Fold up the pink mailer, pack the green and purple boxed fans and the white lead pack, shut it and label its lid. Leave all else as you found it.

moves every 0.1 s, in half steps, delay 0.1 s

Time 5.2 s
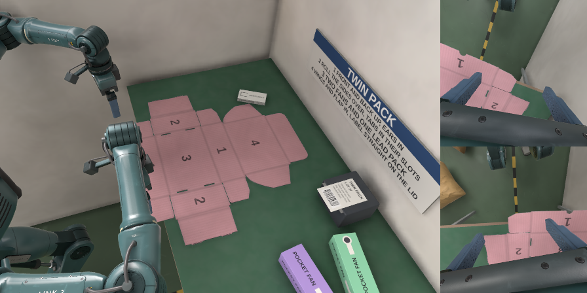C551 R457700364500600500452500588110e472654291 L423697441499600500452500588110e353653466

hold
R500496500 L500496500
R500488500e500488500 L500488500e500488500
R500474500e500474500 L500474500e500474500
R500464500e500464500 L500462500e500464500
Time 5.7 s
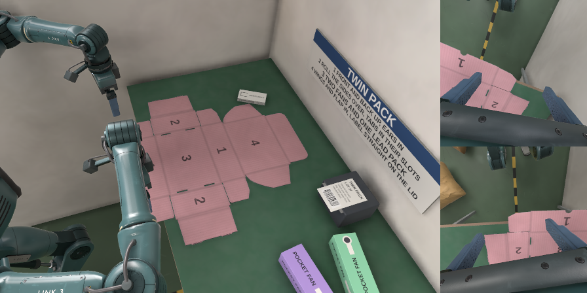C551 R457698364500600500452500588110e472653291 L423695441499600500452500588110e353652466

R500454500e500458500 L500454500e500458500
R500448500e500454500 L500450500e501454498
R500458500e500460500 L500458500e500460500
R500460500e500460500 L500460500e500462500
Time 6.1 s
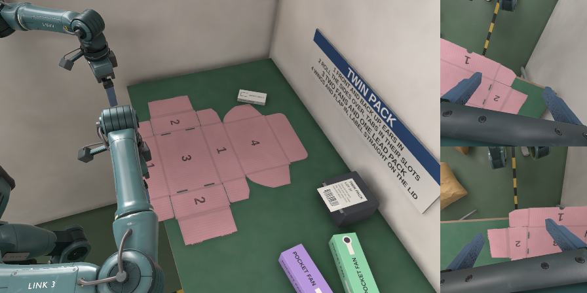C551 R457688364500600500452500588110e472644291 L423684441499600500452500588110e353642466

R500462500e500462500 L500462500e500462500
R500466500e500464500 L500464500e500464500
R500464500e500464500 L500464500e500464500
R500464500e500464500 L500464500e500464500
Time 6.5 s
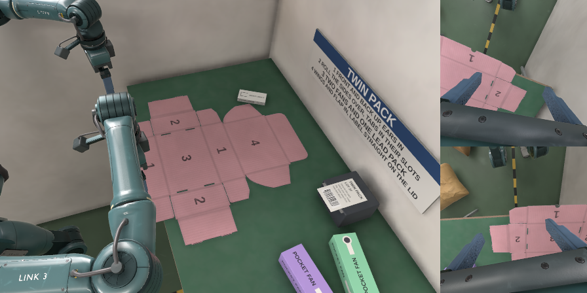C551 R457680364500600500452500588110e472636291 L423676441499600500452500588110e353634466

R500466500e500464500 L500466500e500464500
R499500502 L499502502
hold
hold
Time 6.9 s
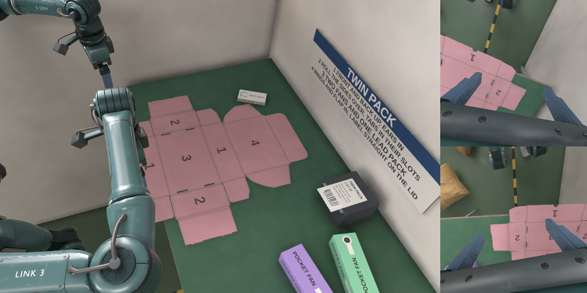C551 R457677364500600500452500588110e472632291 L423674441499600500452500587110e353631466

R500500500 L500498500
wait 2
B505496501
B513489503
B522481505
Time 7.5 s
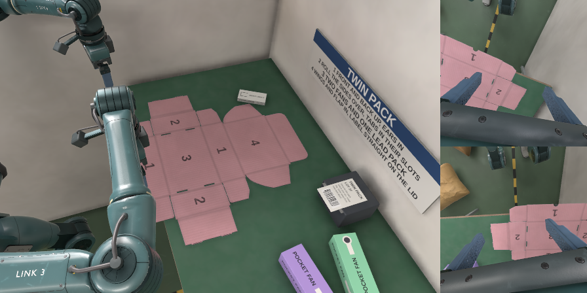C551 R458677364500600500452500588110e473632291 L424674441500600500451500587110e354631465

B530475507
B535471509
B537470509
B535472508
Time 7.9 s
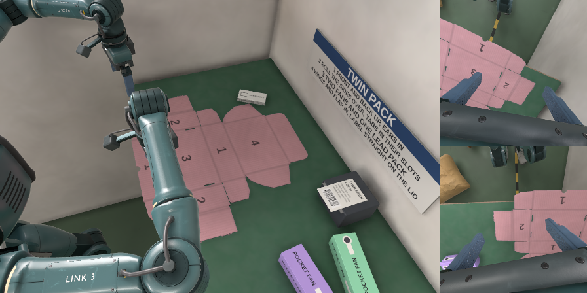C551 R475677363500600500450500586110e490632291 L440674439499600500449500586110e367631462

B530475507
B522481505
B513489503
hold
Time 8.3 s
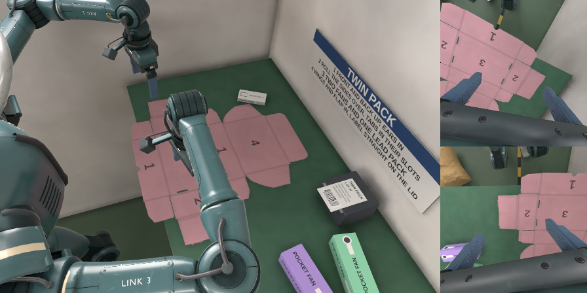C551 R491677362499600500448499586110e508632290 L454674438499600500448500585110e382631459

hold
hold
hold
hold
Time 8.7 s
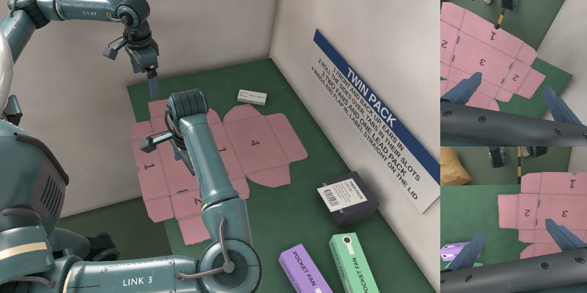C551 R490677362500600500448500585110e509632290 L453674438499600500448500585110e383631459

hold
hold
R500498500 L500498500
R500490500e500490500 L500490500e500488500
R500474500e500474500 L500474500e500474500
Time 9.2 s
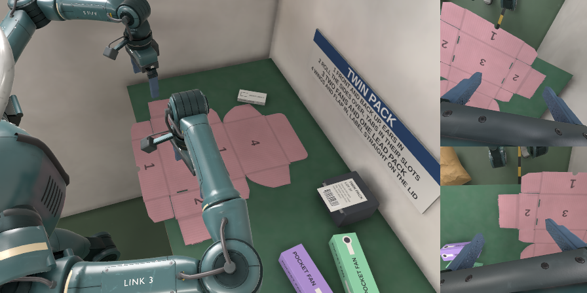C551 R491677362500600500448500585110e509632290 L453673438499600500448500585110e383631459

R500460500e500462500 L500460500e500462500
R500450500e500454500 L500450500e501456498
R500454500e500458500 L500454500e500460500
R500458500e500460500 L500458500e500460500
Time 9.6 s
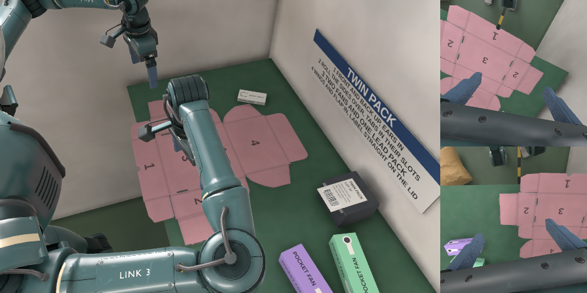C551 R491667363500600500448499585110e509624291 L453664438499600500448500585110e383623459

R500460500e500460500 L500460500e500460500
R500460500e500460500 L500460500e500460500
R500462500e500462500 L500462500e500462500
R500464500e500462500 L500464500e500462500
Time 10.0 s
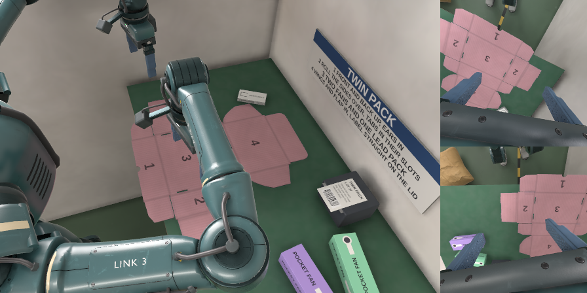C551 R490658363500600500448499585110e509615291 L453655438499600500448500585110e383614459

R500470500e501464498 L500470500e500464500
R500482500e501476498 L500482500e499474502
hold
hold
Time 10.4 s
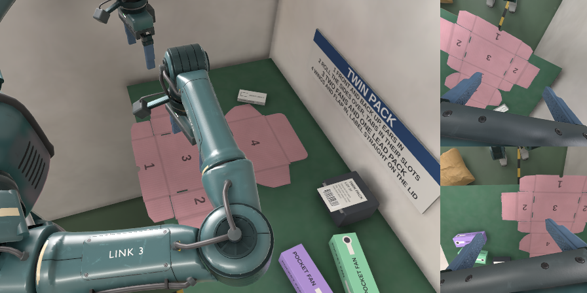C551 R490652362500600500448500585110e509608291 L453649438499600500448500585110e383607459

L500500500
hold
hold
R505502496499508506500 L514506491491494500500
R507506490500520513500 L529516479480488499500
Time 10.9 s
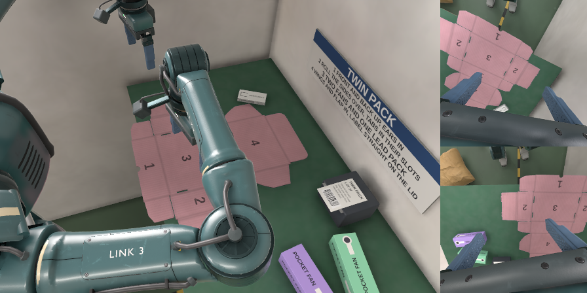C551 R490653362500600500448500585110e509608291 L453650438499600500448500585110e383607459

R514510487500532521500 L546526466468480496500
R516512483500542530500 L559532454457472495500
R517512482501552537500 L572534446448464495500
R518512483501558541500 L582534440443460496500
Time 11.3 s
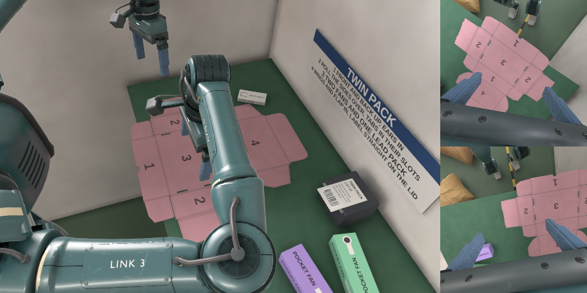C551 R493655360484599502470493595110e510612285 L463655431503597477436520574110e388611459

R518510487500560543500 L587530440439456499500e537548490
R517506493502560542500 L585524444440454502500e533548488
R518502501504562543500 L580520448439454504500e527552487
R520500506503560545500 L577518453440454506500
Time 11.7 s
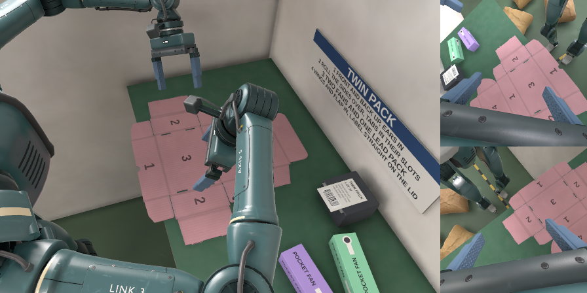C551 R498657357455587520525490596110e509620272 L484662416520574436415546528110e399625456

R521496511505560546500 L576516459441454509500
R525492518506560544500e490516460 L574514465441454512500
R529488522508558545500 L568512471440454515500
R533486527509558546500 L562512477439456517500
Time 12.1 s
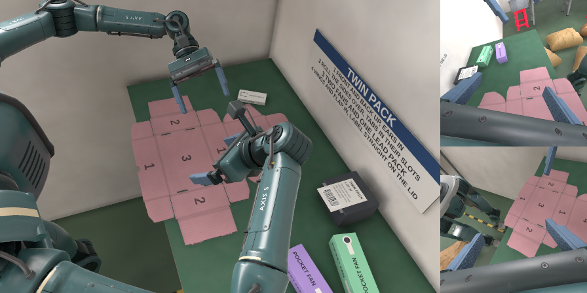C551 R502656359444570544563501578110e507624265 L498665408538548421411541482110e402635453

R538486532508558548500 L558512481440458518500
R541484533508558548500 L553512485439458520500
R545482535509556546500 L546508491440460522500
R551482536508556548500 L541510492439464524500
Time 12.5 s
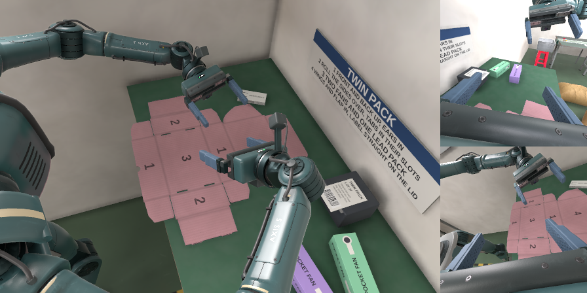C551 R511653366449546573586525544110e504629259 L511668404560517422420510441110e404648447

R554484536509556550500 L535508494438466523500e495544475
R556486535512556550500 L529506497438468526500e490540476
R557490533511554551500 L522502498437470528500e485542478
R555496532510552553500 L516500500436472527500e482542479
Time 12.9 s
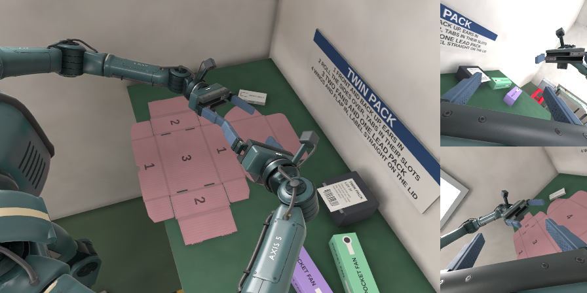C551 R523650373473524593582556509110e502633256 L519670403578497437441463429110e403658442

R555502529510552553500 L511496501435474528500
R552508526510552553500 L504494505435476528500
R547516523509550555500 L497490505436480529500
R546522520508550557500 L491488509436482531500
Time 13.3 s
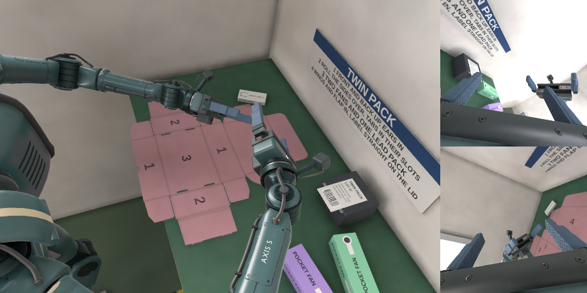C551 R535650380505512599552585487110e502636257 L522669403590490458467420449110e399666438

R540530515506550556500 L485488515435482533500
R533536511505548557500 L480492516435482536500
R523544508507548558500 L474496522439482538500
R516550504505548557500 L468504530442480539500
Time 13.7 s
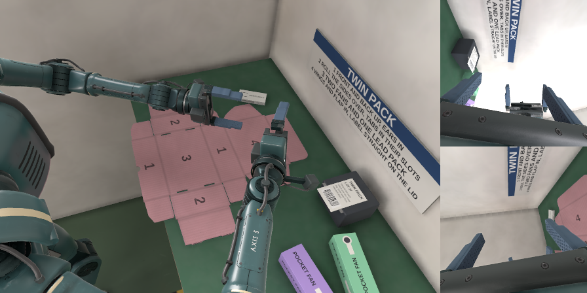C551 R544657383536515592504598482110e503637261 L519667406597498475496400493110e393670437

R506556501504548559500 L463516539444478545500
R498558499504548559500 L457530545448476547500e469496511
R491560495504548556500 L452538551452472547500
R484562491503548558500 L447550556454468548500
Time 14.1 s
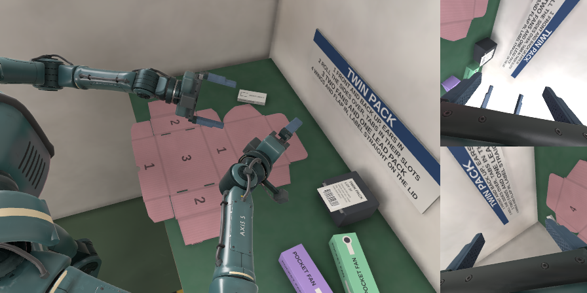C551 R545669383557533575456589495110e504641268 L511670414597523487526411537110e386669440

R476560489504548556500 L442556562457466550500
R470560488502550556500 L434560567461462552500
R466558486502552556500 L425560571464458551500
R463554485501552553500 L419562570466456550500
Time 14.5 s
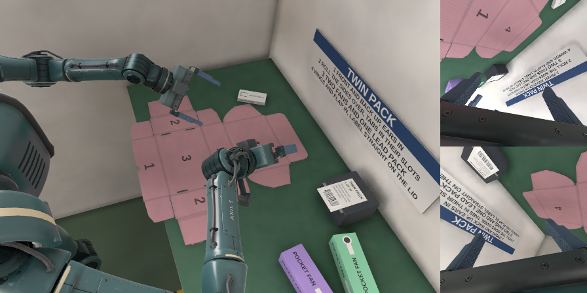C551 R540683381562558553425562521110e503648277 L497682428583556498540443572110e380667443

R461552484502554551500 L413560569469454549500
R460548485502556551500 L406556570471450550500
R462542486501558548500 L399550566473448549500
R464538487500558546500 L395544559476448548500
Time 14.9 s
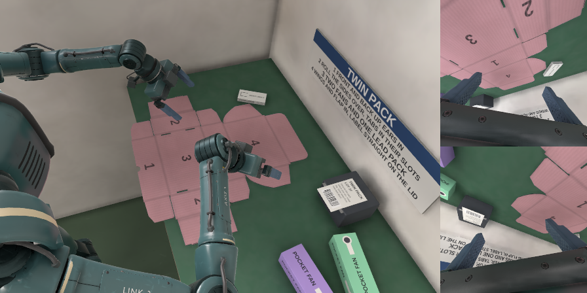C551 R531694377552580530422529556110e501655286 L478695443555583506524477594110e374664446

R467534489501558544500 L395536555479448548500
R471530491501554539500e487514532 L402528547481452544500
R476524494501546532500 L415518536485460537500
R484518496500538525500 L429512526488468530500
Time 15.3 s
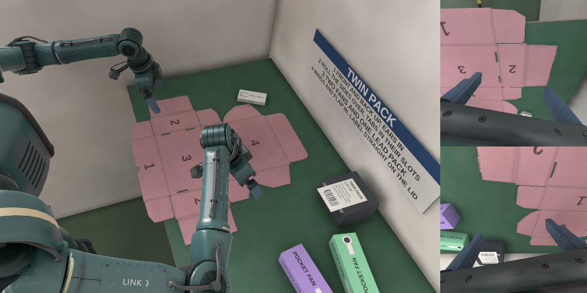C551 R523702375532594512449507586110e497660295 L455703455520598505490497599110e370661448

R488512496499528518500 L449506518493476521500
R492508498499518511500 L468502512497484514500
R498504499500508504500 L484502505498492508500
R500502500
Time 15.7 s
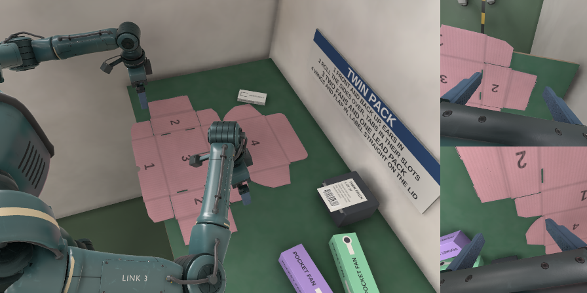C551 R520705374521598506469501595110e495661298 L443705460502600501471500596110e368659449

L500500500
hold
R500504500500500500460 L502504501500502500460
R500524500500500500460 L502524501500500500460
R498548499498500499460 L500548500500500500460
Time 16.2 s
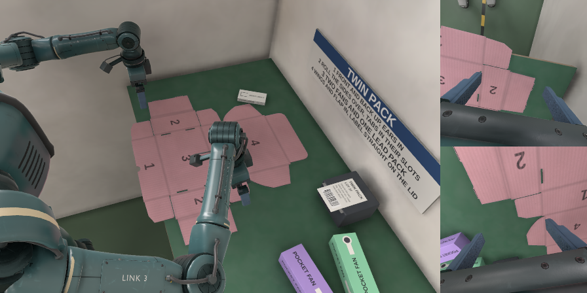C551 R520705374520598506470501595109e495662298 L442705460500600500470500595108e368659449

R499566497498500499460 L500568500500500500460
R499574497498500499460 L501574503500500500460
R499566497500498500460 L500566500500502500460
R499548497500498500460 L500548500500500500460
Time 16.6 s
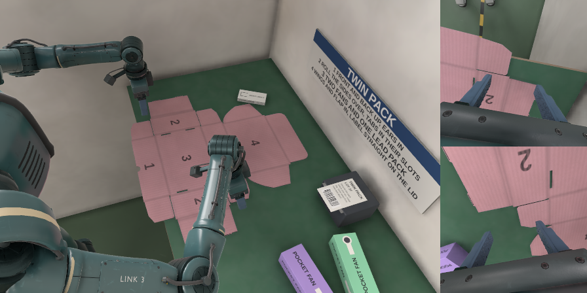C551 R520718374520598504470502595073e492666298 L443718460500600500470500595072e369663446

R501524498500500500460 L500524500501500498460
R500508500500500500460 L500508500501500498460
R499500502500500500460 L500500500500500500460
R499498502500500500463 L500498500500500500464
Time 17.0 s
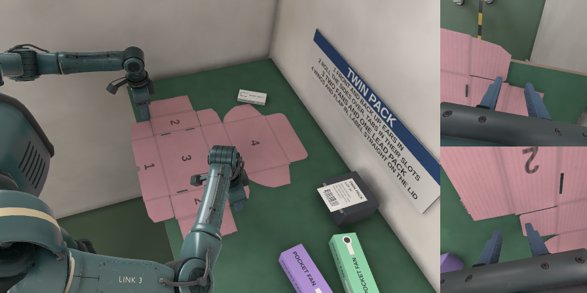C551 R519725373520598504469502595037e490668298 L442725460501600500470500595036e369665445

hold
L500500500
hold
hold
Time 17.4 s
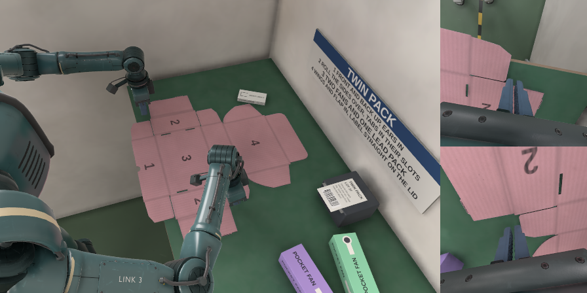C551 R519725374520598504469502595001e490668299 L442725460501600500470500595000e369665445

hold
R501510498 L500510500
R501522498 L500520500
R500530500 L500528500
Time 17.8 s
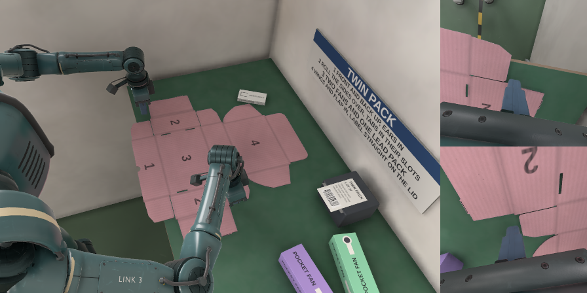C551 R520726373520598504469502595000e490668298 L443726460501600500470500596000e369665445

R500532500 L499530502
R501528498 L500526500
R501520498 L501518498
R509510496500498500500 L504510488500498500500
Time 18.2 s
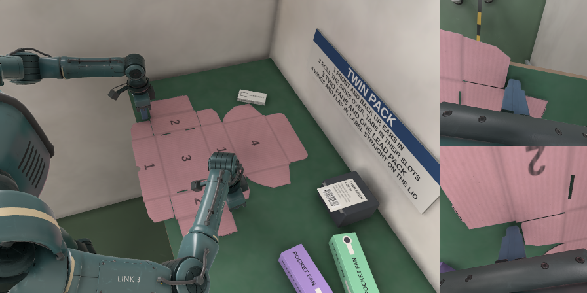C551 R520732373520598504469502595000e488670299 L442732460501600500470500595000e370667443

R521504491500494500500 L505504478500494500500
R536504483498492499500e515488490 L509504462499492502500
R545504479498492499500e517486489 L512504452499492502500
R548504478500490500500e513488489 L513504446498490499500
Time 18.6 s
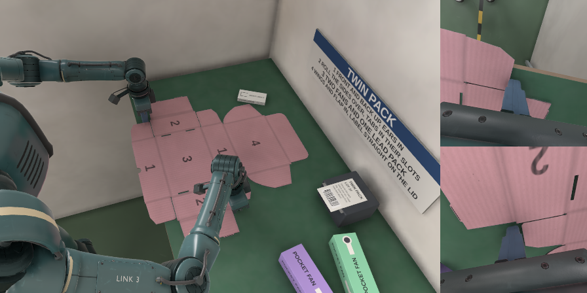C551 R522733372520598505466502594000e489669298 L443733457500600501467499594000e370668442

R548504478499490497500e510488490 L512504448498490499500
R542504482501492498500 L510504456497492501500
R533502486501494498500 L509502466498494499500
R525490486 L502492483498496499500
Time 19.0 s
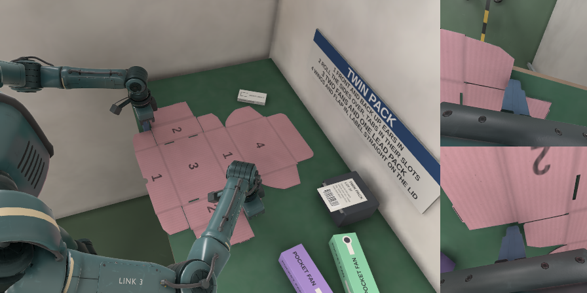C551 R531733368519598507459501591000e492666296 L445733447500600501460499592000e371671440

R516474491 L496476495
R506454497500500500500 L494454503
R502448501 L503446499500500500540
R509476509 L536462476500500500540
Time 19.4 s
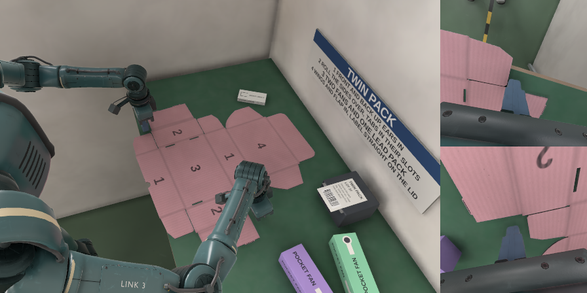C551 R535727366519598507458502591000e494664294 L445727445501600500459500591000e370670440

R517508516 L571484452500498500540
R517520518500498500500 L590494437499500502540
R515516515 L595494433500500500540
R507508508 L592494434500500500540
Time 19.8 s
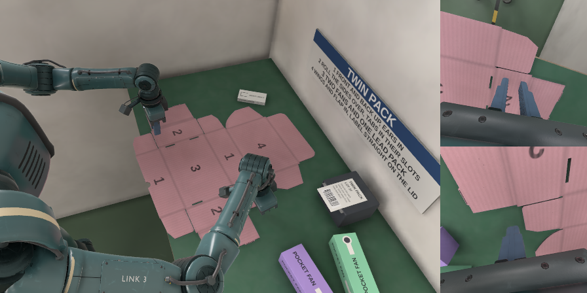C551 R537726369519598507458502591000e494663298 L458722435500600500459500591024e383672437

L581498442500500500540
R500500500 L555514461501500498540
L526532482501500498540
L508524493500500500540
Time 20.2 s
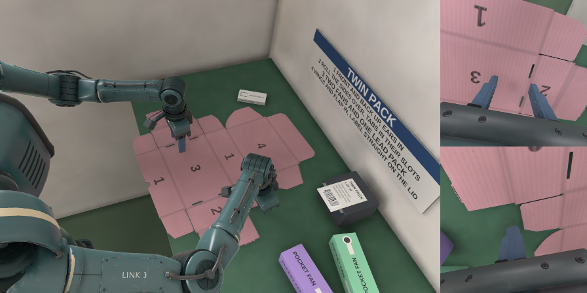C551 R538727370519598507457502590000e494663300 L475723423500600500458500591060e401673429

L501508498500500500540
L500500500
hold
hold
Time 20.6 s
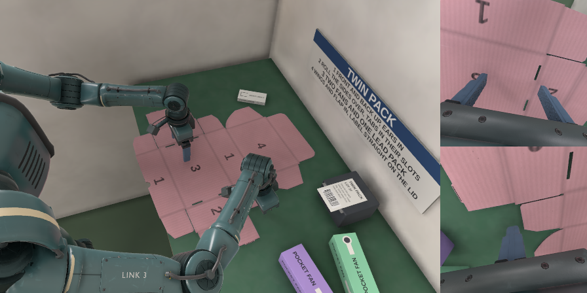C551 R538727370519598507457502590000e494663300 L476726422500600501458500591096e402674428

hold
L499508502
R500502500 L501516503
R499508502 L501522503
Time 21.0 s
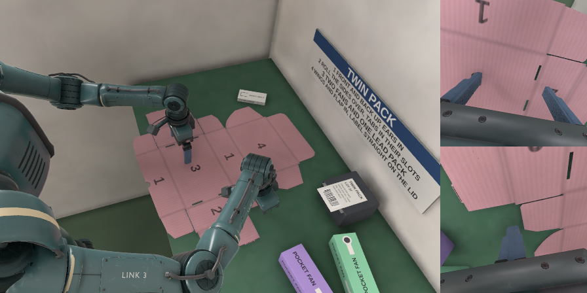C551 R538727370519598507457502590000e494663300 L476726422500600501458500591109e402674428

R498516504 L501526503
R498520504 L501528503
R498522504 L499524502e499500502
R499520502500502500500 L499518502
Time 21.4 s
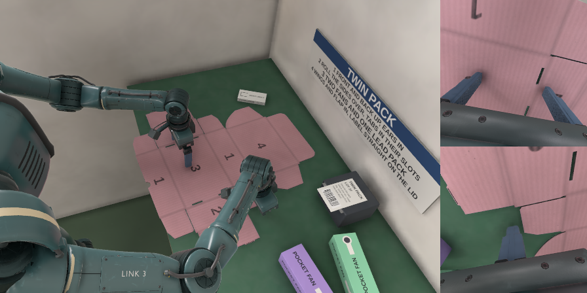C551 R538730370519598507457502590000e493663301 L477732423500600500458500591109e402675426

R498518504 L498522504
R496510512 L498524504
R494502520
R493490521509498505500
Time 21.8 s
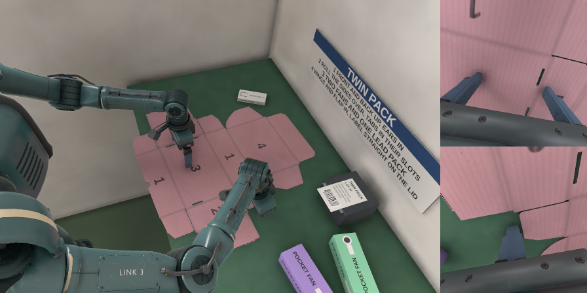C551 R538733371520598507458502591000e492664303 L477732423501600500458500591109e402674427

R498474512516496509500
R495466513519494510500
R493466517522494510500
R491468525522494510500
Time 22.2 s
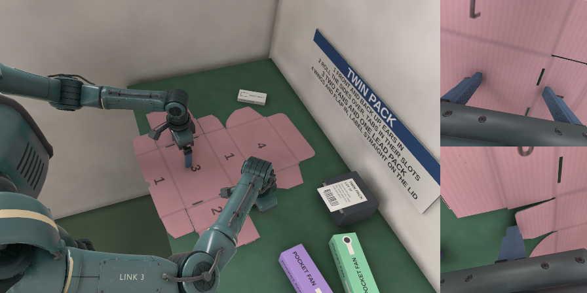C551 R537728373515598516456492590000e493664300 L477732423501600500458500591109e402675427

R488472530519494510500
R485476537518496509500
R480482541516496509500
R476490548511496506500e499496518
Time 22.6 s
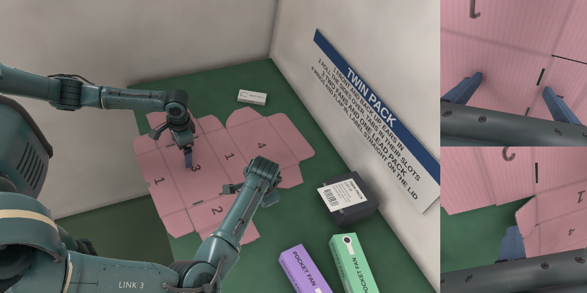C551 R535722377508595530455477586000e494664297 L477732423501600500458500591109e402674427

R474500552
R482500547
R483504545
R484512542496502498500
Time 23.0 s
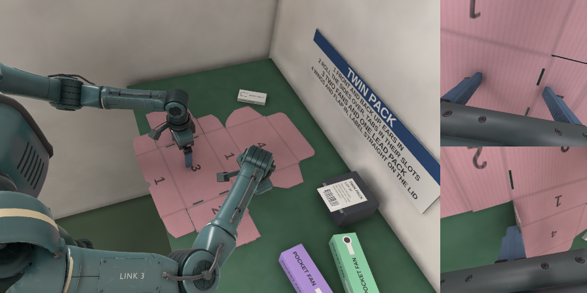C551 R530720388505594535454472584000e493664302 L477732423501600500458500591109e402674427

R485518540492502498500
R486524535490502497500
R487528532488502493500
R491530525483504493500
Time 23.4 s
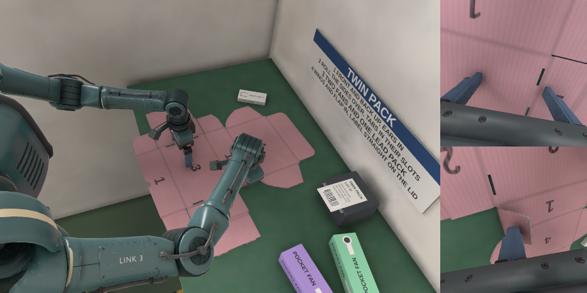C551 R526723396508595530454476586000e490662313 L477732423501600500458500591109e402674427

R494532520481504492500
R494536515481504492500
R496536512481504492500
R499522506489504494500
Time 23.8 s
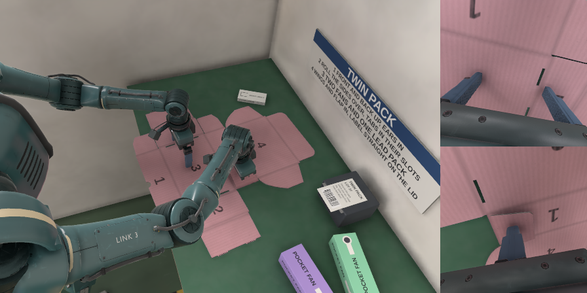C551 R524730400514598517456491589000e484659326 L477732423501600500458500591109e402674427

R500510504
R502492501505498503500
R505468496511498506500
R511452483
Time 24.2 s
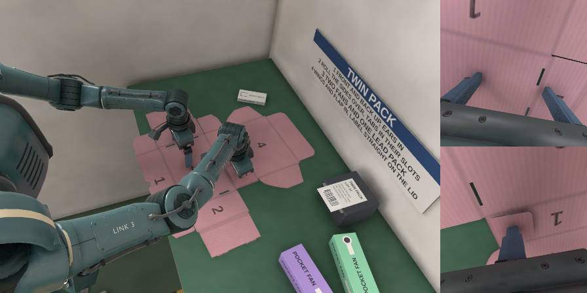C551 R524730401517598513456496590000e483658328 L477732423501600500458500591109e402674427

R514450474
R517458468
R519466465496500500500
R520472467494500499500
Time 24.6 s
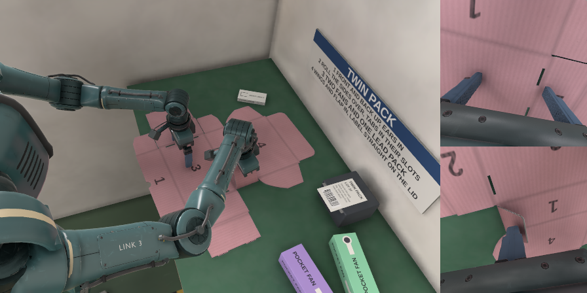C551 R526719395516597516456492590000e490659317 L477732423501600500458500591109e402674427

R518476467e522492468
R508476447496502500500e524498447
R494476426492502502500
R466498411492500507500
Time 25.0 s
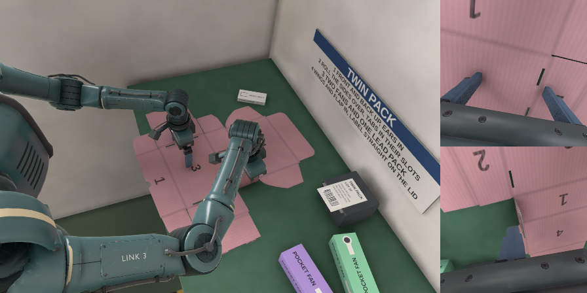C551 R529712386517598513457495590000e495658308 L477732423501600500458500591109e402674427

R439520406491500509500
R420528412491500509500
R411526420493500510500e485524422
R403526432492500511500e483520434
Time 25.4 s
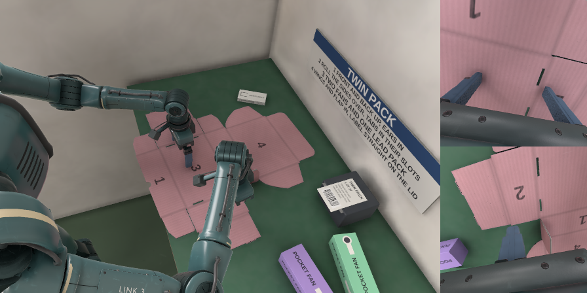C551 R517714366512599507457499590000e494664289 L477732423501600500458500591109e402674427

R396526440492500511500
R401530447492500511500
R414536454493502510500
R441546470493502508500
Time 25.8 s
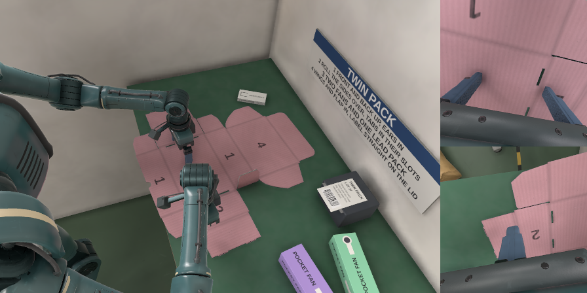C551 R495719351505600502457501590000e490669276 L477732423501600500458500591109e402674427

R471552487494500506500
R492534498
R500512500
hold
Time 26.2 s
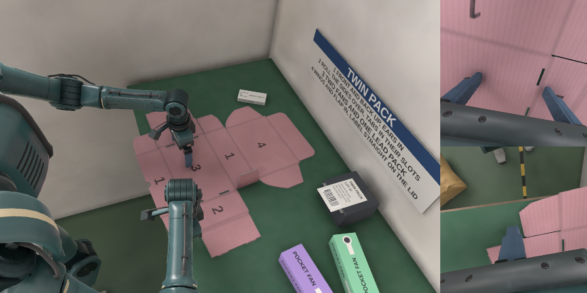C551 R486728347501600498458502591000e486673273 L477732423501600500458500591109e402674427

hold
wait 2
R504502505
hold
R503502504
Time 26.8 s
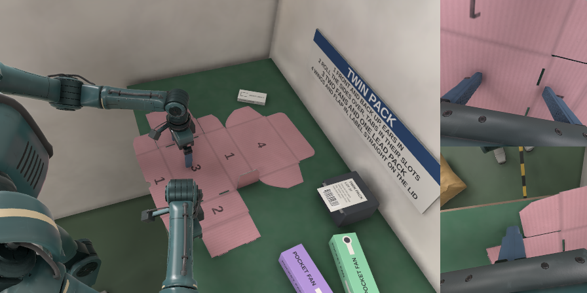C551 R486728347501600498458502591000e486673273 L477732423501600500458500591109e402674427

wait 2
R504510502
R504518502
R503522504499498502500
R504522505
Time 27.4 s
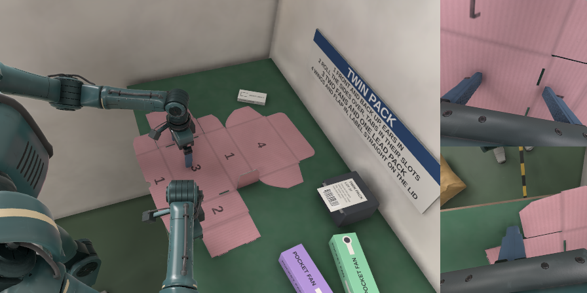C551 R486730347501600498458502591000e485673274 L477732423501600500458500591109e402674427

R504520505
R503516504
R499510511
R495504518502500501500
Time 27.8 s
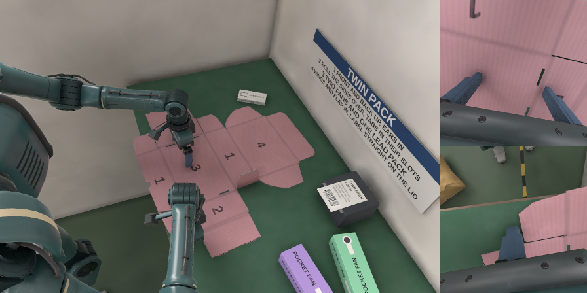C551 R487733348500600498457502590000e485674274 L477732423501600500458500591109e402674427

R493490521510500503500
R496476512517500507500
R495466513522500510500
R494466520524500511500
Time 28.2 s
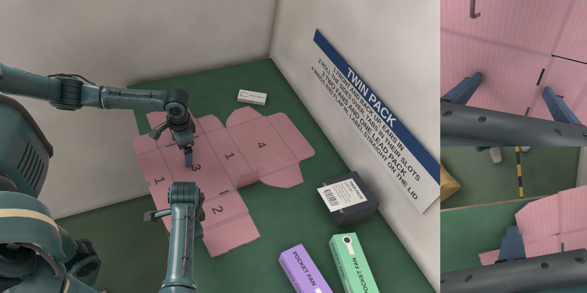C551 R486731350498600503457496590000e485674273 L477732423501600500458500591109e402674427

R491468525521498511500e506490480
R488470530521498511500
R484476539520500509500
R481482544519500508500
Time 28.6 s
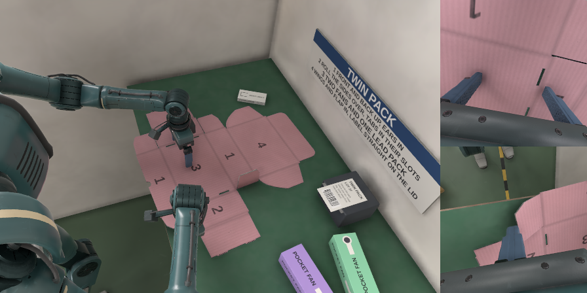C551 R485724353491598518458480588000e485672268 L477732424501600500458500591109e402674427

R480488546
R483490545
R483498545
R482506542
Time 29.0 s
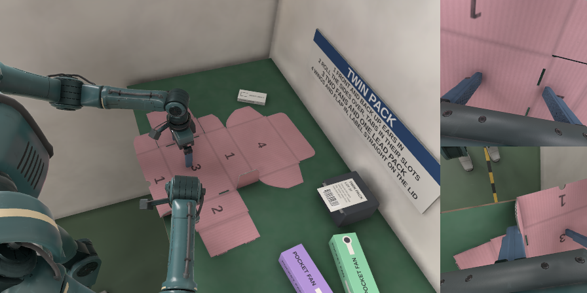C551 R480721362488596526458471586000e485674274 L477732424501600500458500591109e402674427

R483512541498500499500
R484518539494500499500
R486522535488500496500
R487526532486500492500
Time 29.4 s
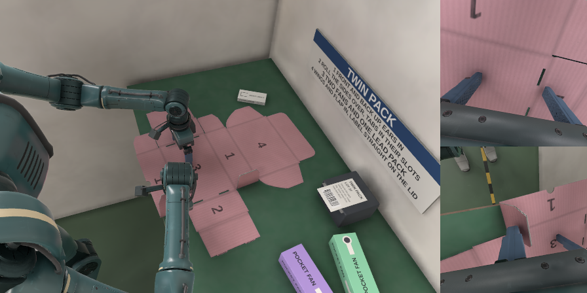C551 R476723371488596524458474587000e483676284 L477732424501600500458500591109e402674427

R491530525484500491500
R492532519483500493500
R495534513481500492500
R497534510480500491500
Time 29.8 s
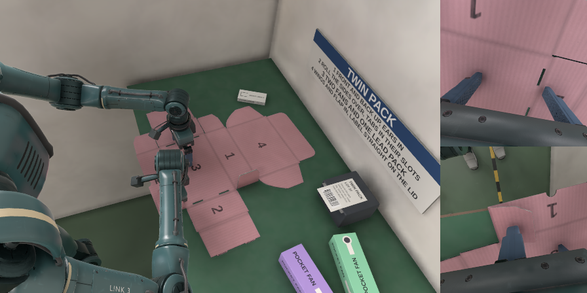C551 R474728377494599512457487589000e481677295 L477732424501600500458500591109e402674427

R499522506
R500510504 L496522498
R502492501505500503500 L496510498
R505470496509500505500 L496494498499500502460
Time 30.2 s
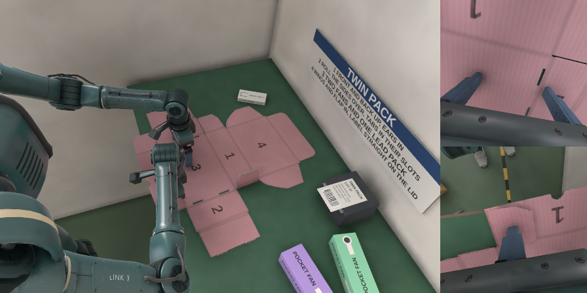C551 R473731377499600503456497590000e480677302 L477732424501600500458500591109e402674427

R509452484507500504500 L496472500500500500460
R512448474 L495452504502500501460
R515454467 L478458515500500500460
R517464464498500499500e521484473 L460476528500500500460
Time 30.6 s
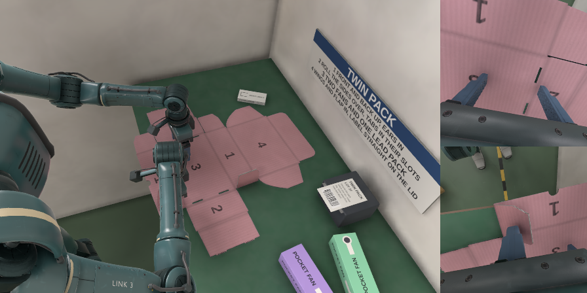C551 R475723374497600507456492590000e483676296 L476726424500600500458500591086e401673429

R516470466495502497500e521484477 L446488537500498500460
R515474467495500497500 L443494538500500500460
R517474468496500498500 L442500537500500500460
R520472472496500500540 L442498537500500500460
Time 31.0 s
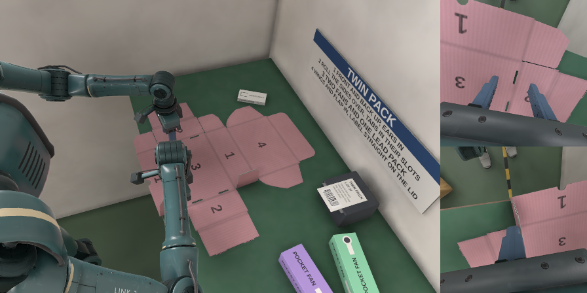C551 R478715367498600505457495590000e487673291 L465723431501600500458500591050e390673435

R530474498496500498540 L441498538499500502460
R539480528496500498540 L442498539
R543486543496500500540 L446500537
R541492550496500498540 L452502531
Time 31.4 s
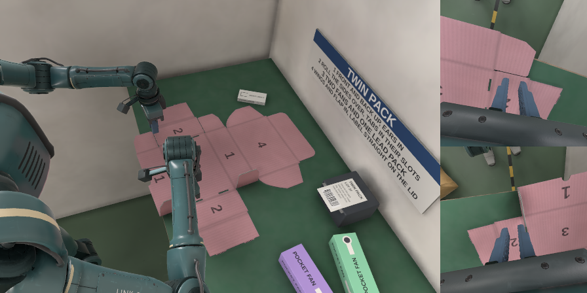C551 R485709366499600502457498590021e490669292 L452722440500600500458500591014e377671440

R541506550496500498540 L459510521
R539520546496500498540 L469520511
R531538539497500496540 L480526503
R520550534499500497540 L489524499
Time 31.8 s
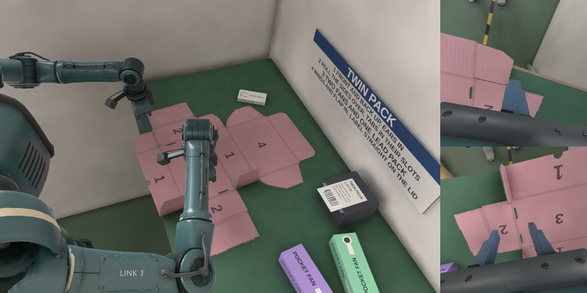C551 R495711378500600499457501590061e490666305 L443725445500600500458500591000e367669441

R504552530500500500540 L495514497
R494546528500500500535 L498504499
R489540524
R487536520
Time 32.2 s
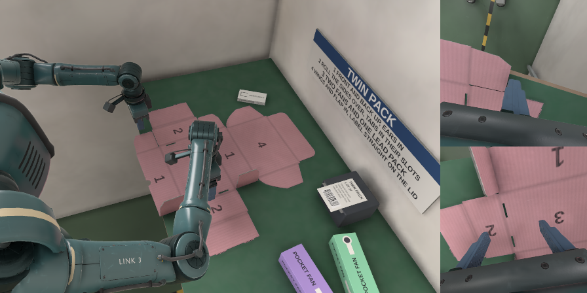C551 R496721384500600498457502590093e487667311 L442727444500600500458500591000e367669441

R489528517
R492520514
R496510507
hold
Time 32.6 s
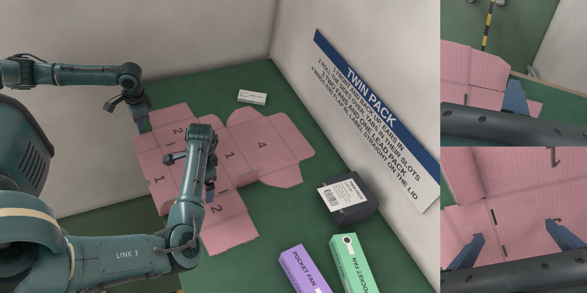C551 R494728387500600498457502590110e484668315 L442727444500600500458500591000e367669441

R500500500
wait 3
R498500499
hold
R498500499
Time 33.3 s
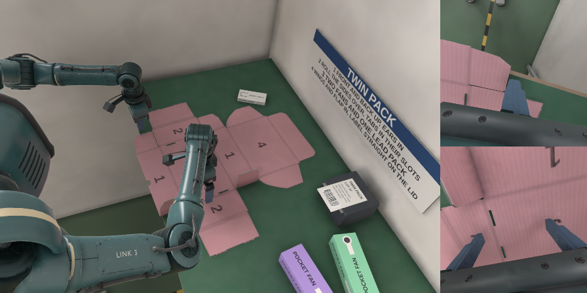C551 R494728388500600498457502590110e484668315 L442727444500600500458500591000e367669441

hold
hold
hold
R500506500
R499512502 L500502500
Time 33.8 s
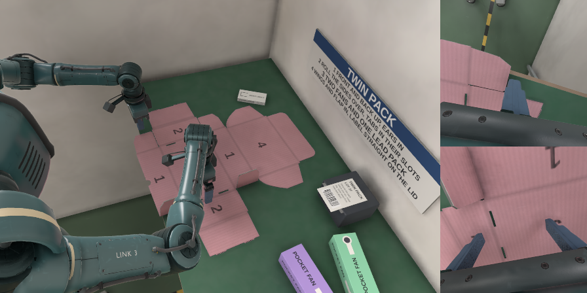C551 R493728388500600498457502590110e484668314 L442727444500600500458500591000e367669441

R498518504 L501508503
R498522504500502500500 L503516504500502500500
R499524502 L503520504
R499522502 L502522505
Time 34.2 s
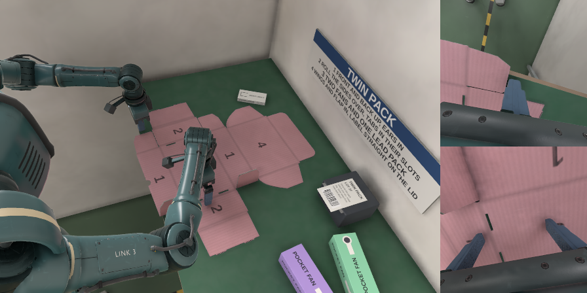C551 R493732388500600498458502591110e483669315 L442730445500600500459500591000e367670441

R499518502 L502520505500502500500
R499522502 L504516502
R499524502500502500500 L508508493
L510502485498500499500
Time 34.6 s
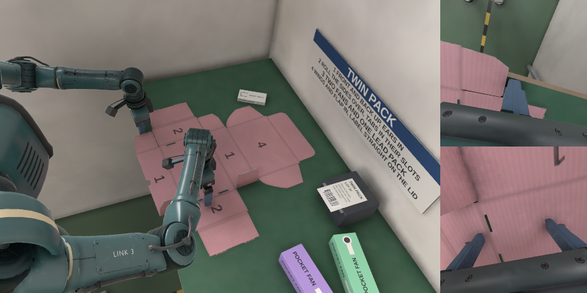C551 R493733388501600498458502591110e482669316 L442733445500600500459500591000e368671440

L509490487491500495500
L507476490484500491500
L508468486478500490500
L509466482476502489500
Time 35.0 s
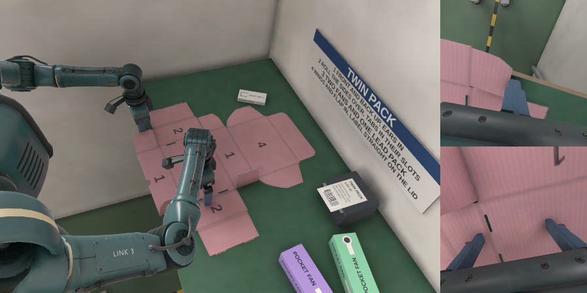C551 R493733388501600498458502591110e482669316 L443729444504600493459508591000e367670440

L512470477476502489500
L515474472478500490500
L520478463480500491500
L521484457483500493500
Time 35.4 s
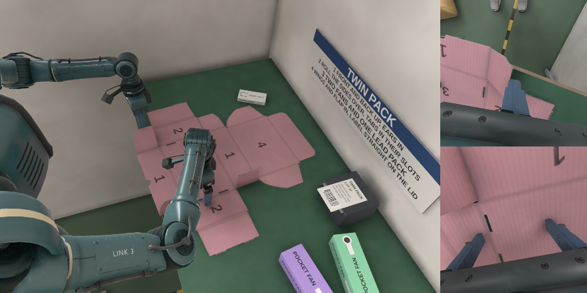C551 R493733388501600498458502591110e482669316 L445722440511597478460524589000e365669441

L522490459490500497500
L522492459
L523498458498500499500
L522504459
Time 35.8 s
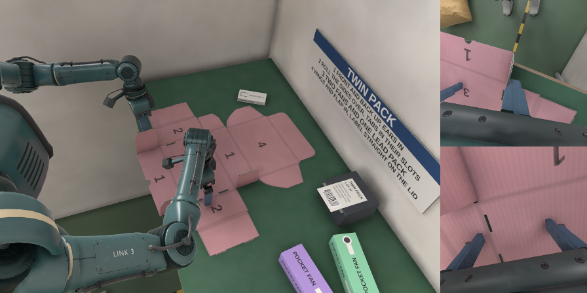C551 R493733388501600498458502591110e482669316 L449719430513595472461531587000e367671440

L521512461502500501500
L519518465507500504500
L517524468511500506500
L515526472512500507500
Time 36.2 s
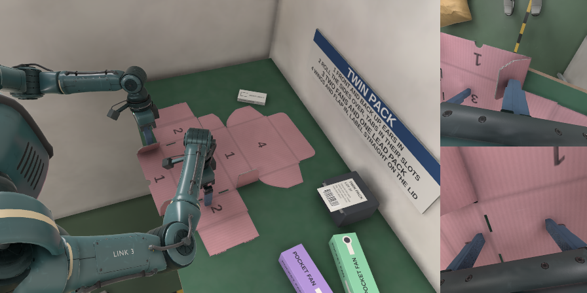C551 R493733388501600498458502591110e482669316 L453722421511596476461527588000e372674437

L511528479515500506500
L510530485519500508500
L508534489519500510500
L507536492518500509500
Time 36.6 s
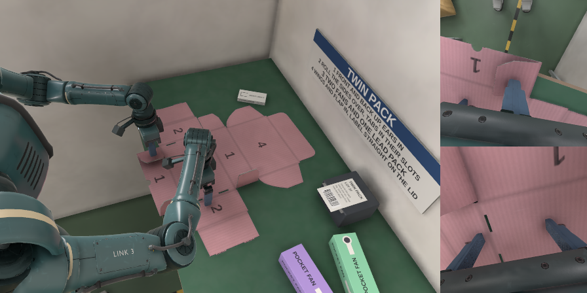C551 R493733388501600498458502591110e482669316 L455728416506599489460513591000e377677433

L505524496511500506500
L503510499502500501500
L501492503494500499500
L499470506488500496500
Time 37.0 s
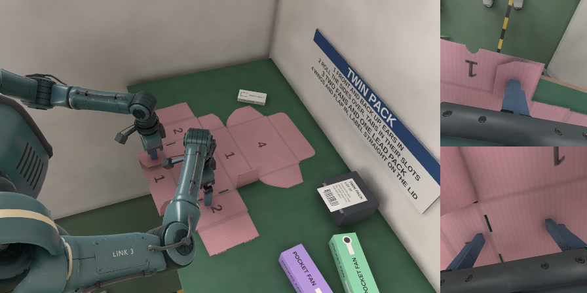C551 R493733388501600498458502591110e482669316 L456730416503600495460505591000e381678431

L495454518
L489450528
L486456534500500500500
L485464540502500501500
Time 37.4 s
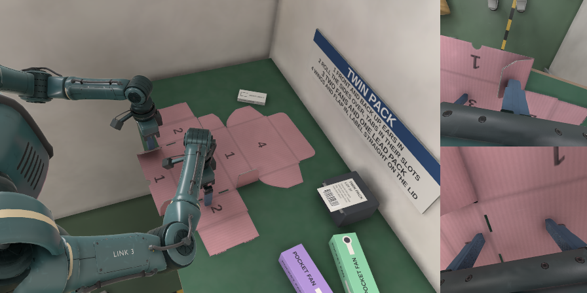C551 R493733388501600498458502591110e482669316 L454720420505600491460510591000e378676435

L485472540504500502500
L488476539504500502500
L498474558506500501500
L511474581507500499500
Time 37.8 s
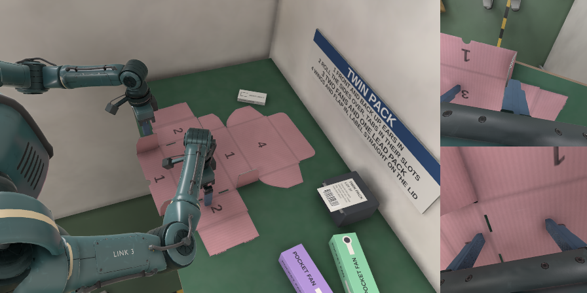C551 R493733388501600498458502591110e482669316 L451713429504600494460507591000e375672439

L536494594506500497500
L562516599506500494500
L585524591507500492500
L598524580507500490500
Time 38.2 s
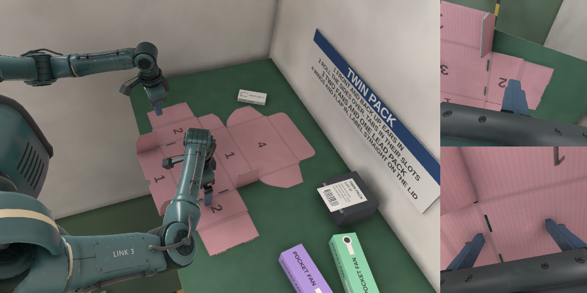C551 R493733388501600498458502591110e482669316 L460713449507600499460504591000e380667443

L610520570508500489500
L612518562509500491500
L600522554509500491500
L589526546507500490500
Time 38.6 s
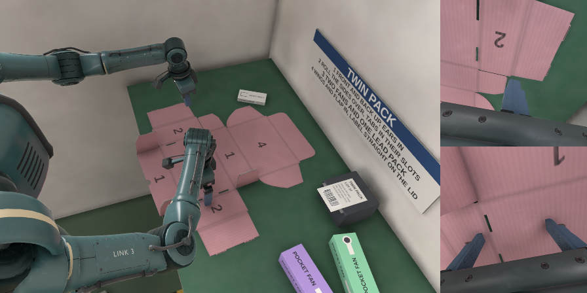C551 R493733388501600498458502591110e482669316 L483717464514599504460502591000e401663440

L563536531507500492500
L533550515506500494500
L511546506
L504524502
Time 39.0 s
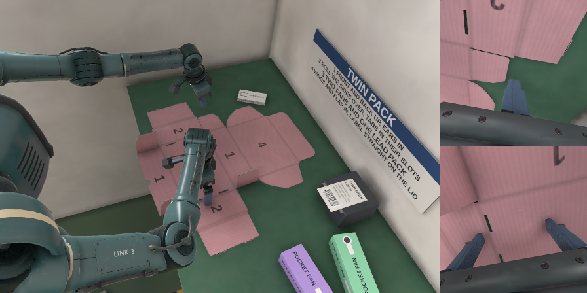C551 R493733388501600498458502591110e482669316 L493725470519598508459500591000e417657433

hold
hold
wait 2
L504506502
L504508502
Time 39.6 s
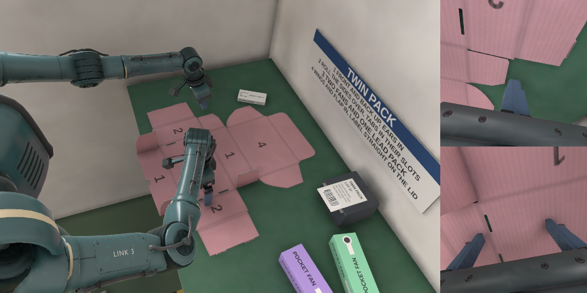C551 R493733388501600498458502591110e482669316 L494726470519598509460500591000e418657432

L504506502
hold
hold
L504510502
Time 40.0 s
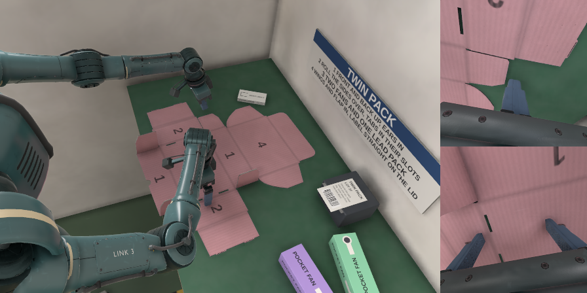C551 R493733388501600498458502591110e482669316 L494727470519598509460500591000e418657432

L503518504
L504524502
L504526502
L502522501
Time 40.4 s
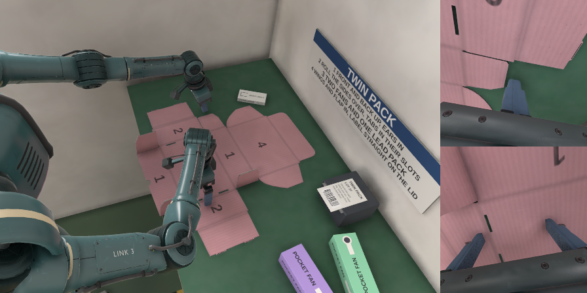C551 R493733388501600498458502591110e482669316 L494730470519598508460500591000e420656430

L503516499
L507512492
L509504487
L510492485491502495500
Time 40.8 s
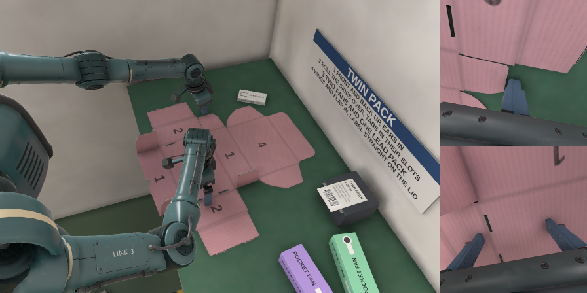C551 R493733388501600498458502591110e482669316 L495732469519598509459500591000e422656429

L507476492483504493500
L508468489480506491500
L510470485478506490500
L513472480478504490500
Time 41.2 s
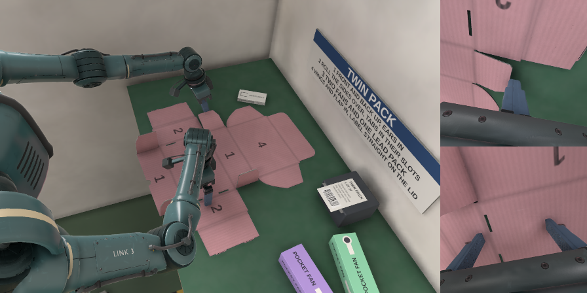C551 R493733388501600498458502591110e482669316 L495727467524597498462512592000e420656431

L517474473478504490500
L519478465480504491500
L520486459483504493500
L523496453
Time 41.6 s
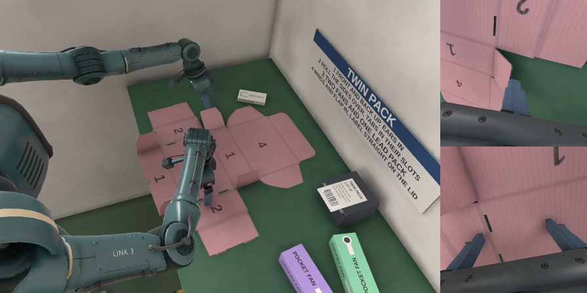C551 R493733388501600498458502591110e482669316 L498719463531594484466527590000e419655433

L524502452496502500500
L523500458e499508493
L520506459
L520512463502500501500
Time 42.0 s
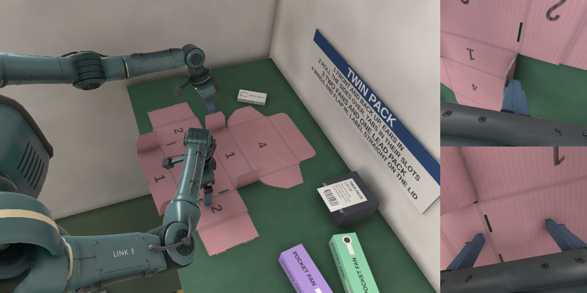C551 R493733388501600498458502591110e482669316 L503719452531593481467530590000e419658431

L520520463505498503500
L517526468511498506500
L515530472512498507500
L511530479514496508500
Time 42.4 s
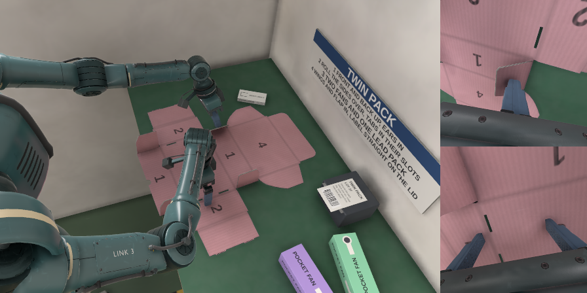C551 R493733388501600498458502591110e482669316 L506723444529595487466523591000e420660427

L509532484516496509500
L507536488520496509500
L507536492519496508500
L505524496511496506500
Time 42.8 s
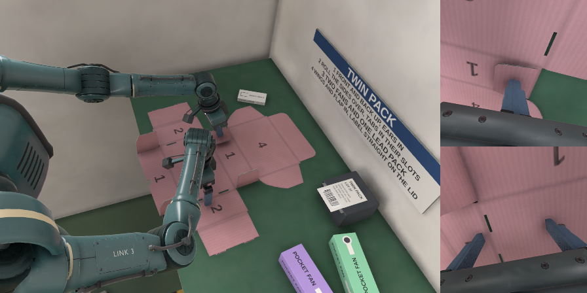C551 R493733388501600498458502591110e482669316 L508730440523597501462508592000e424661422

L502512501
L500492504494502499500
L498470508488502496500
L494454520
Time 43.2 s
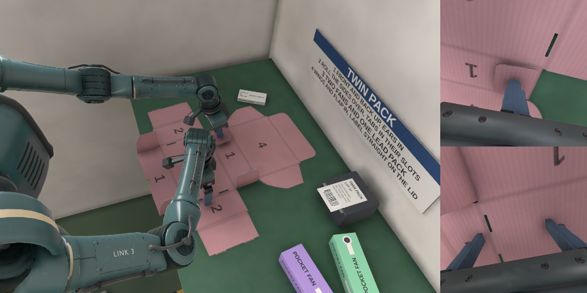C551 R493733388501600498459502591110e482669316 L508728440522597501461508592000e425661421

L491450529
L488458535
L486464538502500501500
L486472538504500502500
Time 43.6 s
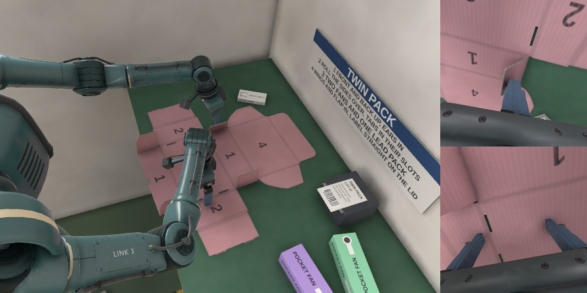C551 R493733388501600498459502591110e482669316 L505718446523597500461509592000e420660427

L487476536505500503540
L486472534507510504540
L486466531509522505540
L493476517512538504540
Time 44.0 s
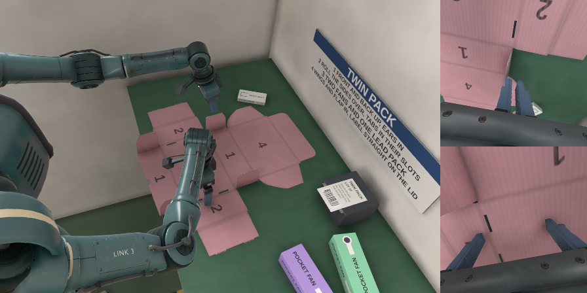C551 R493733388501600498459502591110e482669316 L502710454522598504466504594013e418658432

L501490503512550504540
L505498496513556505540
L506500494515558506540
L505498491513558505540
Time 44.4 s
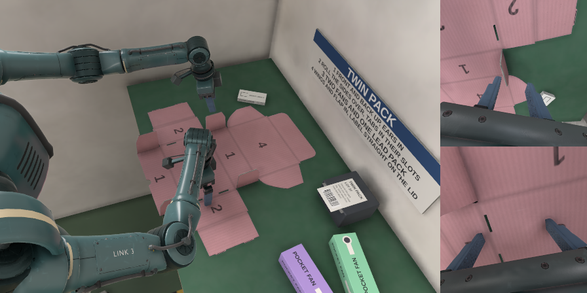C551 R493733388501600498459502591110e482669316 L501707454520598506504493600049e417656434

L506498489513558505539
L506500489513558505500
L507500490513558505500e496488507
L507500490514558503500
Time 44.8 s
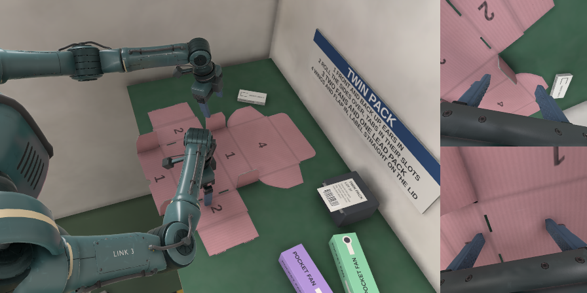C551 R493733388501600498459502591110e482669316 L502707451520598507548484586085e417654435

L507502492514556503500
L503506495513556505500
L503510499511552506500
L502512501509540505500
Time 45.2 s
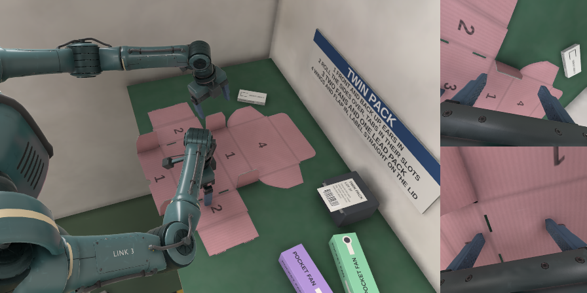C551 R493733388501600498459502591110e482669316 L503707449521597509580478556092e417653436

L502510501508530502500
L504506502504516500500
hold
hold
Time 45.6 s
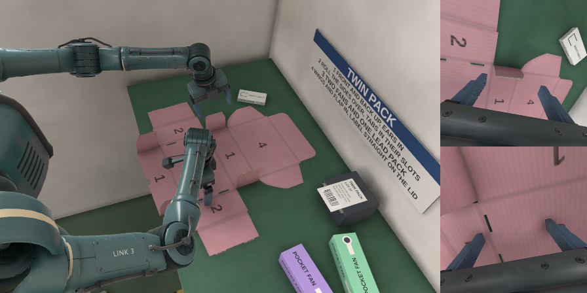C551 R493733388501600498459502591110e482669316 L503708449521597510589477539092e417652436

hold
R497528501 L501518503
R497532501 L501534503
L503548504
L504558505499502502500
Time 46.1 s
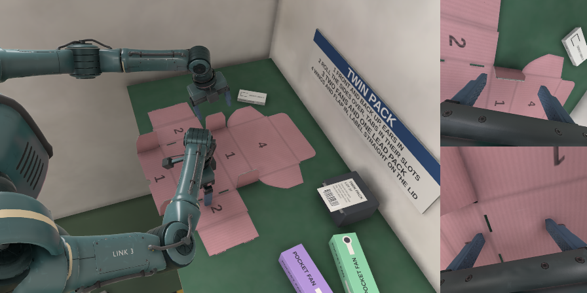C551 R493733388501600498459502591110e482669316 L503711449521597510589477539092e417654436

L505558503
L503552504
L503542504
L501534503
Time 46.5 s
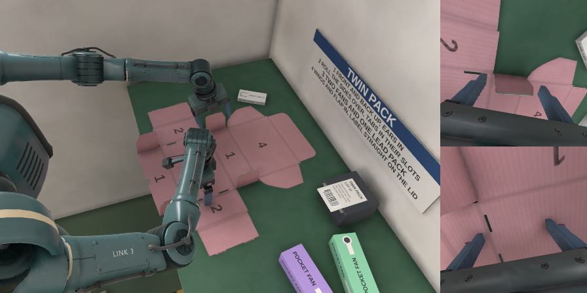C551 R493733388501600498459502591110e482669316 L503722449521597509589477539092e419656431

L494520499
L483508493
L477492492497500505500
L473482490493500512500
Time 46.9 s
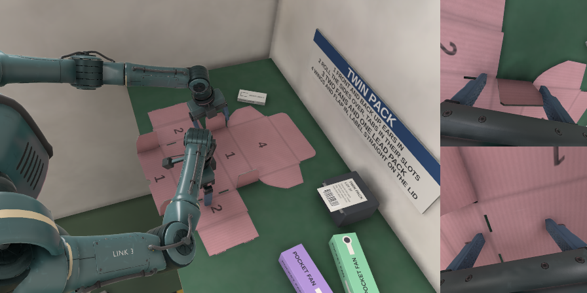C551 R493733388501600498458502591110e482669316 L501726449521597509589477539093e417658432

L473476488491500516500
R501534498500502500500 L473474488492500519500
L470474488491500520500
L469476486491500518500
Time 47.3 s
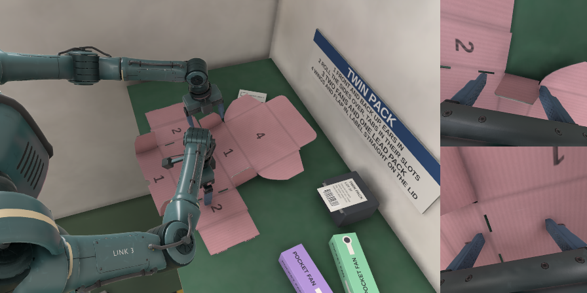C551 R493733389501600498456502590110e482669317 L496720447512599506591486540093e416657434

L466482484491496516500
L464488483491492516500
L467494482492486514500
L466502479495482513500
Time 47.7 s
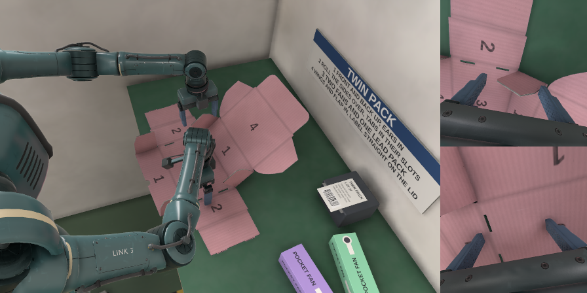C551 R493733389501600498456502590110e482669317 L490714443503600501590497543093e414656437

L466510479496480512500
L467516480494480511500e481510506
L468520483494482511500
L470524484493482512500
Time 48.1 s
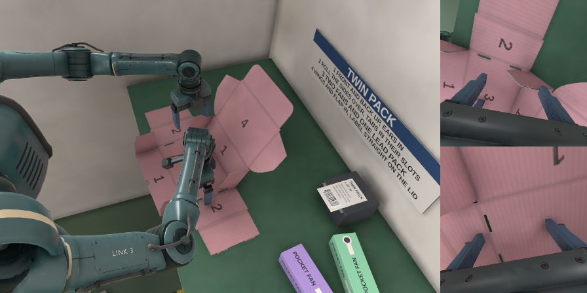C551 R493733389501600498456502590110e482669317 L484712439500600499584501555093e410657438

L474528486492484511500
L474532488493486510500
L479534493494492511500
R500528496500504500460 L483532498
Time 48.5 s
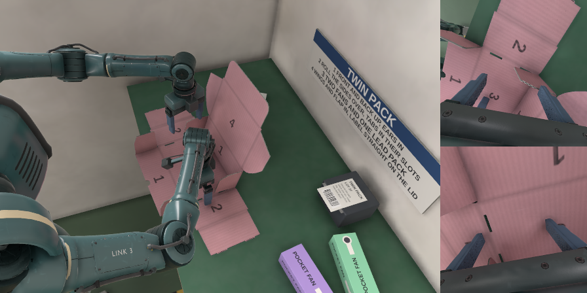C551 R493733389501600498456502590110e482669317 L480712435499600497577503564092e406659439

R501508489505504491460e509508471
R502480479509506480460
R504450459513504471460
R503432445517502464460 L492530502
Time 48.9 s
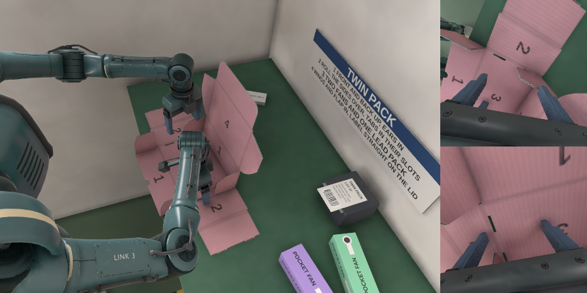C551 R493731386509600501458503591091e484670311 L478712434498600497577504564092e405660440

R493452451519502456460
R483478468521502452460
R474492481521500452462
R470494484522500451500e485518478
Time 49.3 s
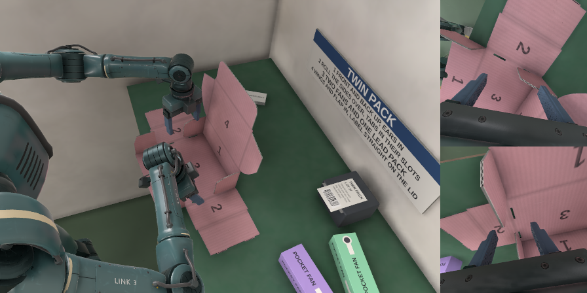C551 R491720376541590516460502591055e486673295 L478712434498600497577504564092e405660440

R467496485522500451500
R467498485520500450500
R473502488520500450500
R478506490522500451500e471522507
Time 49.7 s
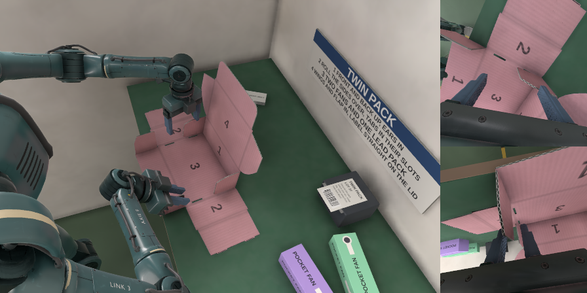C551 R483719372571564529460503592026e481678291 L478712434498600497577504564092e405660440

R480510494520500454500e473518513
R484512496518500458500e469518515
R488510496516500466500
R492508498512500474500e473516504
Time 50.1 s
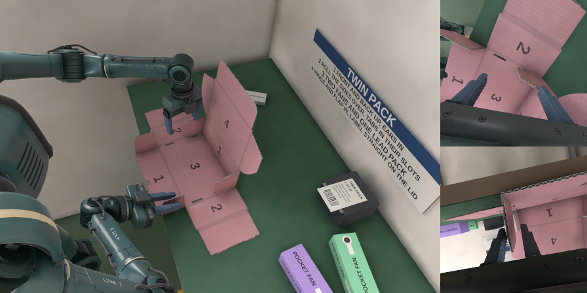C551 R478720370588530537460502592026e475682294 L478712434498600497577504564092e405660440

R497504501505500487500e482512499
hold
hold
hold
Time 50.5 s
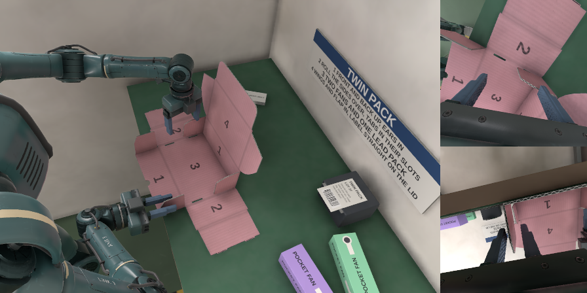C551 R476720369591516539460502592026e471685294 L478713434498600497577504564092e405660440

hold
R503504504
R506506506
hold
hold
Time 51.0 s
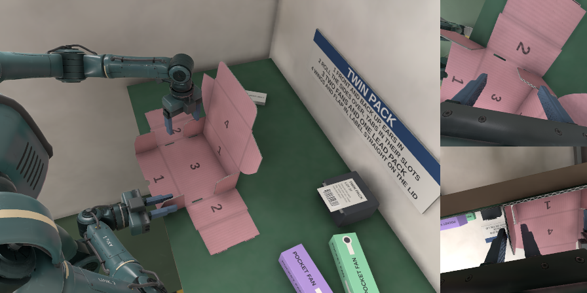C551 R477721370591516539460502592026e471685294 L478713434498600497577504564092e405660440

L492530502495498509500
R502502501500498500500 L486530504495496509500
R502502501500494500496 L482530504495494509500
L484528505
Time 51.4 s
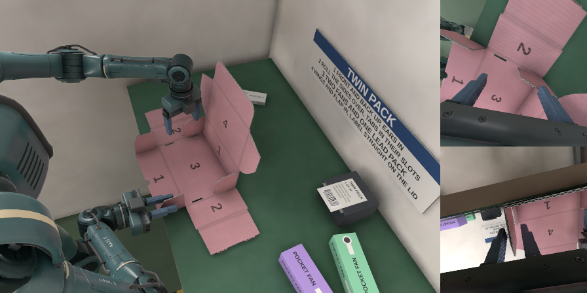C551 R477721370590516540459502591026e471685294 L477713434498600497576504565092e404660440

R503502504499498502496 L491526504493496508500
L494526503
R501504503500500500496
hold
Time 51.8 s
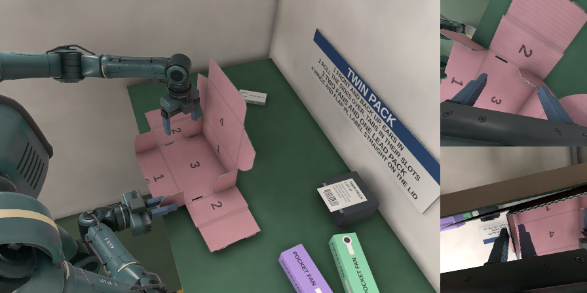C551 R477721370589517542457502590015e472684293 L476713435498600496575504566092e403661440

R502502501498500499496
hold
R503502504500500500497
hold
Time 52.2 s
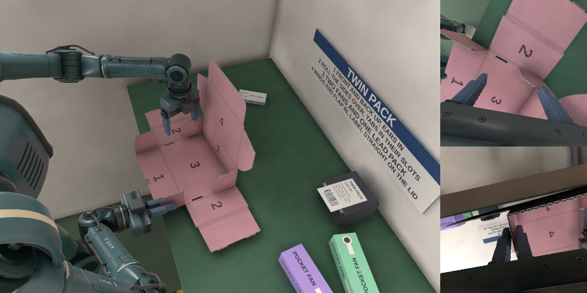C551 R477721370589516542457503590007e472684293 L476713435498600496575504566092e403661440

R501502503499500502497
hold
R503504499498500504500
R508500502492500514500
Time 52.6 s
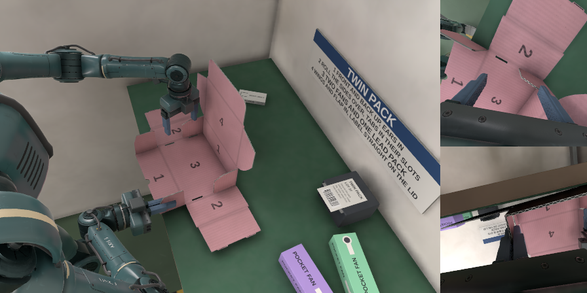C551 R477721370589517542457502590002e472684293 L476713435498600496575504566092e403661440

R513496505485500528500
R517496507482500533506
R516498509482500533500
R516498509484500534500e524482497
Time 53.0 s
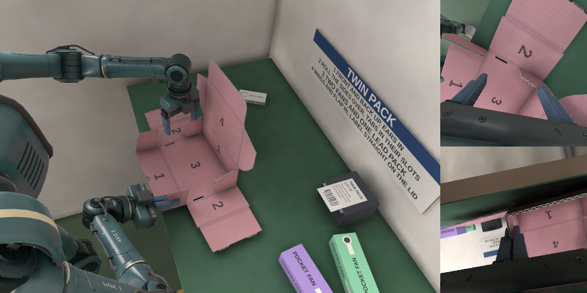C551 R480720371584538539457503590002e475682291 L476713435498600496575504567092e403661440

R518498509484502534500e525482500
R519500510484502534500e520484501
R519502510484502534500e519486503
R519502510482502533500
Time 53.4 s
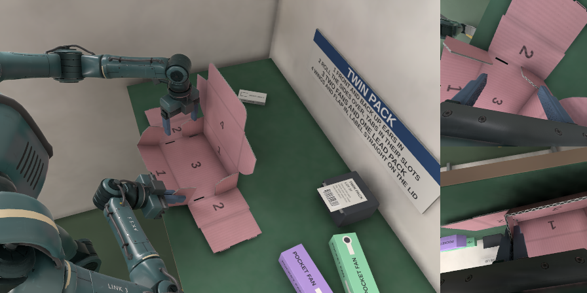C551 R483719372571563533457502590002e480678290 L476713435498600496575504566092e403661440

R519504510482502533500
R519506510483502536500
R518508509484500534500
R518508509484500534500
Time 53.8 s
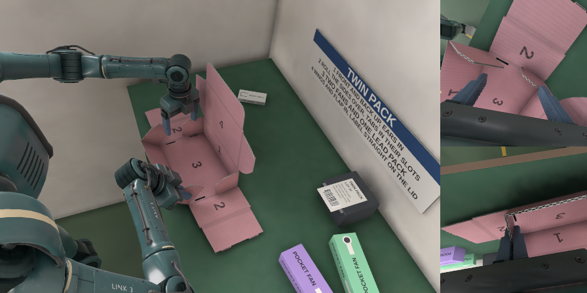C551 R487720374552582523457502590002e484676291 L476714435498600496574504567092e403661440

R518508509482502533500 L495522502496500507500
R515510510482502533500
R515512510484500534500e512484525
R516512509484500534500
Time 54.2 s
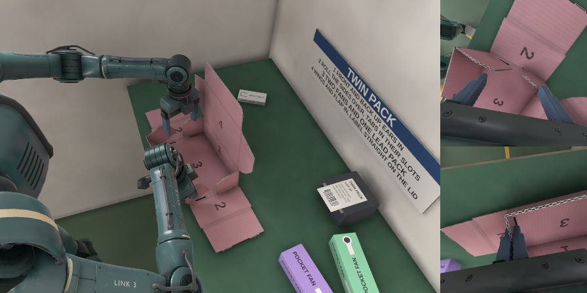C551 R490721376529595511457503590002e486673295 L476714435497600497574504567092e403661440

R514512508484500534500
R511514508484500534500
R512516507484500534500 L496520503496502507500
R512516507484502534500 L493520508496516507500
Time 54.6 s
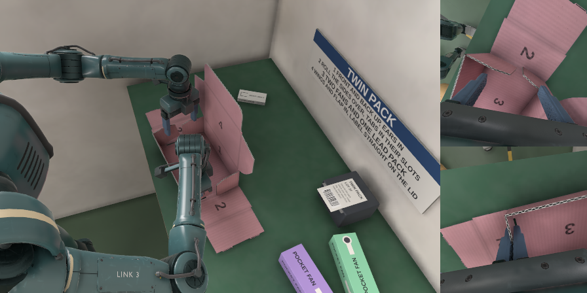C551 R493723377503600500456502590002e488670302 L476714435497600496574504567092e403661440

R511516506483500532500 L492520511496530507500
R506512506490500519500 L492520511494536506500
L491520509495536504496
R502504501 L494526503500526500500
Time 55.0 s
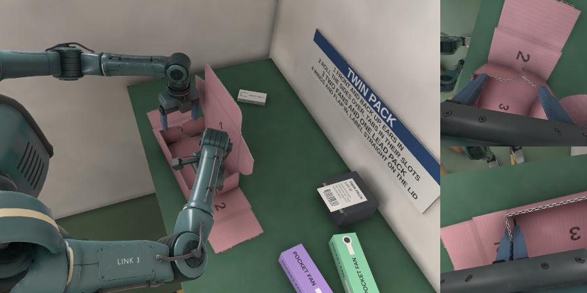C551 R494725378484598490456502590002e487667310 L475714438496600498586504550092e403660441

R502504501501500498520 L496530498502512496500
L493530496501506498496
hold
hold
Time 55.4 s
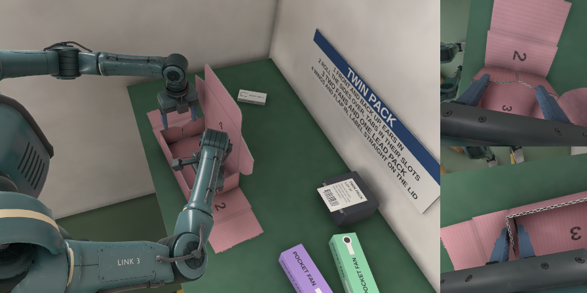C551 R494725378485598491456502590020e487667310 L475714438500600500591500542083e401660442

R502498501 L493530501500500500500
R498476499501500498500
R497448496503500495496
R503428486502500492500 L493530501502500501497
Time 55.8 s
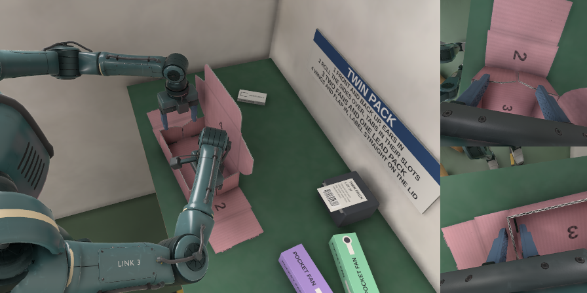C551 R494721377486599492456501590022e488667309 L475714438500600499591501542083e401660442

R515424472503500490500
R544452449505500491496
R567488430505500491500e527488421 L493530501
R573512419503500490496e521488411
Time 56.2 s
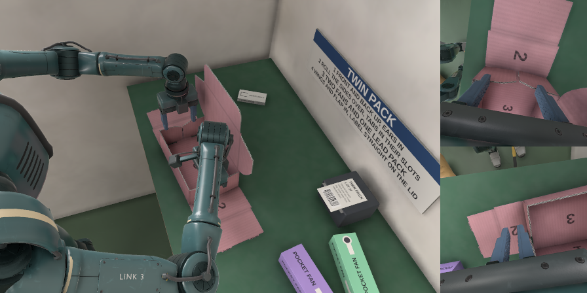C551 R500709368494600495456502590014e493664300 L475714438499600499591501542081e401660442

R570520413503500490500
R565524412505500491497
R563528416505500491500
R551546434503500490497
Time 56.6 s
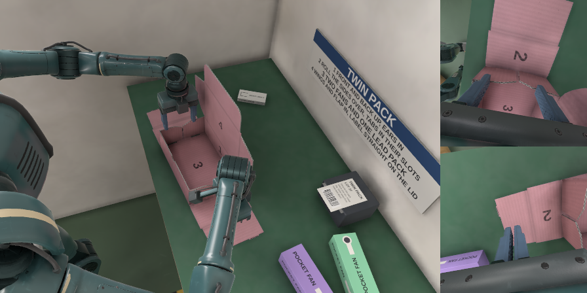C551 R515713349501600499457501590005e495662280 L475714438499600499591501542081e401659442

R533562456503500490500
R516562479502500492500
R506552494501500494500
R501530503
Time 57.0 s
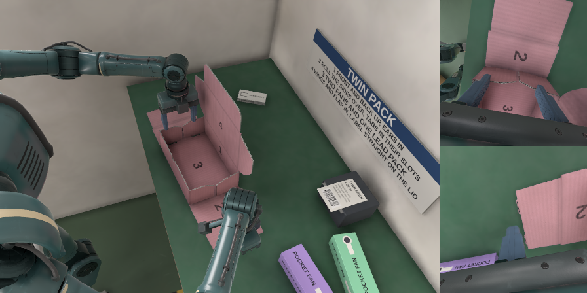C551 R521725340507600501457502590000e493664269 L475714438499600499591501542081e401659442

hold
R503502504
hold
L501502503500500500500
hold
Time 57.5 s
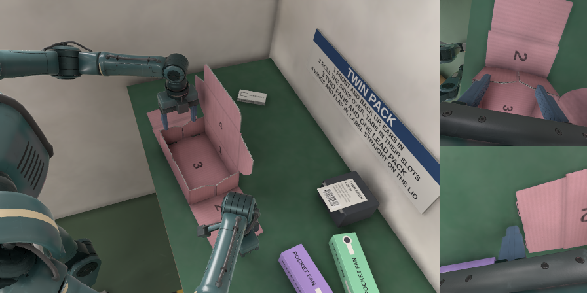C551 R521727340508600502456502590000e492665269 L475714438499600499591502542081e401659442

hold
hold
L500500500500500500500
hold
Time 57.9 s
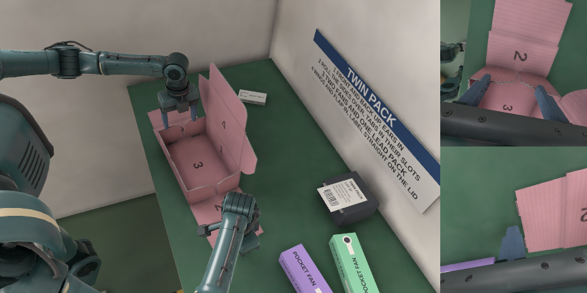C551 R521727340508600501457502590000e492665269 L475714438499600499591501542080e401659442

hold
hold
L500500500
hold
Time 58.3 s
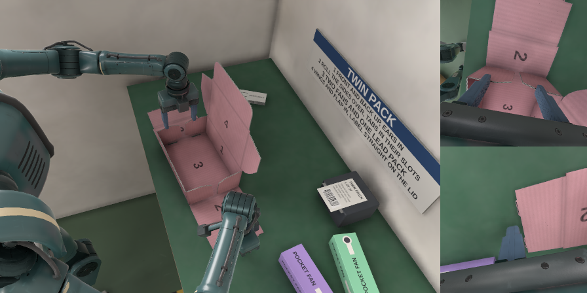C551 R521727340508600501457502590000e492665269 L475713438499600499591501542080e401659442

hold
hold
hold
R504508502 L500504500500500500508
R507518504
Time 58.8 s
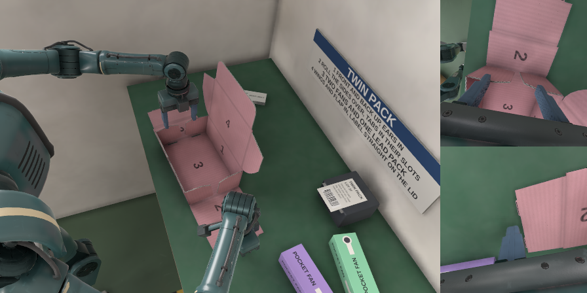C551 R521727340508600501457502590000e492665269 L475713438499600499591501542080e401659442

R508524507
R510524507500498500500
R511520506
R508516507
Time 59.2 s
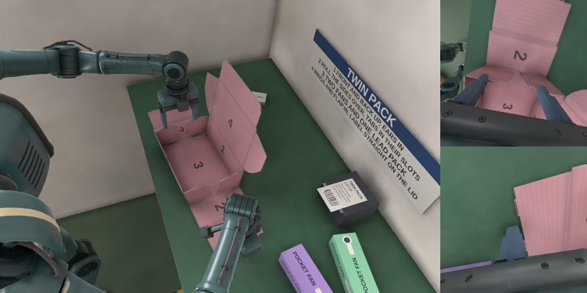C551 R523732341508600501456502590000e491666272 L475712438499600499591501542089e401659442

R500510513
R492502519504498502500
R491486525518498505500 L500506500
R493466517529498509500
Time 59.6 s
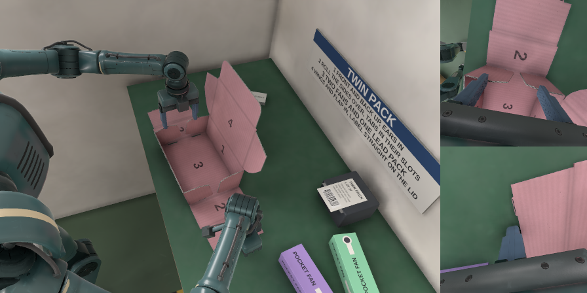C551 R523733343507600502455502589000e491667274 L475712438499600499591501542088e401659442

R488450527534496509500
R482446538531496505500
R473452554531496505500
R468466564532494508500
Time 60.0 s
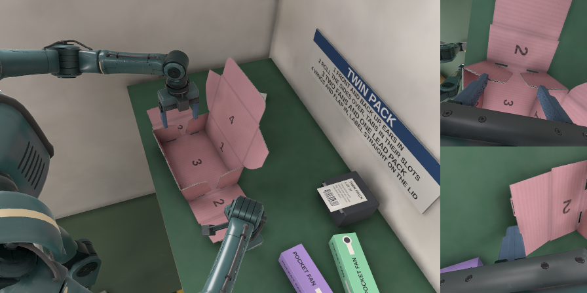C551 R521724349502597524454480586000e490666267 L476712438500600499591501542088e401659443

R471486557531494510500
R485500537528496511500
R494522515524496511500
R501538503514498508500
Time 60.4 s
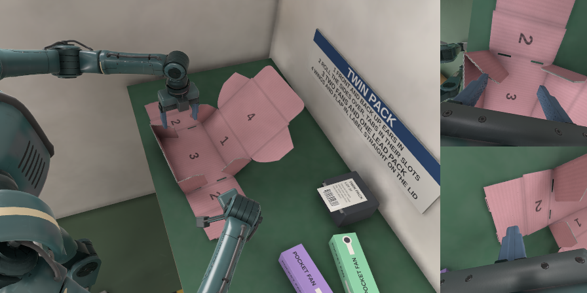C551 R515720360494589545453457577000e488669267 L475712438499600498591502542088e401659442

R502552496498500499500
R501554494484502491500
R502536492476504489500
R504512493476506489510
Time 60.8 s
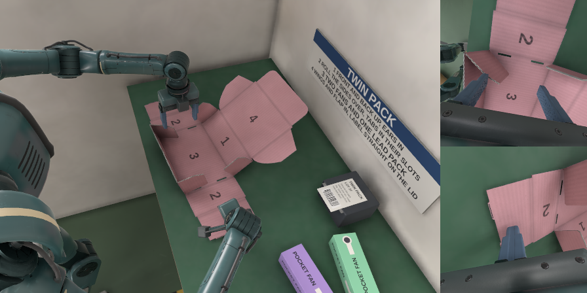C551 R515730360494589546453457577000e485672268 L475712438498600498591502542088e401659442

R501486503489502494500
R496466512505498503513
R492446519516498509500e510486490
R488434527520496509507
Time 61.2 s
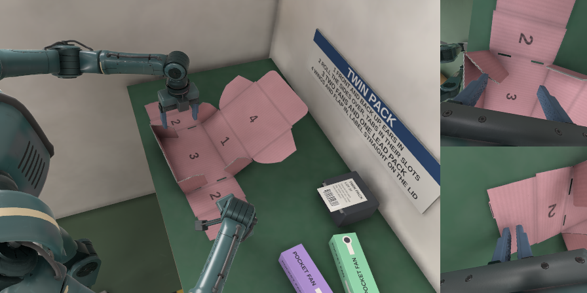C551 R515728360498592539453464581013e487671270 L475713438498600498591502542089e401659442

R481438544519496508500
R474454556516496509513
R471474562514498508500
R473494558509498505513
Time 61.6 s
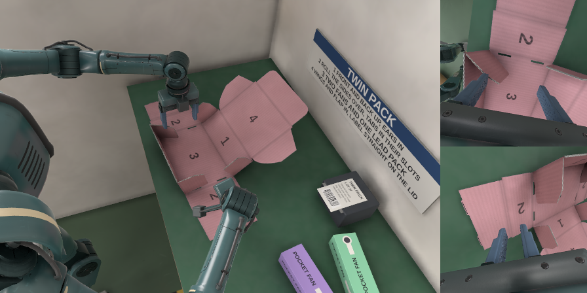C551 R511715369491585551453451573029e488670272 L475713438498600498591502542088e401659442

R478500549502500501500
R482496542496502498506
R485496533493502496500
R487500525491500495500
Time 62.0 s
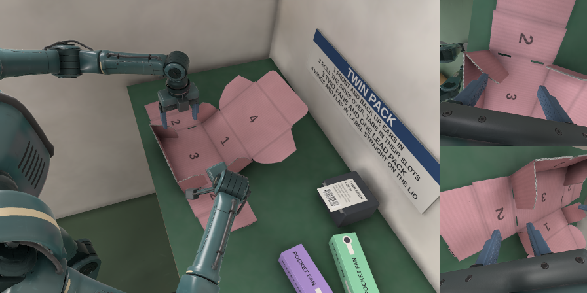C551 R506714381490584553454448572048e488672280 L475713438498600498591502542088e401659442

R491504520491502495500
R491510516488502496496
R491516509481504492500
R490520506477506488500
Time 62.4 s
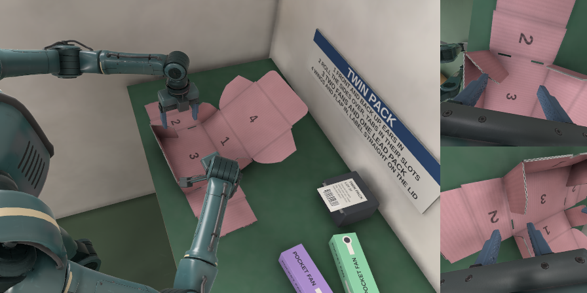C551 R503715385493588547453456576044e488671287 L475713438498600498591502542088e401659442

R493520505472506485500
R499518502471506487500
R502512501481504492500
hold
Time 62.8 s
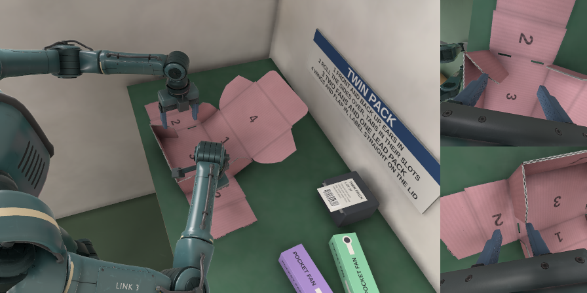C551 R502719386504596528453477585044e488670297 L475713438498600498591502542089e401659442

hold
hold
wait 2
R496500498
hold
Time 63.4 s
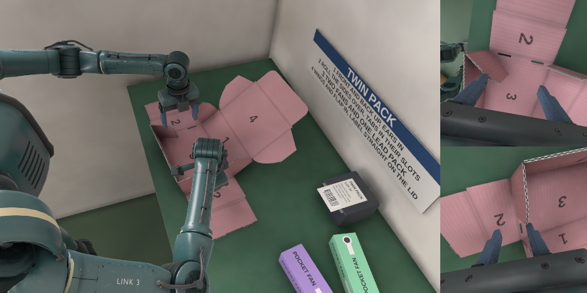C551 R502719386506596526453480586044e488670298 L475713438498600498591502542089e401659442

hold
hold
R498484495 L495524502501500498497
R499464490 L491538500
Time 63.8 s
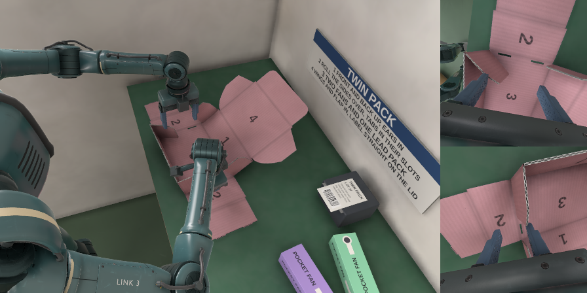C551 R502719386506596526453480586044e488670298 L475713438498600498591502542088e401659442

R499448486 L487540502503500499500
R501444480500500500506 L486540506503500499497
R514466466e519486465
R527492451
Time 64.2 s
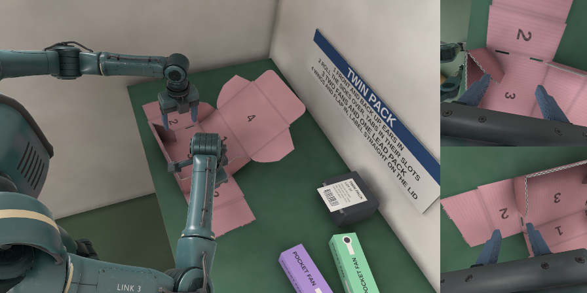C551 R502709382506596526453479586050e491668294 L475715437498600498591502542081e401659442

R492510519 L502502501501500498500
hold
hold
hold
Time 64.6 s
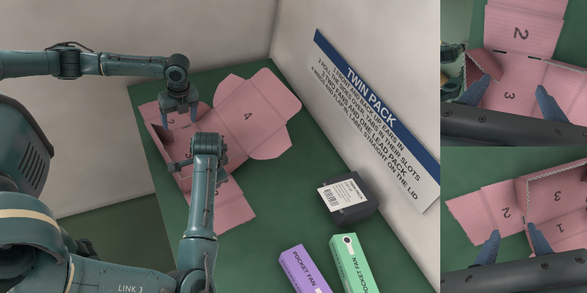C551 R502709382506596526453480586050e491667294 L475714438497600498591503542082e401659442

hold
L500506500
hold
hold
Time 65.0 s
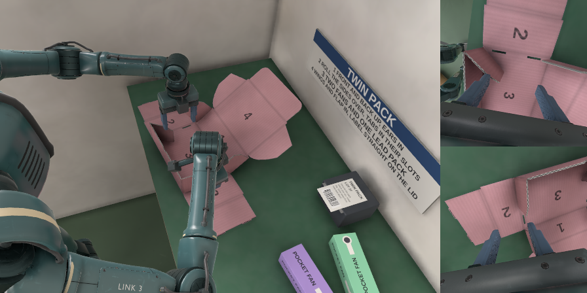C551 R502708382506596526453480586050e491667294 L475714438498600498591503542082e401659442

R487500507491500500496
R473498517482498499500
R462496525473498499500
R459502526468498501496
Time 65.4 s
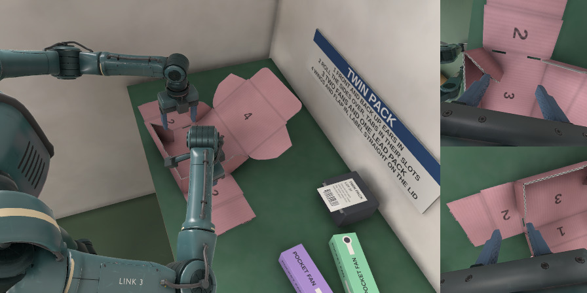C551 R499708384506598520453485587046e491666299 L475714438498600498591503542082e401659442

R468526521475500500500
R479552514485500499496
R490564506
R499562502499500502496
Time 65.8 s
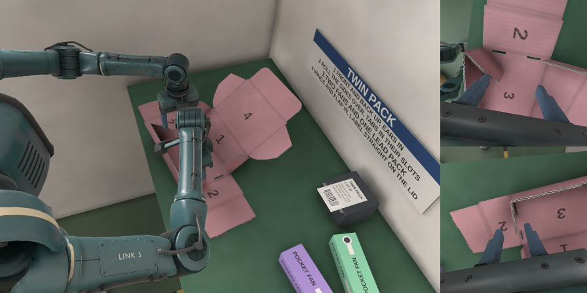C551 R492714388506600501452502588038e487665313 L475714438498600498591503542082e401659442

R502550501
R500538500500500500496
R500520500
R502506501501500498496
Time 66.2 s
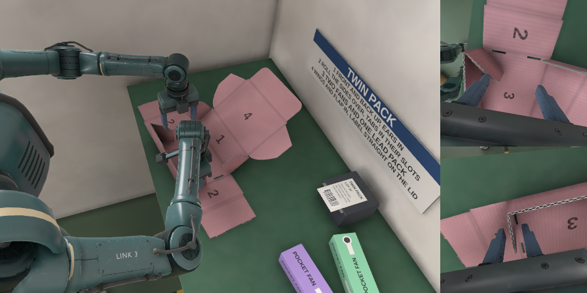C551 R492725388505600500452502588030e484668313 L475714438498600498591503542082e401659442

hold
R500500500500500500496
hold
R500500500500500500496
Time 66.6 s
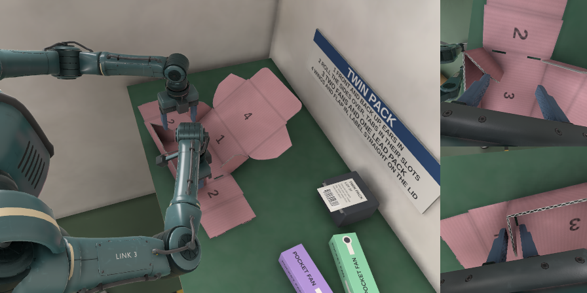C551 R492726388506600501452503588022e484668313 L475714438498600498591503542082e401659442

hold
R500500500500500500496
hold
R500502500500500500496
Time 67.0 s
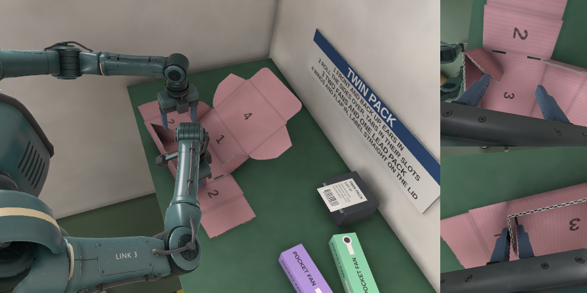C551 R492725388506600501452502588014e484668313 L475714438498600498591503542082e401659442

hold
R502500501500500500497
hold
R500500500500500500497
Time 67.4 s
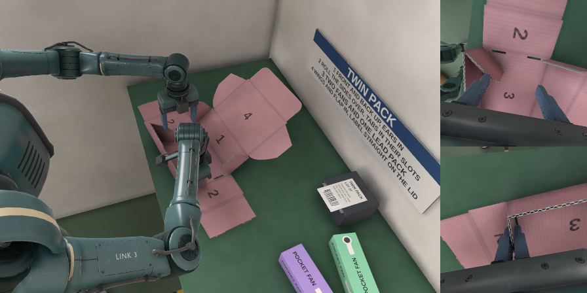C551 R492726388506600501452502588004e484669313 L475714438498600498591503542082e401659442

hold
L500504500
L499488502
L502472508502498496510
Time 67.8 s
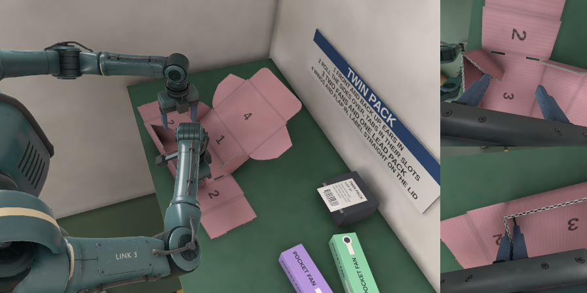C551 R492726388506600501453502588002e484669313 L475714438498600498591503542082e401659442

R500500500499500502506 L520468527503496495500
L537480545503496495500
L549490556504496493500
L550498559504496493500
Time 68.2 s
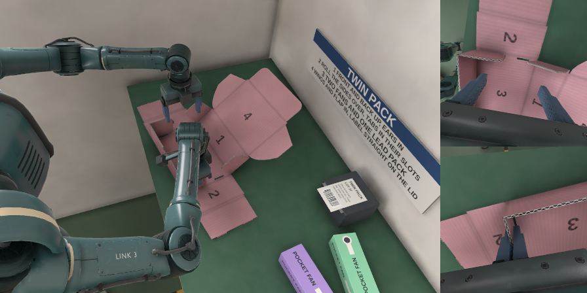C551 R492725388506600501453502588002e484668313 L479709443501600500590499544092e404656443

L540508553503498495500
L525518546502498496500
L508524532502498496500
L495526518
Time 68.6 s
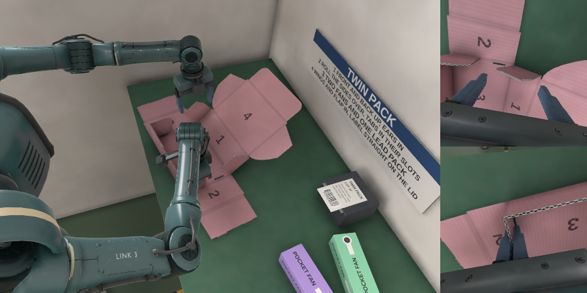C551 R492725388506600501452502588002e484668313 L488711455504600501588495546092e411653440

L493518508
hold
hold
hold
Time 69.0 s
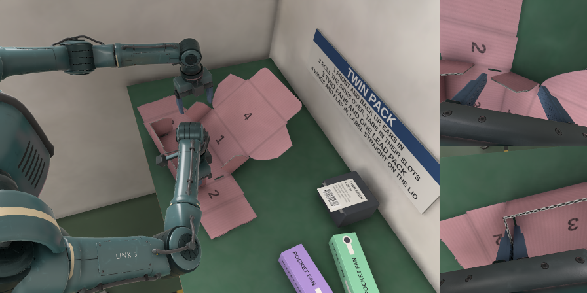C551 R492725388506600501453502588002e484668313 L487714457506600502588494547092e411654440

hold
hold
L499498497
hold
L500498500
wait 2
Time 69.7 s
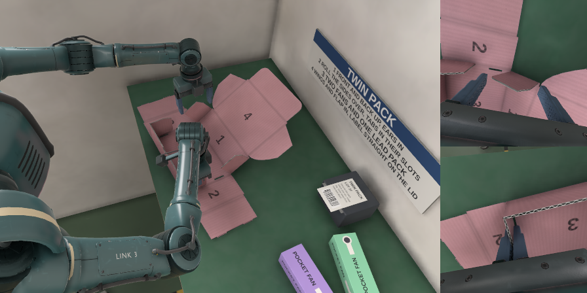C551 R492725388506600501452502588002e484668313 L487714457506600502588494547092e411654440

R500504500 L496504495500498500500
R500506500 L490508493
R500506500 L486508492499498502500
L484506491498500504500
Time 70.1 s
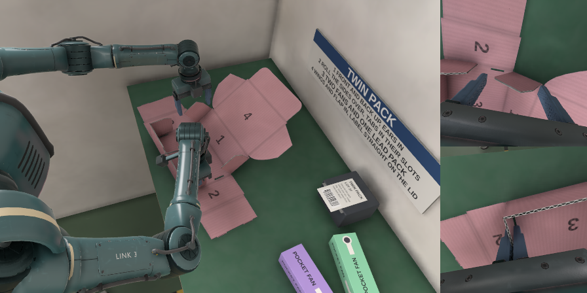C551 R492726388506600501452502588002e484668313 L485715456505600502588494548092e409655441

L478498486496500507500
L470492484495500509500
L468492483494500511500
L467496482494500511500
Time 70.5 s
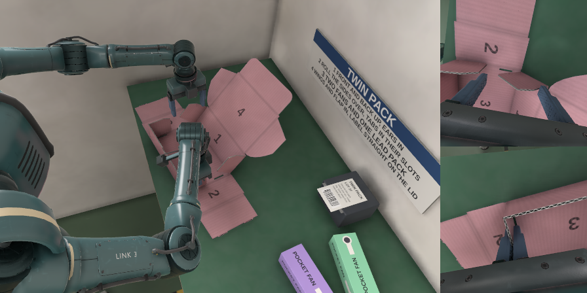C551 R492726388506600501452502588002e484668313 L480713453501600500588499548092e406655442

L467500482494500511500
L468506483495500509500
L472512485496500507500
L474518486
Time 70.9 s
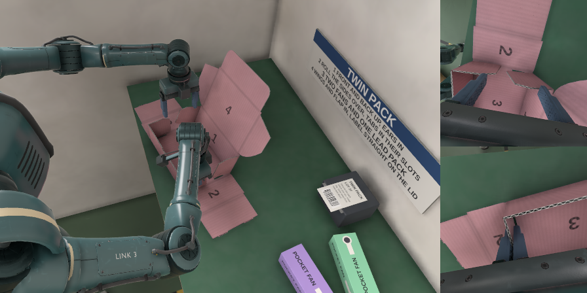C551 R492726388506600501452502588002e484668313 L474712450496600497588505548092e402656444

R500506500500500500500 L477520488
L480520491
L487518495
hold
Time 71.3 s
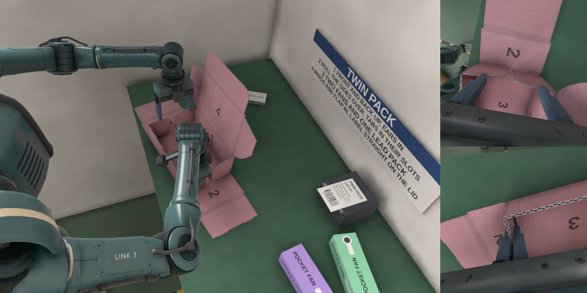C551 R492726388506600501452502588002e484668313 L470713447496600497588504548092e398658445

hold
L497516501
L496518500
L490522497497498505500
L483528493498494504500
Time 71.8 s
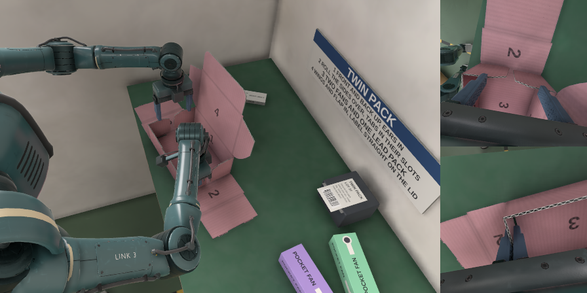C551 R492726388506600501452502588002e484668313 L470713447497600497588504548092e397658445

L484534496499496502500
R500506500500500500520 L488540501499498502500
L492538502
hold
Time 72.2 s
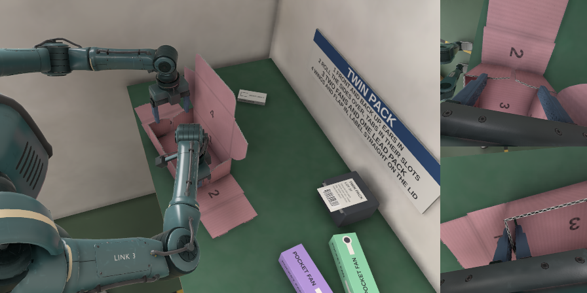C551 R491726388506600501452502588013e484669313 L468714446501600499587500549091e394659445

hold
R503498504
R501474503
R500448500500498500496
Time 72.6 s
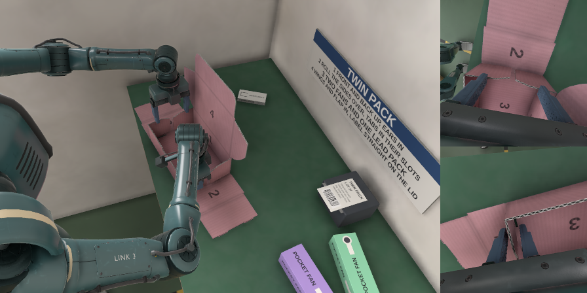C551 R491725388506600501452502588022e484669313 L468714446500600499587500549091e394659445

R509426491
R523420478498500499496
R547450455498500499500
R571490436500498500496
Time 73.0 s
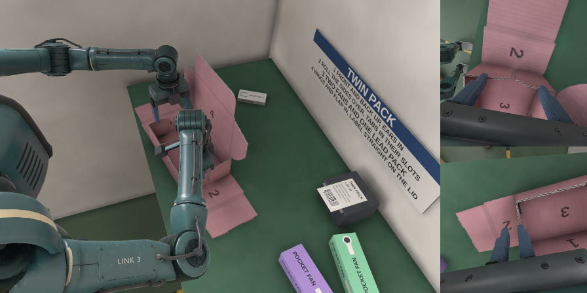C551 R494709384507600502452502587016e488665310 L468714446500600498587501549091e394659445

R578512422e530492419 L492536502499498506500
R576520418500498500497
R575524420
R570530424498498499497
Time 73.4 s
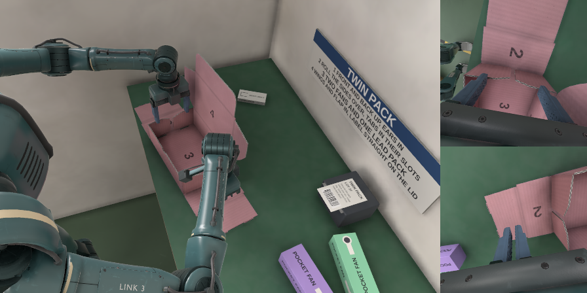C551 R511711366507600502450501587008e494663293 L468714446500600499587500549091e393659445

R556546439499498497500
R537562461
R519566481
R506554497
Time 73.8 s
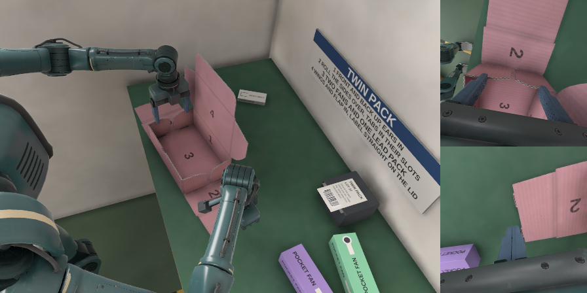C551 R521722353508600503450502586000e494664281 L468714446500600499587500549091e393659445

R503530504
hold
hold
hold
R501502503
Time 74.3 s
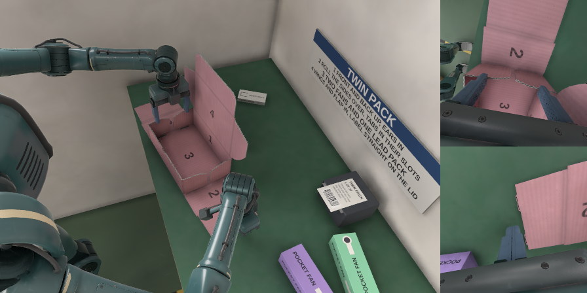C551 R521727353508600503449502586000e493666281 L468714446500600499587500549091e393659445

hold
R503504504
hold
R502502505
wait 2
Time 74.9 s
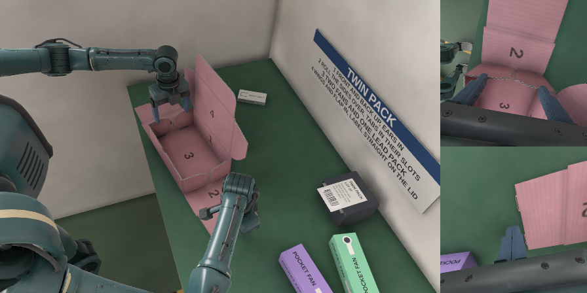C551 R521727353508600503449502586000e493666282 L468714446500600499587500549091e393659445

R503510504 L490540501
R503518504 L490542501
R503526504
R503528504500498500500 L490544501
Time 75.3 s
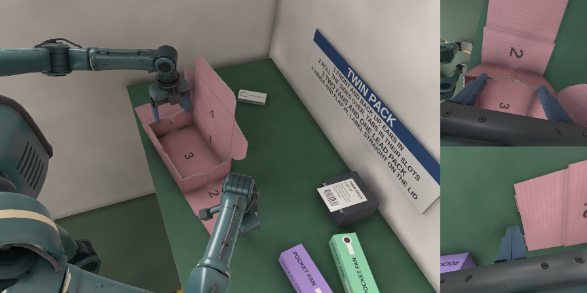C551 R521729353508600503450502586000e492667282 L468714446500600499587500549091e393659445

R502522505
R502518505
R497512514
R491504520502500501500
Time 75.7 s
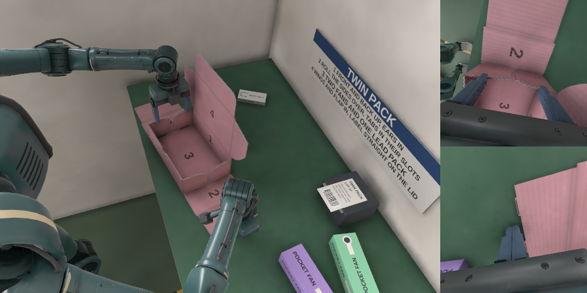C551 R521733354508600503449502586000e491668283 L468714446500600499587500549091e394659445

R488488526514498508500
R495468518527498512500e504492463
R492450523531496510500
R488446527528496506500
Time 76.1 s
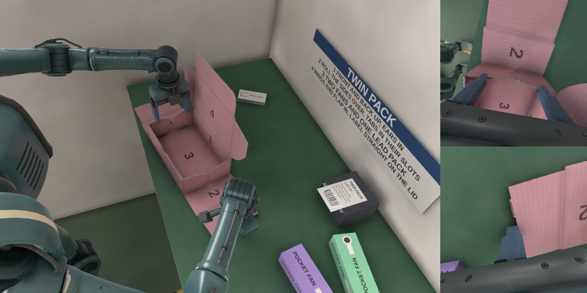C551 R520730356504599512449492585000e492667280 L468714446500600499587500550091e393659445

R487456529523496503500
R487470529519496503500
R485484533516498504500
R483494536512498507500
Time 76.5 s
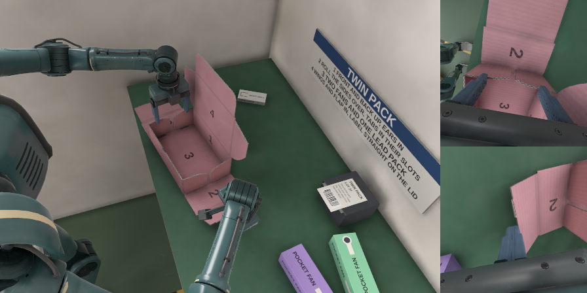C551 R518720360501596529447476581000e491666274 L468714446500600499587500550091e394659445

R479500543512496507500
R473508549513496509500
R479508543517496511500
R484508534522496514500
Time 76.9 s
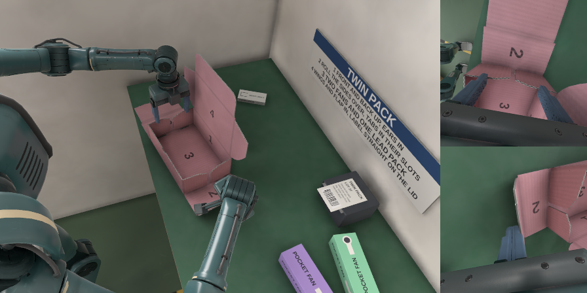C551 R513719367496593538446466577000e490668277 L468714446500600499587500550091e393659445

R491524520521496511500
R501542507514496508500
R504556500497500501500
R504560497483504493500
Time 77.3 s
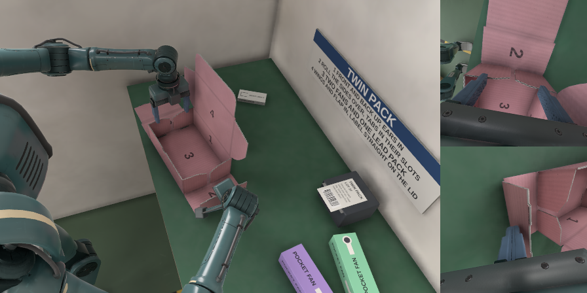C551 R511724371488585550448451570000e487672276 L468714446500600499587500550091e394659445

R501542498477504488500
R503516499477504488510
R503488506489502494500
R497468514504500502508
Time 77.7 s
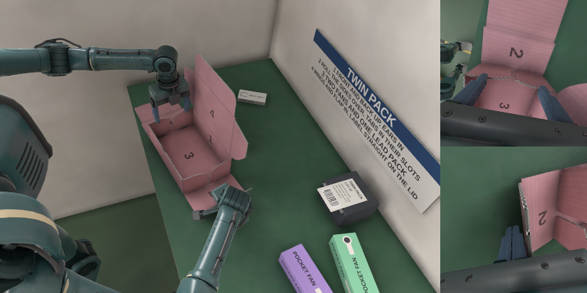C551 R512732370496592538447466577004e487673280 L468714446500600499587500550091e393659445

R492446523514498508500
R487434532518496512508
R479440548518494512500e509492509
R470456559515496510513
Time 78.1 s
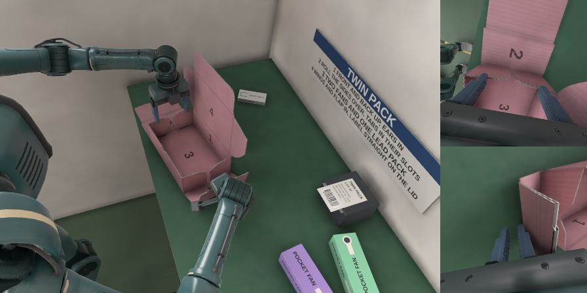C551 R510720374491589546448457573020e488671279 L468714446500600500587500550091e393659445

R469476563512498507500
R470496559509498505513
R474502552501500503500
R479500543496500498506
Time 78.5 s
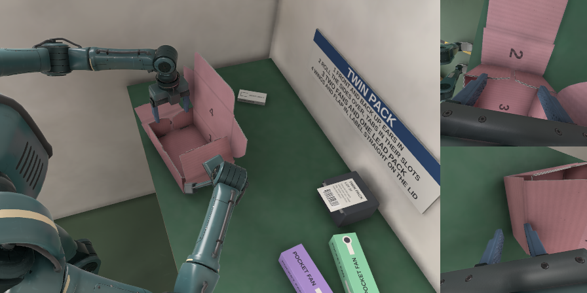C551 R503714386485583554448447568042e488672286 L468714446500600499587500550091e393659445

R485498537495500497500
R481502540495502497500
R477510538491502495500
R479516534489502494500
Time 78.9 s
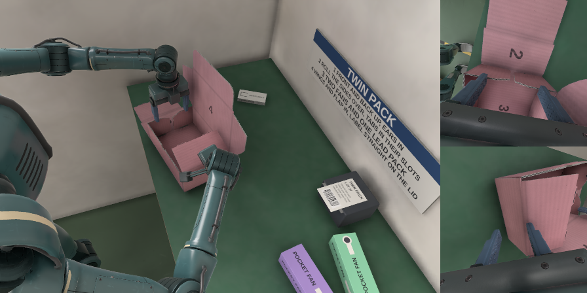C551 R501713391488586550448452571046e488671293 L468714447500600501586500551092e393659445

R477520531486502492500
R477522526479504489500
R484526521474506486497
R484534521474506486500
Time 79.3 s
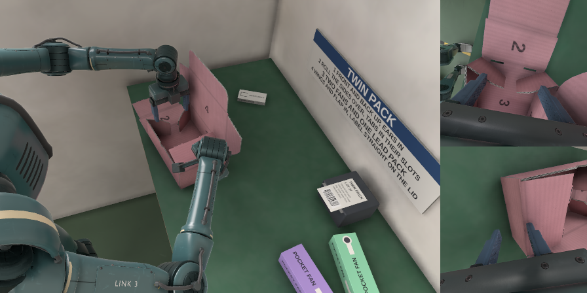C551 R499715394497592538446466577046e488670300 L468714448499600501586500551092e393659445

R488540518481504492500
R489540517492502498503
hold
hold
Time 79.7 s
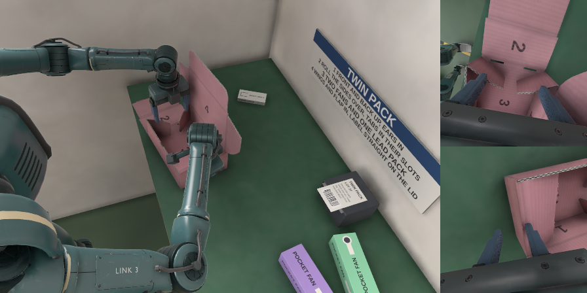C551 R498714394504596527446479582042e488668306 L468714448499600501586500551093e394659445

hold
hold
R490532515504500505504 L496536491
R492524511513498509500 L495532493
R493514510517498511500
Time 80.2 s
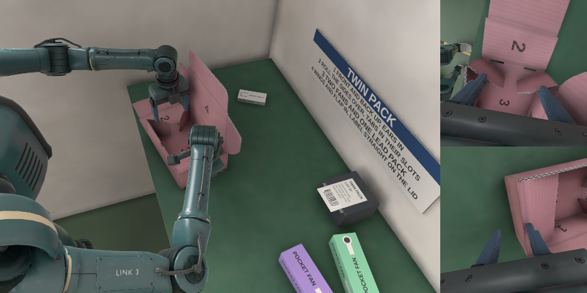C551 R498715394502595530446475581044e488668305 L468714448500600501586500551093e393659445

R493506510517496511503
R492506511520496513500 L494530494
R496506512522496514500
R494504515515496510500
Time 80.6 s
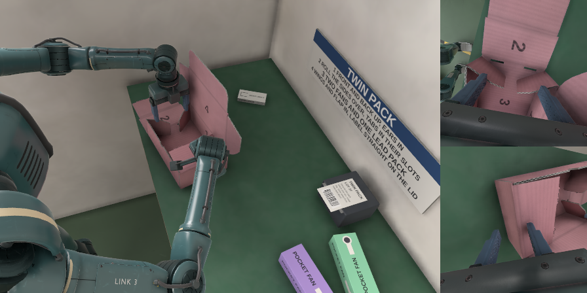C551 R496715396492589544447458574048e487671299 L468714448500600500586500551092e393659445

R490500522507498504500
R488500523498500499500
R490502522493502496496
R496512516484504491500
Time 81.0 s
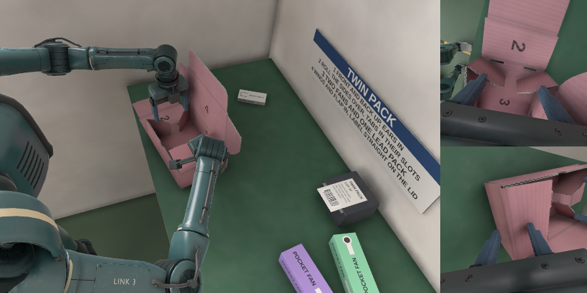C551 R494715400489587547447454572048e485672300 L468714448500600500586500551092e393659445

R500520509475506487500
R502524505471506482500e503480545
R503524504471506482500
R504518502482504491500
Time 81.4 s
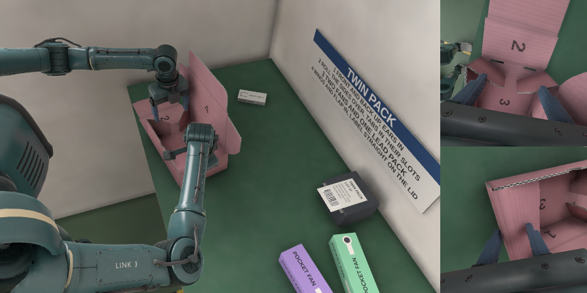C551 R494718402501595531446474580044e485669309 L468714448500600500586500551092e393659445

R502510501
R502506501498500499500
R502506501
R502508501498500499500
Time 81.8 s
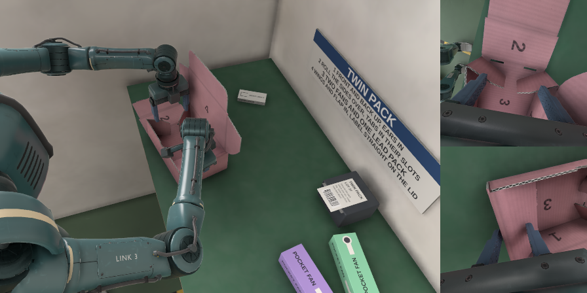C551 R494719402504596526447480582044e485668313 L468714448500600500586500551092e393659445

R502516501491504486500
R503524499485506474493
R506528497482508470500
R510530494484508471488
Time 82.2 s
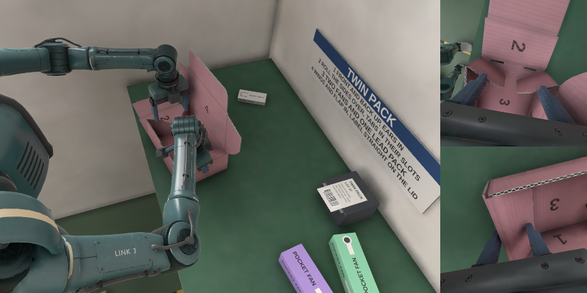C551 R494721401518596519447493585040e484667316 L468714448500600500586500551092e393659445

R519528499486504476500
R527528505488500484500
R530524507491498486500
R532520504490498485497
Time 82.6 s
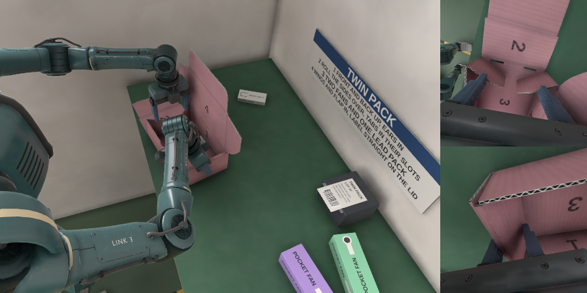C551 R498726401534593509450510586032e481667321 L468714448500600500586500551092e393659445

R530518500489498478500
R522518496489498474496
R515518492492500482500
R512526491493500492491
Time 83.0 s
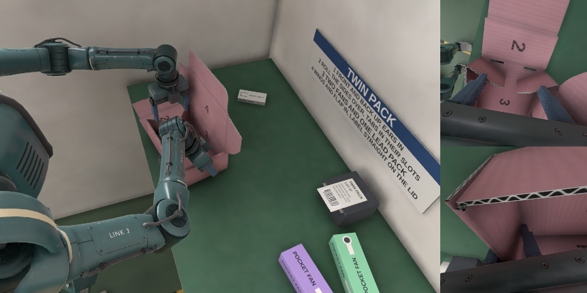C551 R503727401548588504450523584027e479666326 L468714448500600500586500551092e393659445

R512536491
R508546493
R508548493
R508546493494504499506
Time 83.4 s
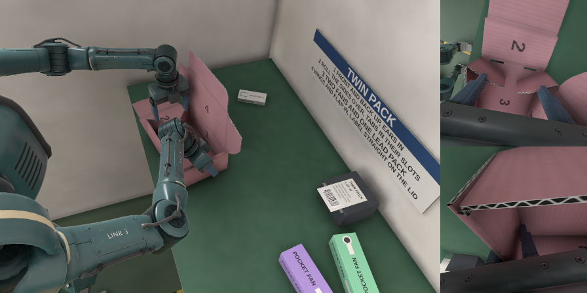C551 R503728401549587505450524583022e478666326 L468714448500600500586500551092e393659445

hold
hold
hold
hold
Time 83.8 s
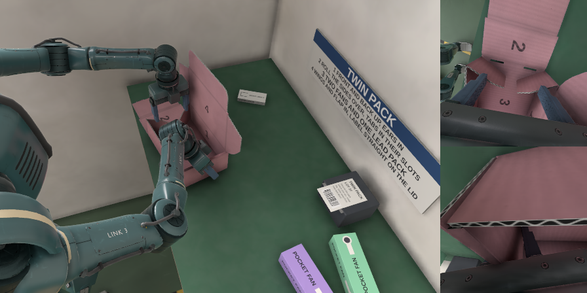C551 R503730400549587502450525583028e477666326 L468714448500600500586500551092e393659445

hold
R504516502509502505491 L495522493494496506500
R500508504520502513481 L495514493495488504500
R495506504525502518500e521510457 L496502495496480503500
R493504501524500515500 L494488499496476503460
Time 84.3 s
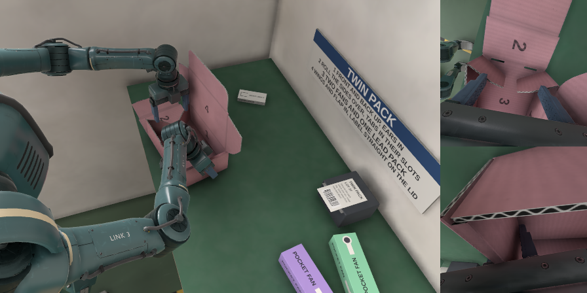C551 R503730401543590509450516585018e479667323 L468714447500600499584500555092e393660445

R493504496512500507500 L491474504496472500460
L489468508498468499460
R499504493 L483476516498466499460
R501504485 L479482523499466497460e473490513
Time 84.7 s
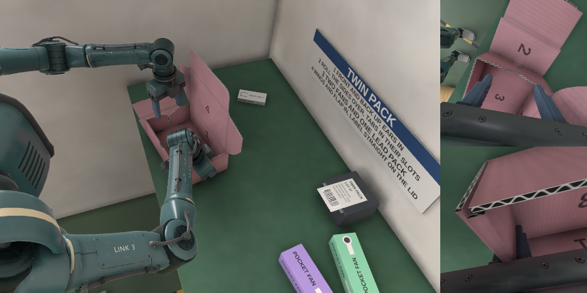C551 R502730401536591519450502586009e482669317 L465709448500600498570502571069e391659446

R506504476 L477490526501468498460
R509504471 L478498529501468498460
R511504467500502500500 L478508532499468497460
R513504464 L479512534499468497466
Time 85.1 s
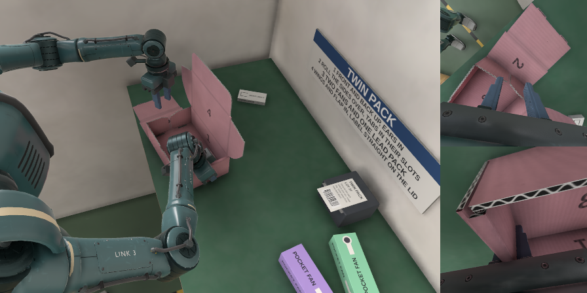C551 R503730396536591519449502586009e484669312 L460706454502600498550501587033e385658449

R513504464 L479514534501466498500
R512504465 L480516533501466498500
R510504469 L482516533499468497500
R508504473 L481516535499468497500
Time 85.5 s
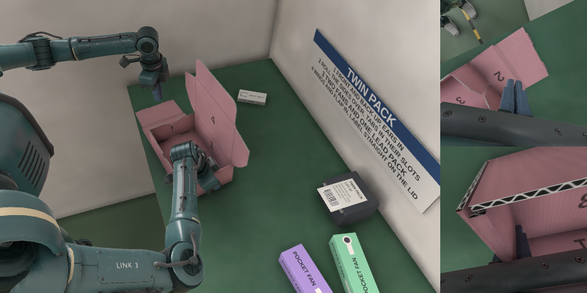C551 R505730389536591518450502587009e486670305 L456709461505600499526500597000e380658449

R505504478 L481514535501468498500
R504504484 L479516534501466498500
L483518532501466498500
L486520526501468498500
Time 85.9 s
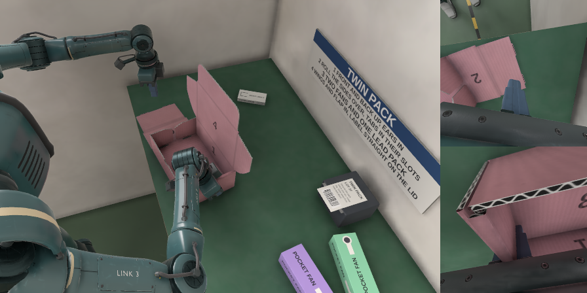C551 R507730384536592518450502587009e487671300 L451713470507600500497500600000e375659449

L490526519499468497500
L492530514499468497500
L496534507501468498500
L500534504501472498500
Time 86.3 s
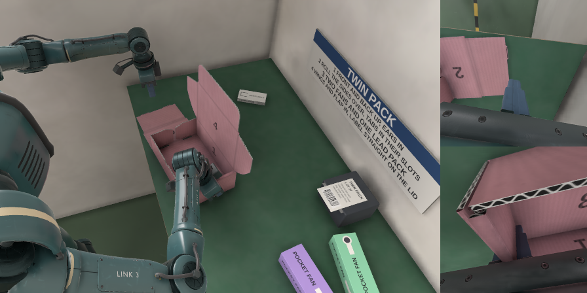C551 R507730384536592518450502587009e487671300 L449718474508600502475500597000e374660448

L502532501501476498500
L500528500501480498500
L500522500501484498500
L500516500500486500500
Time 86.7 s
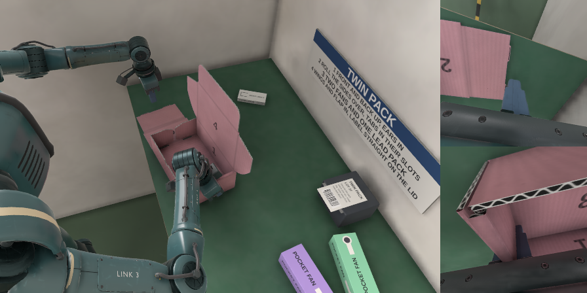C551 R507730384536592518450502587009e487671300 L449725474509600504457500590000e374664446

hold
hold
L500502500
hold
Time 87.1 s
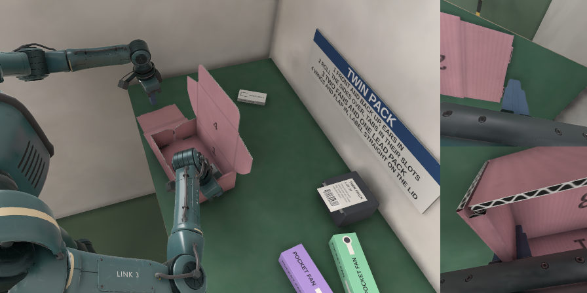C551 R507730384536592518450502587009e487671300 L449727474508600504451500587000e375664445

hold
L500508500
L501516498
L501522498
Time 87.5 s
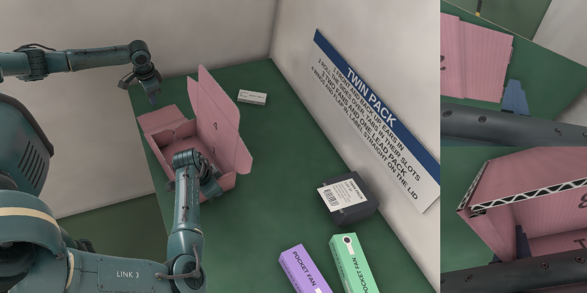C551 R507730384536592518450502587009e487671300 L449727474509600504451500587000e375665445

L498524499
L498522499
L499516497
L506508489
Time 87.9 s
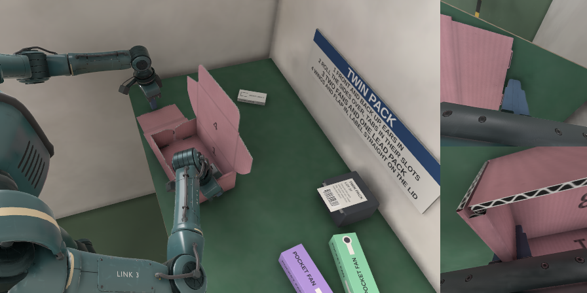C551 R507730384536591518450502587009e487671300 L449732474509600504451500587000e375666444

L509504482496500498500
L512490477485502490500
L509470482476502480500
R497504501 L509450482477502479500
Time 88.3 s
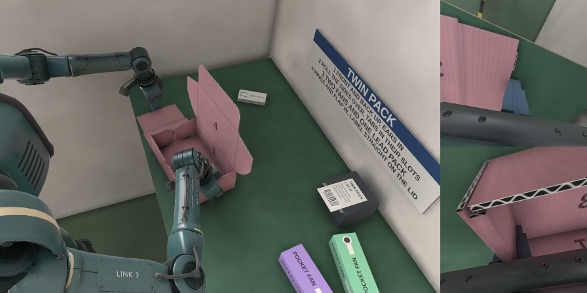C551 R507730384536591518450503587009e487671300 L450732472511599501452505587000e375667443

L513444480481504481500
L514456478485504481500
L515468476489504483500
L518480471489504487500
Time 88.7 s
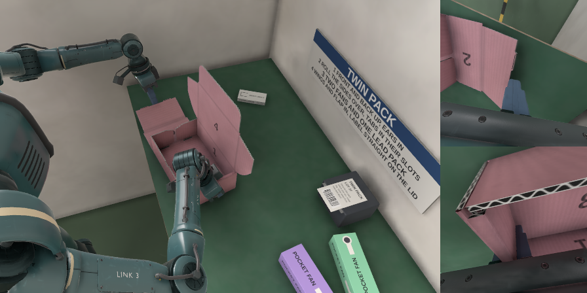C551 R507730383536591518450503587009e487671299 L451721469525596487455523586000e369665445

L520492467487504491500
L523500462488502493500
L526506455488502493500
L525512454482504491500
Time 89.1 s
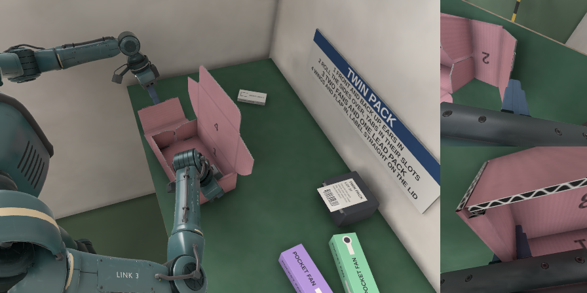C551 R507730383536591517451503587009e487670299 L455717463532592480459533585000e369665444

L520508467477506488500
L509522482477506488500
L504540493484504491500
L499554502500500500500
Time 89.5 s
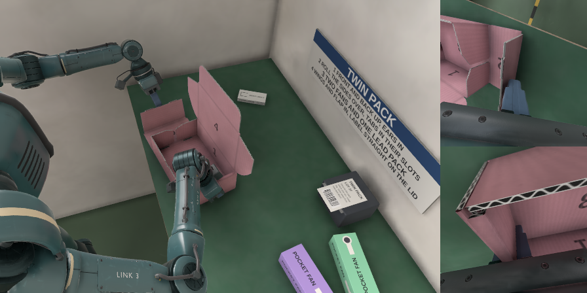C551 R507730383536591518451503587009e487671299 L459720456539586465465548580000e371669441

L498556504516498509500
L497540505524496515500
L499514506523494512510e496492507
L502486501509498505500
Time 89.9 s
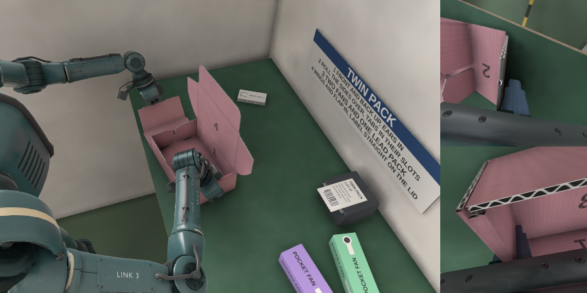C551 R507730383536591518450503587009e487671299 L458731457535590473462540583000e372671440

L507464492495502497511
L512444482486502492500
L515434472481504490508
L525438459481504490500
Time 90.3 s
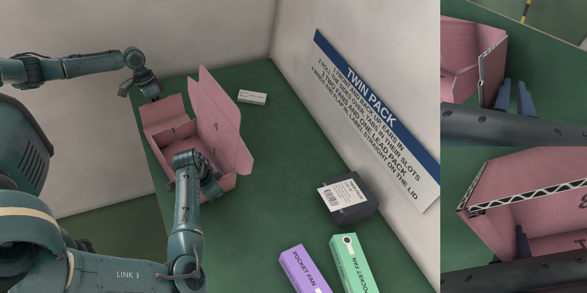C551 R507730384536591518450503587009e487671299 L459724455535589472462541583013e371669441

L533452447484504491513
L535476444488504493500
L534494446489502494513
L528498452496500498500
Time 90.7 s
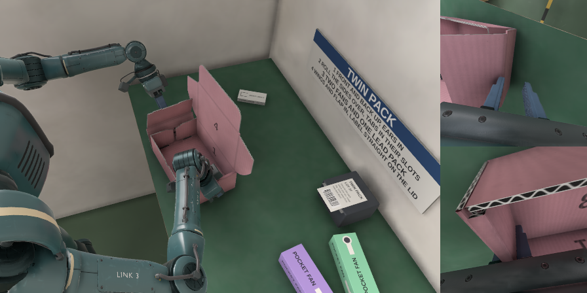C551 R507730384536591518450502587009e487671299 L465713445540583461467553578033e373669441

L524496460504500502506
L520496472507498504500
L517500473507498504500
L514508474509498505500
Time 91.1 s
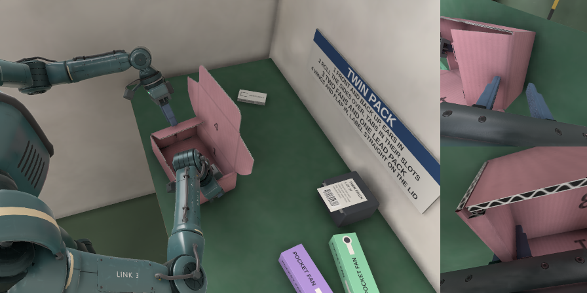C551 R507730383536591518450503587010e487670299 L470712437540584462466552579047e376671439

L511514479511498506496
L505520482517498511500
L500526487524496515500
L499528488527494517500
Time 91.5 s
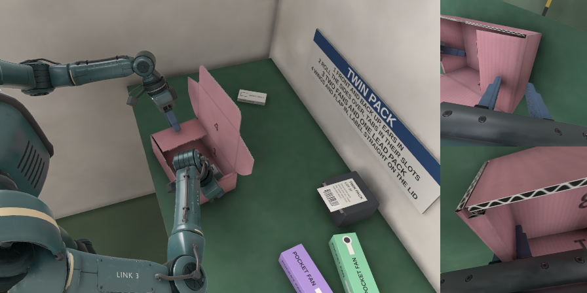C551 R507730383536591518450503587009e487670299 L472714432536589470463543582043e379672438

L497528496527494517500
L499518502519496510500
hold
hold
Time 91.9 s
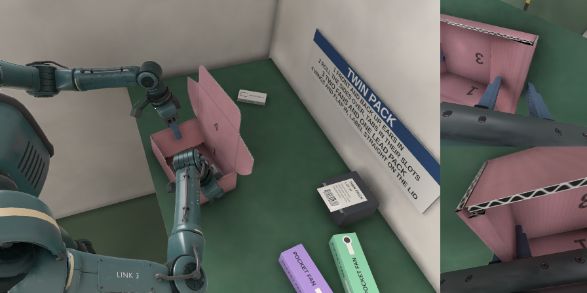C551 R507730383536591518450503587009e487670299 L473718430528595488456524587044e383672437

hold
L499516502515496501500
L500526500531492501493
L498530504536492501500
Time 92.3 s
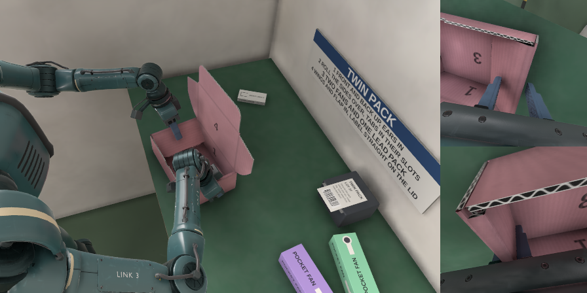C551 R507730383536591518450503587009e487670300 L473719431528596493455519587044e383673437

L497528510536492501490
L504526518529496502500
L513524523521498502500
L517522527518500501500
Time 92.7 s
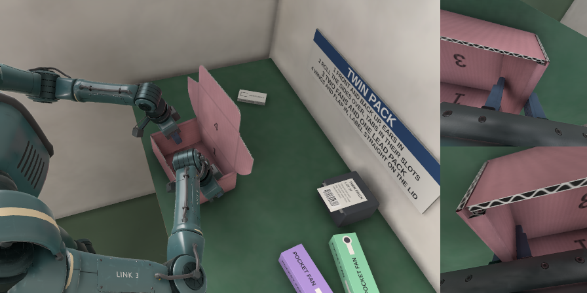C551 R507730383536591518451503587009e487670300 L473724432527595518451497587031e384675434

L517518527518502501500
L511522531525502500497
R496504503503498499497 L504528531530500498492
R496504503503498499507 L496534528525498500500
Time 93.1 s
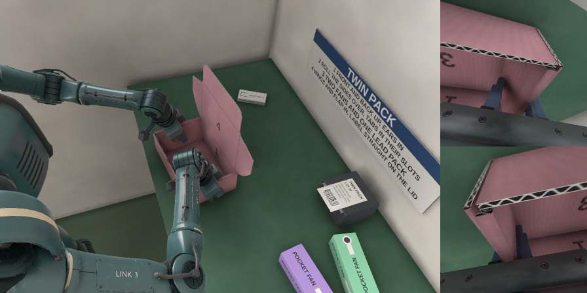C551 R507730384537592517452503587010e487670300 L477726436529591530453487587032e387675433

L495542518514496503490
L494548515509496505500
L495558509
L495558509
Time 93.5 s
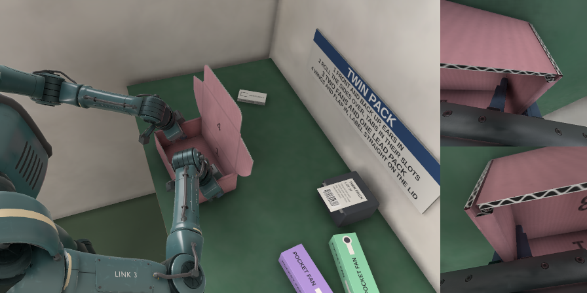C551 R507730383537592516452503588010e487670301 L476726438530587539453478585022e387675432

L494558511504496505506
hold
hold
hold
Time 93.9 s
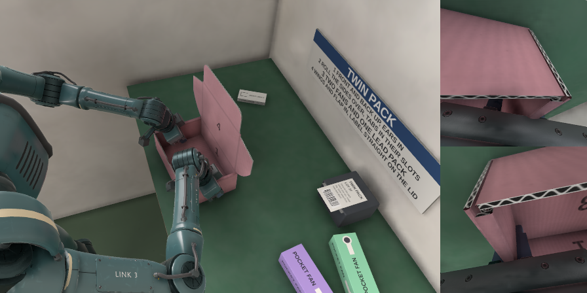C551 R507730383537591517452503588010e487671300 L476730439528588538453478586028e387676432

hold
hold
R490478497502496501520e512492486 L497508501505496498512
R482448491e519486478 L493482492
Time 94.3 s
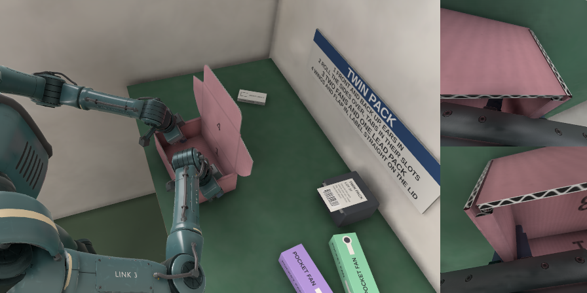C551 R507730383537592516452504588010e487671300 L476730439528588539453477585030e388676432

R473414483e521482473 L485448474504498497500
R470402468502496501500e523478469 L475418466504500497494
R489410444496486503500e532468449 L465410481
R517428423491476504500e535460426 L459416508
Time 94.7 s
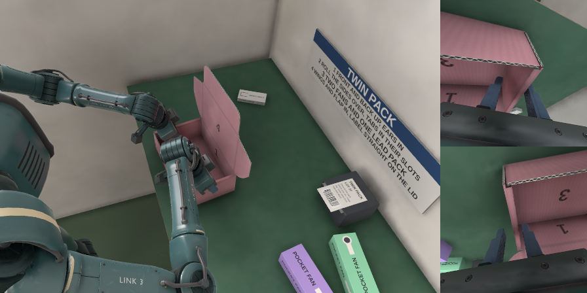C551 R501712378536592518449503586030e492667295 L471717433528587540453476585035e386675433

R537446411489470508500e532454411 L461436538
R549460404488466509540e525448402 L465456561
R564478407487466507540e516450407 L471474557
R577492412487468507540e508454418 L479482543
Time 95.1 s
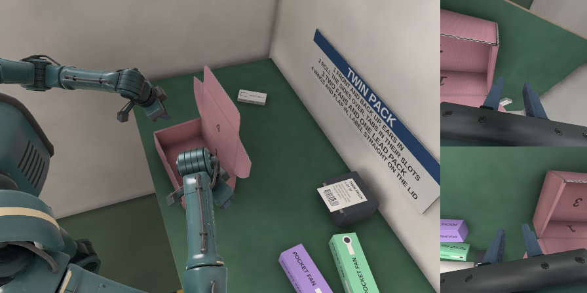C551 R510700357526595517430506572035e498657276 L463704442528587541452476584034e378669440

R583504417487468507540e502460433 L489492524
R587510419487468507536
R588512420487468507500
R588512420487468507500
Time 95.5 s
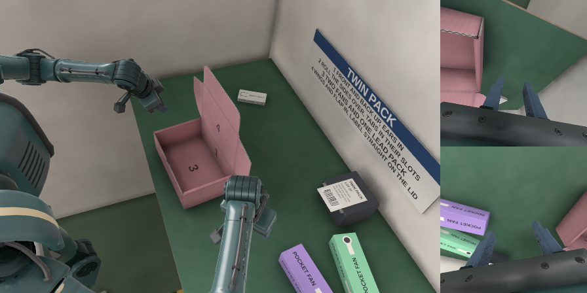C551 R529701339516598514415507552071e499648260 L461702447528587541452476585034e374667443

R588512420487466507500
R587512422488466505500 L500500500
R587512422488468505500
R587512422487468507500
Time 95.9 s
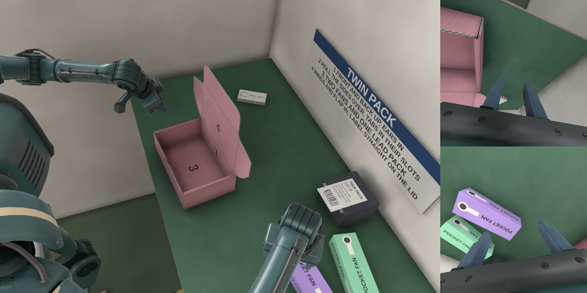C551 R548704321507599508404504529085e499643256 L461702447528587541452476585034e374667443

R583512426487468507500
R575510432489472503500
R562508445492476502500
R544508460492482502500
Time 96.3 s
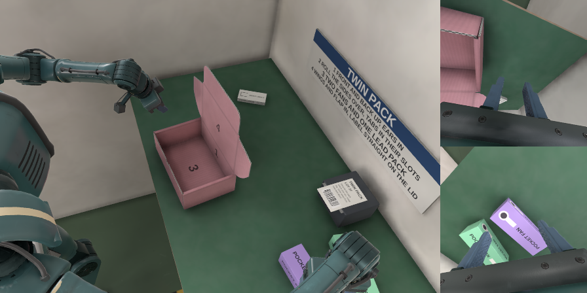C551 R565706305500600502400500507085e502642262 L461702447528587541452476584034e374667443

R522504480
hold
hold
R500502500
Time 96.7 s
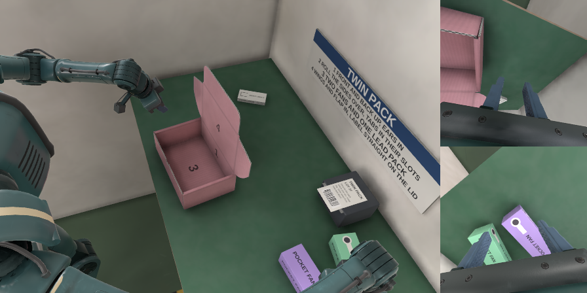C551 R569706301499600499400499501085e504641267 L461702447528587541452476584034e374667443

hold
R500502500500498500500 B501499501
B508495509
B519487523
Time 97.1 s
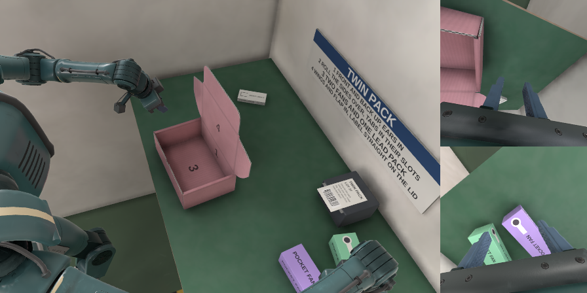C551 R570706301499600499400499500085e504641267 L461702447528587541452476584034e375667443

B530481536
B535478541
B531480537
B520486525
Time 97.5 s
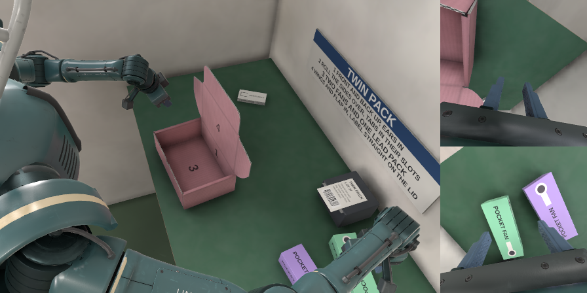C551 R588707321499600499401499489085e523641278 L464702454523587544443476579034e377667441

hold
hold
hold
hold
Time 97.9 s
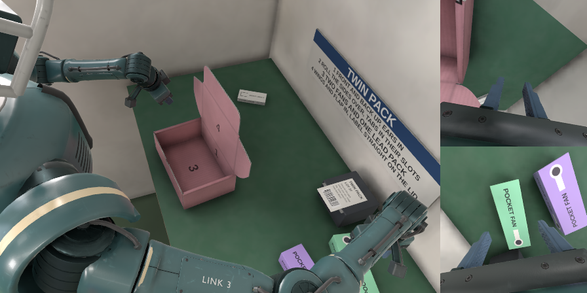C551 R591706326499600499401499486085e532641284 L464702455522587544441476577034e379667440

hold
hold
hold
R501520503
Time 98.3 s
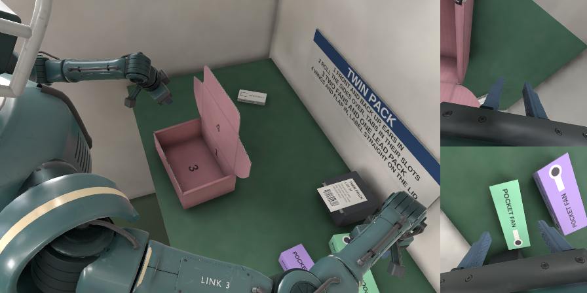C551 R591706326499600499401499486085e531641284 L464702455522587544441476577034e378667440

R503540504
R502546505
R503538504
R501520503
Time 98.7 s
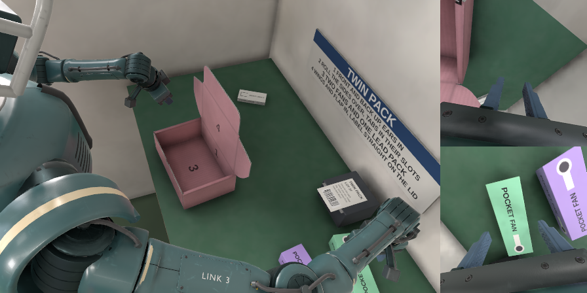C551 R592714327499600499401499486085e531644287 L464702455522587544441476577034e378667440

R500506500
R500500500
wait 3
R498498499
hold
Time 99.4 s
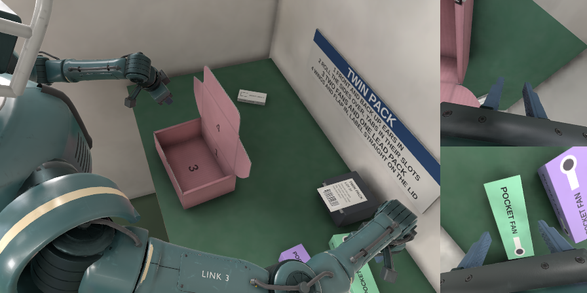C551 R592716327499600499401499486085e530645288 L464702455522587544441476577034e378667440

R499498497
hold
R500500500
hold
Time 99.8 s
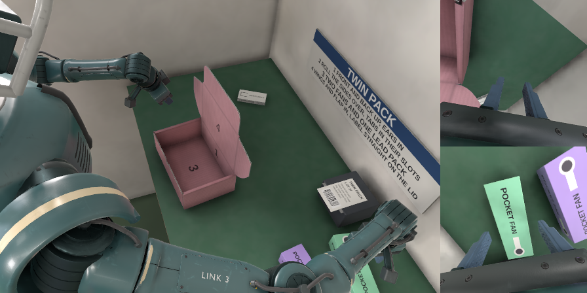C551 R591715327499600499401499486085e530644287 L464702455522587544441476577034e378667440

R500508500500500500494
R503524499
R503534499500500500483
R502532501
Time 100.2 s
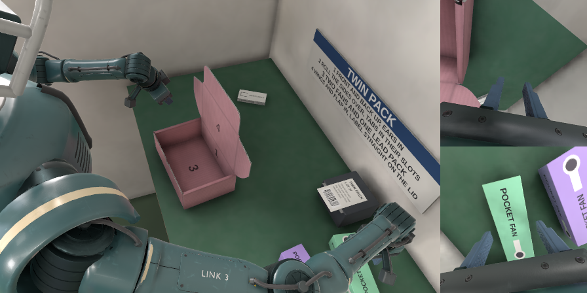C551 R592719327499600499401499486074e530645289 L464702455522587544441476577034e378667440

R500522500
R501510498
hold
R500500500
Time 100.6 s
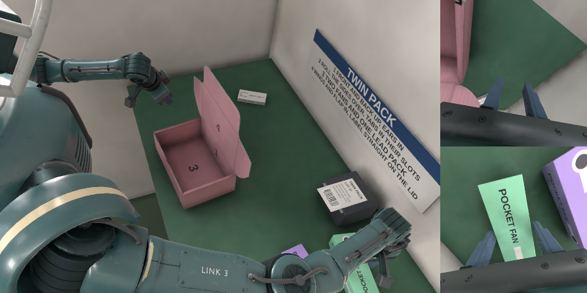C551 R592723327500600499401499486067e529647292 L464702455522587544441476577034e378667440

hold
R500500500500502500497
hold
hold
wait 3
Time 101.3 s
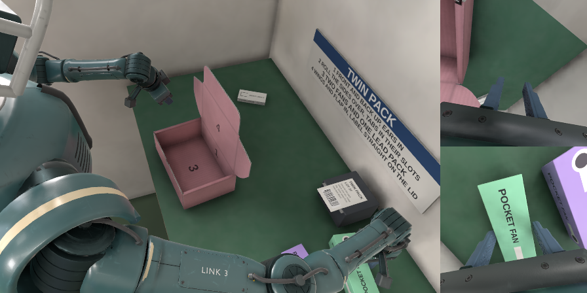C551 R592723327500600499401499487067e529647292 L464702455522587544441476577034e378667440

R500500500500500500497
hold
R500500500500500500497
hold
hold
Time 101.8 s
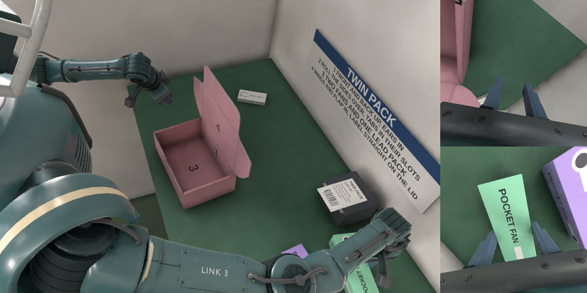C551 R592723327500600499401499487060e529647292 L464702455522587544441476577034e378667440

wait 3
R500468500500498500500
R500430500
R497398501500496496500
R487386502501494494500
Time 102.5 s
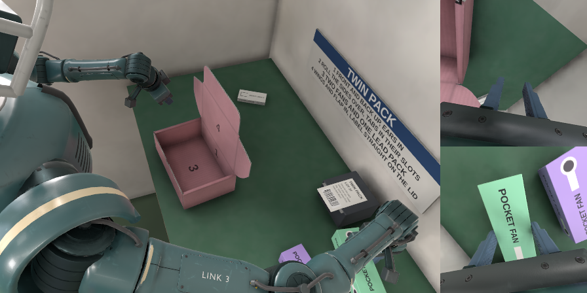C551 R592713327500600499401500486060e530645288 L464702455522587544441476577034e378667440

R455404508503494495500e501464430
R422434515503492495500
R397466519501492494500
R381490522502494496500
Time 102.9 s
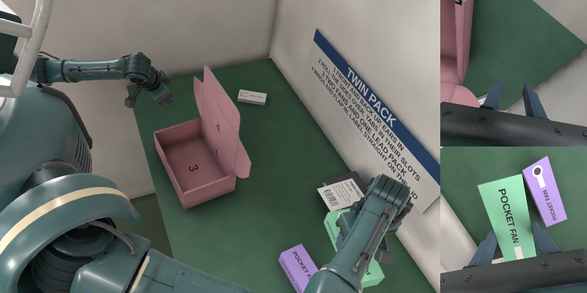C551 R580694329506600500402506480060e530638273 L464702455522587544441476577034e378667440

R373502525502494496500
R372502527502494496500
R373502525502492496500
R373502525502492496500
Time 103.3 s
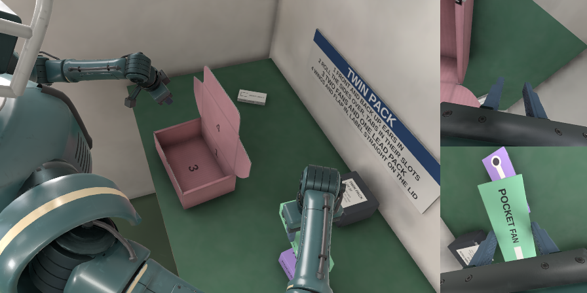C551 R552694335510599502404510476060e527638262 L464702455522587544441476577034e378667440

R374502528502494496500
R375502530502494496500
R382504546503492495500e509530555
R393504567503492495500
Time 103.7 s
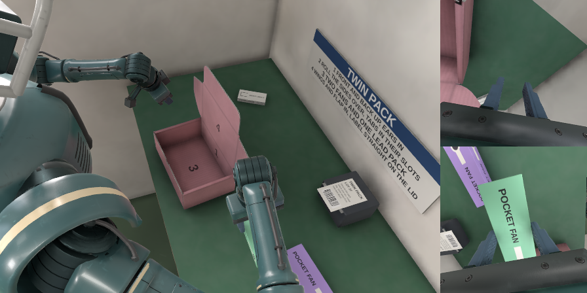C551 R525694341515599504406515471060e526641264 L464702455522587544441476577034e378667440

R415502590501492494500
R435502608500492496500
R446502617502494496500
R451502621503494495500
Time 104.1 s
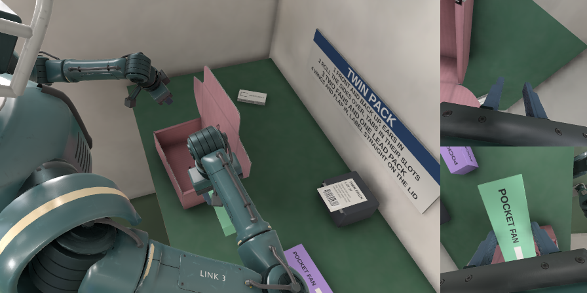C551 R508695363519598505408520465060e528651288 L464702455522587544441476577034e378667440

R453504620503492495500
R453502620503492495500
R455502614503494495500
R457502609503494495500
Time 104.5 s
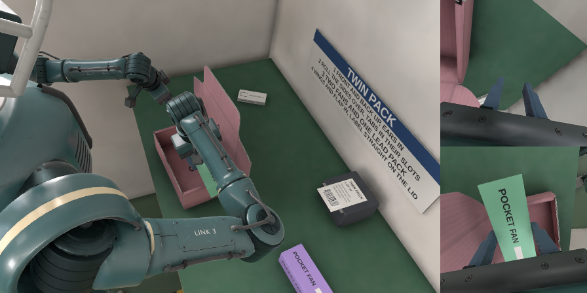C551 R497696390524597508411525461060e521654317 L464702455522587544441476577034e378667440

R465502590502494496500
R475500568504496497500
R486502538
hold
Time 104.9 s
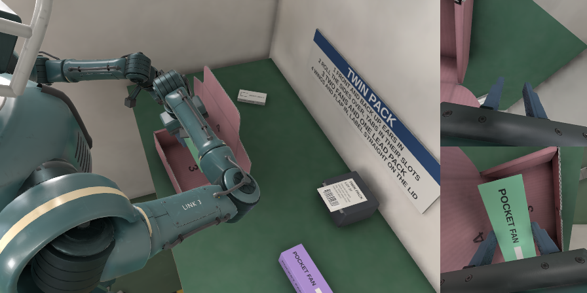C551 R490696407526596510413528459060e511653336 L464702455522587544441476577034e378667440

R502500501500498500500
hold
hold
R504514502
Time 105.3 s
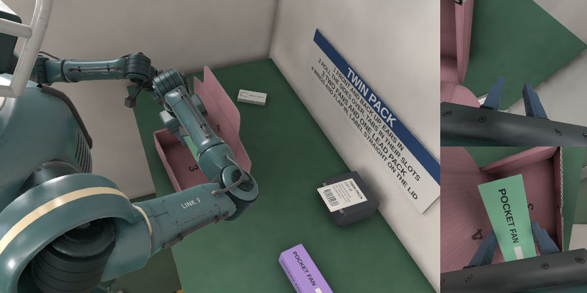C551 R490697408526596510414528458060e511653337 L464702455522587544441476577034e378667440

R509530505
R513542505
R513550505
R513556505e494514494
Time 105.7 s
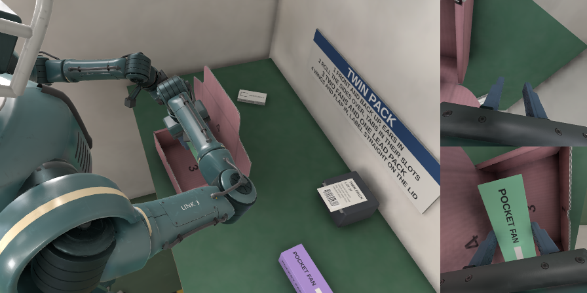C551 R493704409526596510414528458060e510654336 L464702455522587544441476577034e378667440

R511556506e493512496
R509552505e490516497
R507548504e490516497
R507536504e494510499
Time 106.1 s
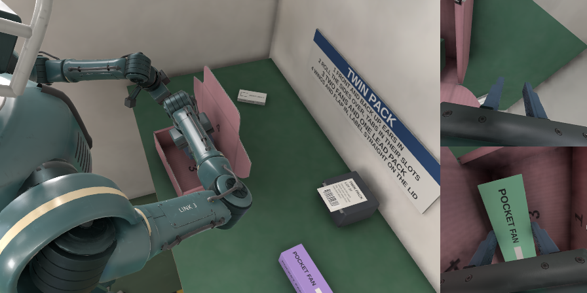C551 R495716410526596510414528458060e508658335 L464702455522587544441476577034e378667440

R507524504501500498506
R505510503
hold
hold
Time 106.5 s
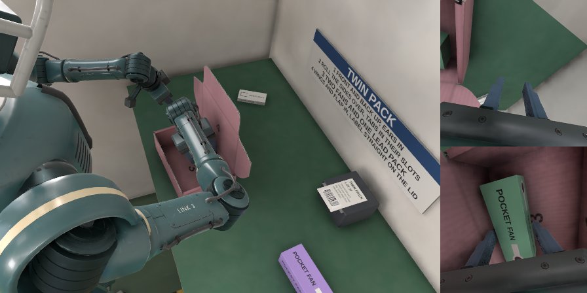C551 R496721411527596510414529458066e507660335 L464702455522587544441476577034e378667440

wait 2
R495470497
R489436492499500502500
R488410480498500504500
R490406463497500505500
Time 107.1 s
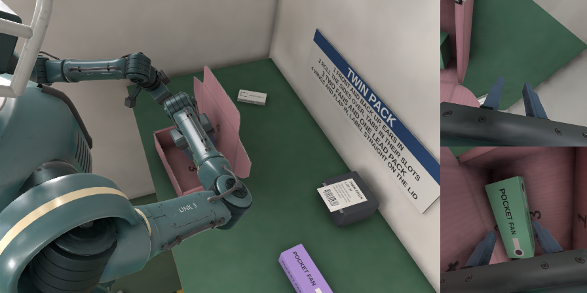C551 R495714410526596510414528458066e509658335 L464702455522587544441476577034e378667440

R508438430496500507500
R526476396496500507500
R535496380496502507500e553502392
R537500377496502507500
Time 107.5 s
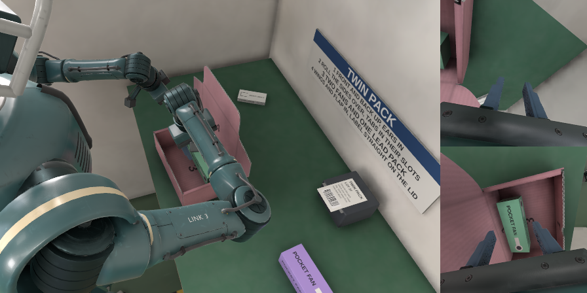C551 R496700395522597508413523457066e518655324 L464702455522587544441476577034e378667440

R536502378496500507500
R538502379494500506517
R548502385494500506500
R561504392496500507500
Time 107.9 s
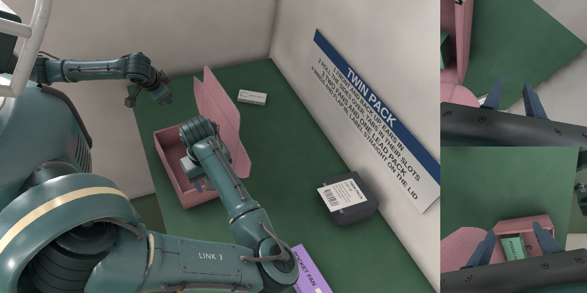C551 R504700368517598506411518458069e526654297 L464702455522587544441476577034e378667440

R575504407496500507500
R589504419496500507500
R601504427496500507500
R603506431497500505500
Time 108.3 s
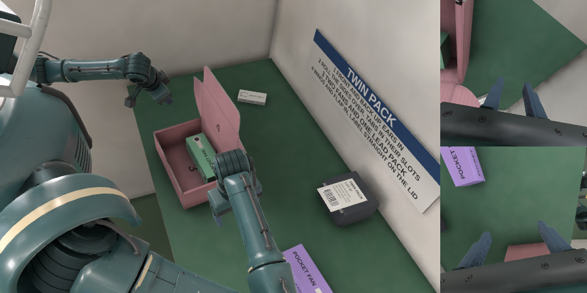C551 R521700347511599504410512457083e527645271 L464702455522587544441476577034e378667440

R602506432497500505500
R603504431495500504500
R603504431495500504500
R599510435497500505500
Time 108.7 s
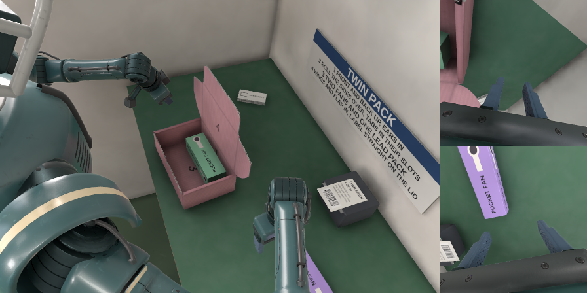C551 R543701331506600501410506457083e524638258 L464702455522587544441476577034e378667440

R579534447497500505500
R557560462497500505500e503508511
R530566482497500505500
R509556496
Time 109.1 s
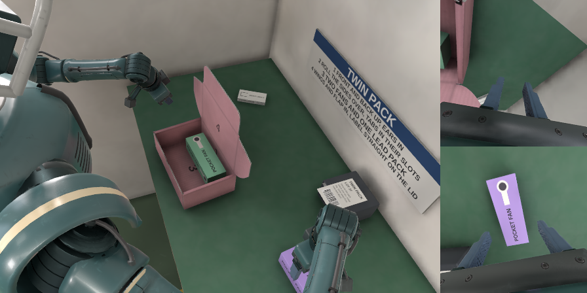C551 R561709319501600499410500457083e524637256 L464702455522587544441476577034e378667440

R497534501
hold
R500500500
hold
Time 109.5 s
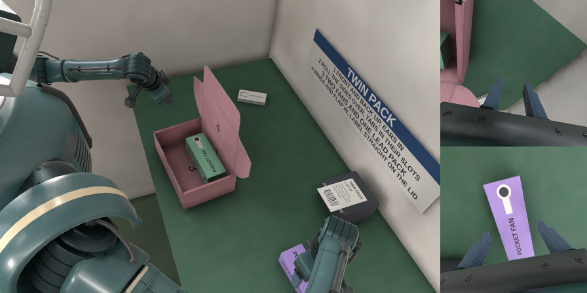C551 R562716318500600499410499457083e524639258 L464702455522587544441476577034e378667440

R500502500500500500495
R502514501
R502528501500500500488
R500530500
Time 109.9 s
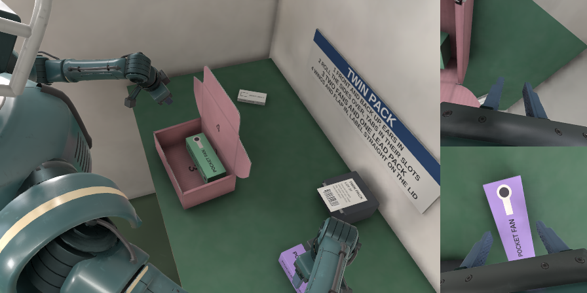C551 R562718318500600499410499457074e524640258 L464702455522587544441476577034e378667440

R500526500
R500516500
hold
hold
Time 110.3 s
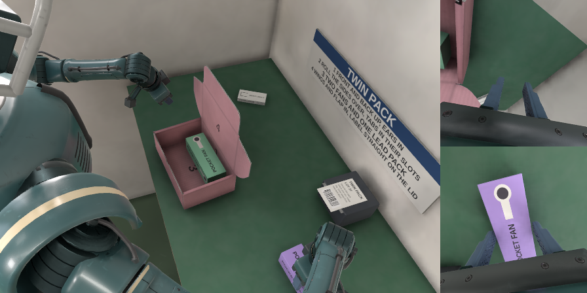C551 R562723318500600499410499457066e524642260 L464702455522587544441476577034e378667440

hold
R500500500500500500497
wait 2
R500500500500500500497
hold
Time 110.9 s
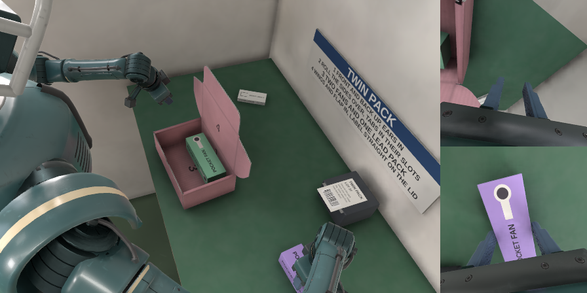C551 R562723318500600499410499457063e524642260 L464702455522587544441476577034e378667440

R500500500500500500497
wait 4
R500466500
R499428502
R498398504
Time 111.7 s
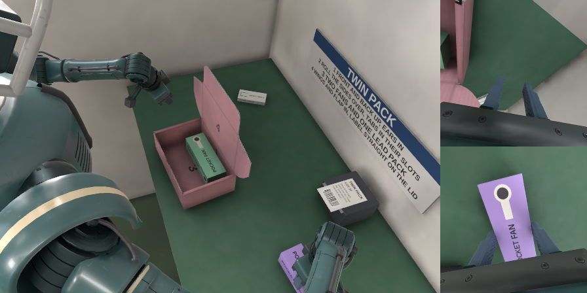C551 R562721318500600498410499457060e524641259 L464702455522587544441476577034e378667440

R485386510
R454410530
R420444552
R400474569
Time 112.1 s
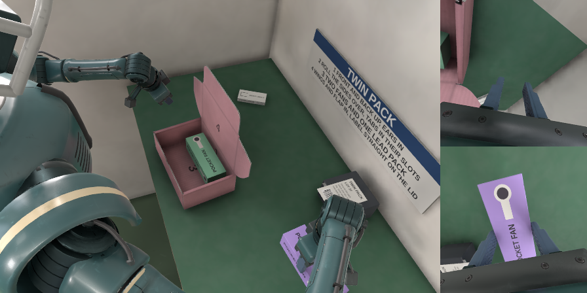C551 R557699321500600499410500457060e524634256 L464702455522587544441476577034e378667440

R392492574e515518540
R391500571499500502500e517522552
R391500571
R392500574
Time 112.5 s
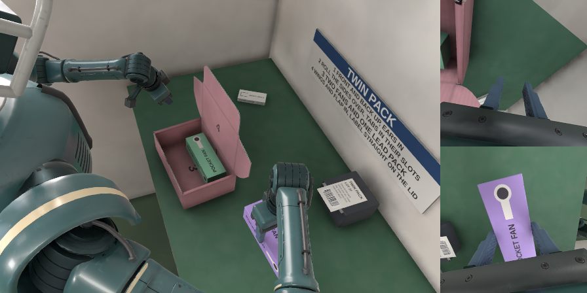C551 R535696337501600498410500457060e527638264 L464702455522587544441476577034e378667440

R396500576
R401502583
R408502591
R419502600
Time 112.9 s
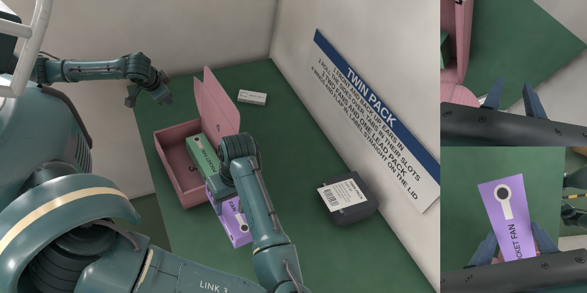C551 R512696355501600498410500457060e529647283 L464702455522587544441476577034e378667440

R428504604
R431504611
R436502611
R438502607
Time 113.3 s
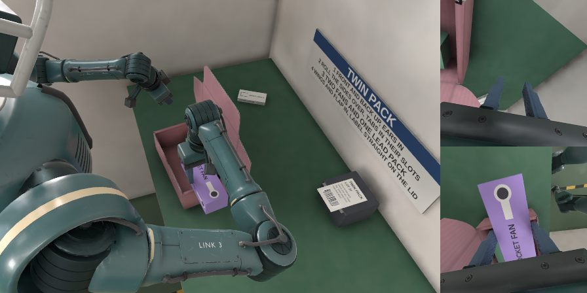C551 R495697378501600498410500457060e524653312 L464702455522587544441476577034e378667440

R442504598
R453502579
R466502559
R484500530
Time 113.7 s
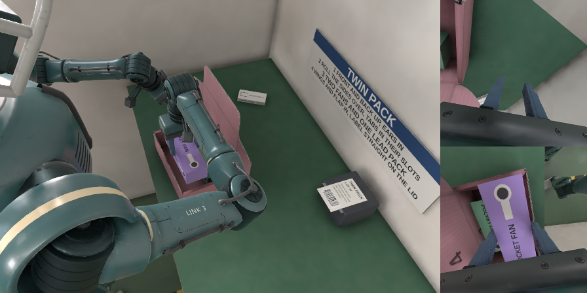C551 R483698400501600498410500457060e513653334 L464702455522587544441476577034e378667440

R497500510
R502500501
hold
hold
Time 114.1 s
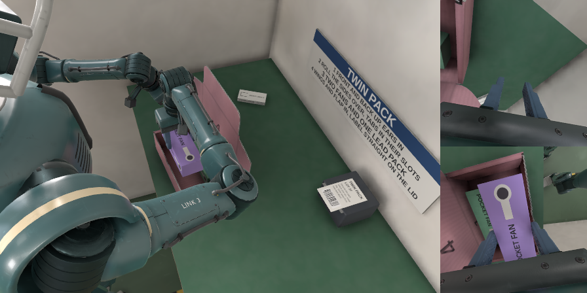C551 R481698404501600498410500457060e511652337 L464702455522587544441476577034e378667440

hold
R500514500e501498498
R502530501
R503544499
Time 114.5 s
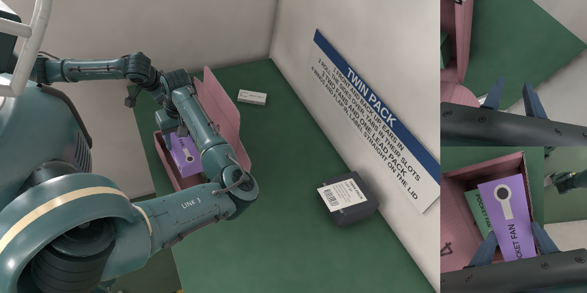C551 R481700404501600498410500457060e511652337 L464702455522587544441476577034e378667440

R503552499
R502552501
R502544501
R512530507
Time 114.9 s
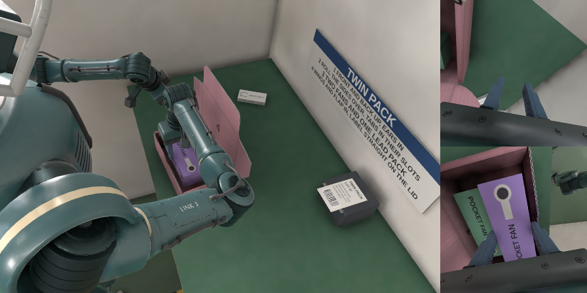C551 R481712404501600498410500457060e509656335 L464702455522587544441476577034e378667440

R523512512
R516504509
R504502502
R488504493
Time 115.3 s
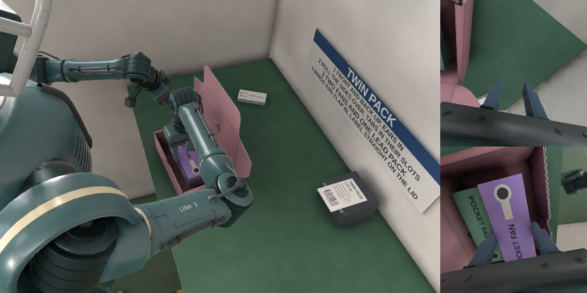C551 R484715405501600498410500457060e508657335 L464702455522587544441476577034e378667440

R477508488
R484516491
R495520497
R500520500
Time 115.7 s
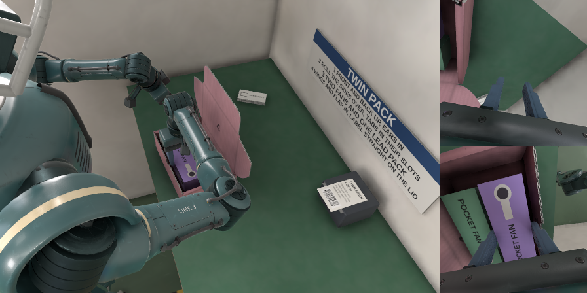C551 R481718404501600498410501457060e508659335 L464702455522587544441476577034e378667440

R500518500
R498516499
R500514500500500500506
R500510500
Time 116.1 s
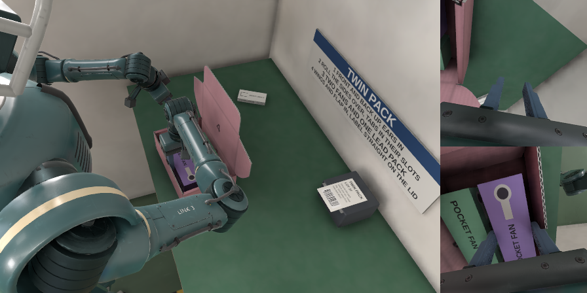C551 R481722403501600498410500457061e506660334 L464702455522587544441476577034e378667440

hold
hold
R500500500
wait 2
R500474500 L502500526493508501538
R500446500 L504498556486518501500
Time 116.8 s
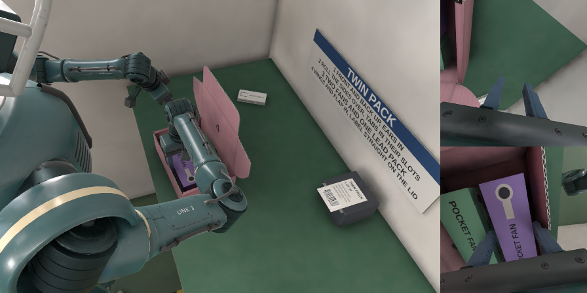C551 R481723403501600498410500457066e506661334 L464702455522587544441476577034e378667440

R500420500 L504498582481528501500
R499408493500500500469 L505498596477534501500
R499412468e533468488 L506496599477534501500
R500430441 L504496589479530500500
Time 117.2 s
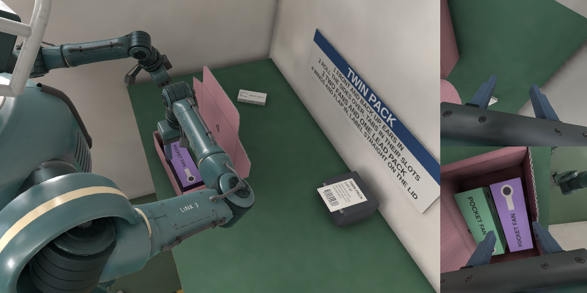C551 R481706403501600499410501457063e510656335 L465702472527592526458487590064e376660445

R500448425e544478456 L504496573482526499500
R499468422e543476453 L502498551488518501500
R499480434e533482459 L501500528495510502500
R498486449e523484469
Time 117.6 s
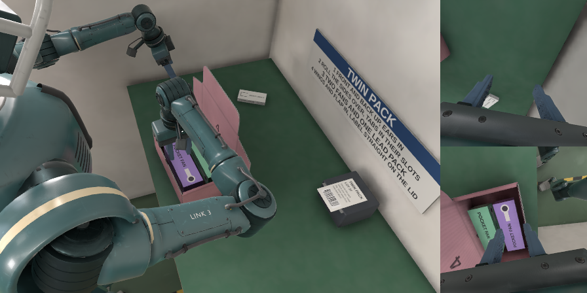C551 R481694388502600499410501457035e519650326 L466701489531595508475500597072e383655448

R499492472e513488484
Re505496496
hold
hold
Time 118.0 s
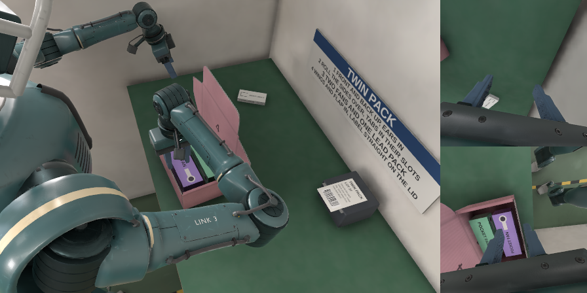C551 R481692382501600499410501457035e523648322 L466701490530595507477500597072e385655448

hold
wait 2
L498500499
hold
hold
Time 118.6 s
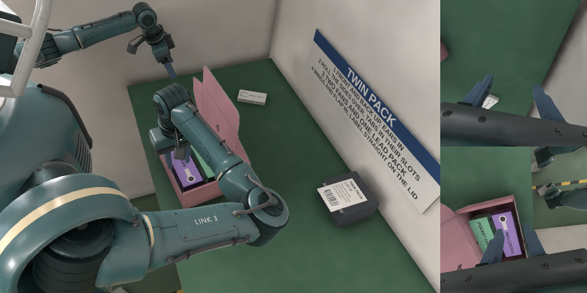C551 R481692382501600499410501457035e523648322 L466702489530595507477500597072e384655448

hold
B500502496
B503507485
B507513470
B510519456
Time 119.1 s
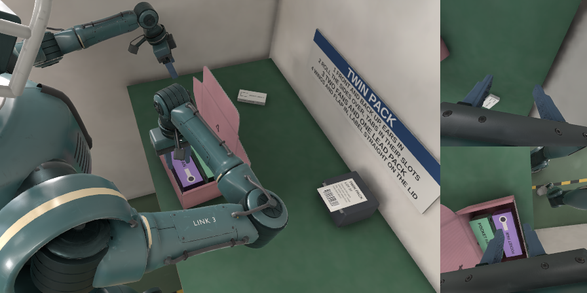C551 R481692381501600499409501459035e522648321 L468701489530595507479500598072e386655450

B513524444
B515528436
B516529432
B515529433
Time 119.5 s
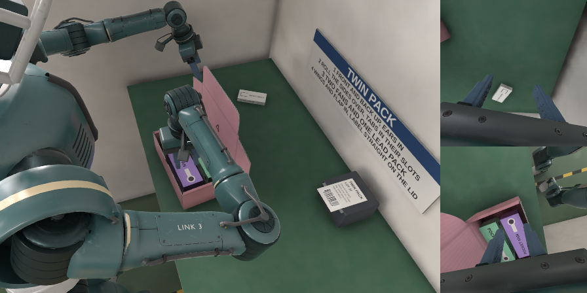C551 R487692381501600498403501474035e517648314 L492701489531595501495500600072e404655464

B514527437
B513524444
B511519455
B507513468
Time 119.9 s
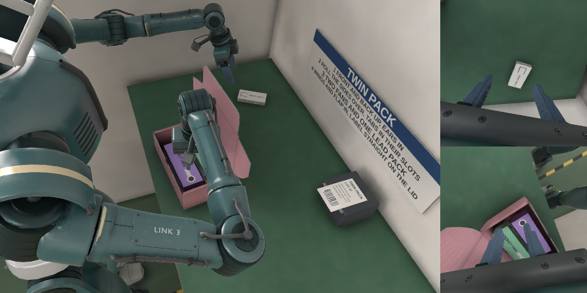C551 R494692379501600498400501494035e510648307 L520702484531595495515500599072e429655476

B503506484
hold
hold
hold
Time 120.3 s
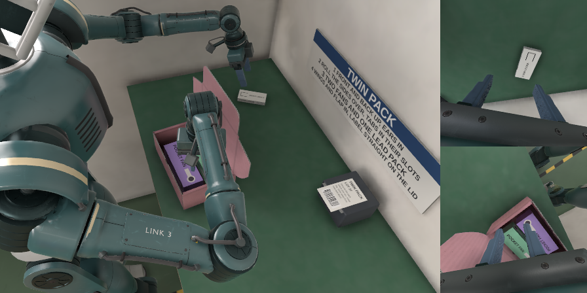C551 R496692377501600498400501500035e508648305 L528701481530595493521500598072e437655479

R500500500
hold
hold
L510526510
L521556520
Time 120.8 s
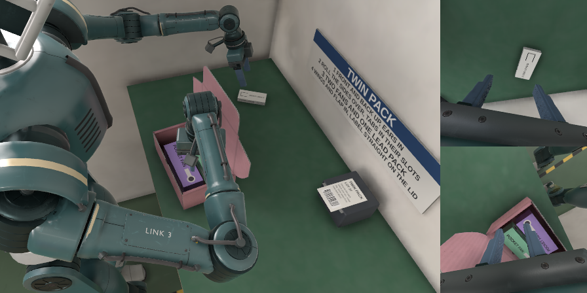C551 R496692377501600498400501500035e508648305 L528702482531595494521500598072e437655479

L529576527
L532582529
L528570524
L521552520
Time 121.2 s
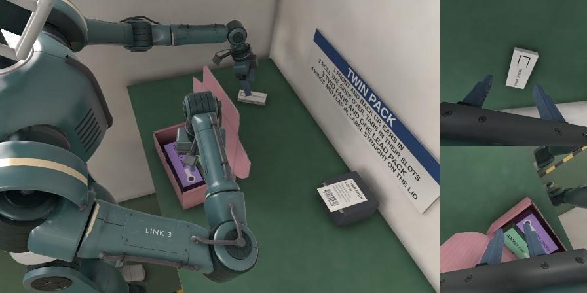C551 R496692377501600498400501500035e508648305 L535719487530595493521501598072e445658473

L512528511
hold
hold
hold
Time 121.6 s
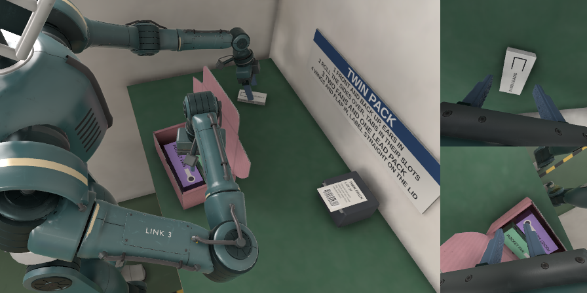C551 R496692377501600498400501500035e508648305 L537724489531595493521500598072e451658468

L499514502500500500494
L499528502500500500483
L501532498
L502526501
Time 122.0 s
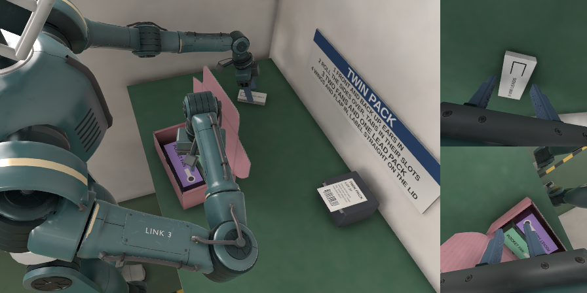C551 R496692377501600498400501500035e508648305 L537728489531595493521500598057e452658467

L502516501
hold
hold
hold
L498500499500500500497
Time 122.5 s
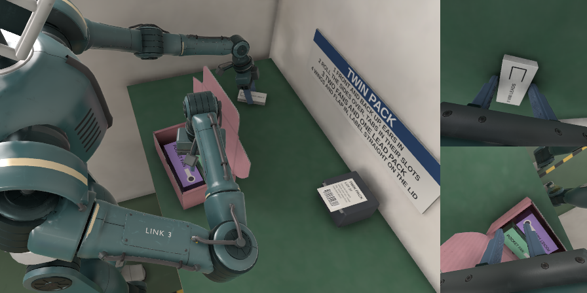C551 R496692377501600498400501500035e508648305 L537731490531595494521500598055e454658465

L498500499500500500496
L500500500500500500497
hold
L500500500500500500497
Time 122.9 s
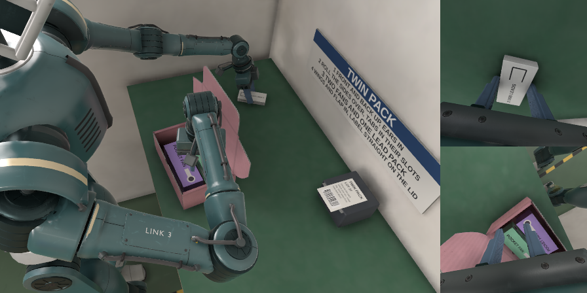C551 R496692377501600498400501500035e508648305 L537731489531595494521500598049e453659465

L500500500
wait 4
L500470500
L500438500
L499408502
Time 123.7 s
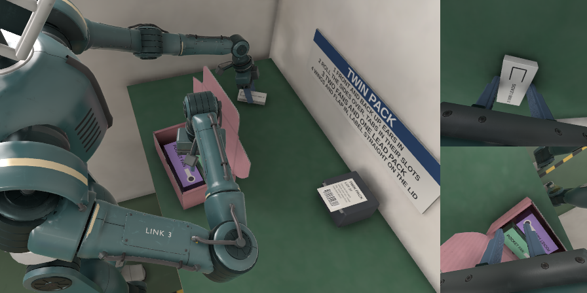C551 R496692377501600498400501500035e508648305 L537729489530595493521500598048e452658466

L498392499
L499384493
L497386480498502499500e488468530
L491396457498508499500e486472526
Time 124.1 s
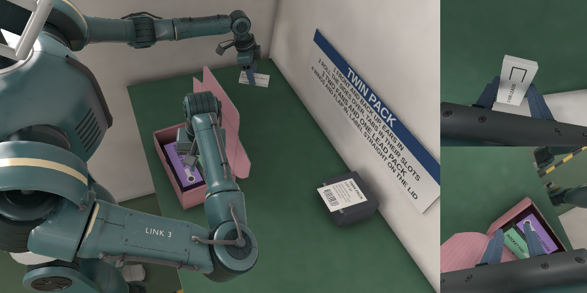C551 R496692377501600498400501500035e508648305 L537706489531595494521500598048e447654474

L487408432500516500500
L484420416499520502500
L483424409499520502500
L481426408500520500500
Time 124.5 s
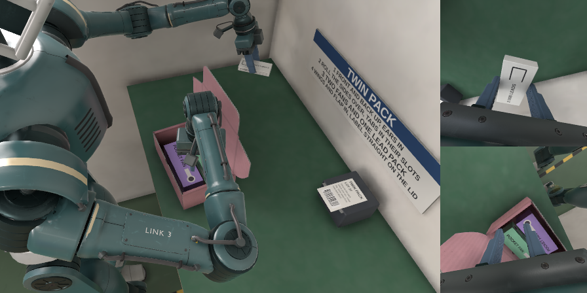C551 R496692377501600498400501500035e508648305 L534685475530595490530500595048e444649478

L482428406500520500500
L482428406497520501500
L482428406497520501500
L484426407500520500500e535472489
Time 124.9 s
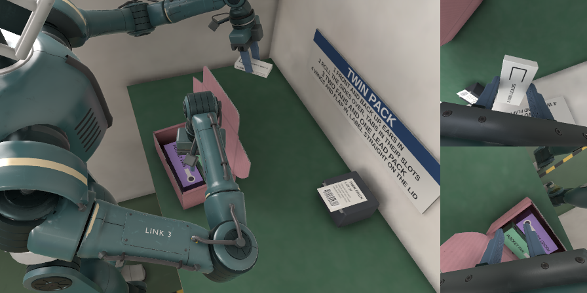C551 R496692377501600498400501500035e508648305 L529669455528595486544500590048e447647477

L484426407500518500500e532450499
L484430412500518500500e530434503
L484438423499516502500e529440497
L488450439497512501500e523452494
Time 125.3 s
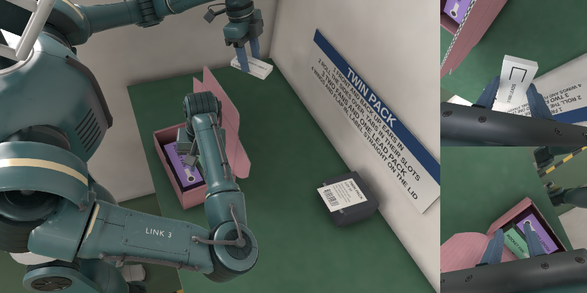C551 R496692377501600498400501500035e508648305 L525653435526595483557499582048e454637476

L491464454498510499500e516462495
L495480475e508478498
hold
hold
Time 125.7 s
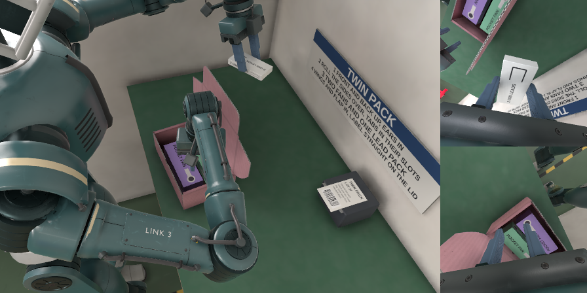C551 R496692377501600498400501500035e508648305 L523645425524595481562500578048e458629475

hold
hold
B499500500
B491502500
B478505500
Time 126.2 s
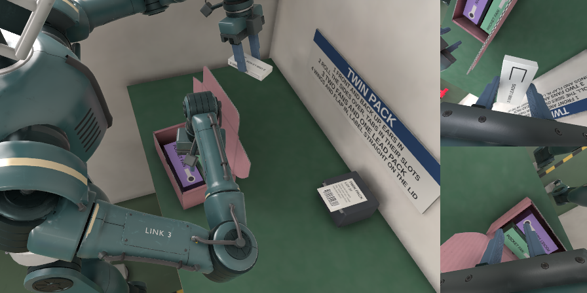C551 R495692377500600498400500500035e508648305 L523645425524595481562500578048e458629475

B463508501
B452510501
B448512501
B451512500
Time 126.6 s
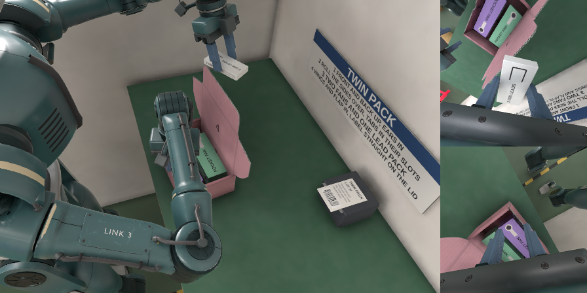C551 R477692377501600498400501499035e493648305 L505645424524595481562500578048e443629475

B458510500
B470506500
B486503501
hold
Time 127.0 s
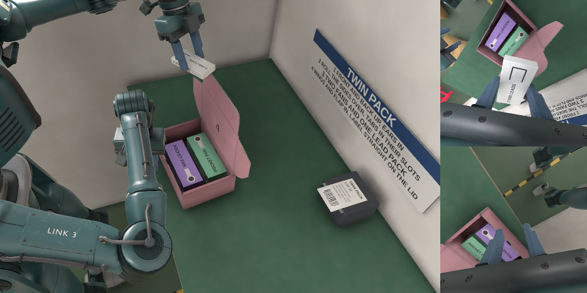C551 R460692376501600498400501499035e474648304 L487644424525595481562500578048e423629474

hold
hold
hold
hold
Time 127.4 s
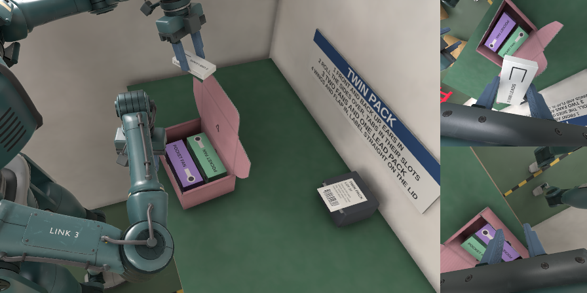C551 R461692377501600498400501499035e474648305 L488645424524595481562500578048e423629475

hold
L499528493500506500500
L497558485500512500500
L496584478500518500500
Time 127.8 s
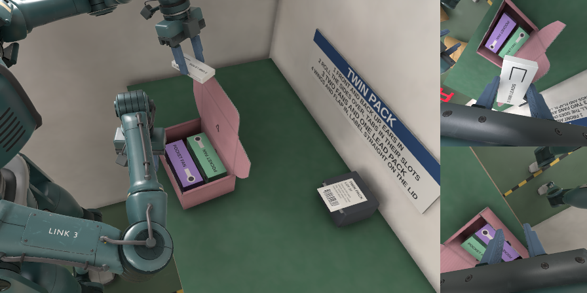C551 R461692377501600498400501499035e473648305 L488649423524595480564500576048e422630475

L496602473500522500500
L496612469500524500500
L496612469500526500500
L494612469500526500500
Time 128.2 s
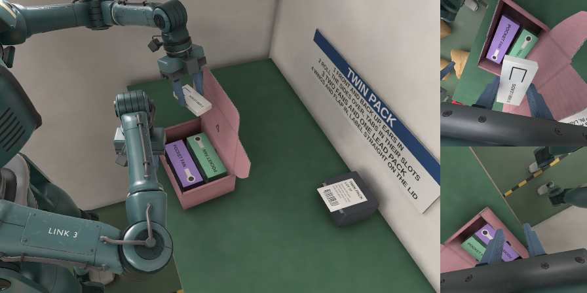C551 R461692377501600498400501499035e473648305 L487672417520595476577500564048e420641474

L495610472500524500500
L495604472500522500500
L496594473500520500500
L497574480500516500500
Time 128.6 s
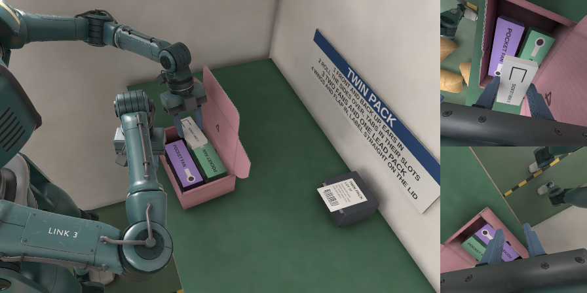C551 R461692377501600498400501499035e473648305 L486696410515595473587500549048e418651470

L497554485500512500500
L498528492
L499508497
hold
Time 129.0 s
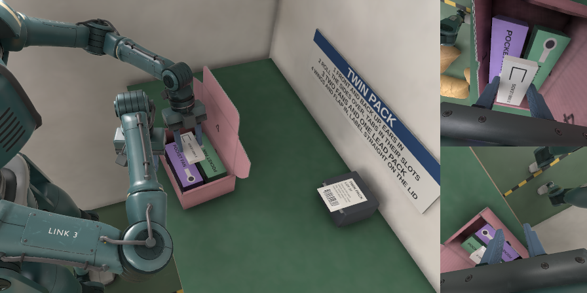C551 R461692377501600498400501499035e473648305 L485706407513595472590500543048e417656467

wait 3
L502498501
L504496502
hold
hold
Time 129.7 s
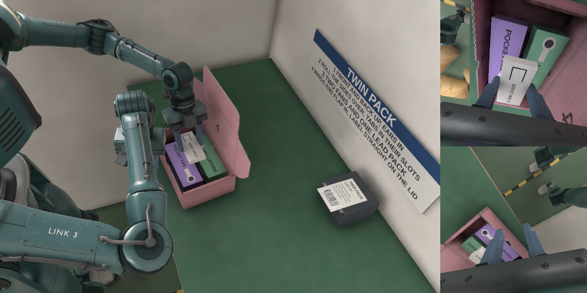C551 R461692377501600498400501499035e473648305 L486706408513595472590500543048e417656467

hold
L504516502
L509530505
L511542506e501506494
L511544506
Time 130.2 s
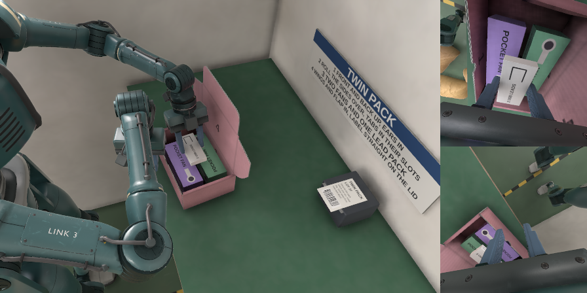C551 R461692377501600498400501499035e473648305 L487709408513595472590500543048e418657466

L505538503
L500528500498500499508
L500514500
L500504500500500500500
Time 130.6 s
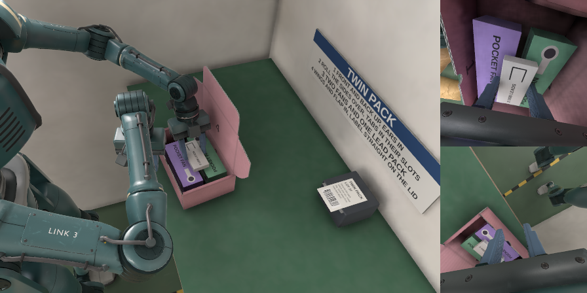C551 R461692377501600498400501499035e473648305 L488717409513595471590500543050e417659464

L500500500
hold
hold
hold
L500470500
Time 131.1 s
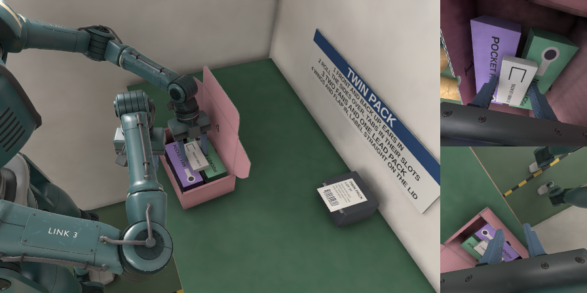C551 R461692377501600498400501499035e473648305 L488718409513595471590500543056e417659464

L499440502503500499480
L496420512518498496500
L490418527534496491500
L483452557541496491500
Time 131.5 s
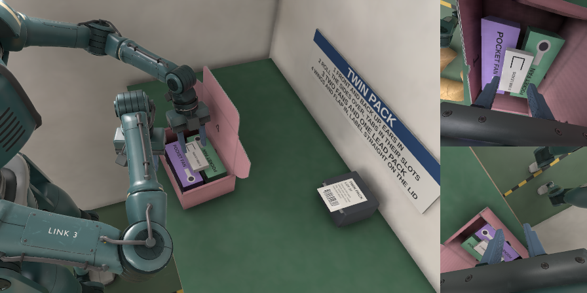C551 R461692377501600498400501499035e473648305 L488706410515596477590497543045e419655466

L475492580539496491500
L476508578531498494500
L483508557522498496500
L491504529513498498500
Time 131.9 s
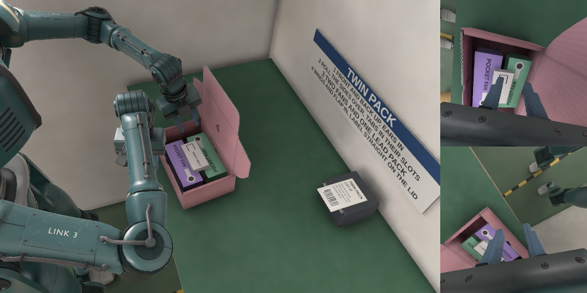C551 R461692377501600498400501499035e473648305 L483701424522597505588478542036e416649472

hold
hold
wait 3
L500502500
hold
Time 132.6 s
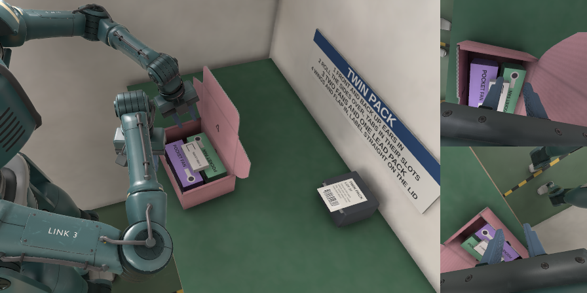C551 R461692377501600498400501499035e473648305 L482702428523597510588475541036e415649473

hold
hold
B500498501
B500494505
B499488511
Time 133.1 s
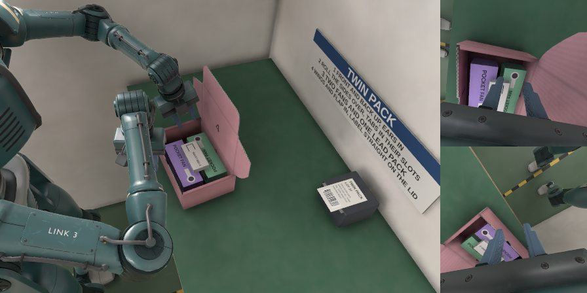C551 R461692376501600498400501499035e473648304 L482702428523597510587475542036e414649473

B499482516
B499477521
B498472525
B498469528
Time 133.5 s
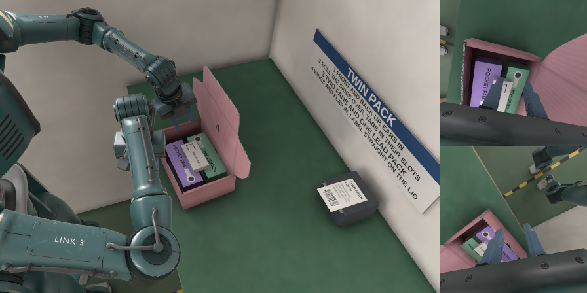C551 R461692373501600498400501495035e477648302 L480702426522597511585475546036e411649468

B498467529
B498466530
B498467530
B498468528
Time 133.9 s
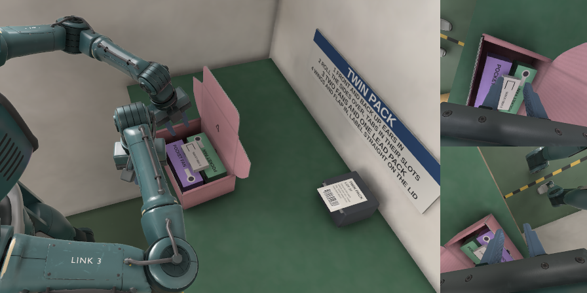C551 R462692366501600498401501486035e485648297 L477702420521597513581475553036e404649456

B498471526
B498475522
B498480518
B499485513
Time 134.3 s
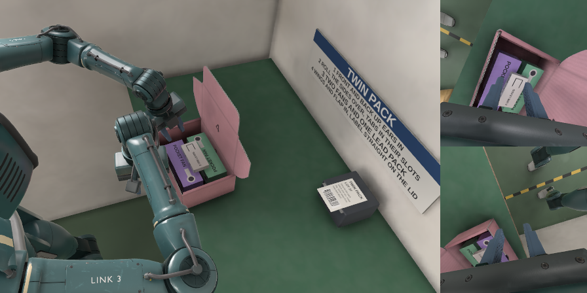C551 R464692360501600498403501478035e492648293 L474702415520597515576475559036e398649445

B500491508
hold
hold
hold
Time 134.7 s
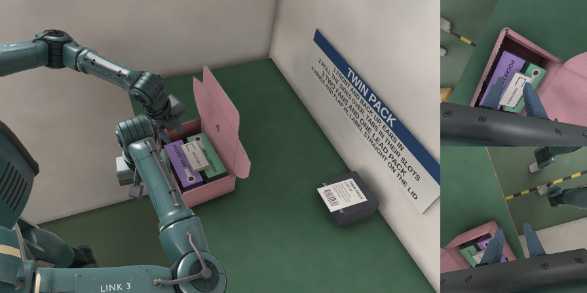C551 R465692359501600498403501475035e495648292 L473702414519597516575475561036e397649441

hold
hold
R529496504502498501500 L500490525496504503500
R561492513505494503500 L498480554492508502500
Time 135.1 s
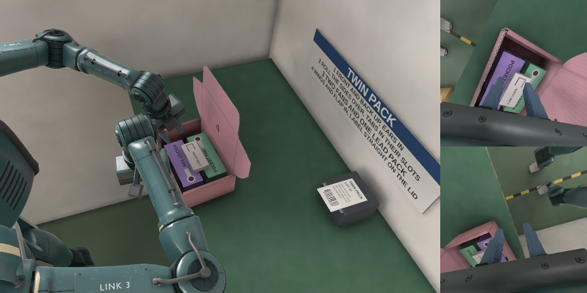C551 R465692359501600498403501475035e495648292 L473702414519597516575475561036e397649442

R588490518509492505500 L498470576486510504500
R606486518509490505500 L496464591484512505500
R617486520509488505500 L498460601484514505500
R617486522512488504500 L500460602483514507500
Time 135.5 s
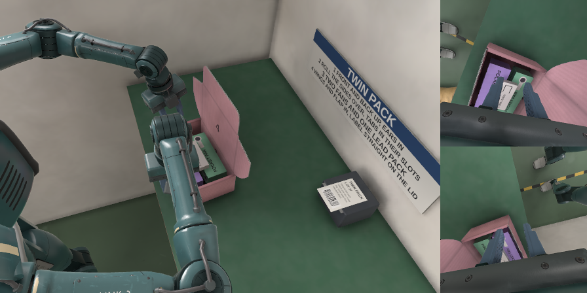C551 R483690362497600503405498469035e497644287 L473696430517598505580483558036e391643446

R617486522512490504500 L499460604483514507500
R616486521510490503500 L501462600484514505500
R603486519510490503500 L517470582486512506500
R595488517510490503500 L536476565487512507500
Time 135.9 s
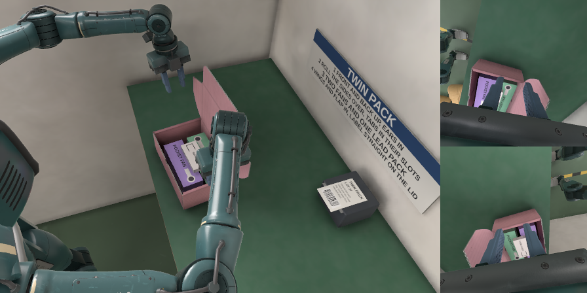C551 R509687366493599511408497462035e499640287 L473687453513599490586494550036e392637448

R578490515508492502500 L545488538488512505500
R561492513504494502500 L547496518492508502500
R535496507503496499500 L530500507
R510500503 L512502502502502501500
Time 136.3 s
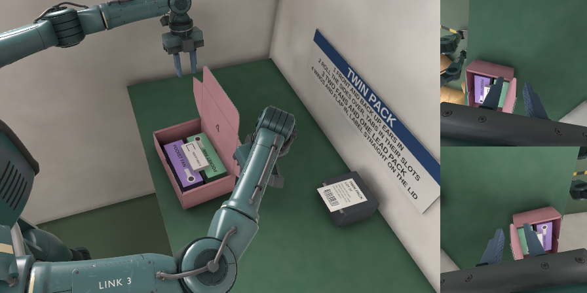C551 R527684369488598515410496456035e498636295 L482683462508598479590502544036e410632441

L502502501
hold
R500500500
hold
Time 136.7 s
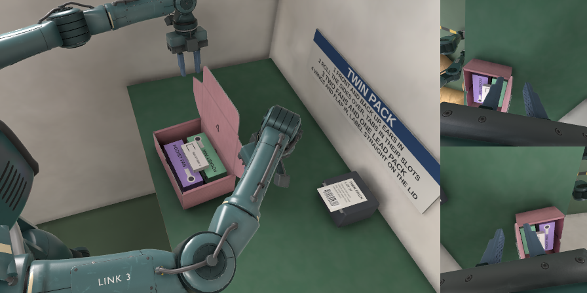C551 R528684370489598516411497455035e498636295 L483683463508598480590502543036e412631440

hold
L498500499
hold
hold
R493504512500500500489 L507504488500500500488
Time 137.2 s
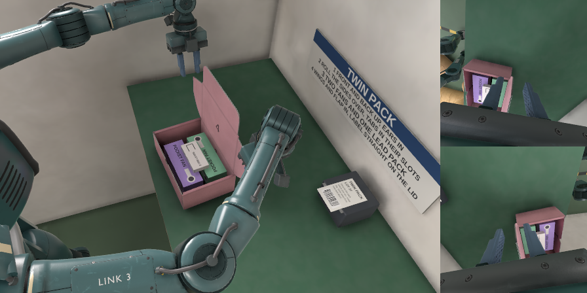C551 R528684370489598516411497455035e498636295 L483683462508598480590502543036e412632440

R486508526500500500477 L513510475500498500476
R479510539 L517512464
R480510541 L519510460
R483508536 L516508466
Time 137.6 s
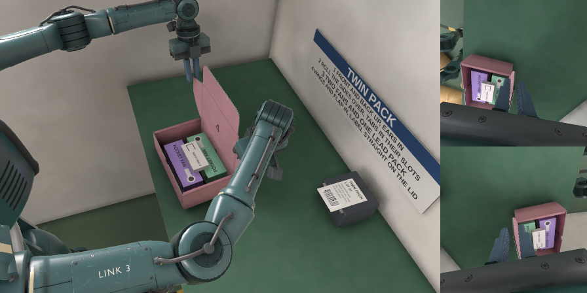C551 R525686376489598516411497455013e497636299 L486685456508598480590502544012e412633439

R487506525 L512506474
R492504514e497494510 L508504486
hold
hold
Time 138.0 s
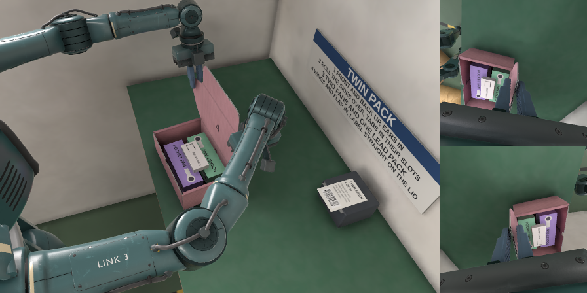C551 R523687381489598516411498455012e495636305 L488687452508598480590502544012e413635438

hold
hold
hold
L499498502
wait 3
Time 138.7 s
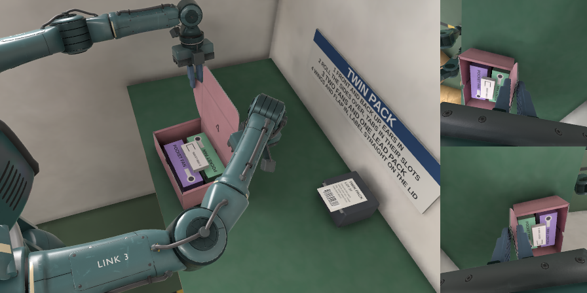C551 R523687381489598516411498455012e495635305 L488686452508598480590502544012e413635438

R500500500500500500497 L500500500500500500497
hold
R500500500500500500497 L500500500500500500497
hold
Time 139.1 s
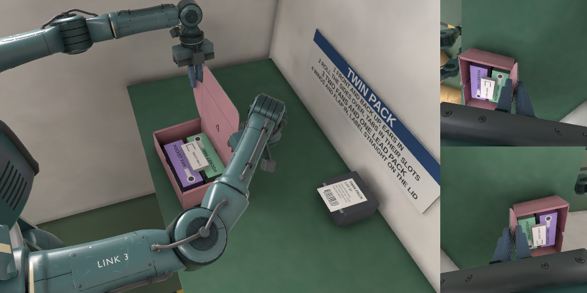C551 R523687381489598516411498455005e495635305 L488686452508598480590502543004e413635438

R500500500500500500497 L500500500500500500497
hold
hold
R500500500500500500506 L500500500500500500506
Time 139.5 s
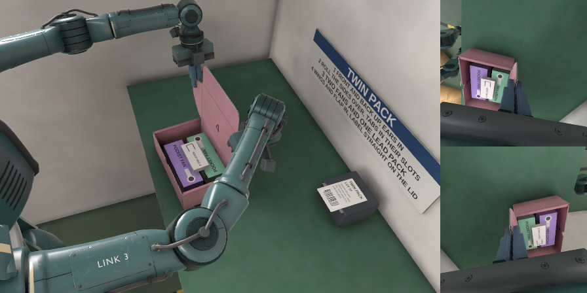C551 R523687381489598516411497455002e495635305 L488686452508598480590501543002e413635438

R496500498501508498500 L496500498500492500500
R488500496502522496500 L490500493502480496500e466506520
R483500493503532495500 L485500490503470495500
R480500494503534495500 L483500489501466494500
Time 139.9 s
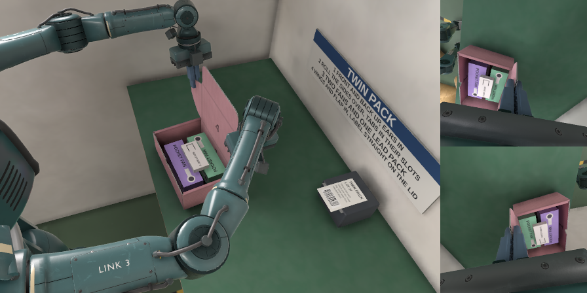C551 R521687380493598518406500466002e496636302 L487686451512598482585499553002e409636440

R482500495503534495500 L484500487501466494500
R482500495505534496500 L485502485501466494500
R481500497505536496500 L487502486499466493500
R480502499505536496500 L487502486499466493500
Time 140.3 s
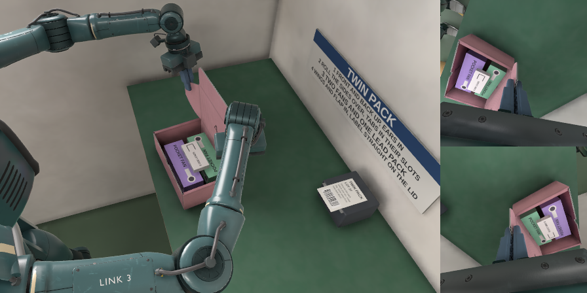C551 R517688379503598521401505491002e497640295 L483687448521597488568494573002e399639445

R482502499505534496500 L487502486499466493500
R482502499507534495500 L489502487499466493500
R481502501507534495500e499506493 L490504485498466492500
R481502501506534497500e498504495 L490504485498466492500
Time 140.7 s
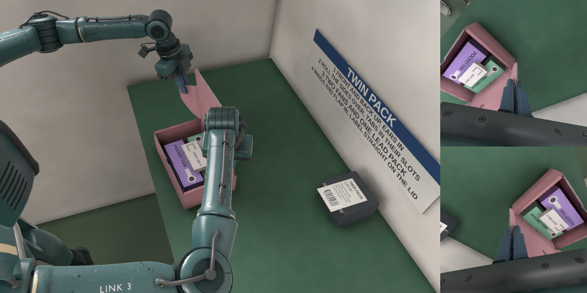C551 R513688378514596523402510518002e497642292 L480687446528596495547491588002e391641447

R480504503506534497500 L490504485498466492500
R482504504508534498500 L491504486498468492500
R482504504508534498500 L492504485498468492500
R484504505508534498500 L492504485496466491500
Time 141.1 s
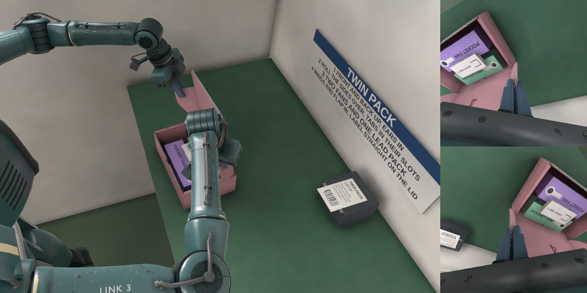C551 R509689378524594523411512544002e496644291 L478688442535594502522490597002e385642448

R484504505509534496500 L492506485496466491500
R484504505509532496500 L494506486496468491500
R486504506510532499500 L494506486496468491500
R486504509510534499500 L496506486496466491500e493504501
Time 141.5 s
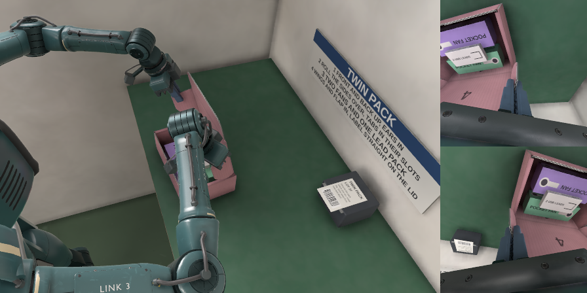C551 R506690379533592523425511566002e495648293 L477689439540591509496492600002e382645447

R486504509510534499500 L497506485494468490500
R487504507511532497500e490510515 L497506485494468490500
R487504507511532497500e490508515 L499506486494468490500
R488504509512534499500 L500504487494468490500
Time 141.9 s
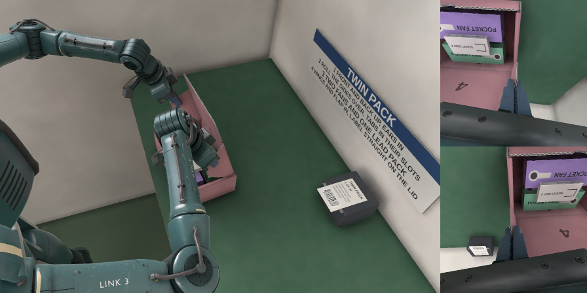C551 R503691381541589520445506583002e492651296 L476690436543589517471496596002e380646447

R490504510513534498500 L500506487492466489500
R491504509513532498500 L500506487492468489500
R489508503514524491500 L495510488497476485500
R484516496515512481500 L487518491505488478500
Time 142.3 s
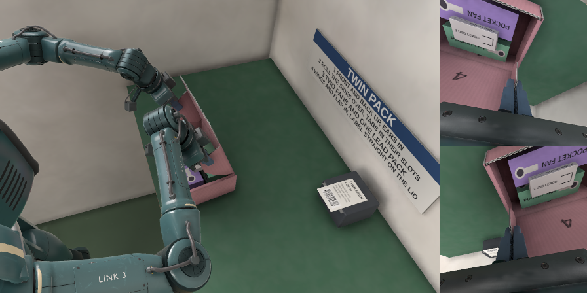C551 R501692383548586518467499594002e489654300 L476691433546586524449504586002e381650445

R480522491514502474500 L481522492512496473500
R481524490512500473500 L479524493512498473500
R482526491512500473500e493518487 L480526494512500473500
R484526491513500471500 L482528495513500471500
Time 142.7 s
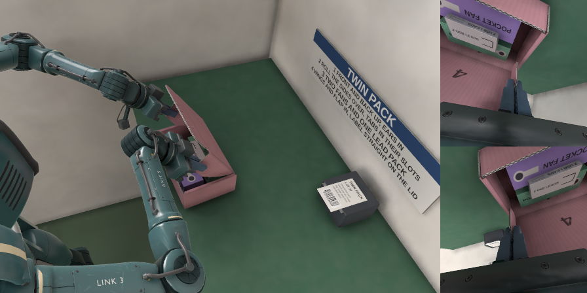C551 R496697382565572525468495595002e486660298 L472696431562572532447507585002e371654444

R486528492515502472500 L485528494513498471500
R488528493515502472500 L487528495512498473500
R489530492515500472500 L490530497512500473500
R490530493513500471500 L490530497513500471500
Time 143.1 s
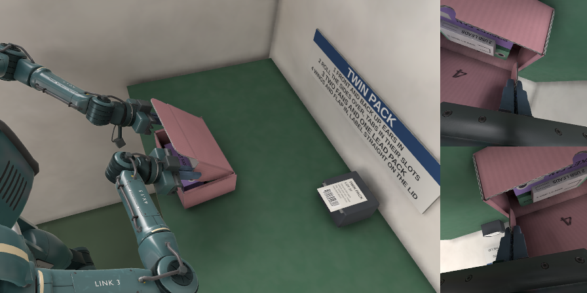C551 R493703380579552532466493594002e483665296 L469702429576552539449510586002e362660440

R493524496511500479500 L492524498510500478500
hold
R500502500503500499500
Re503496504
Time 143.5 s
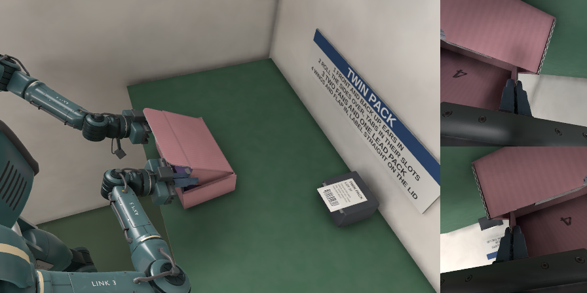C551 R492707380585540536465491593002e480669296 L468706428582540541451511586002e357665436

hold
hold
R500502500501500498513
hold
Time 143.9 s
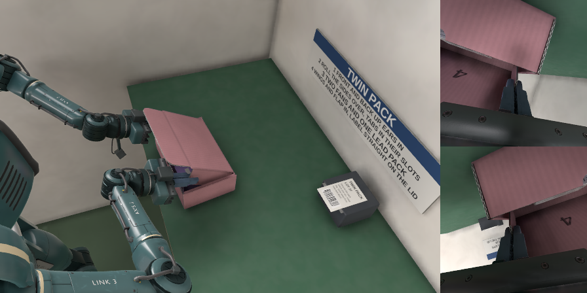C551 R492707380585539536465491593002e481668296 L468706429582540541451511586002e357665436

hold
R500500500
R488494493498498499500
R467484485494496499500
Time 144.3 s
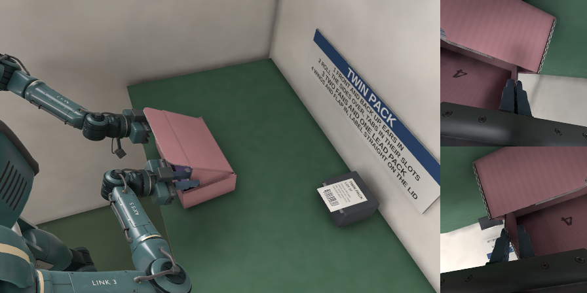C551 R492707379585539536465492593015e480668296 L468706429582540541451511586002e357665436

R450474475489490494500
R440468468483484489500e508492498
R439468470477476483500e514482503
R447468481471468478500
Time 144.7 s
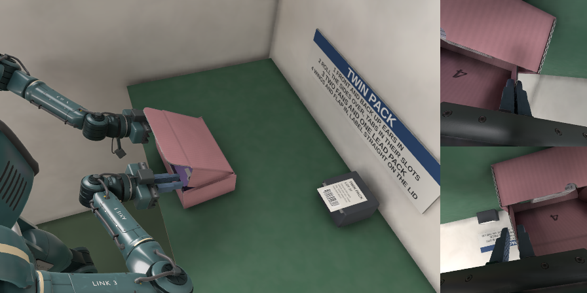C551 R480701373583538540455503589015e481668295 L468706429582540541451511586002e357665436

R454470489469464477500
R457470491468464476500
R460468494468464476500e522462519
R466466504469464477500e523454524
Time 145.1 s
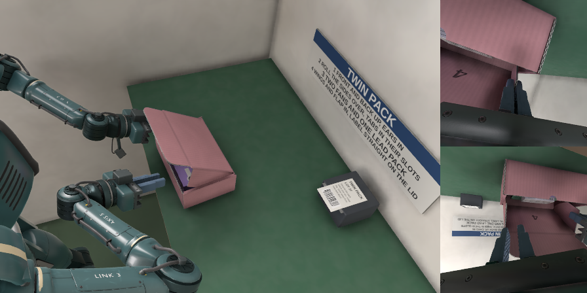C551 R470694371577535553436533570015e486662296 L468706429582540541451511586002e357665436

R475464516469462477500e523446524
R481462526469462474500
R486462534469462474503
R489464537469464477500
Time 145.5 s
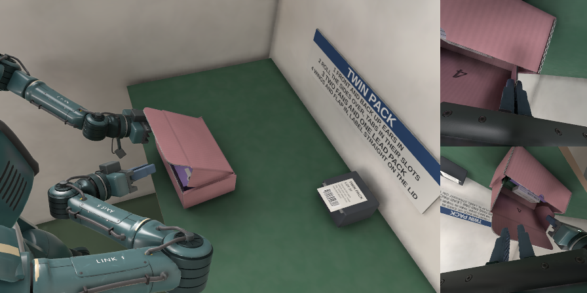C551 R465686375566537565429559538015e491650301 L468706429582540541451511586002e357665436

R492470544469464477500
R492478548469462477500e511426526
R493484551469464477500
R496490550470466479500
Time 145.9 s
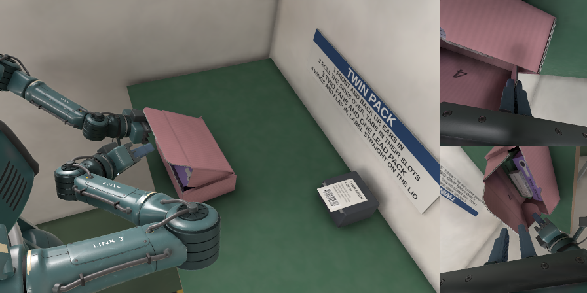C551 R463679385554543573436577502018e494635307 L468706429582540541451511586002e357665436

R495494543475470482500
R496496532483478486500
R498498521489486492500
R500498509495494497500
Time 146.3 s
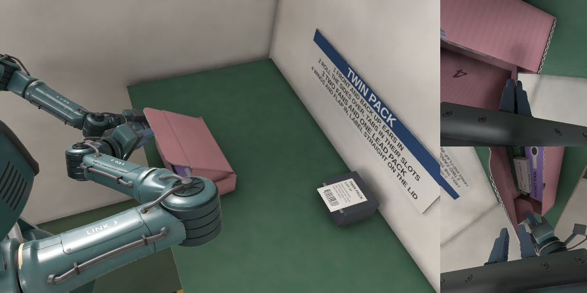C551 R462678393545550574448582477018e494624311 L468706429582540541451511586002e357665436

hold
hold
hold
R509510514500500500496 L500502500500500500490
R514518528500502500482
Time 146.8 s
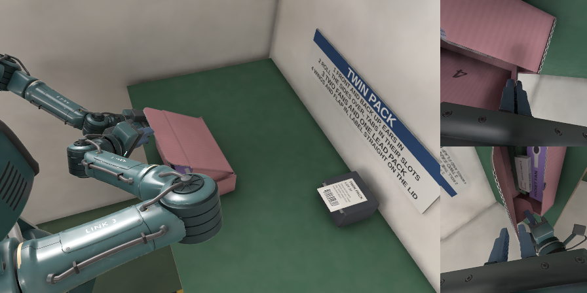C551 R463678394544550574448582475018e494623311 L468706429582540541451511586002e357665436

R513516527
R508510515 L500500500498498499513
R507506508
L498500495
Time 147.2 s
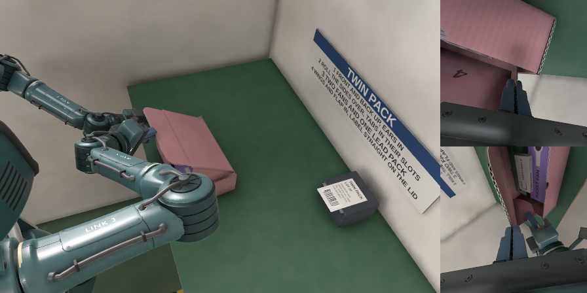C551 R465681398544550574448582475002e493624313 L468706429582540542450511586002e357665436

hold
hold
hold
L498498499502502501500
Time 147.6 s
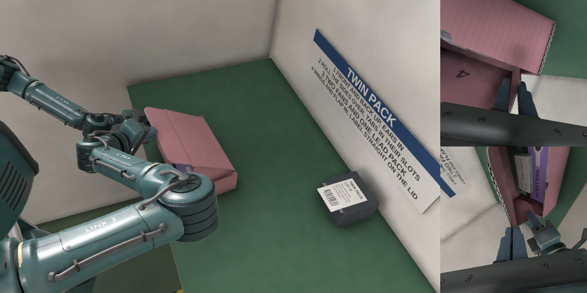C551 R465681399545550574449582475001e493625313 L468706429582540542450512586015e357665436

L479490493505506503500
R501504503499500502500 L457480491509510505500e467462519
L438476501512516511500e454434530
R502504501 L436476518517522518500e451410537
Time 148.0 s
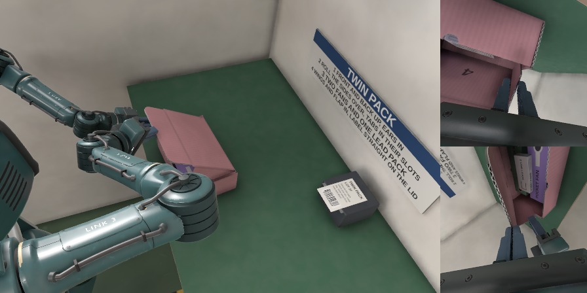C551 R465681399545550574448582475001e493625313 L461703427583540539455506589015e353661438

L458482543520532527500
L491488563521538532500
L530488559520538534500
L560486544519536533500
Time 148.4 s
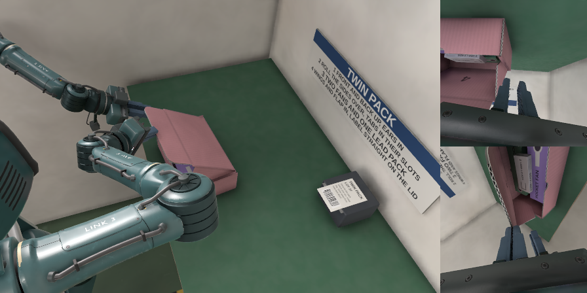C551 R465681399545550574448582475001e493625313 L455700438581553526480484597015e345641445

L578486533520536531500
L583488527520536531500
L589494516520538534500
L593504505522540535500
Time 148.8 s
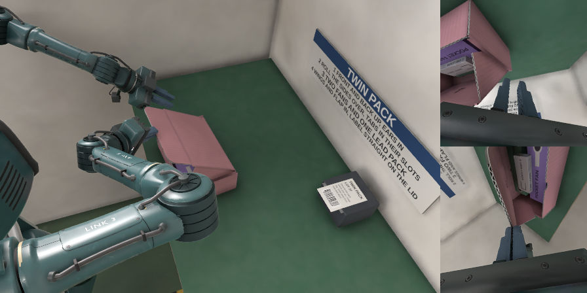C551 R465681399545550574448582475001e493625313 L472697445572568513512469594015e359638450

L595514492522540535500
L592522481521540536500
R500508500504500493500e496504507 L584526466521540536485
R496514498509500480500e488516518 L572528450522540535500
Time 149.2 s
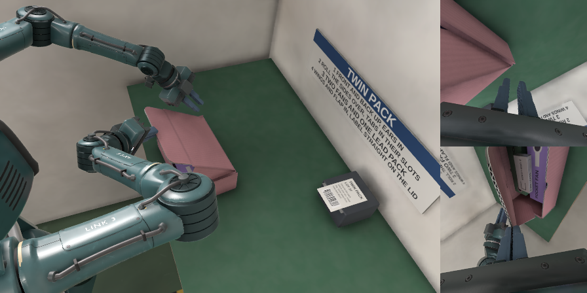C551 R465681399545550574449582476001e493624313 L493701442554584506549463579015e387637449

R495518497512500473500e483526523 L558530434522540535500
R495520497514500469500e480530525 L549532422522540535500
R496522498515500467500e476530528 L541538424520536531500
R498520499515500467500e474540522 L536548438516530525500
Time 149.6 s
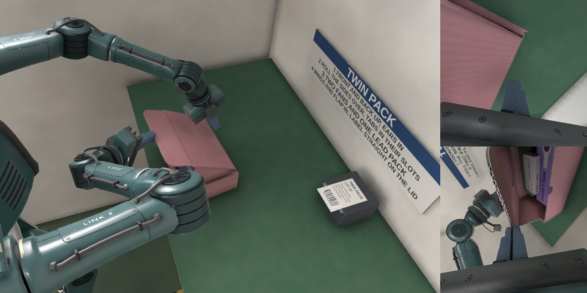C551 R464685399553532579468593484002e489629318 L505708427532594507579469553000e413637437

R500518500515500467500e478550511 L525556461511520517500
R498518499515500467500e478558502 L513558484505508507500
R502522501512500473500e480560494 L501554494
R507530504507500483500e487552486 L495536497
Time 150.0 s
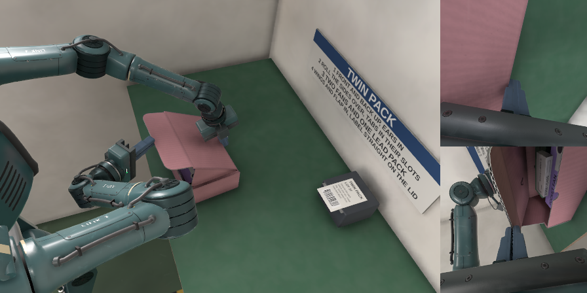C551 R463689398558509581491599495002e484640321 L511717420525596511587473540000e427641424

R516536509502500492500e493546480
R524538511e495544475
R531540514e498538474 L490522497498500504500
R535540514499502502500e496536473
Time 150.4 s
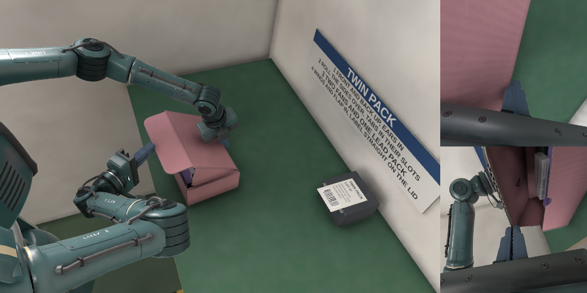C551 R463695398557503582498600498002e482651317 L511718420525596511587473541000e427642422

R530530512e498526478
R519516508
hold
hold
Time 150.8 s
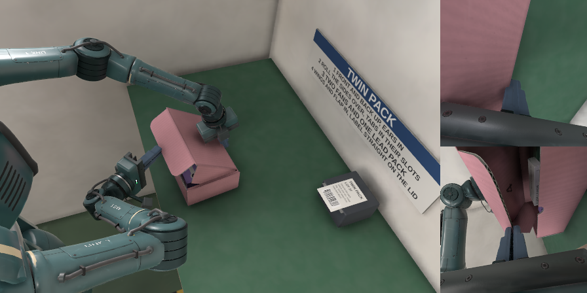C551 R466700400557502582499600498002e481657313 L511718420524596511587473540000e427642423

R510502503498502504508 L496522503
L502522508
L504522514
R510504503498502504510 L506520514
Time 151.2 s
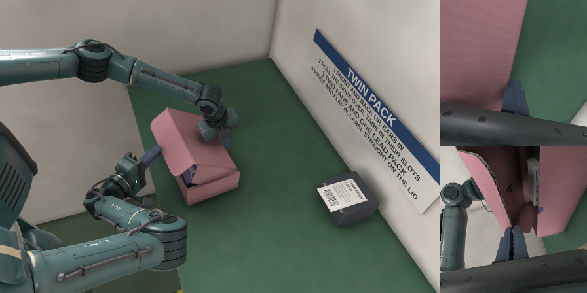C551 R466700400558503582498600498003e481657313 L512718421524597510588474540000e428642421

R514510508496502507505 L502516513
R518514512496500512500
R521518516495500513500
R520518518493500512500
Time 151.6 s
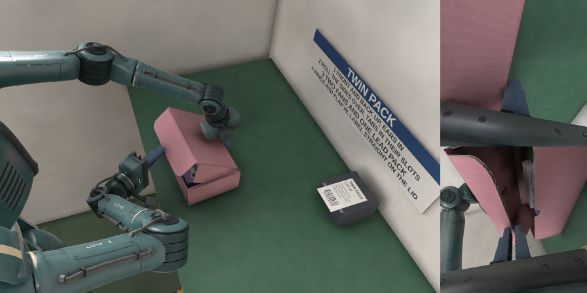C551 R469702401558507581493600496007e481657313 L513719422523597510588474540000e429643420

R521520516494500511500
R524520515494500511500
R525516513493500512500
R521512511495500513500
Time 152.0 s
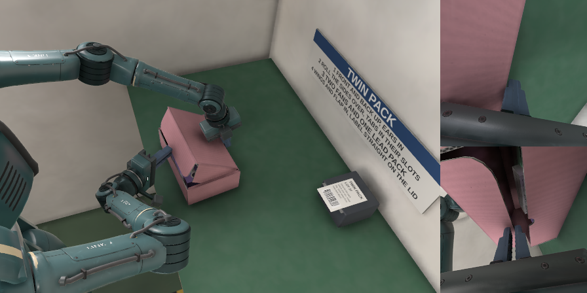C551 R473706404557515581486599492007e482656312 L513719422523597510588474540000e429643420

R514508508
hold
hold
hold
R501500503500500496493 L500522504
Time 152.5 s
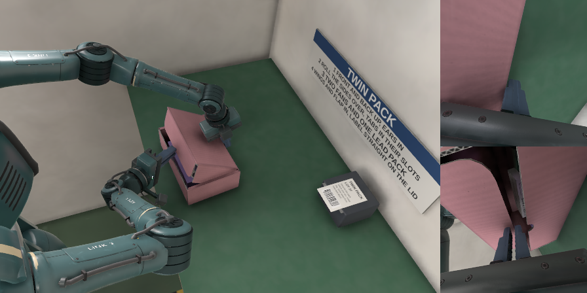C551 R475707405556519581481598490007e483656311 L513719422523597510588474540000e429643420

R500500504503500490500 L503534506
L504536505
R503498504 L503532506
L503534506
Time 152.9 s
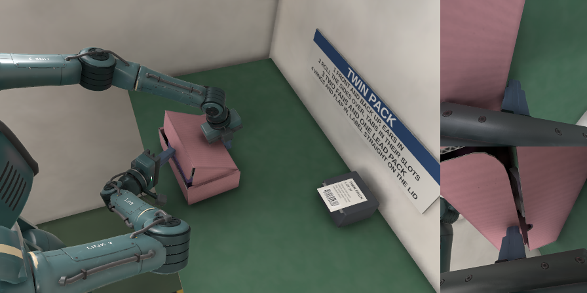C551 R475708405557515581486599491000e481657312 L514723422522597510588476540000e431644416

L503534506
L502530505
hold
hold
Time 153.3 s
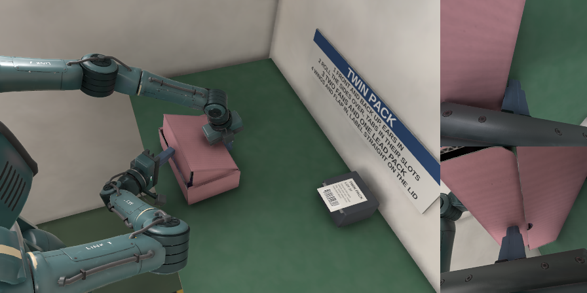C551 R474708405557515581485599491000e481657312 L514725423521597509588477540000e433646412

hold
L503526506505500491500
R504496502 L508530507507500488500
R495494488501502498500e503496499 L511534508509498484500
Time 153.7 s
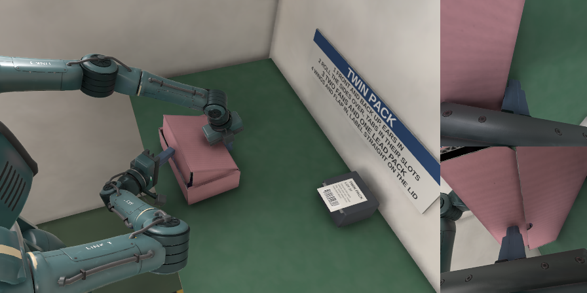C551 R474708405557516581485599491000e481657312 L515725423523597510588475540000e433646412

R490492476e506496494 L513536509508498481500
R492496482 L512530511509498480500
R495498493 L512520511509500482500
L510524507507500483500
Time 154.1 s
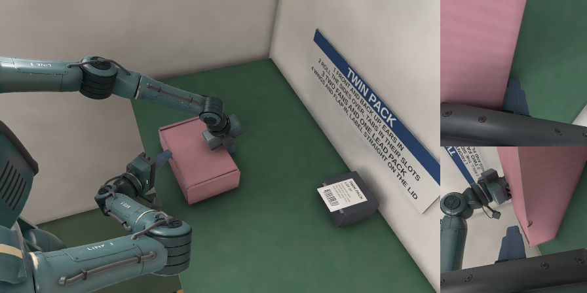C551 R472706401558515580486599492000e482656311 L517728424531594514585465539000e431648413

L510528507506500485500
L507532508
hold
hold
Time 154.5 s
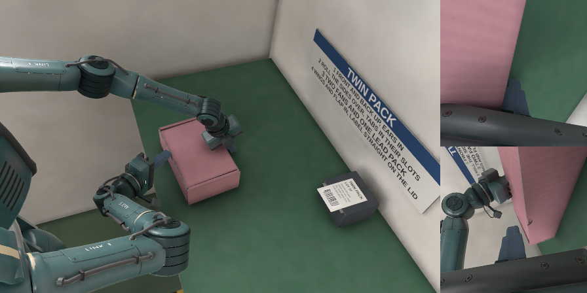C551 R472706401558514580486599492000e482656311 L518728424535593515584462538000e430648414

hold
hold
R504504505
R506506506
R506506506
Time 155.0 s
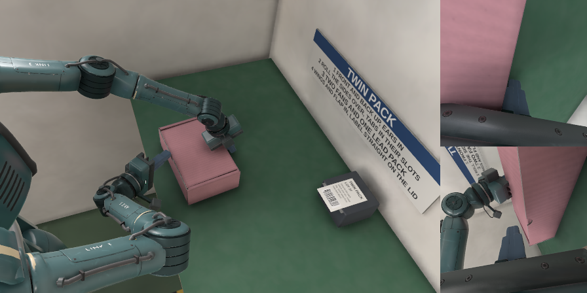C551 R472706401558514581486599492000e482656311 L518728424534593515584463538000e430648414

hold
hold
R504502497499500502530 L507526508
R502494479 L505500507
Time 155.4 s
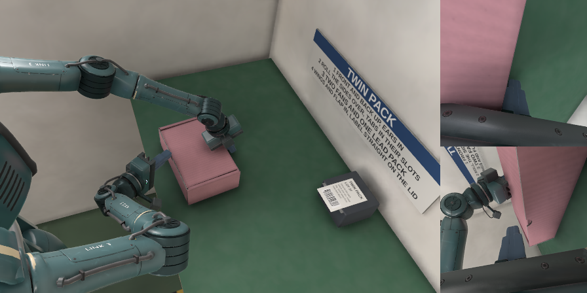C551 R472707402557515581486599492000e482657311 L518728424534593515584463538000e430648414

R509482462500504500500 L502466505e479474548
R546468457498510499500 L488422501e468450572
R585454460497512501500 L473390492e460434578
R607450462497514501500 L468382487500498500500
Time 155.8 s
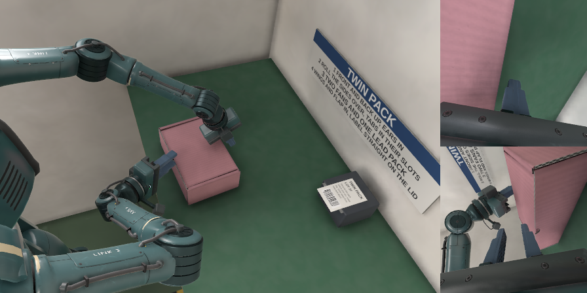C551 R479701393561516577485599491030e487654306 L516716424537591517583459538000e427643423

R608452465496514500500e543440455 L469384486496498507500
R609450466496516500500 L471378487493498510500
R608450465497516501500 L470378488493496512500
R608452465497514501500 L471380487492496514500
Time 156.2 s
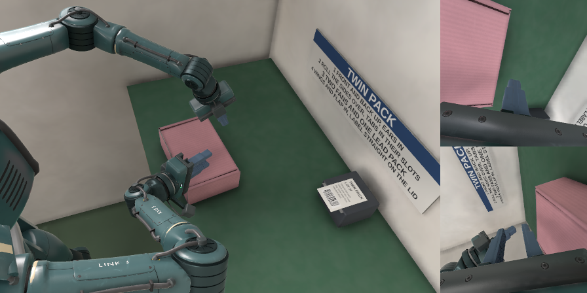C551 R503690385570518569484598490030e497641295 L509690421532593515584464540000e421628434

R609450466497514501500e522444451 L471378487491496516500
R610450464496516500500e517444455 L471378487491496516500
R608450465495516502500e512450461 L471378487492498514500
R605452466496514503500e508454464 L473384488493498512500
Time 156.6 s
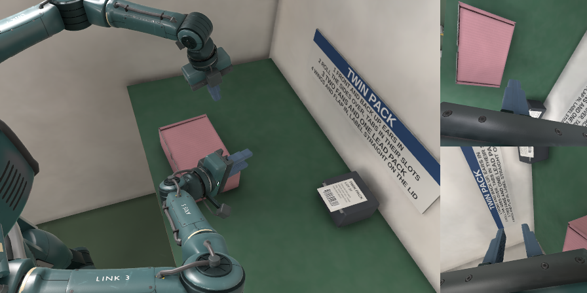C551 R528679377577521560482598489030e502629283 L502664418521597511587476544000e420616436

R608452465497514501500e506456464 L474394488493496512500
R608450463496514500500 L481414490494498511500
R608450465496514500500 L486440492495498509500e504462488
R608450465496516500500 L492470498e501478494
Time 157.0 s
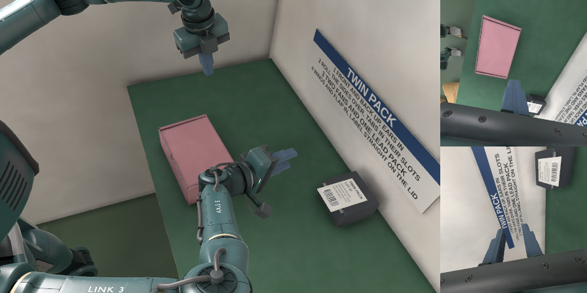C551 R551667369583523551479597489030e503620276 L498642415513599507587485546000e420605434

R607450467497516501500
R599454467497514501500 L500500500
R592458468497512501500
R575466475497510501500
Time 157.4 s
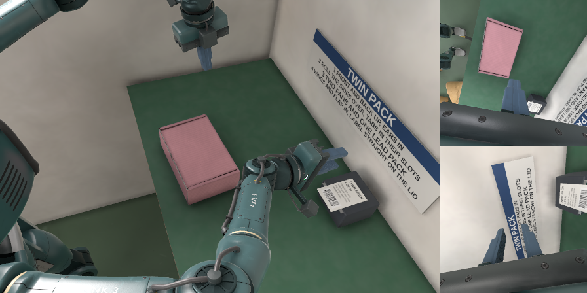C551 R575657361588525541478597489030e503613274 L497640415512599506587487547000e420602433

R552474483497508501500e498480512
R527486492
R508496498
hold
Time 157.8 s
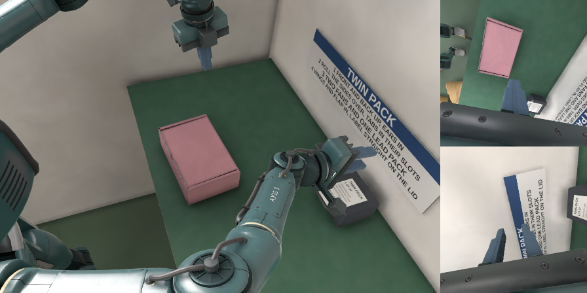C551 R584652357589526536477597489030e503610276 L497640415512599506587487547000e420602433

hold
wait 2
R496500498
hold
R498498499
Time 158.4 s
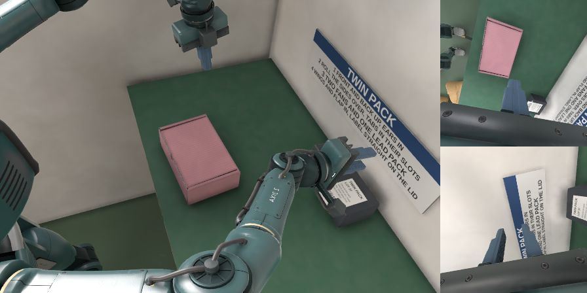C551 R584652357589526536477597489030e503610275 L497640415512599506587487547000e420602433

hold
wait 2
B499503499
B496510497
B492517494
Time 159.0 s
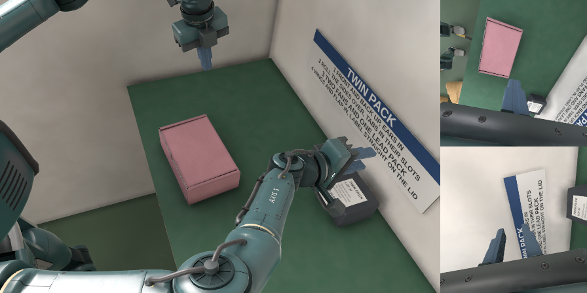C551 R584652357590526536477597489030e502610275 L497640415512599506587487547000e420602433

L496500503 B490523492
B488528490
B487531490
B486532490
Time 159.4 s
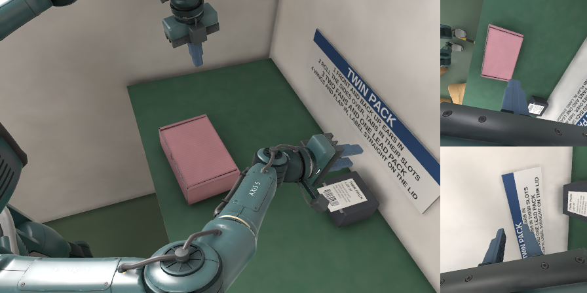C551 R576652359590526534476597489030e493610279 L491640419512599506588487545000e414602439

B487530490
B489526491
B492520493
B495513495
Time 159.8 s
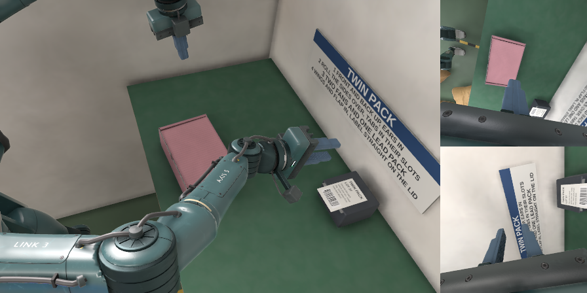C551 R565651363591526531476597490030e480610285 L482640425512599506590486542000e407602447

B497506498
hold
hold
hold
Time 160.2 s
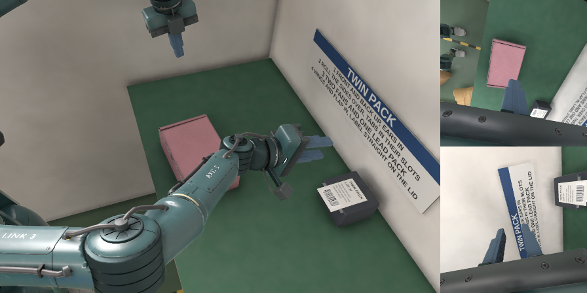C551 R563652363592526531476597490030e477610287 L480640427512599505590486541000e404602450

hold
hold
hold
hold
R500502500 L500502500
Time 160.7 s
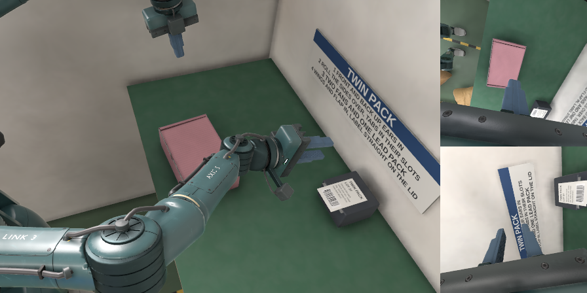C551 R563652363592526531476597490030e477610287 L480640427512599505590487541000e405602449

R500506500e500506500 L500508500e500508500
R500516500e500516500 L500516500e500516500
R500526500e500526500 L500524500e500526500
R500534500e500534500 L500534500e500534500
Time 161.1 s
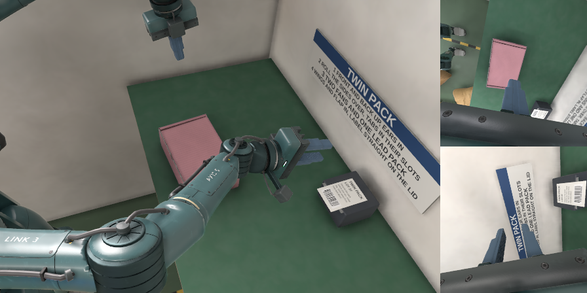C551 R563654363592526531476597490030e477612287 L480643427512599505590486541000e405604450

R500540500e500540500 L500542500e500540500
R500548500e500546500 L500548500e499544502
R500550500e502546501 L500548500e499544502
R500544500e500542500 L500544500e500542500
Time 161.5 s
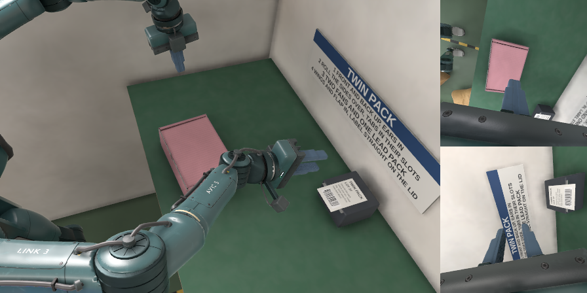C551 R563664363592526531476597490030e477620287 L480653427512599505590486541000e405612450

R500542500e500542500 L500542500e500542500
R500542500e500542500 L500542500e500542500
R500538500e500540500 L500538500e500540500
R500538500e500540500 L500538500e500538500
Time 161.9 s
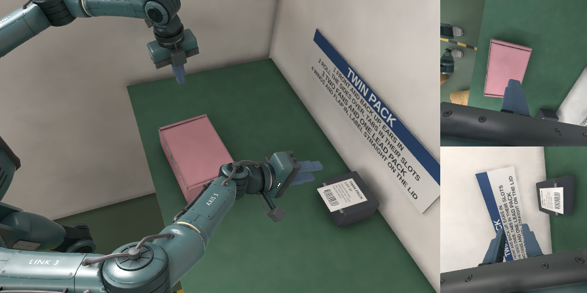C551 R563674363592526531476597490030e477630287 L480662427512599505590486541000e405622450

R500538500e500538500 L500538500e500538500
R500536500e500536500 L500536500e500538500
R500536500e500536500 L500536500e500538500
R500536500e500536500 L500536500e500536500
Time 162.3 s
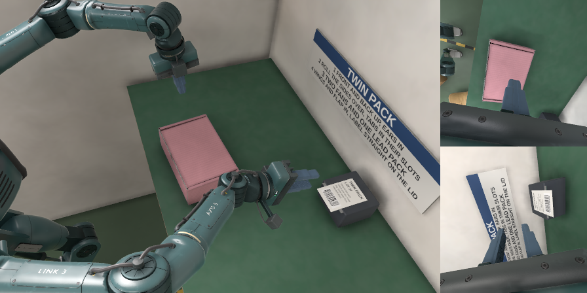C551 R563682363592526531476597490030e477639287 L480671427512599505590486541000e405631450

R500536500e500536500 L500536500e500534500
R500536500e500536500 L500536500e500536500
R500536500e500536500 L500536500e500536500
R500536500e500536500 L500536500e500536500
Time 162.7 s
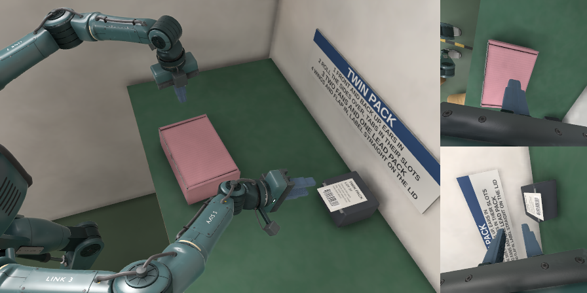C551 R563690363592526531476597490030e477647287 L480679427512599505590486541000e405639450

R500534500e500534500 L500534500e500534500
R500534500e500534500 L500532500e500534500
R500532500e500532500 L500532500e500532500
R500532500e500532500 L500532500e500532500
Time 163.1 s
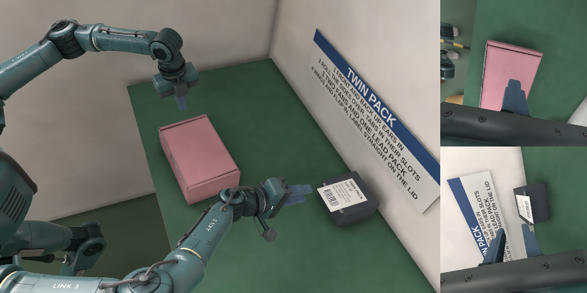C551 R563698363592526531476597490030e477655287 L480686427512599505590486541000e405647450

R500532500e500532500 L500532500e500532500
R500532500e500532500 L500532500e500532500
R500532500e500532500 L500532500e500532500
R500532500e500532500 L500532500e500532500
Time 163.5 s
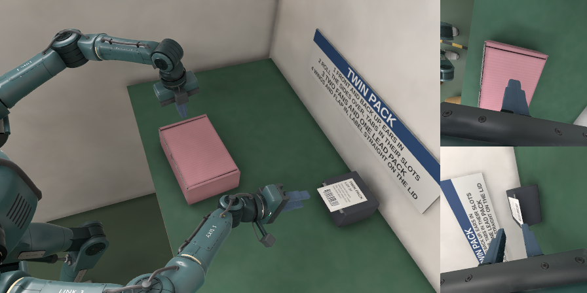C551 R563705363592526531476597490030e477662287 L480694427512599505590486541000e405654450

R501532498e500532500 L500532500e500532500
R501532498e500532500 L500532500e500532500
R500528500e500530500 L500528500e501532498
R500520500e498524499 L500520500e499526497
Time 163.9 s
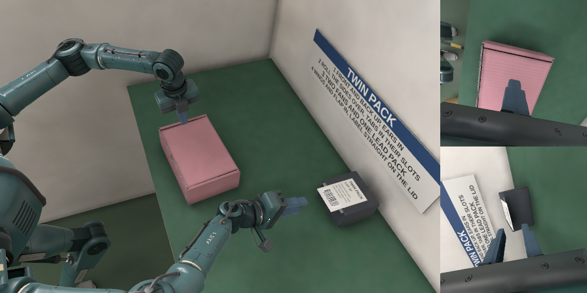C551 R563712363592526531476597490030e477669287 L480701427512599506590487541000e405661450

R500510500e498514499 L500510500e498514499
hold
hold
hold
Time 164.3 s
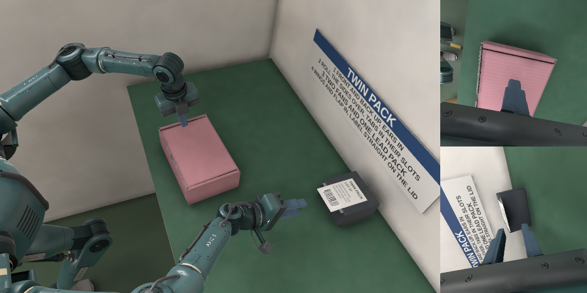C551 R563714363592526531476597490030e477672287 L480702427512599505590486541000e405664449

hold
hold
R511488506 L527502510
R526478512 L553502519
R540492515 L558502520
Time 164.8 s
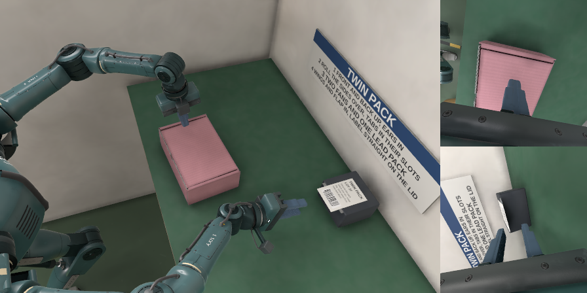C551 R564713364592526531476597490030e477672287 L482703428512599505590486541000e406665448

R547512518 L550502518
R542518516 L528502511
R530514512 L510502503
R515506506
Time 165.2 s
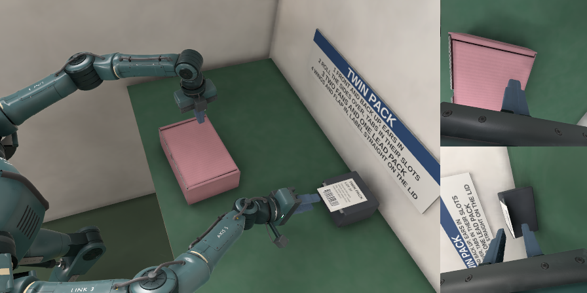C551 R573714367592526531476597490030e477675296 L492703431512599505590487541000e413665439

hold
hold
R500500500
R503502499
R510502503
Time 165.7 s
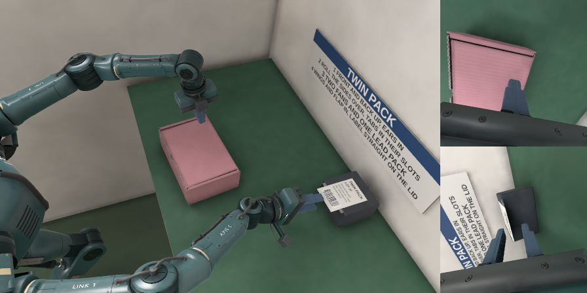C551 R575714368592526531476597490030e477677298 L493703431512599506590486541000e413665439

R518500505500500500491
R523500508
R527502508
R523502508
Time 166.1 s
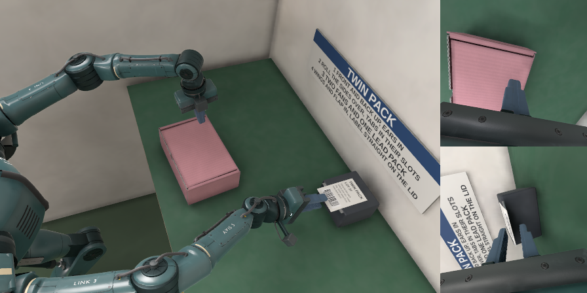C551 R579714369592526531476597490021e477678302 L493703431512599506590486541000e413665439

R517500507500500500479
R509496505
R504492500
R500494500
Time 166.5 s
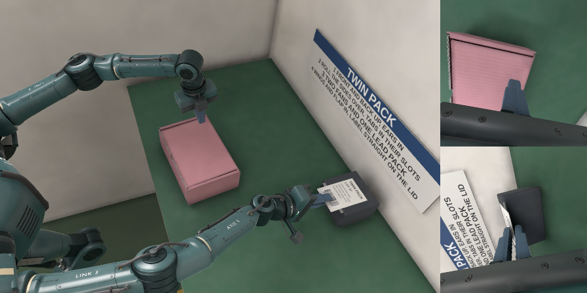C551 R583714370592526531476597490005e476681308 L493703431512599506590486541000e413665439

R500502500 L502502501
R496476498
R490442497
R474410493e500424462
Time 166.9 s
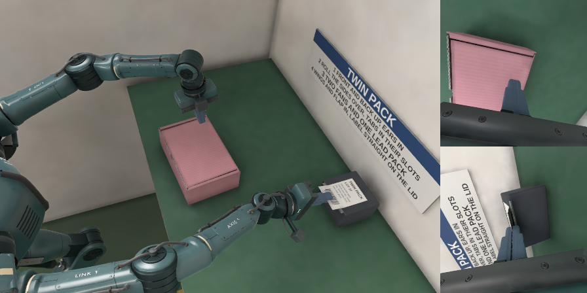C551 R583711370592526531476597490000e476678307 L493703431512599505590487541000e413665439

R456402492e497414451
R430426508e492430448
R406460527500498500500e491450461
R394484541500496500500e492464477
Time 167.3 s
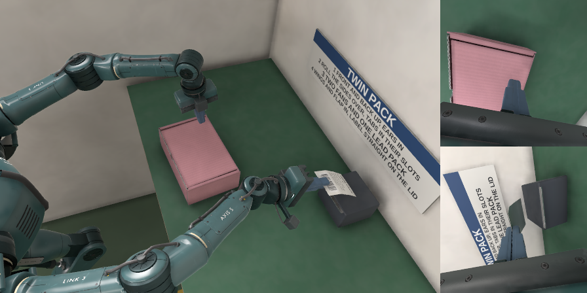C551 R573692370592526530476597490000e475662297 L493703431512599506590486541000e413665439

R390498548500496500500e495478493
R388504551500496500500e494482506
R390506552e493482517
R387506553500496500500e494486524
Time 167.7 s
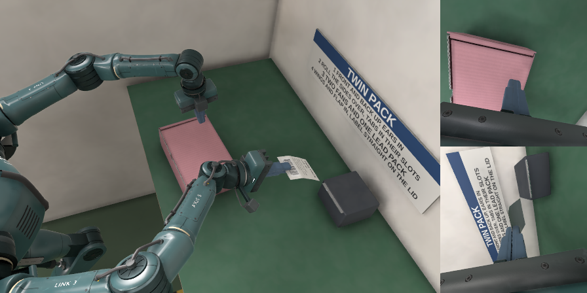C551 R549690380591526533476597490000e473656294 L493703431512599506590486541000e413665439

R387506553e493488535
R391506550500496500500e491488543
R391506550e488488548
R389504549502498501500e486490556
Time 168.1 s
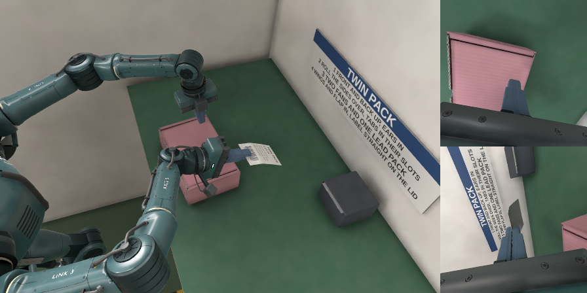C551 R524692392590526535477597489000e472653302 L493703431512599506590486541000e413665439

R389506549500496500500e483494561 L499498502
R395506548500496500500e480496562
R407506543e477496560
R426504533500498500500e478496549
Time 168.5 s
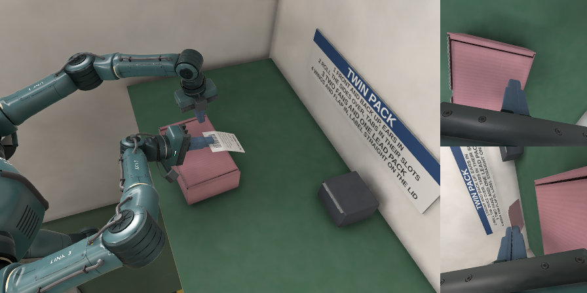C551 R500692403589525538477597489000e468651315 L493703431512599506590486541000e413665439

R446502525
R470500513 L503500499
hold
hold
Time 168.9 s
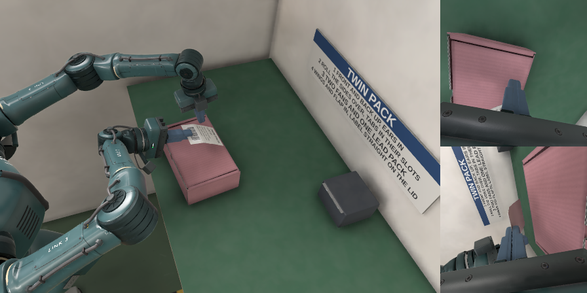C551 R488693409589525538477597489000e464650323 L493703431512599505590486541000e413665439

R502500501
hold
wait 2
R503500499 L498500499
hold
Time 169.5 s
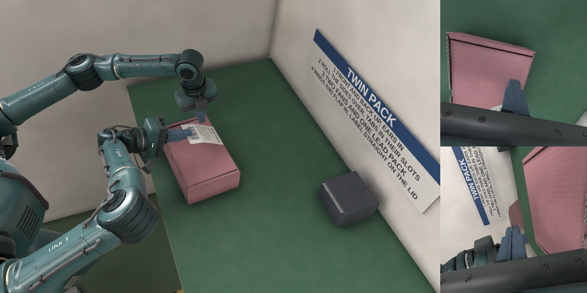C551 R488693409589525539477597489000e464650323 L493703431512599506590486541000e414665439

hold
hold
R496512500
R494524499 L503502495
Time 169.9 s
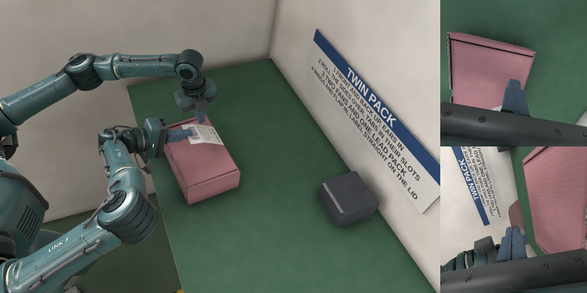C551 R488693409589525538477597489000e464650323 L493703431512599506590486541000e413665439

R490536497 L515510472498500504500
R487542495 L528520444495500509500
R485542494 L530532432495500509500
R486540492 L523542435497500505500
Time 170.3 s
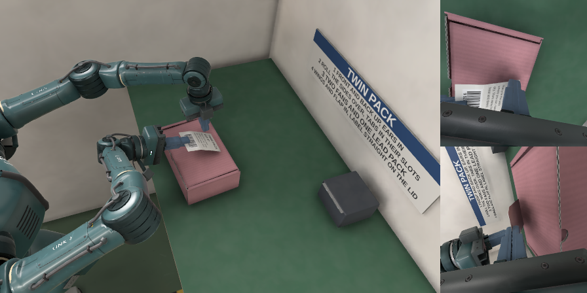C551 R486701408589525539477597489000e465654325 L497706423508600503591491541000e418666432

R489532494 L514542462
R494522499500500500513e498504508 L506534489
R497512501 L500518500500500500500
hold
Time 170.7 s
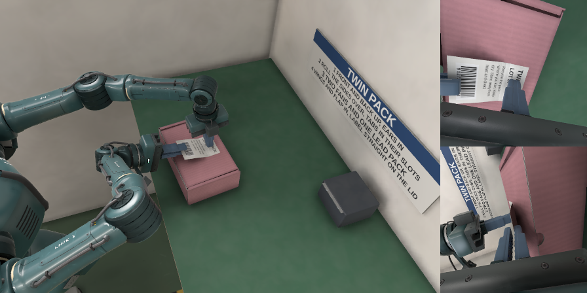C551 R483707407589525539478597489010e465658327 L499713416507600503591492542000e422670425

hold
hold
hold
R488498496
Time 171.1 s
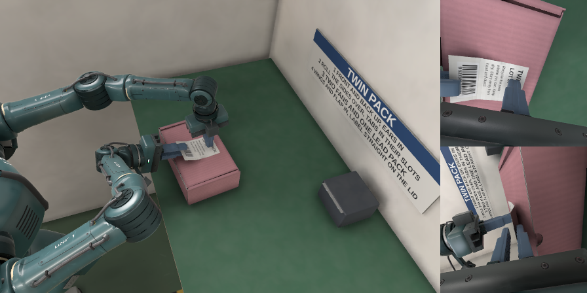C551 R483708407589525539478597489013e465658328 L499713416507600503591492542000e422670425

R474494488
R459488480
R447482472500500500527 L500510500
R447480460 L500496500
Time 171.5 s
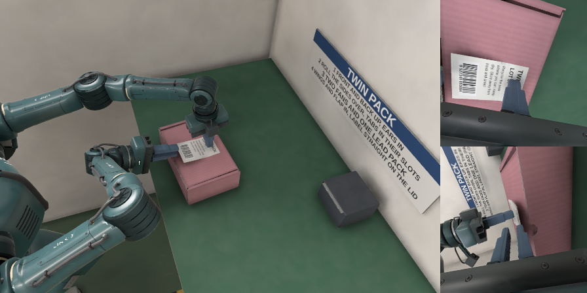C551 R476706404589525539478597489014e465657328 L499713416507600503591492542000e422670425

R454480450e497476489 L498482499
R473482449 L481480492503500495500e480486537
R491486454 L461490484506500489500e462488570
R499490456 L458500482506500489500
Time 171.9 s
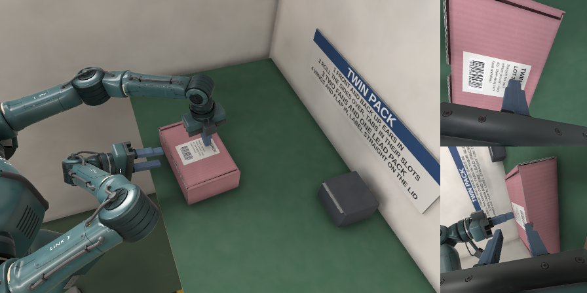C551 R468701392589525539478597489040e465652323 L495710414511599505590488541000e418667433

R500490457 L471516487
R499490463 L489530494499500497500
R500494479 L498524499
L499508502500500500500
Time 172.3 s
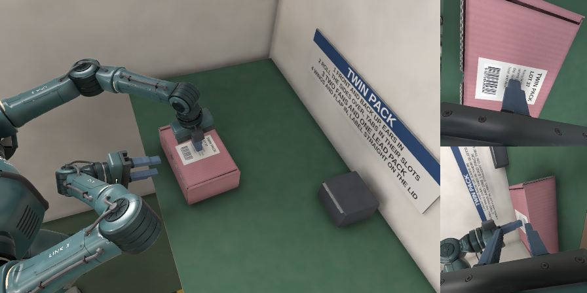C551 R467699385589525539478597489040e466650318 L491713412514599506590484541000e415669438

L497494501
L494480499502500501500
L471478487504500493500
L450492475506500485500
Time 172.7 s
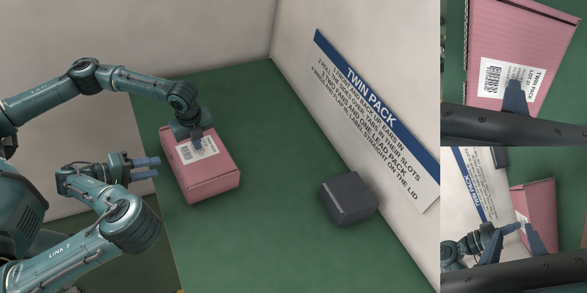C551 R467699385589525539477597489040e466650318 L490710412515599507590484541000e415668438

L461516484504500488500
L483532493502500496500
L496526498
L498504499499500502540e501494498
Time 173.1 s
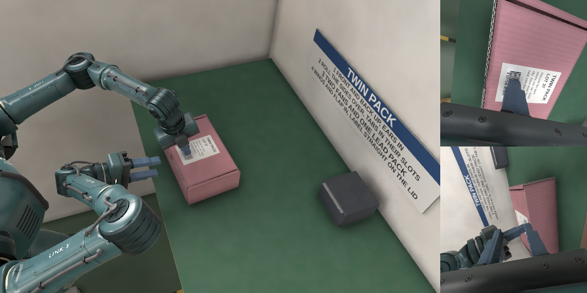C551 R467699385589525539478597489040e466650318 L483713409522597510588476541000e409669445

L496472503499500502500
L492436511
L481422531501500498500
L470432543
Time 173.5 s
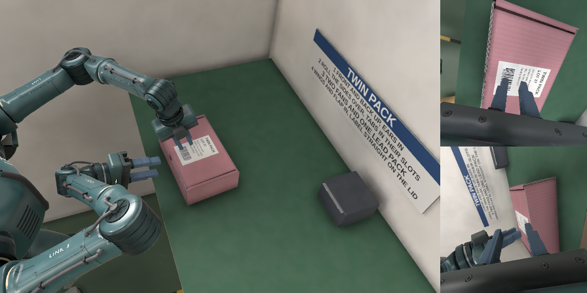C551 R467699385589525539478597489040e466650318 L481704411522597510588476541024e408665446

L471450541501500498500
L478464532
L488482518
hold
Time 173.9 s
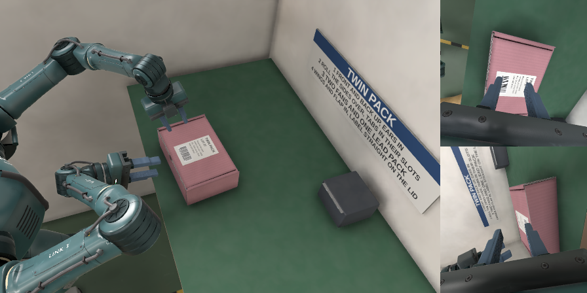C551 R467699385589525539478597489040e466650318 L476694419523597510588475541040e402661451

hold
hold
hold
hold
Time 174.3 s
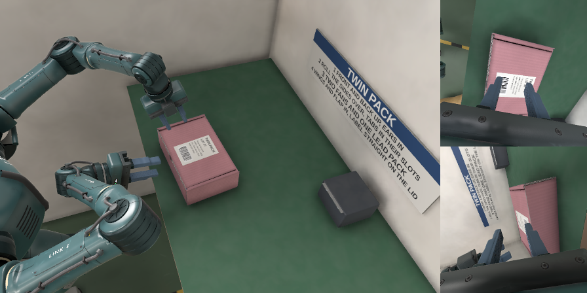C551 R467699385589525539478597489040e466650318 L476694419523597510588475540040e401661451

hold
hold
hold
hold
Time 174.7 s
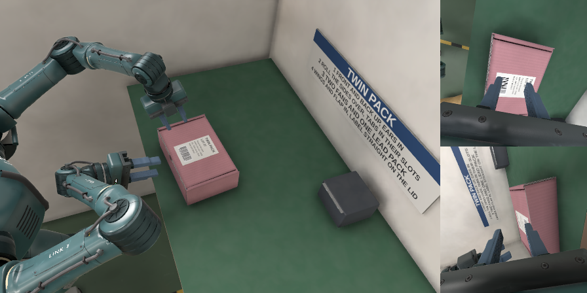C551 R467699385589525539478597489040e466650318 L476694419523597510588475540040e401661451

done
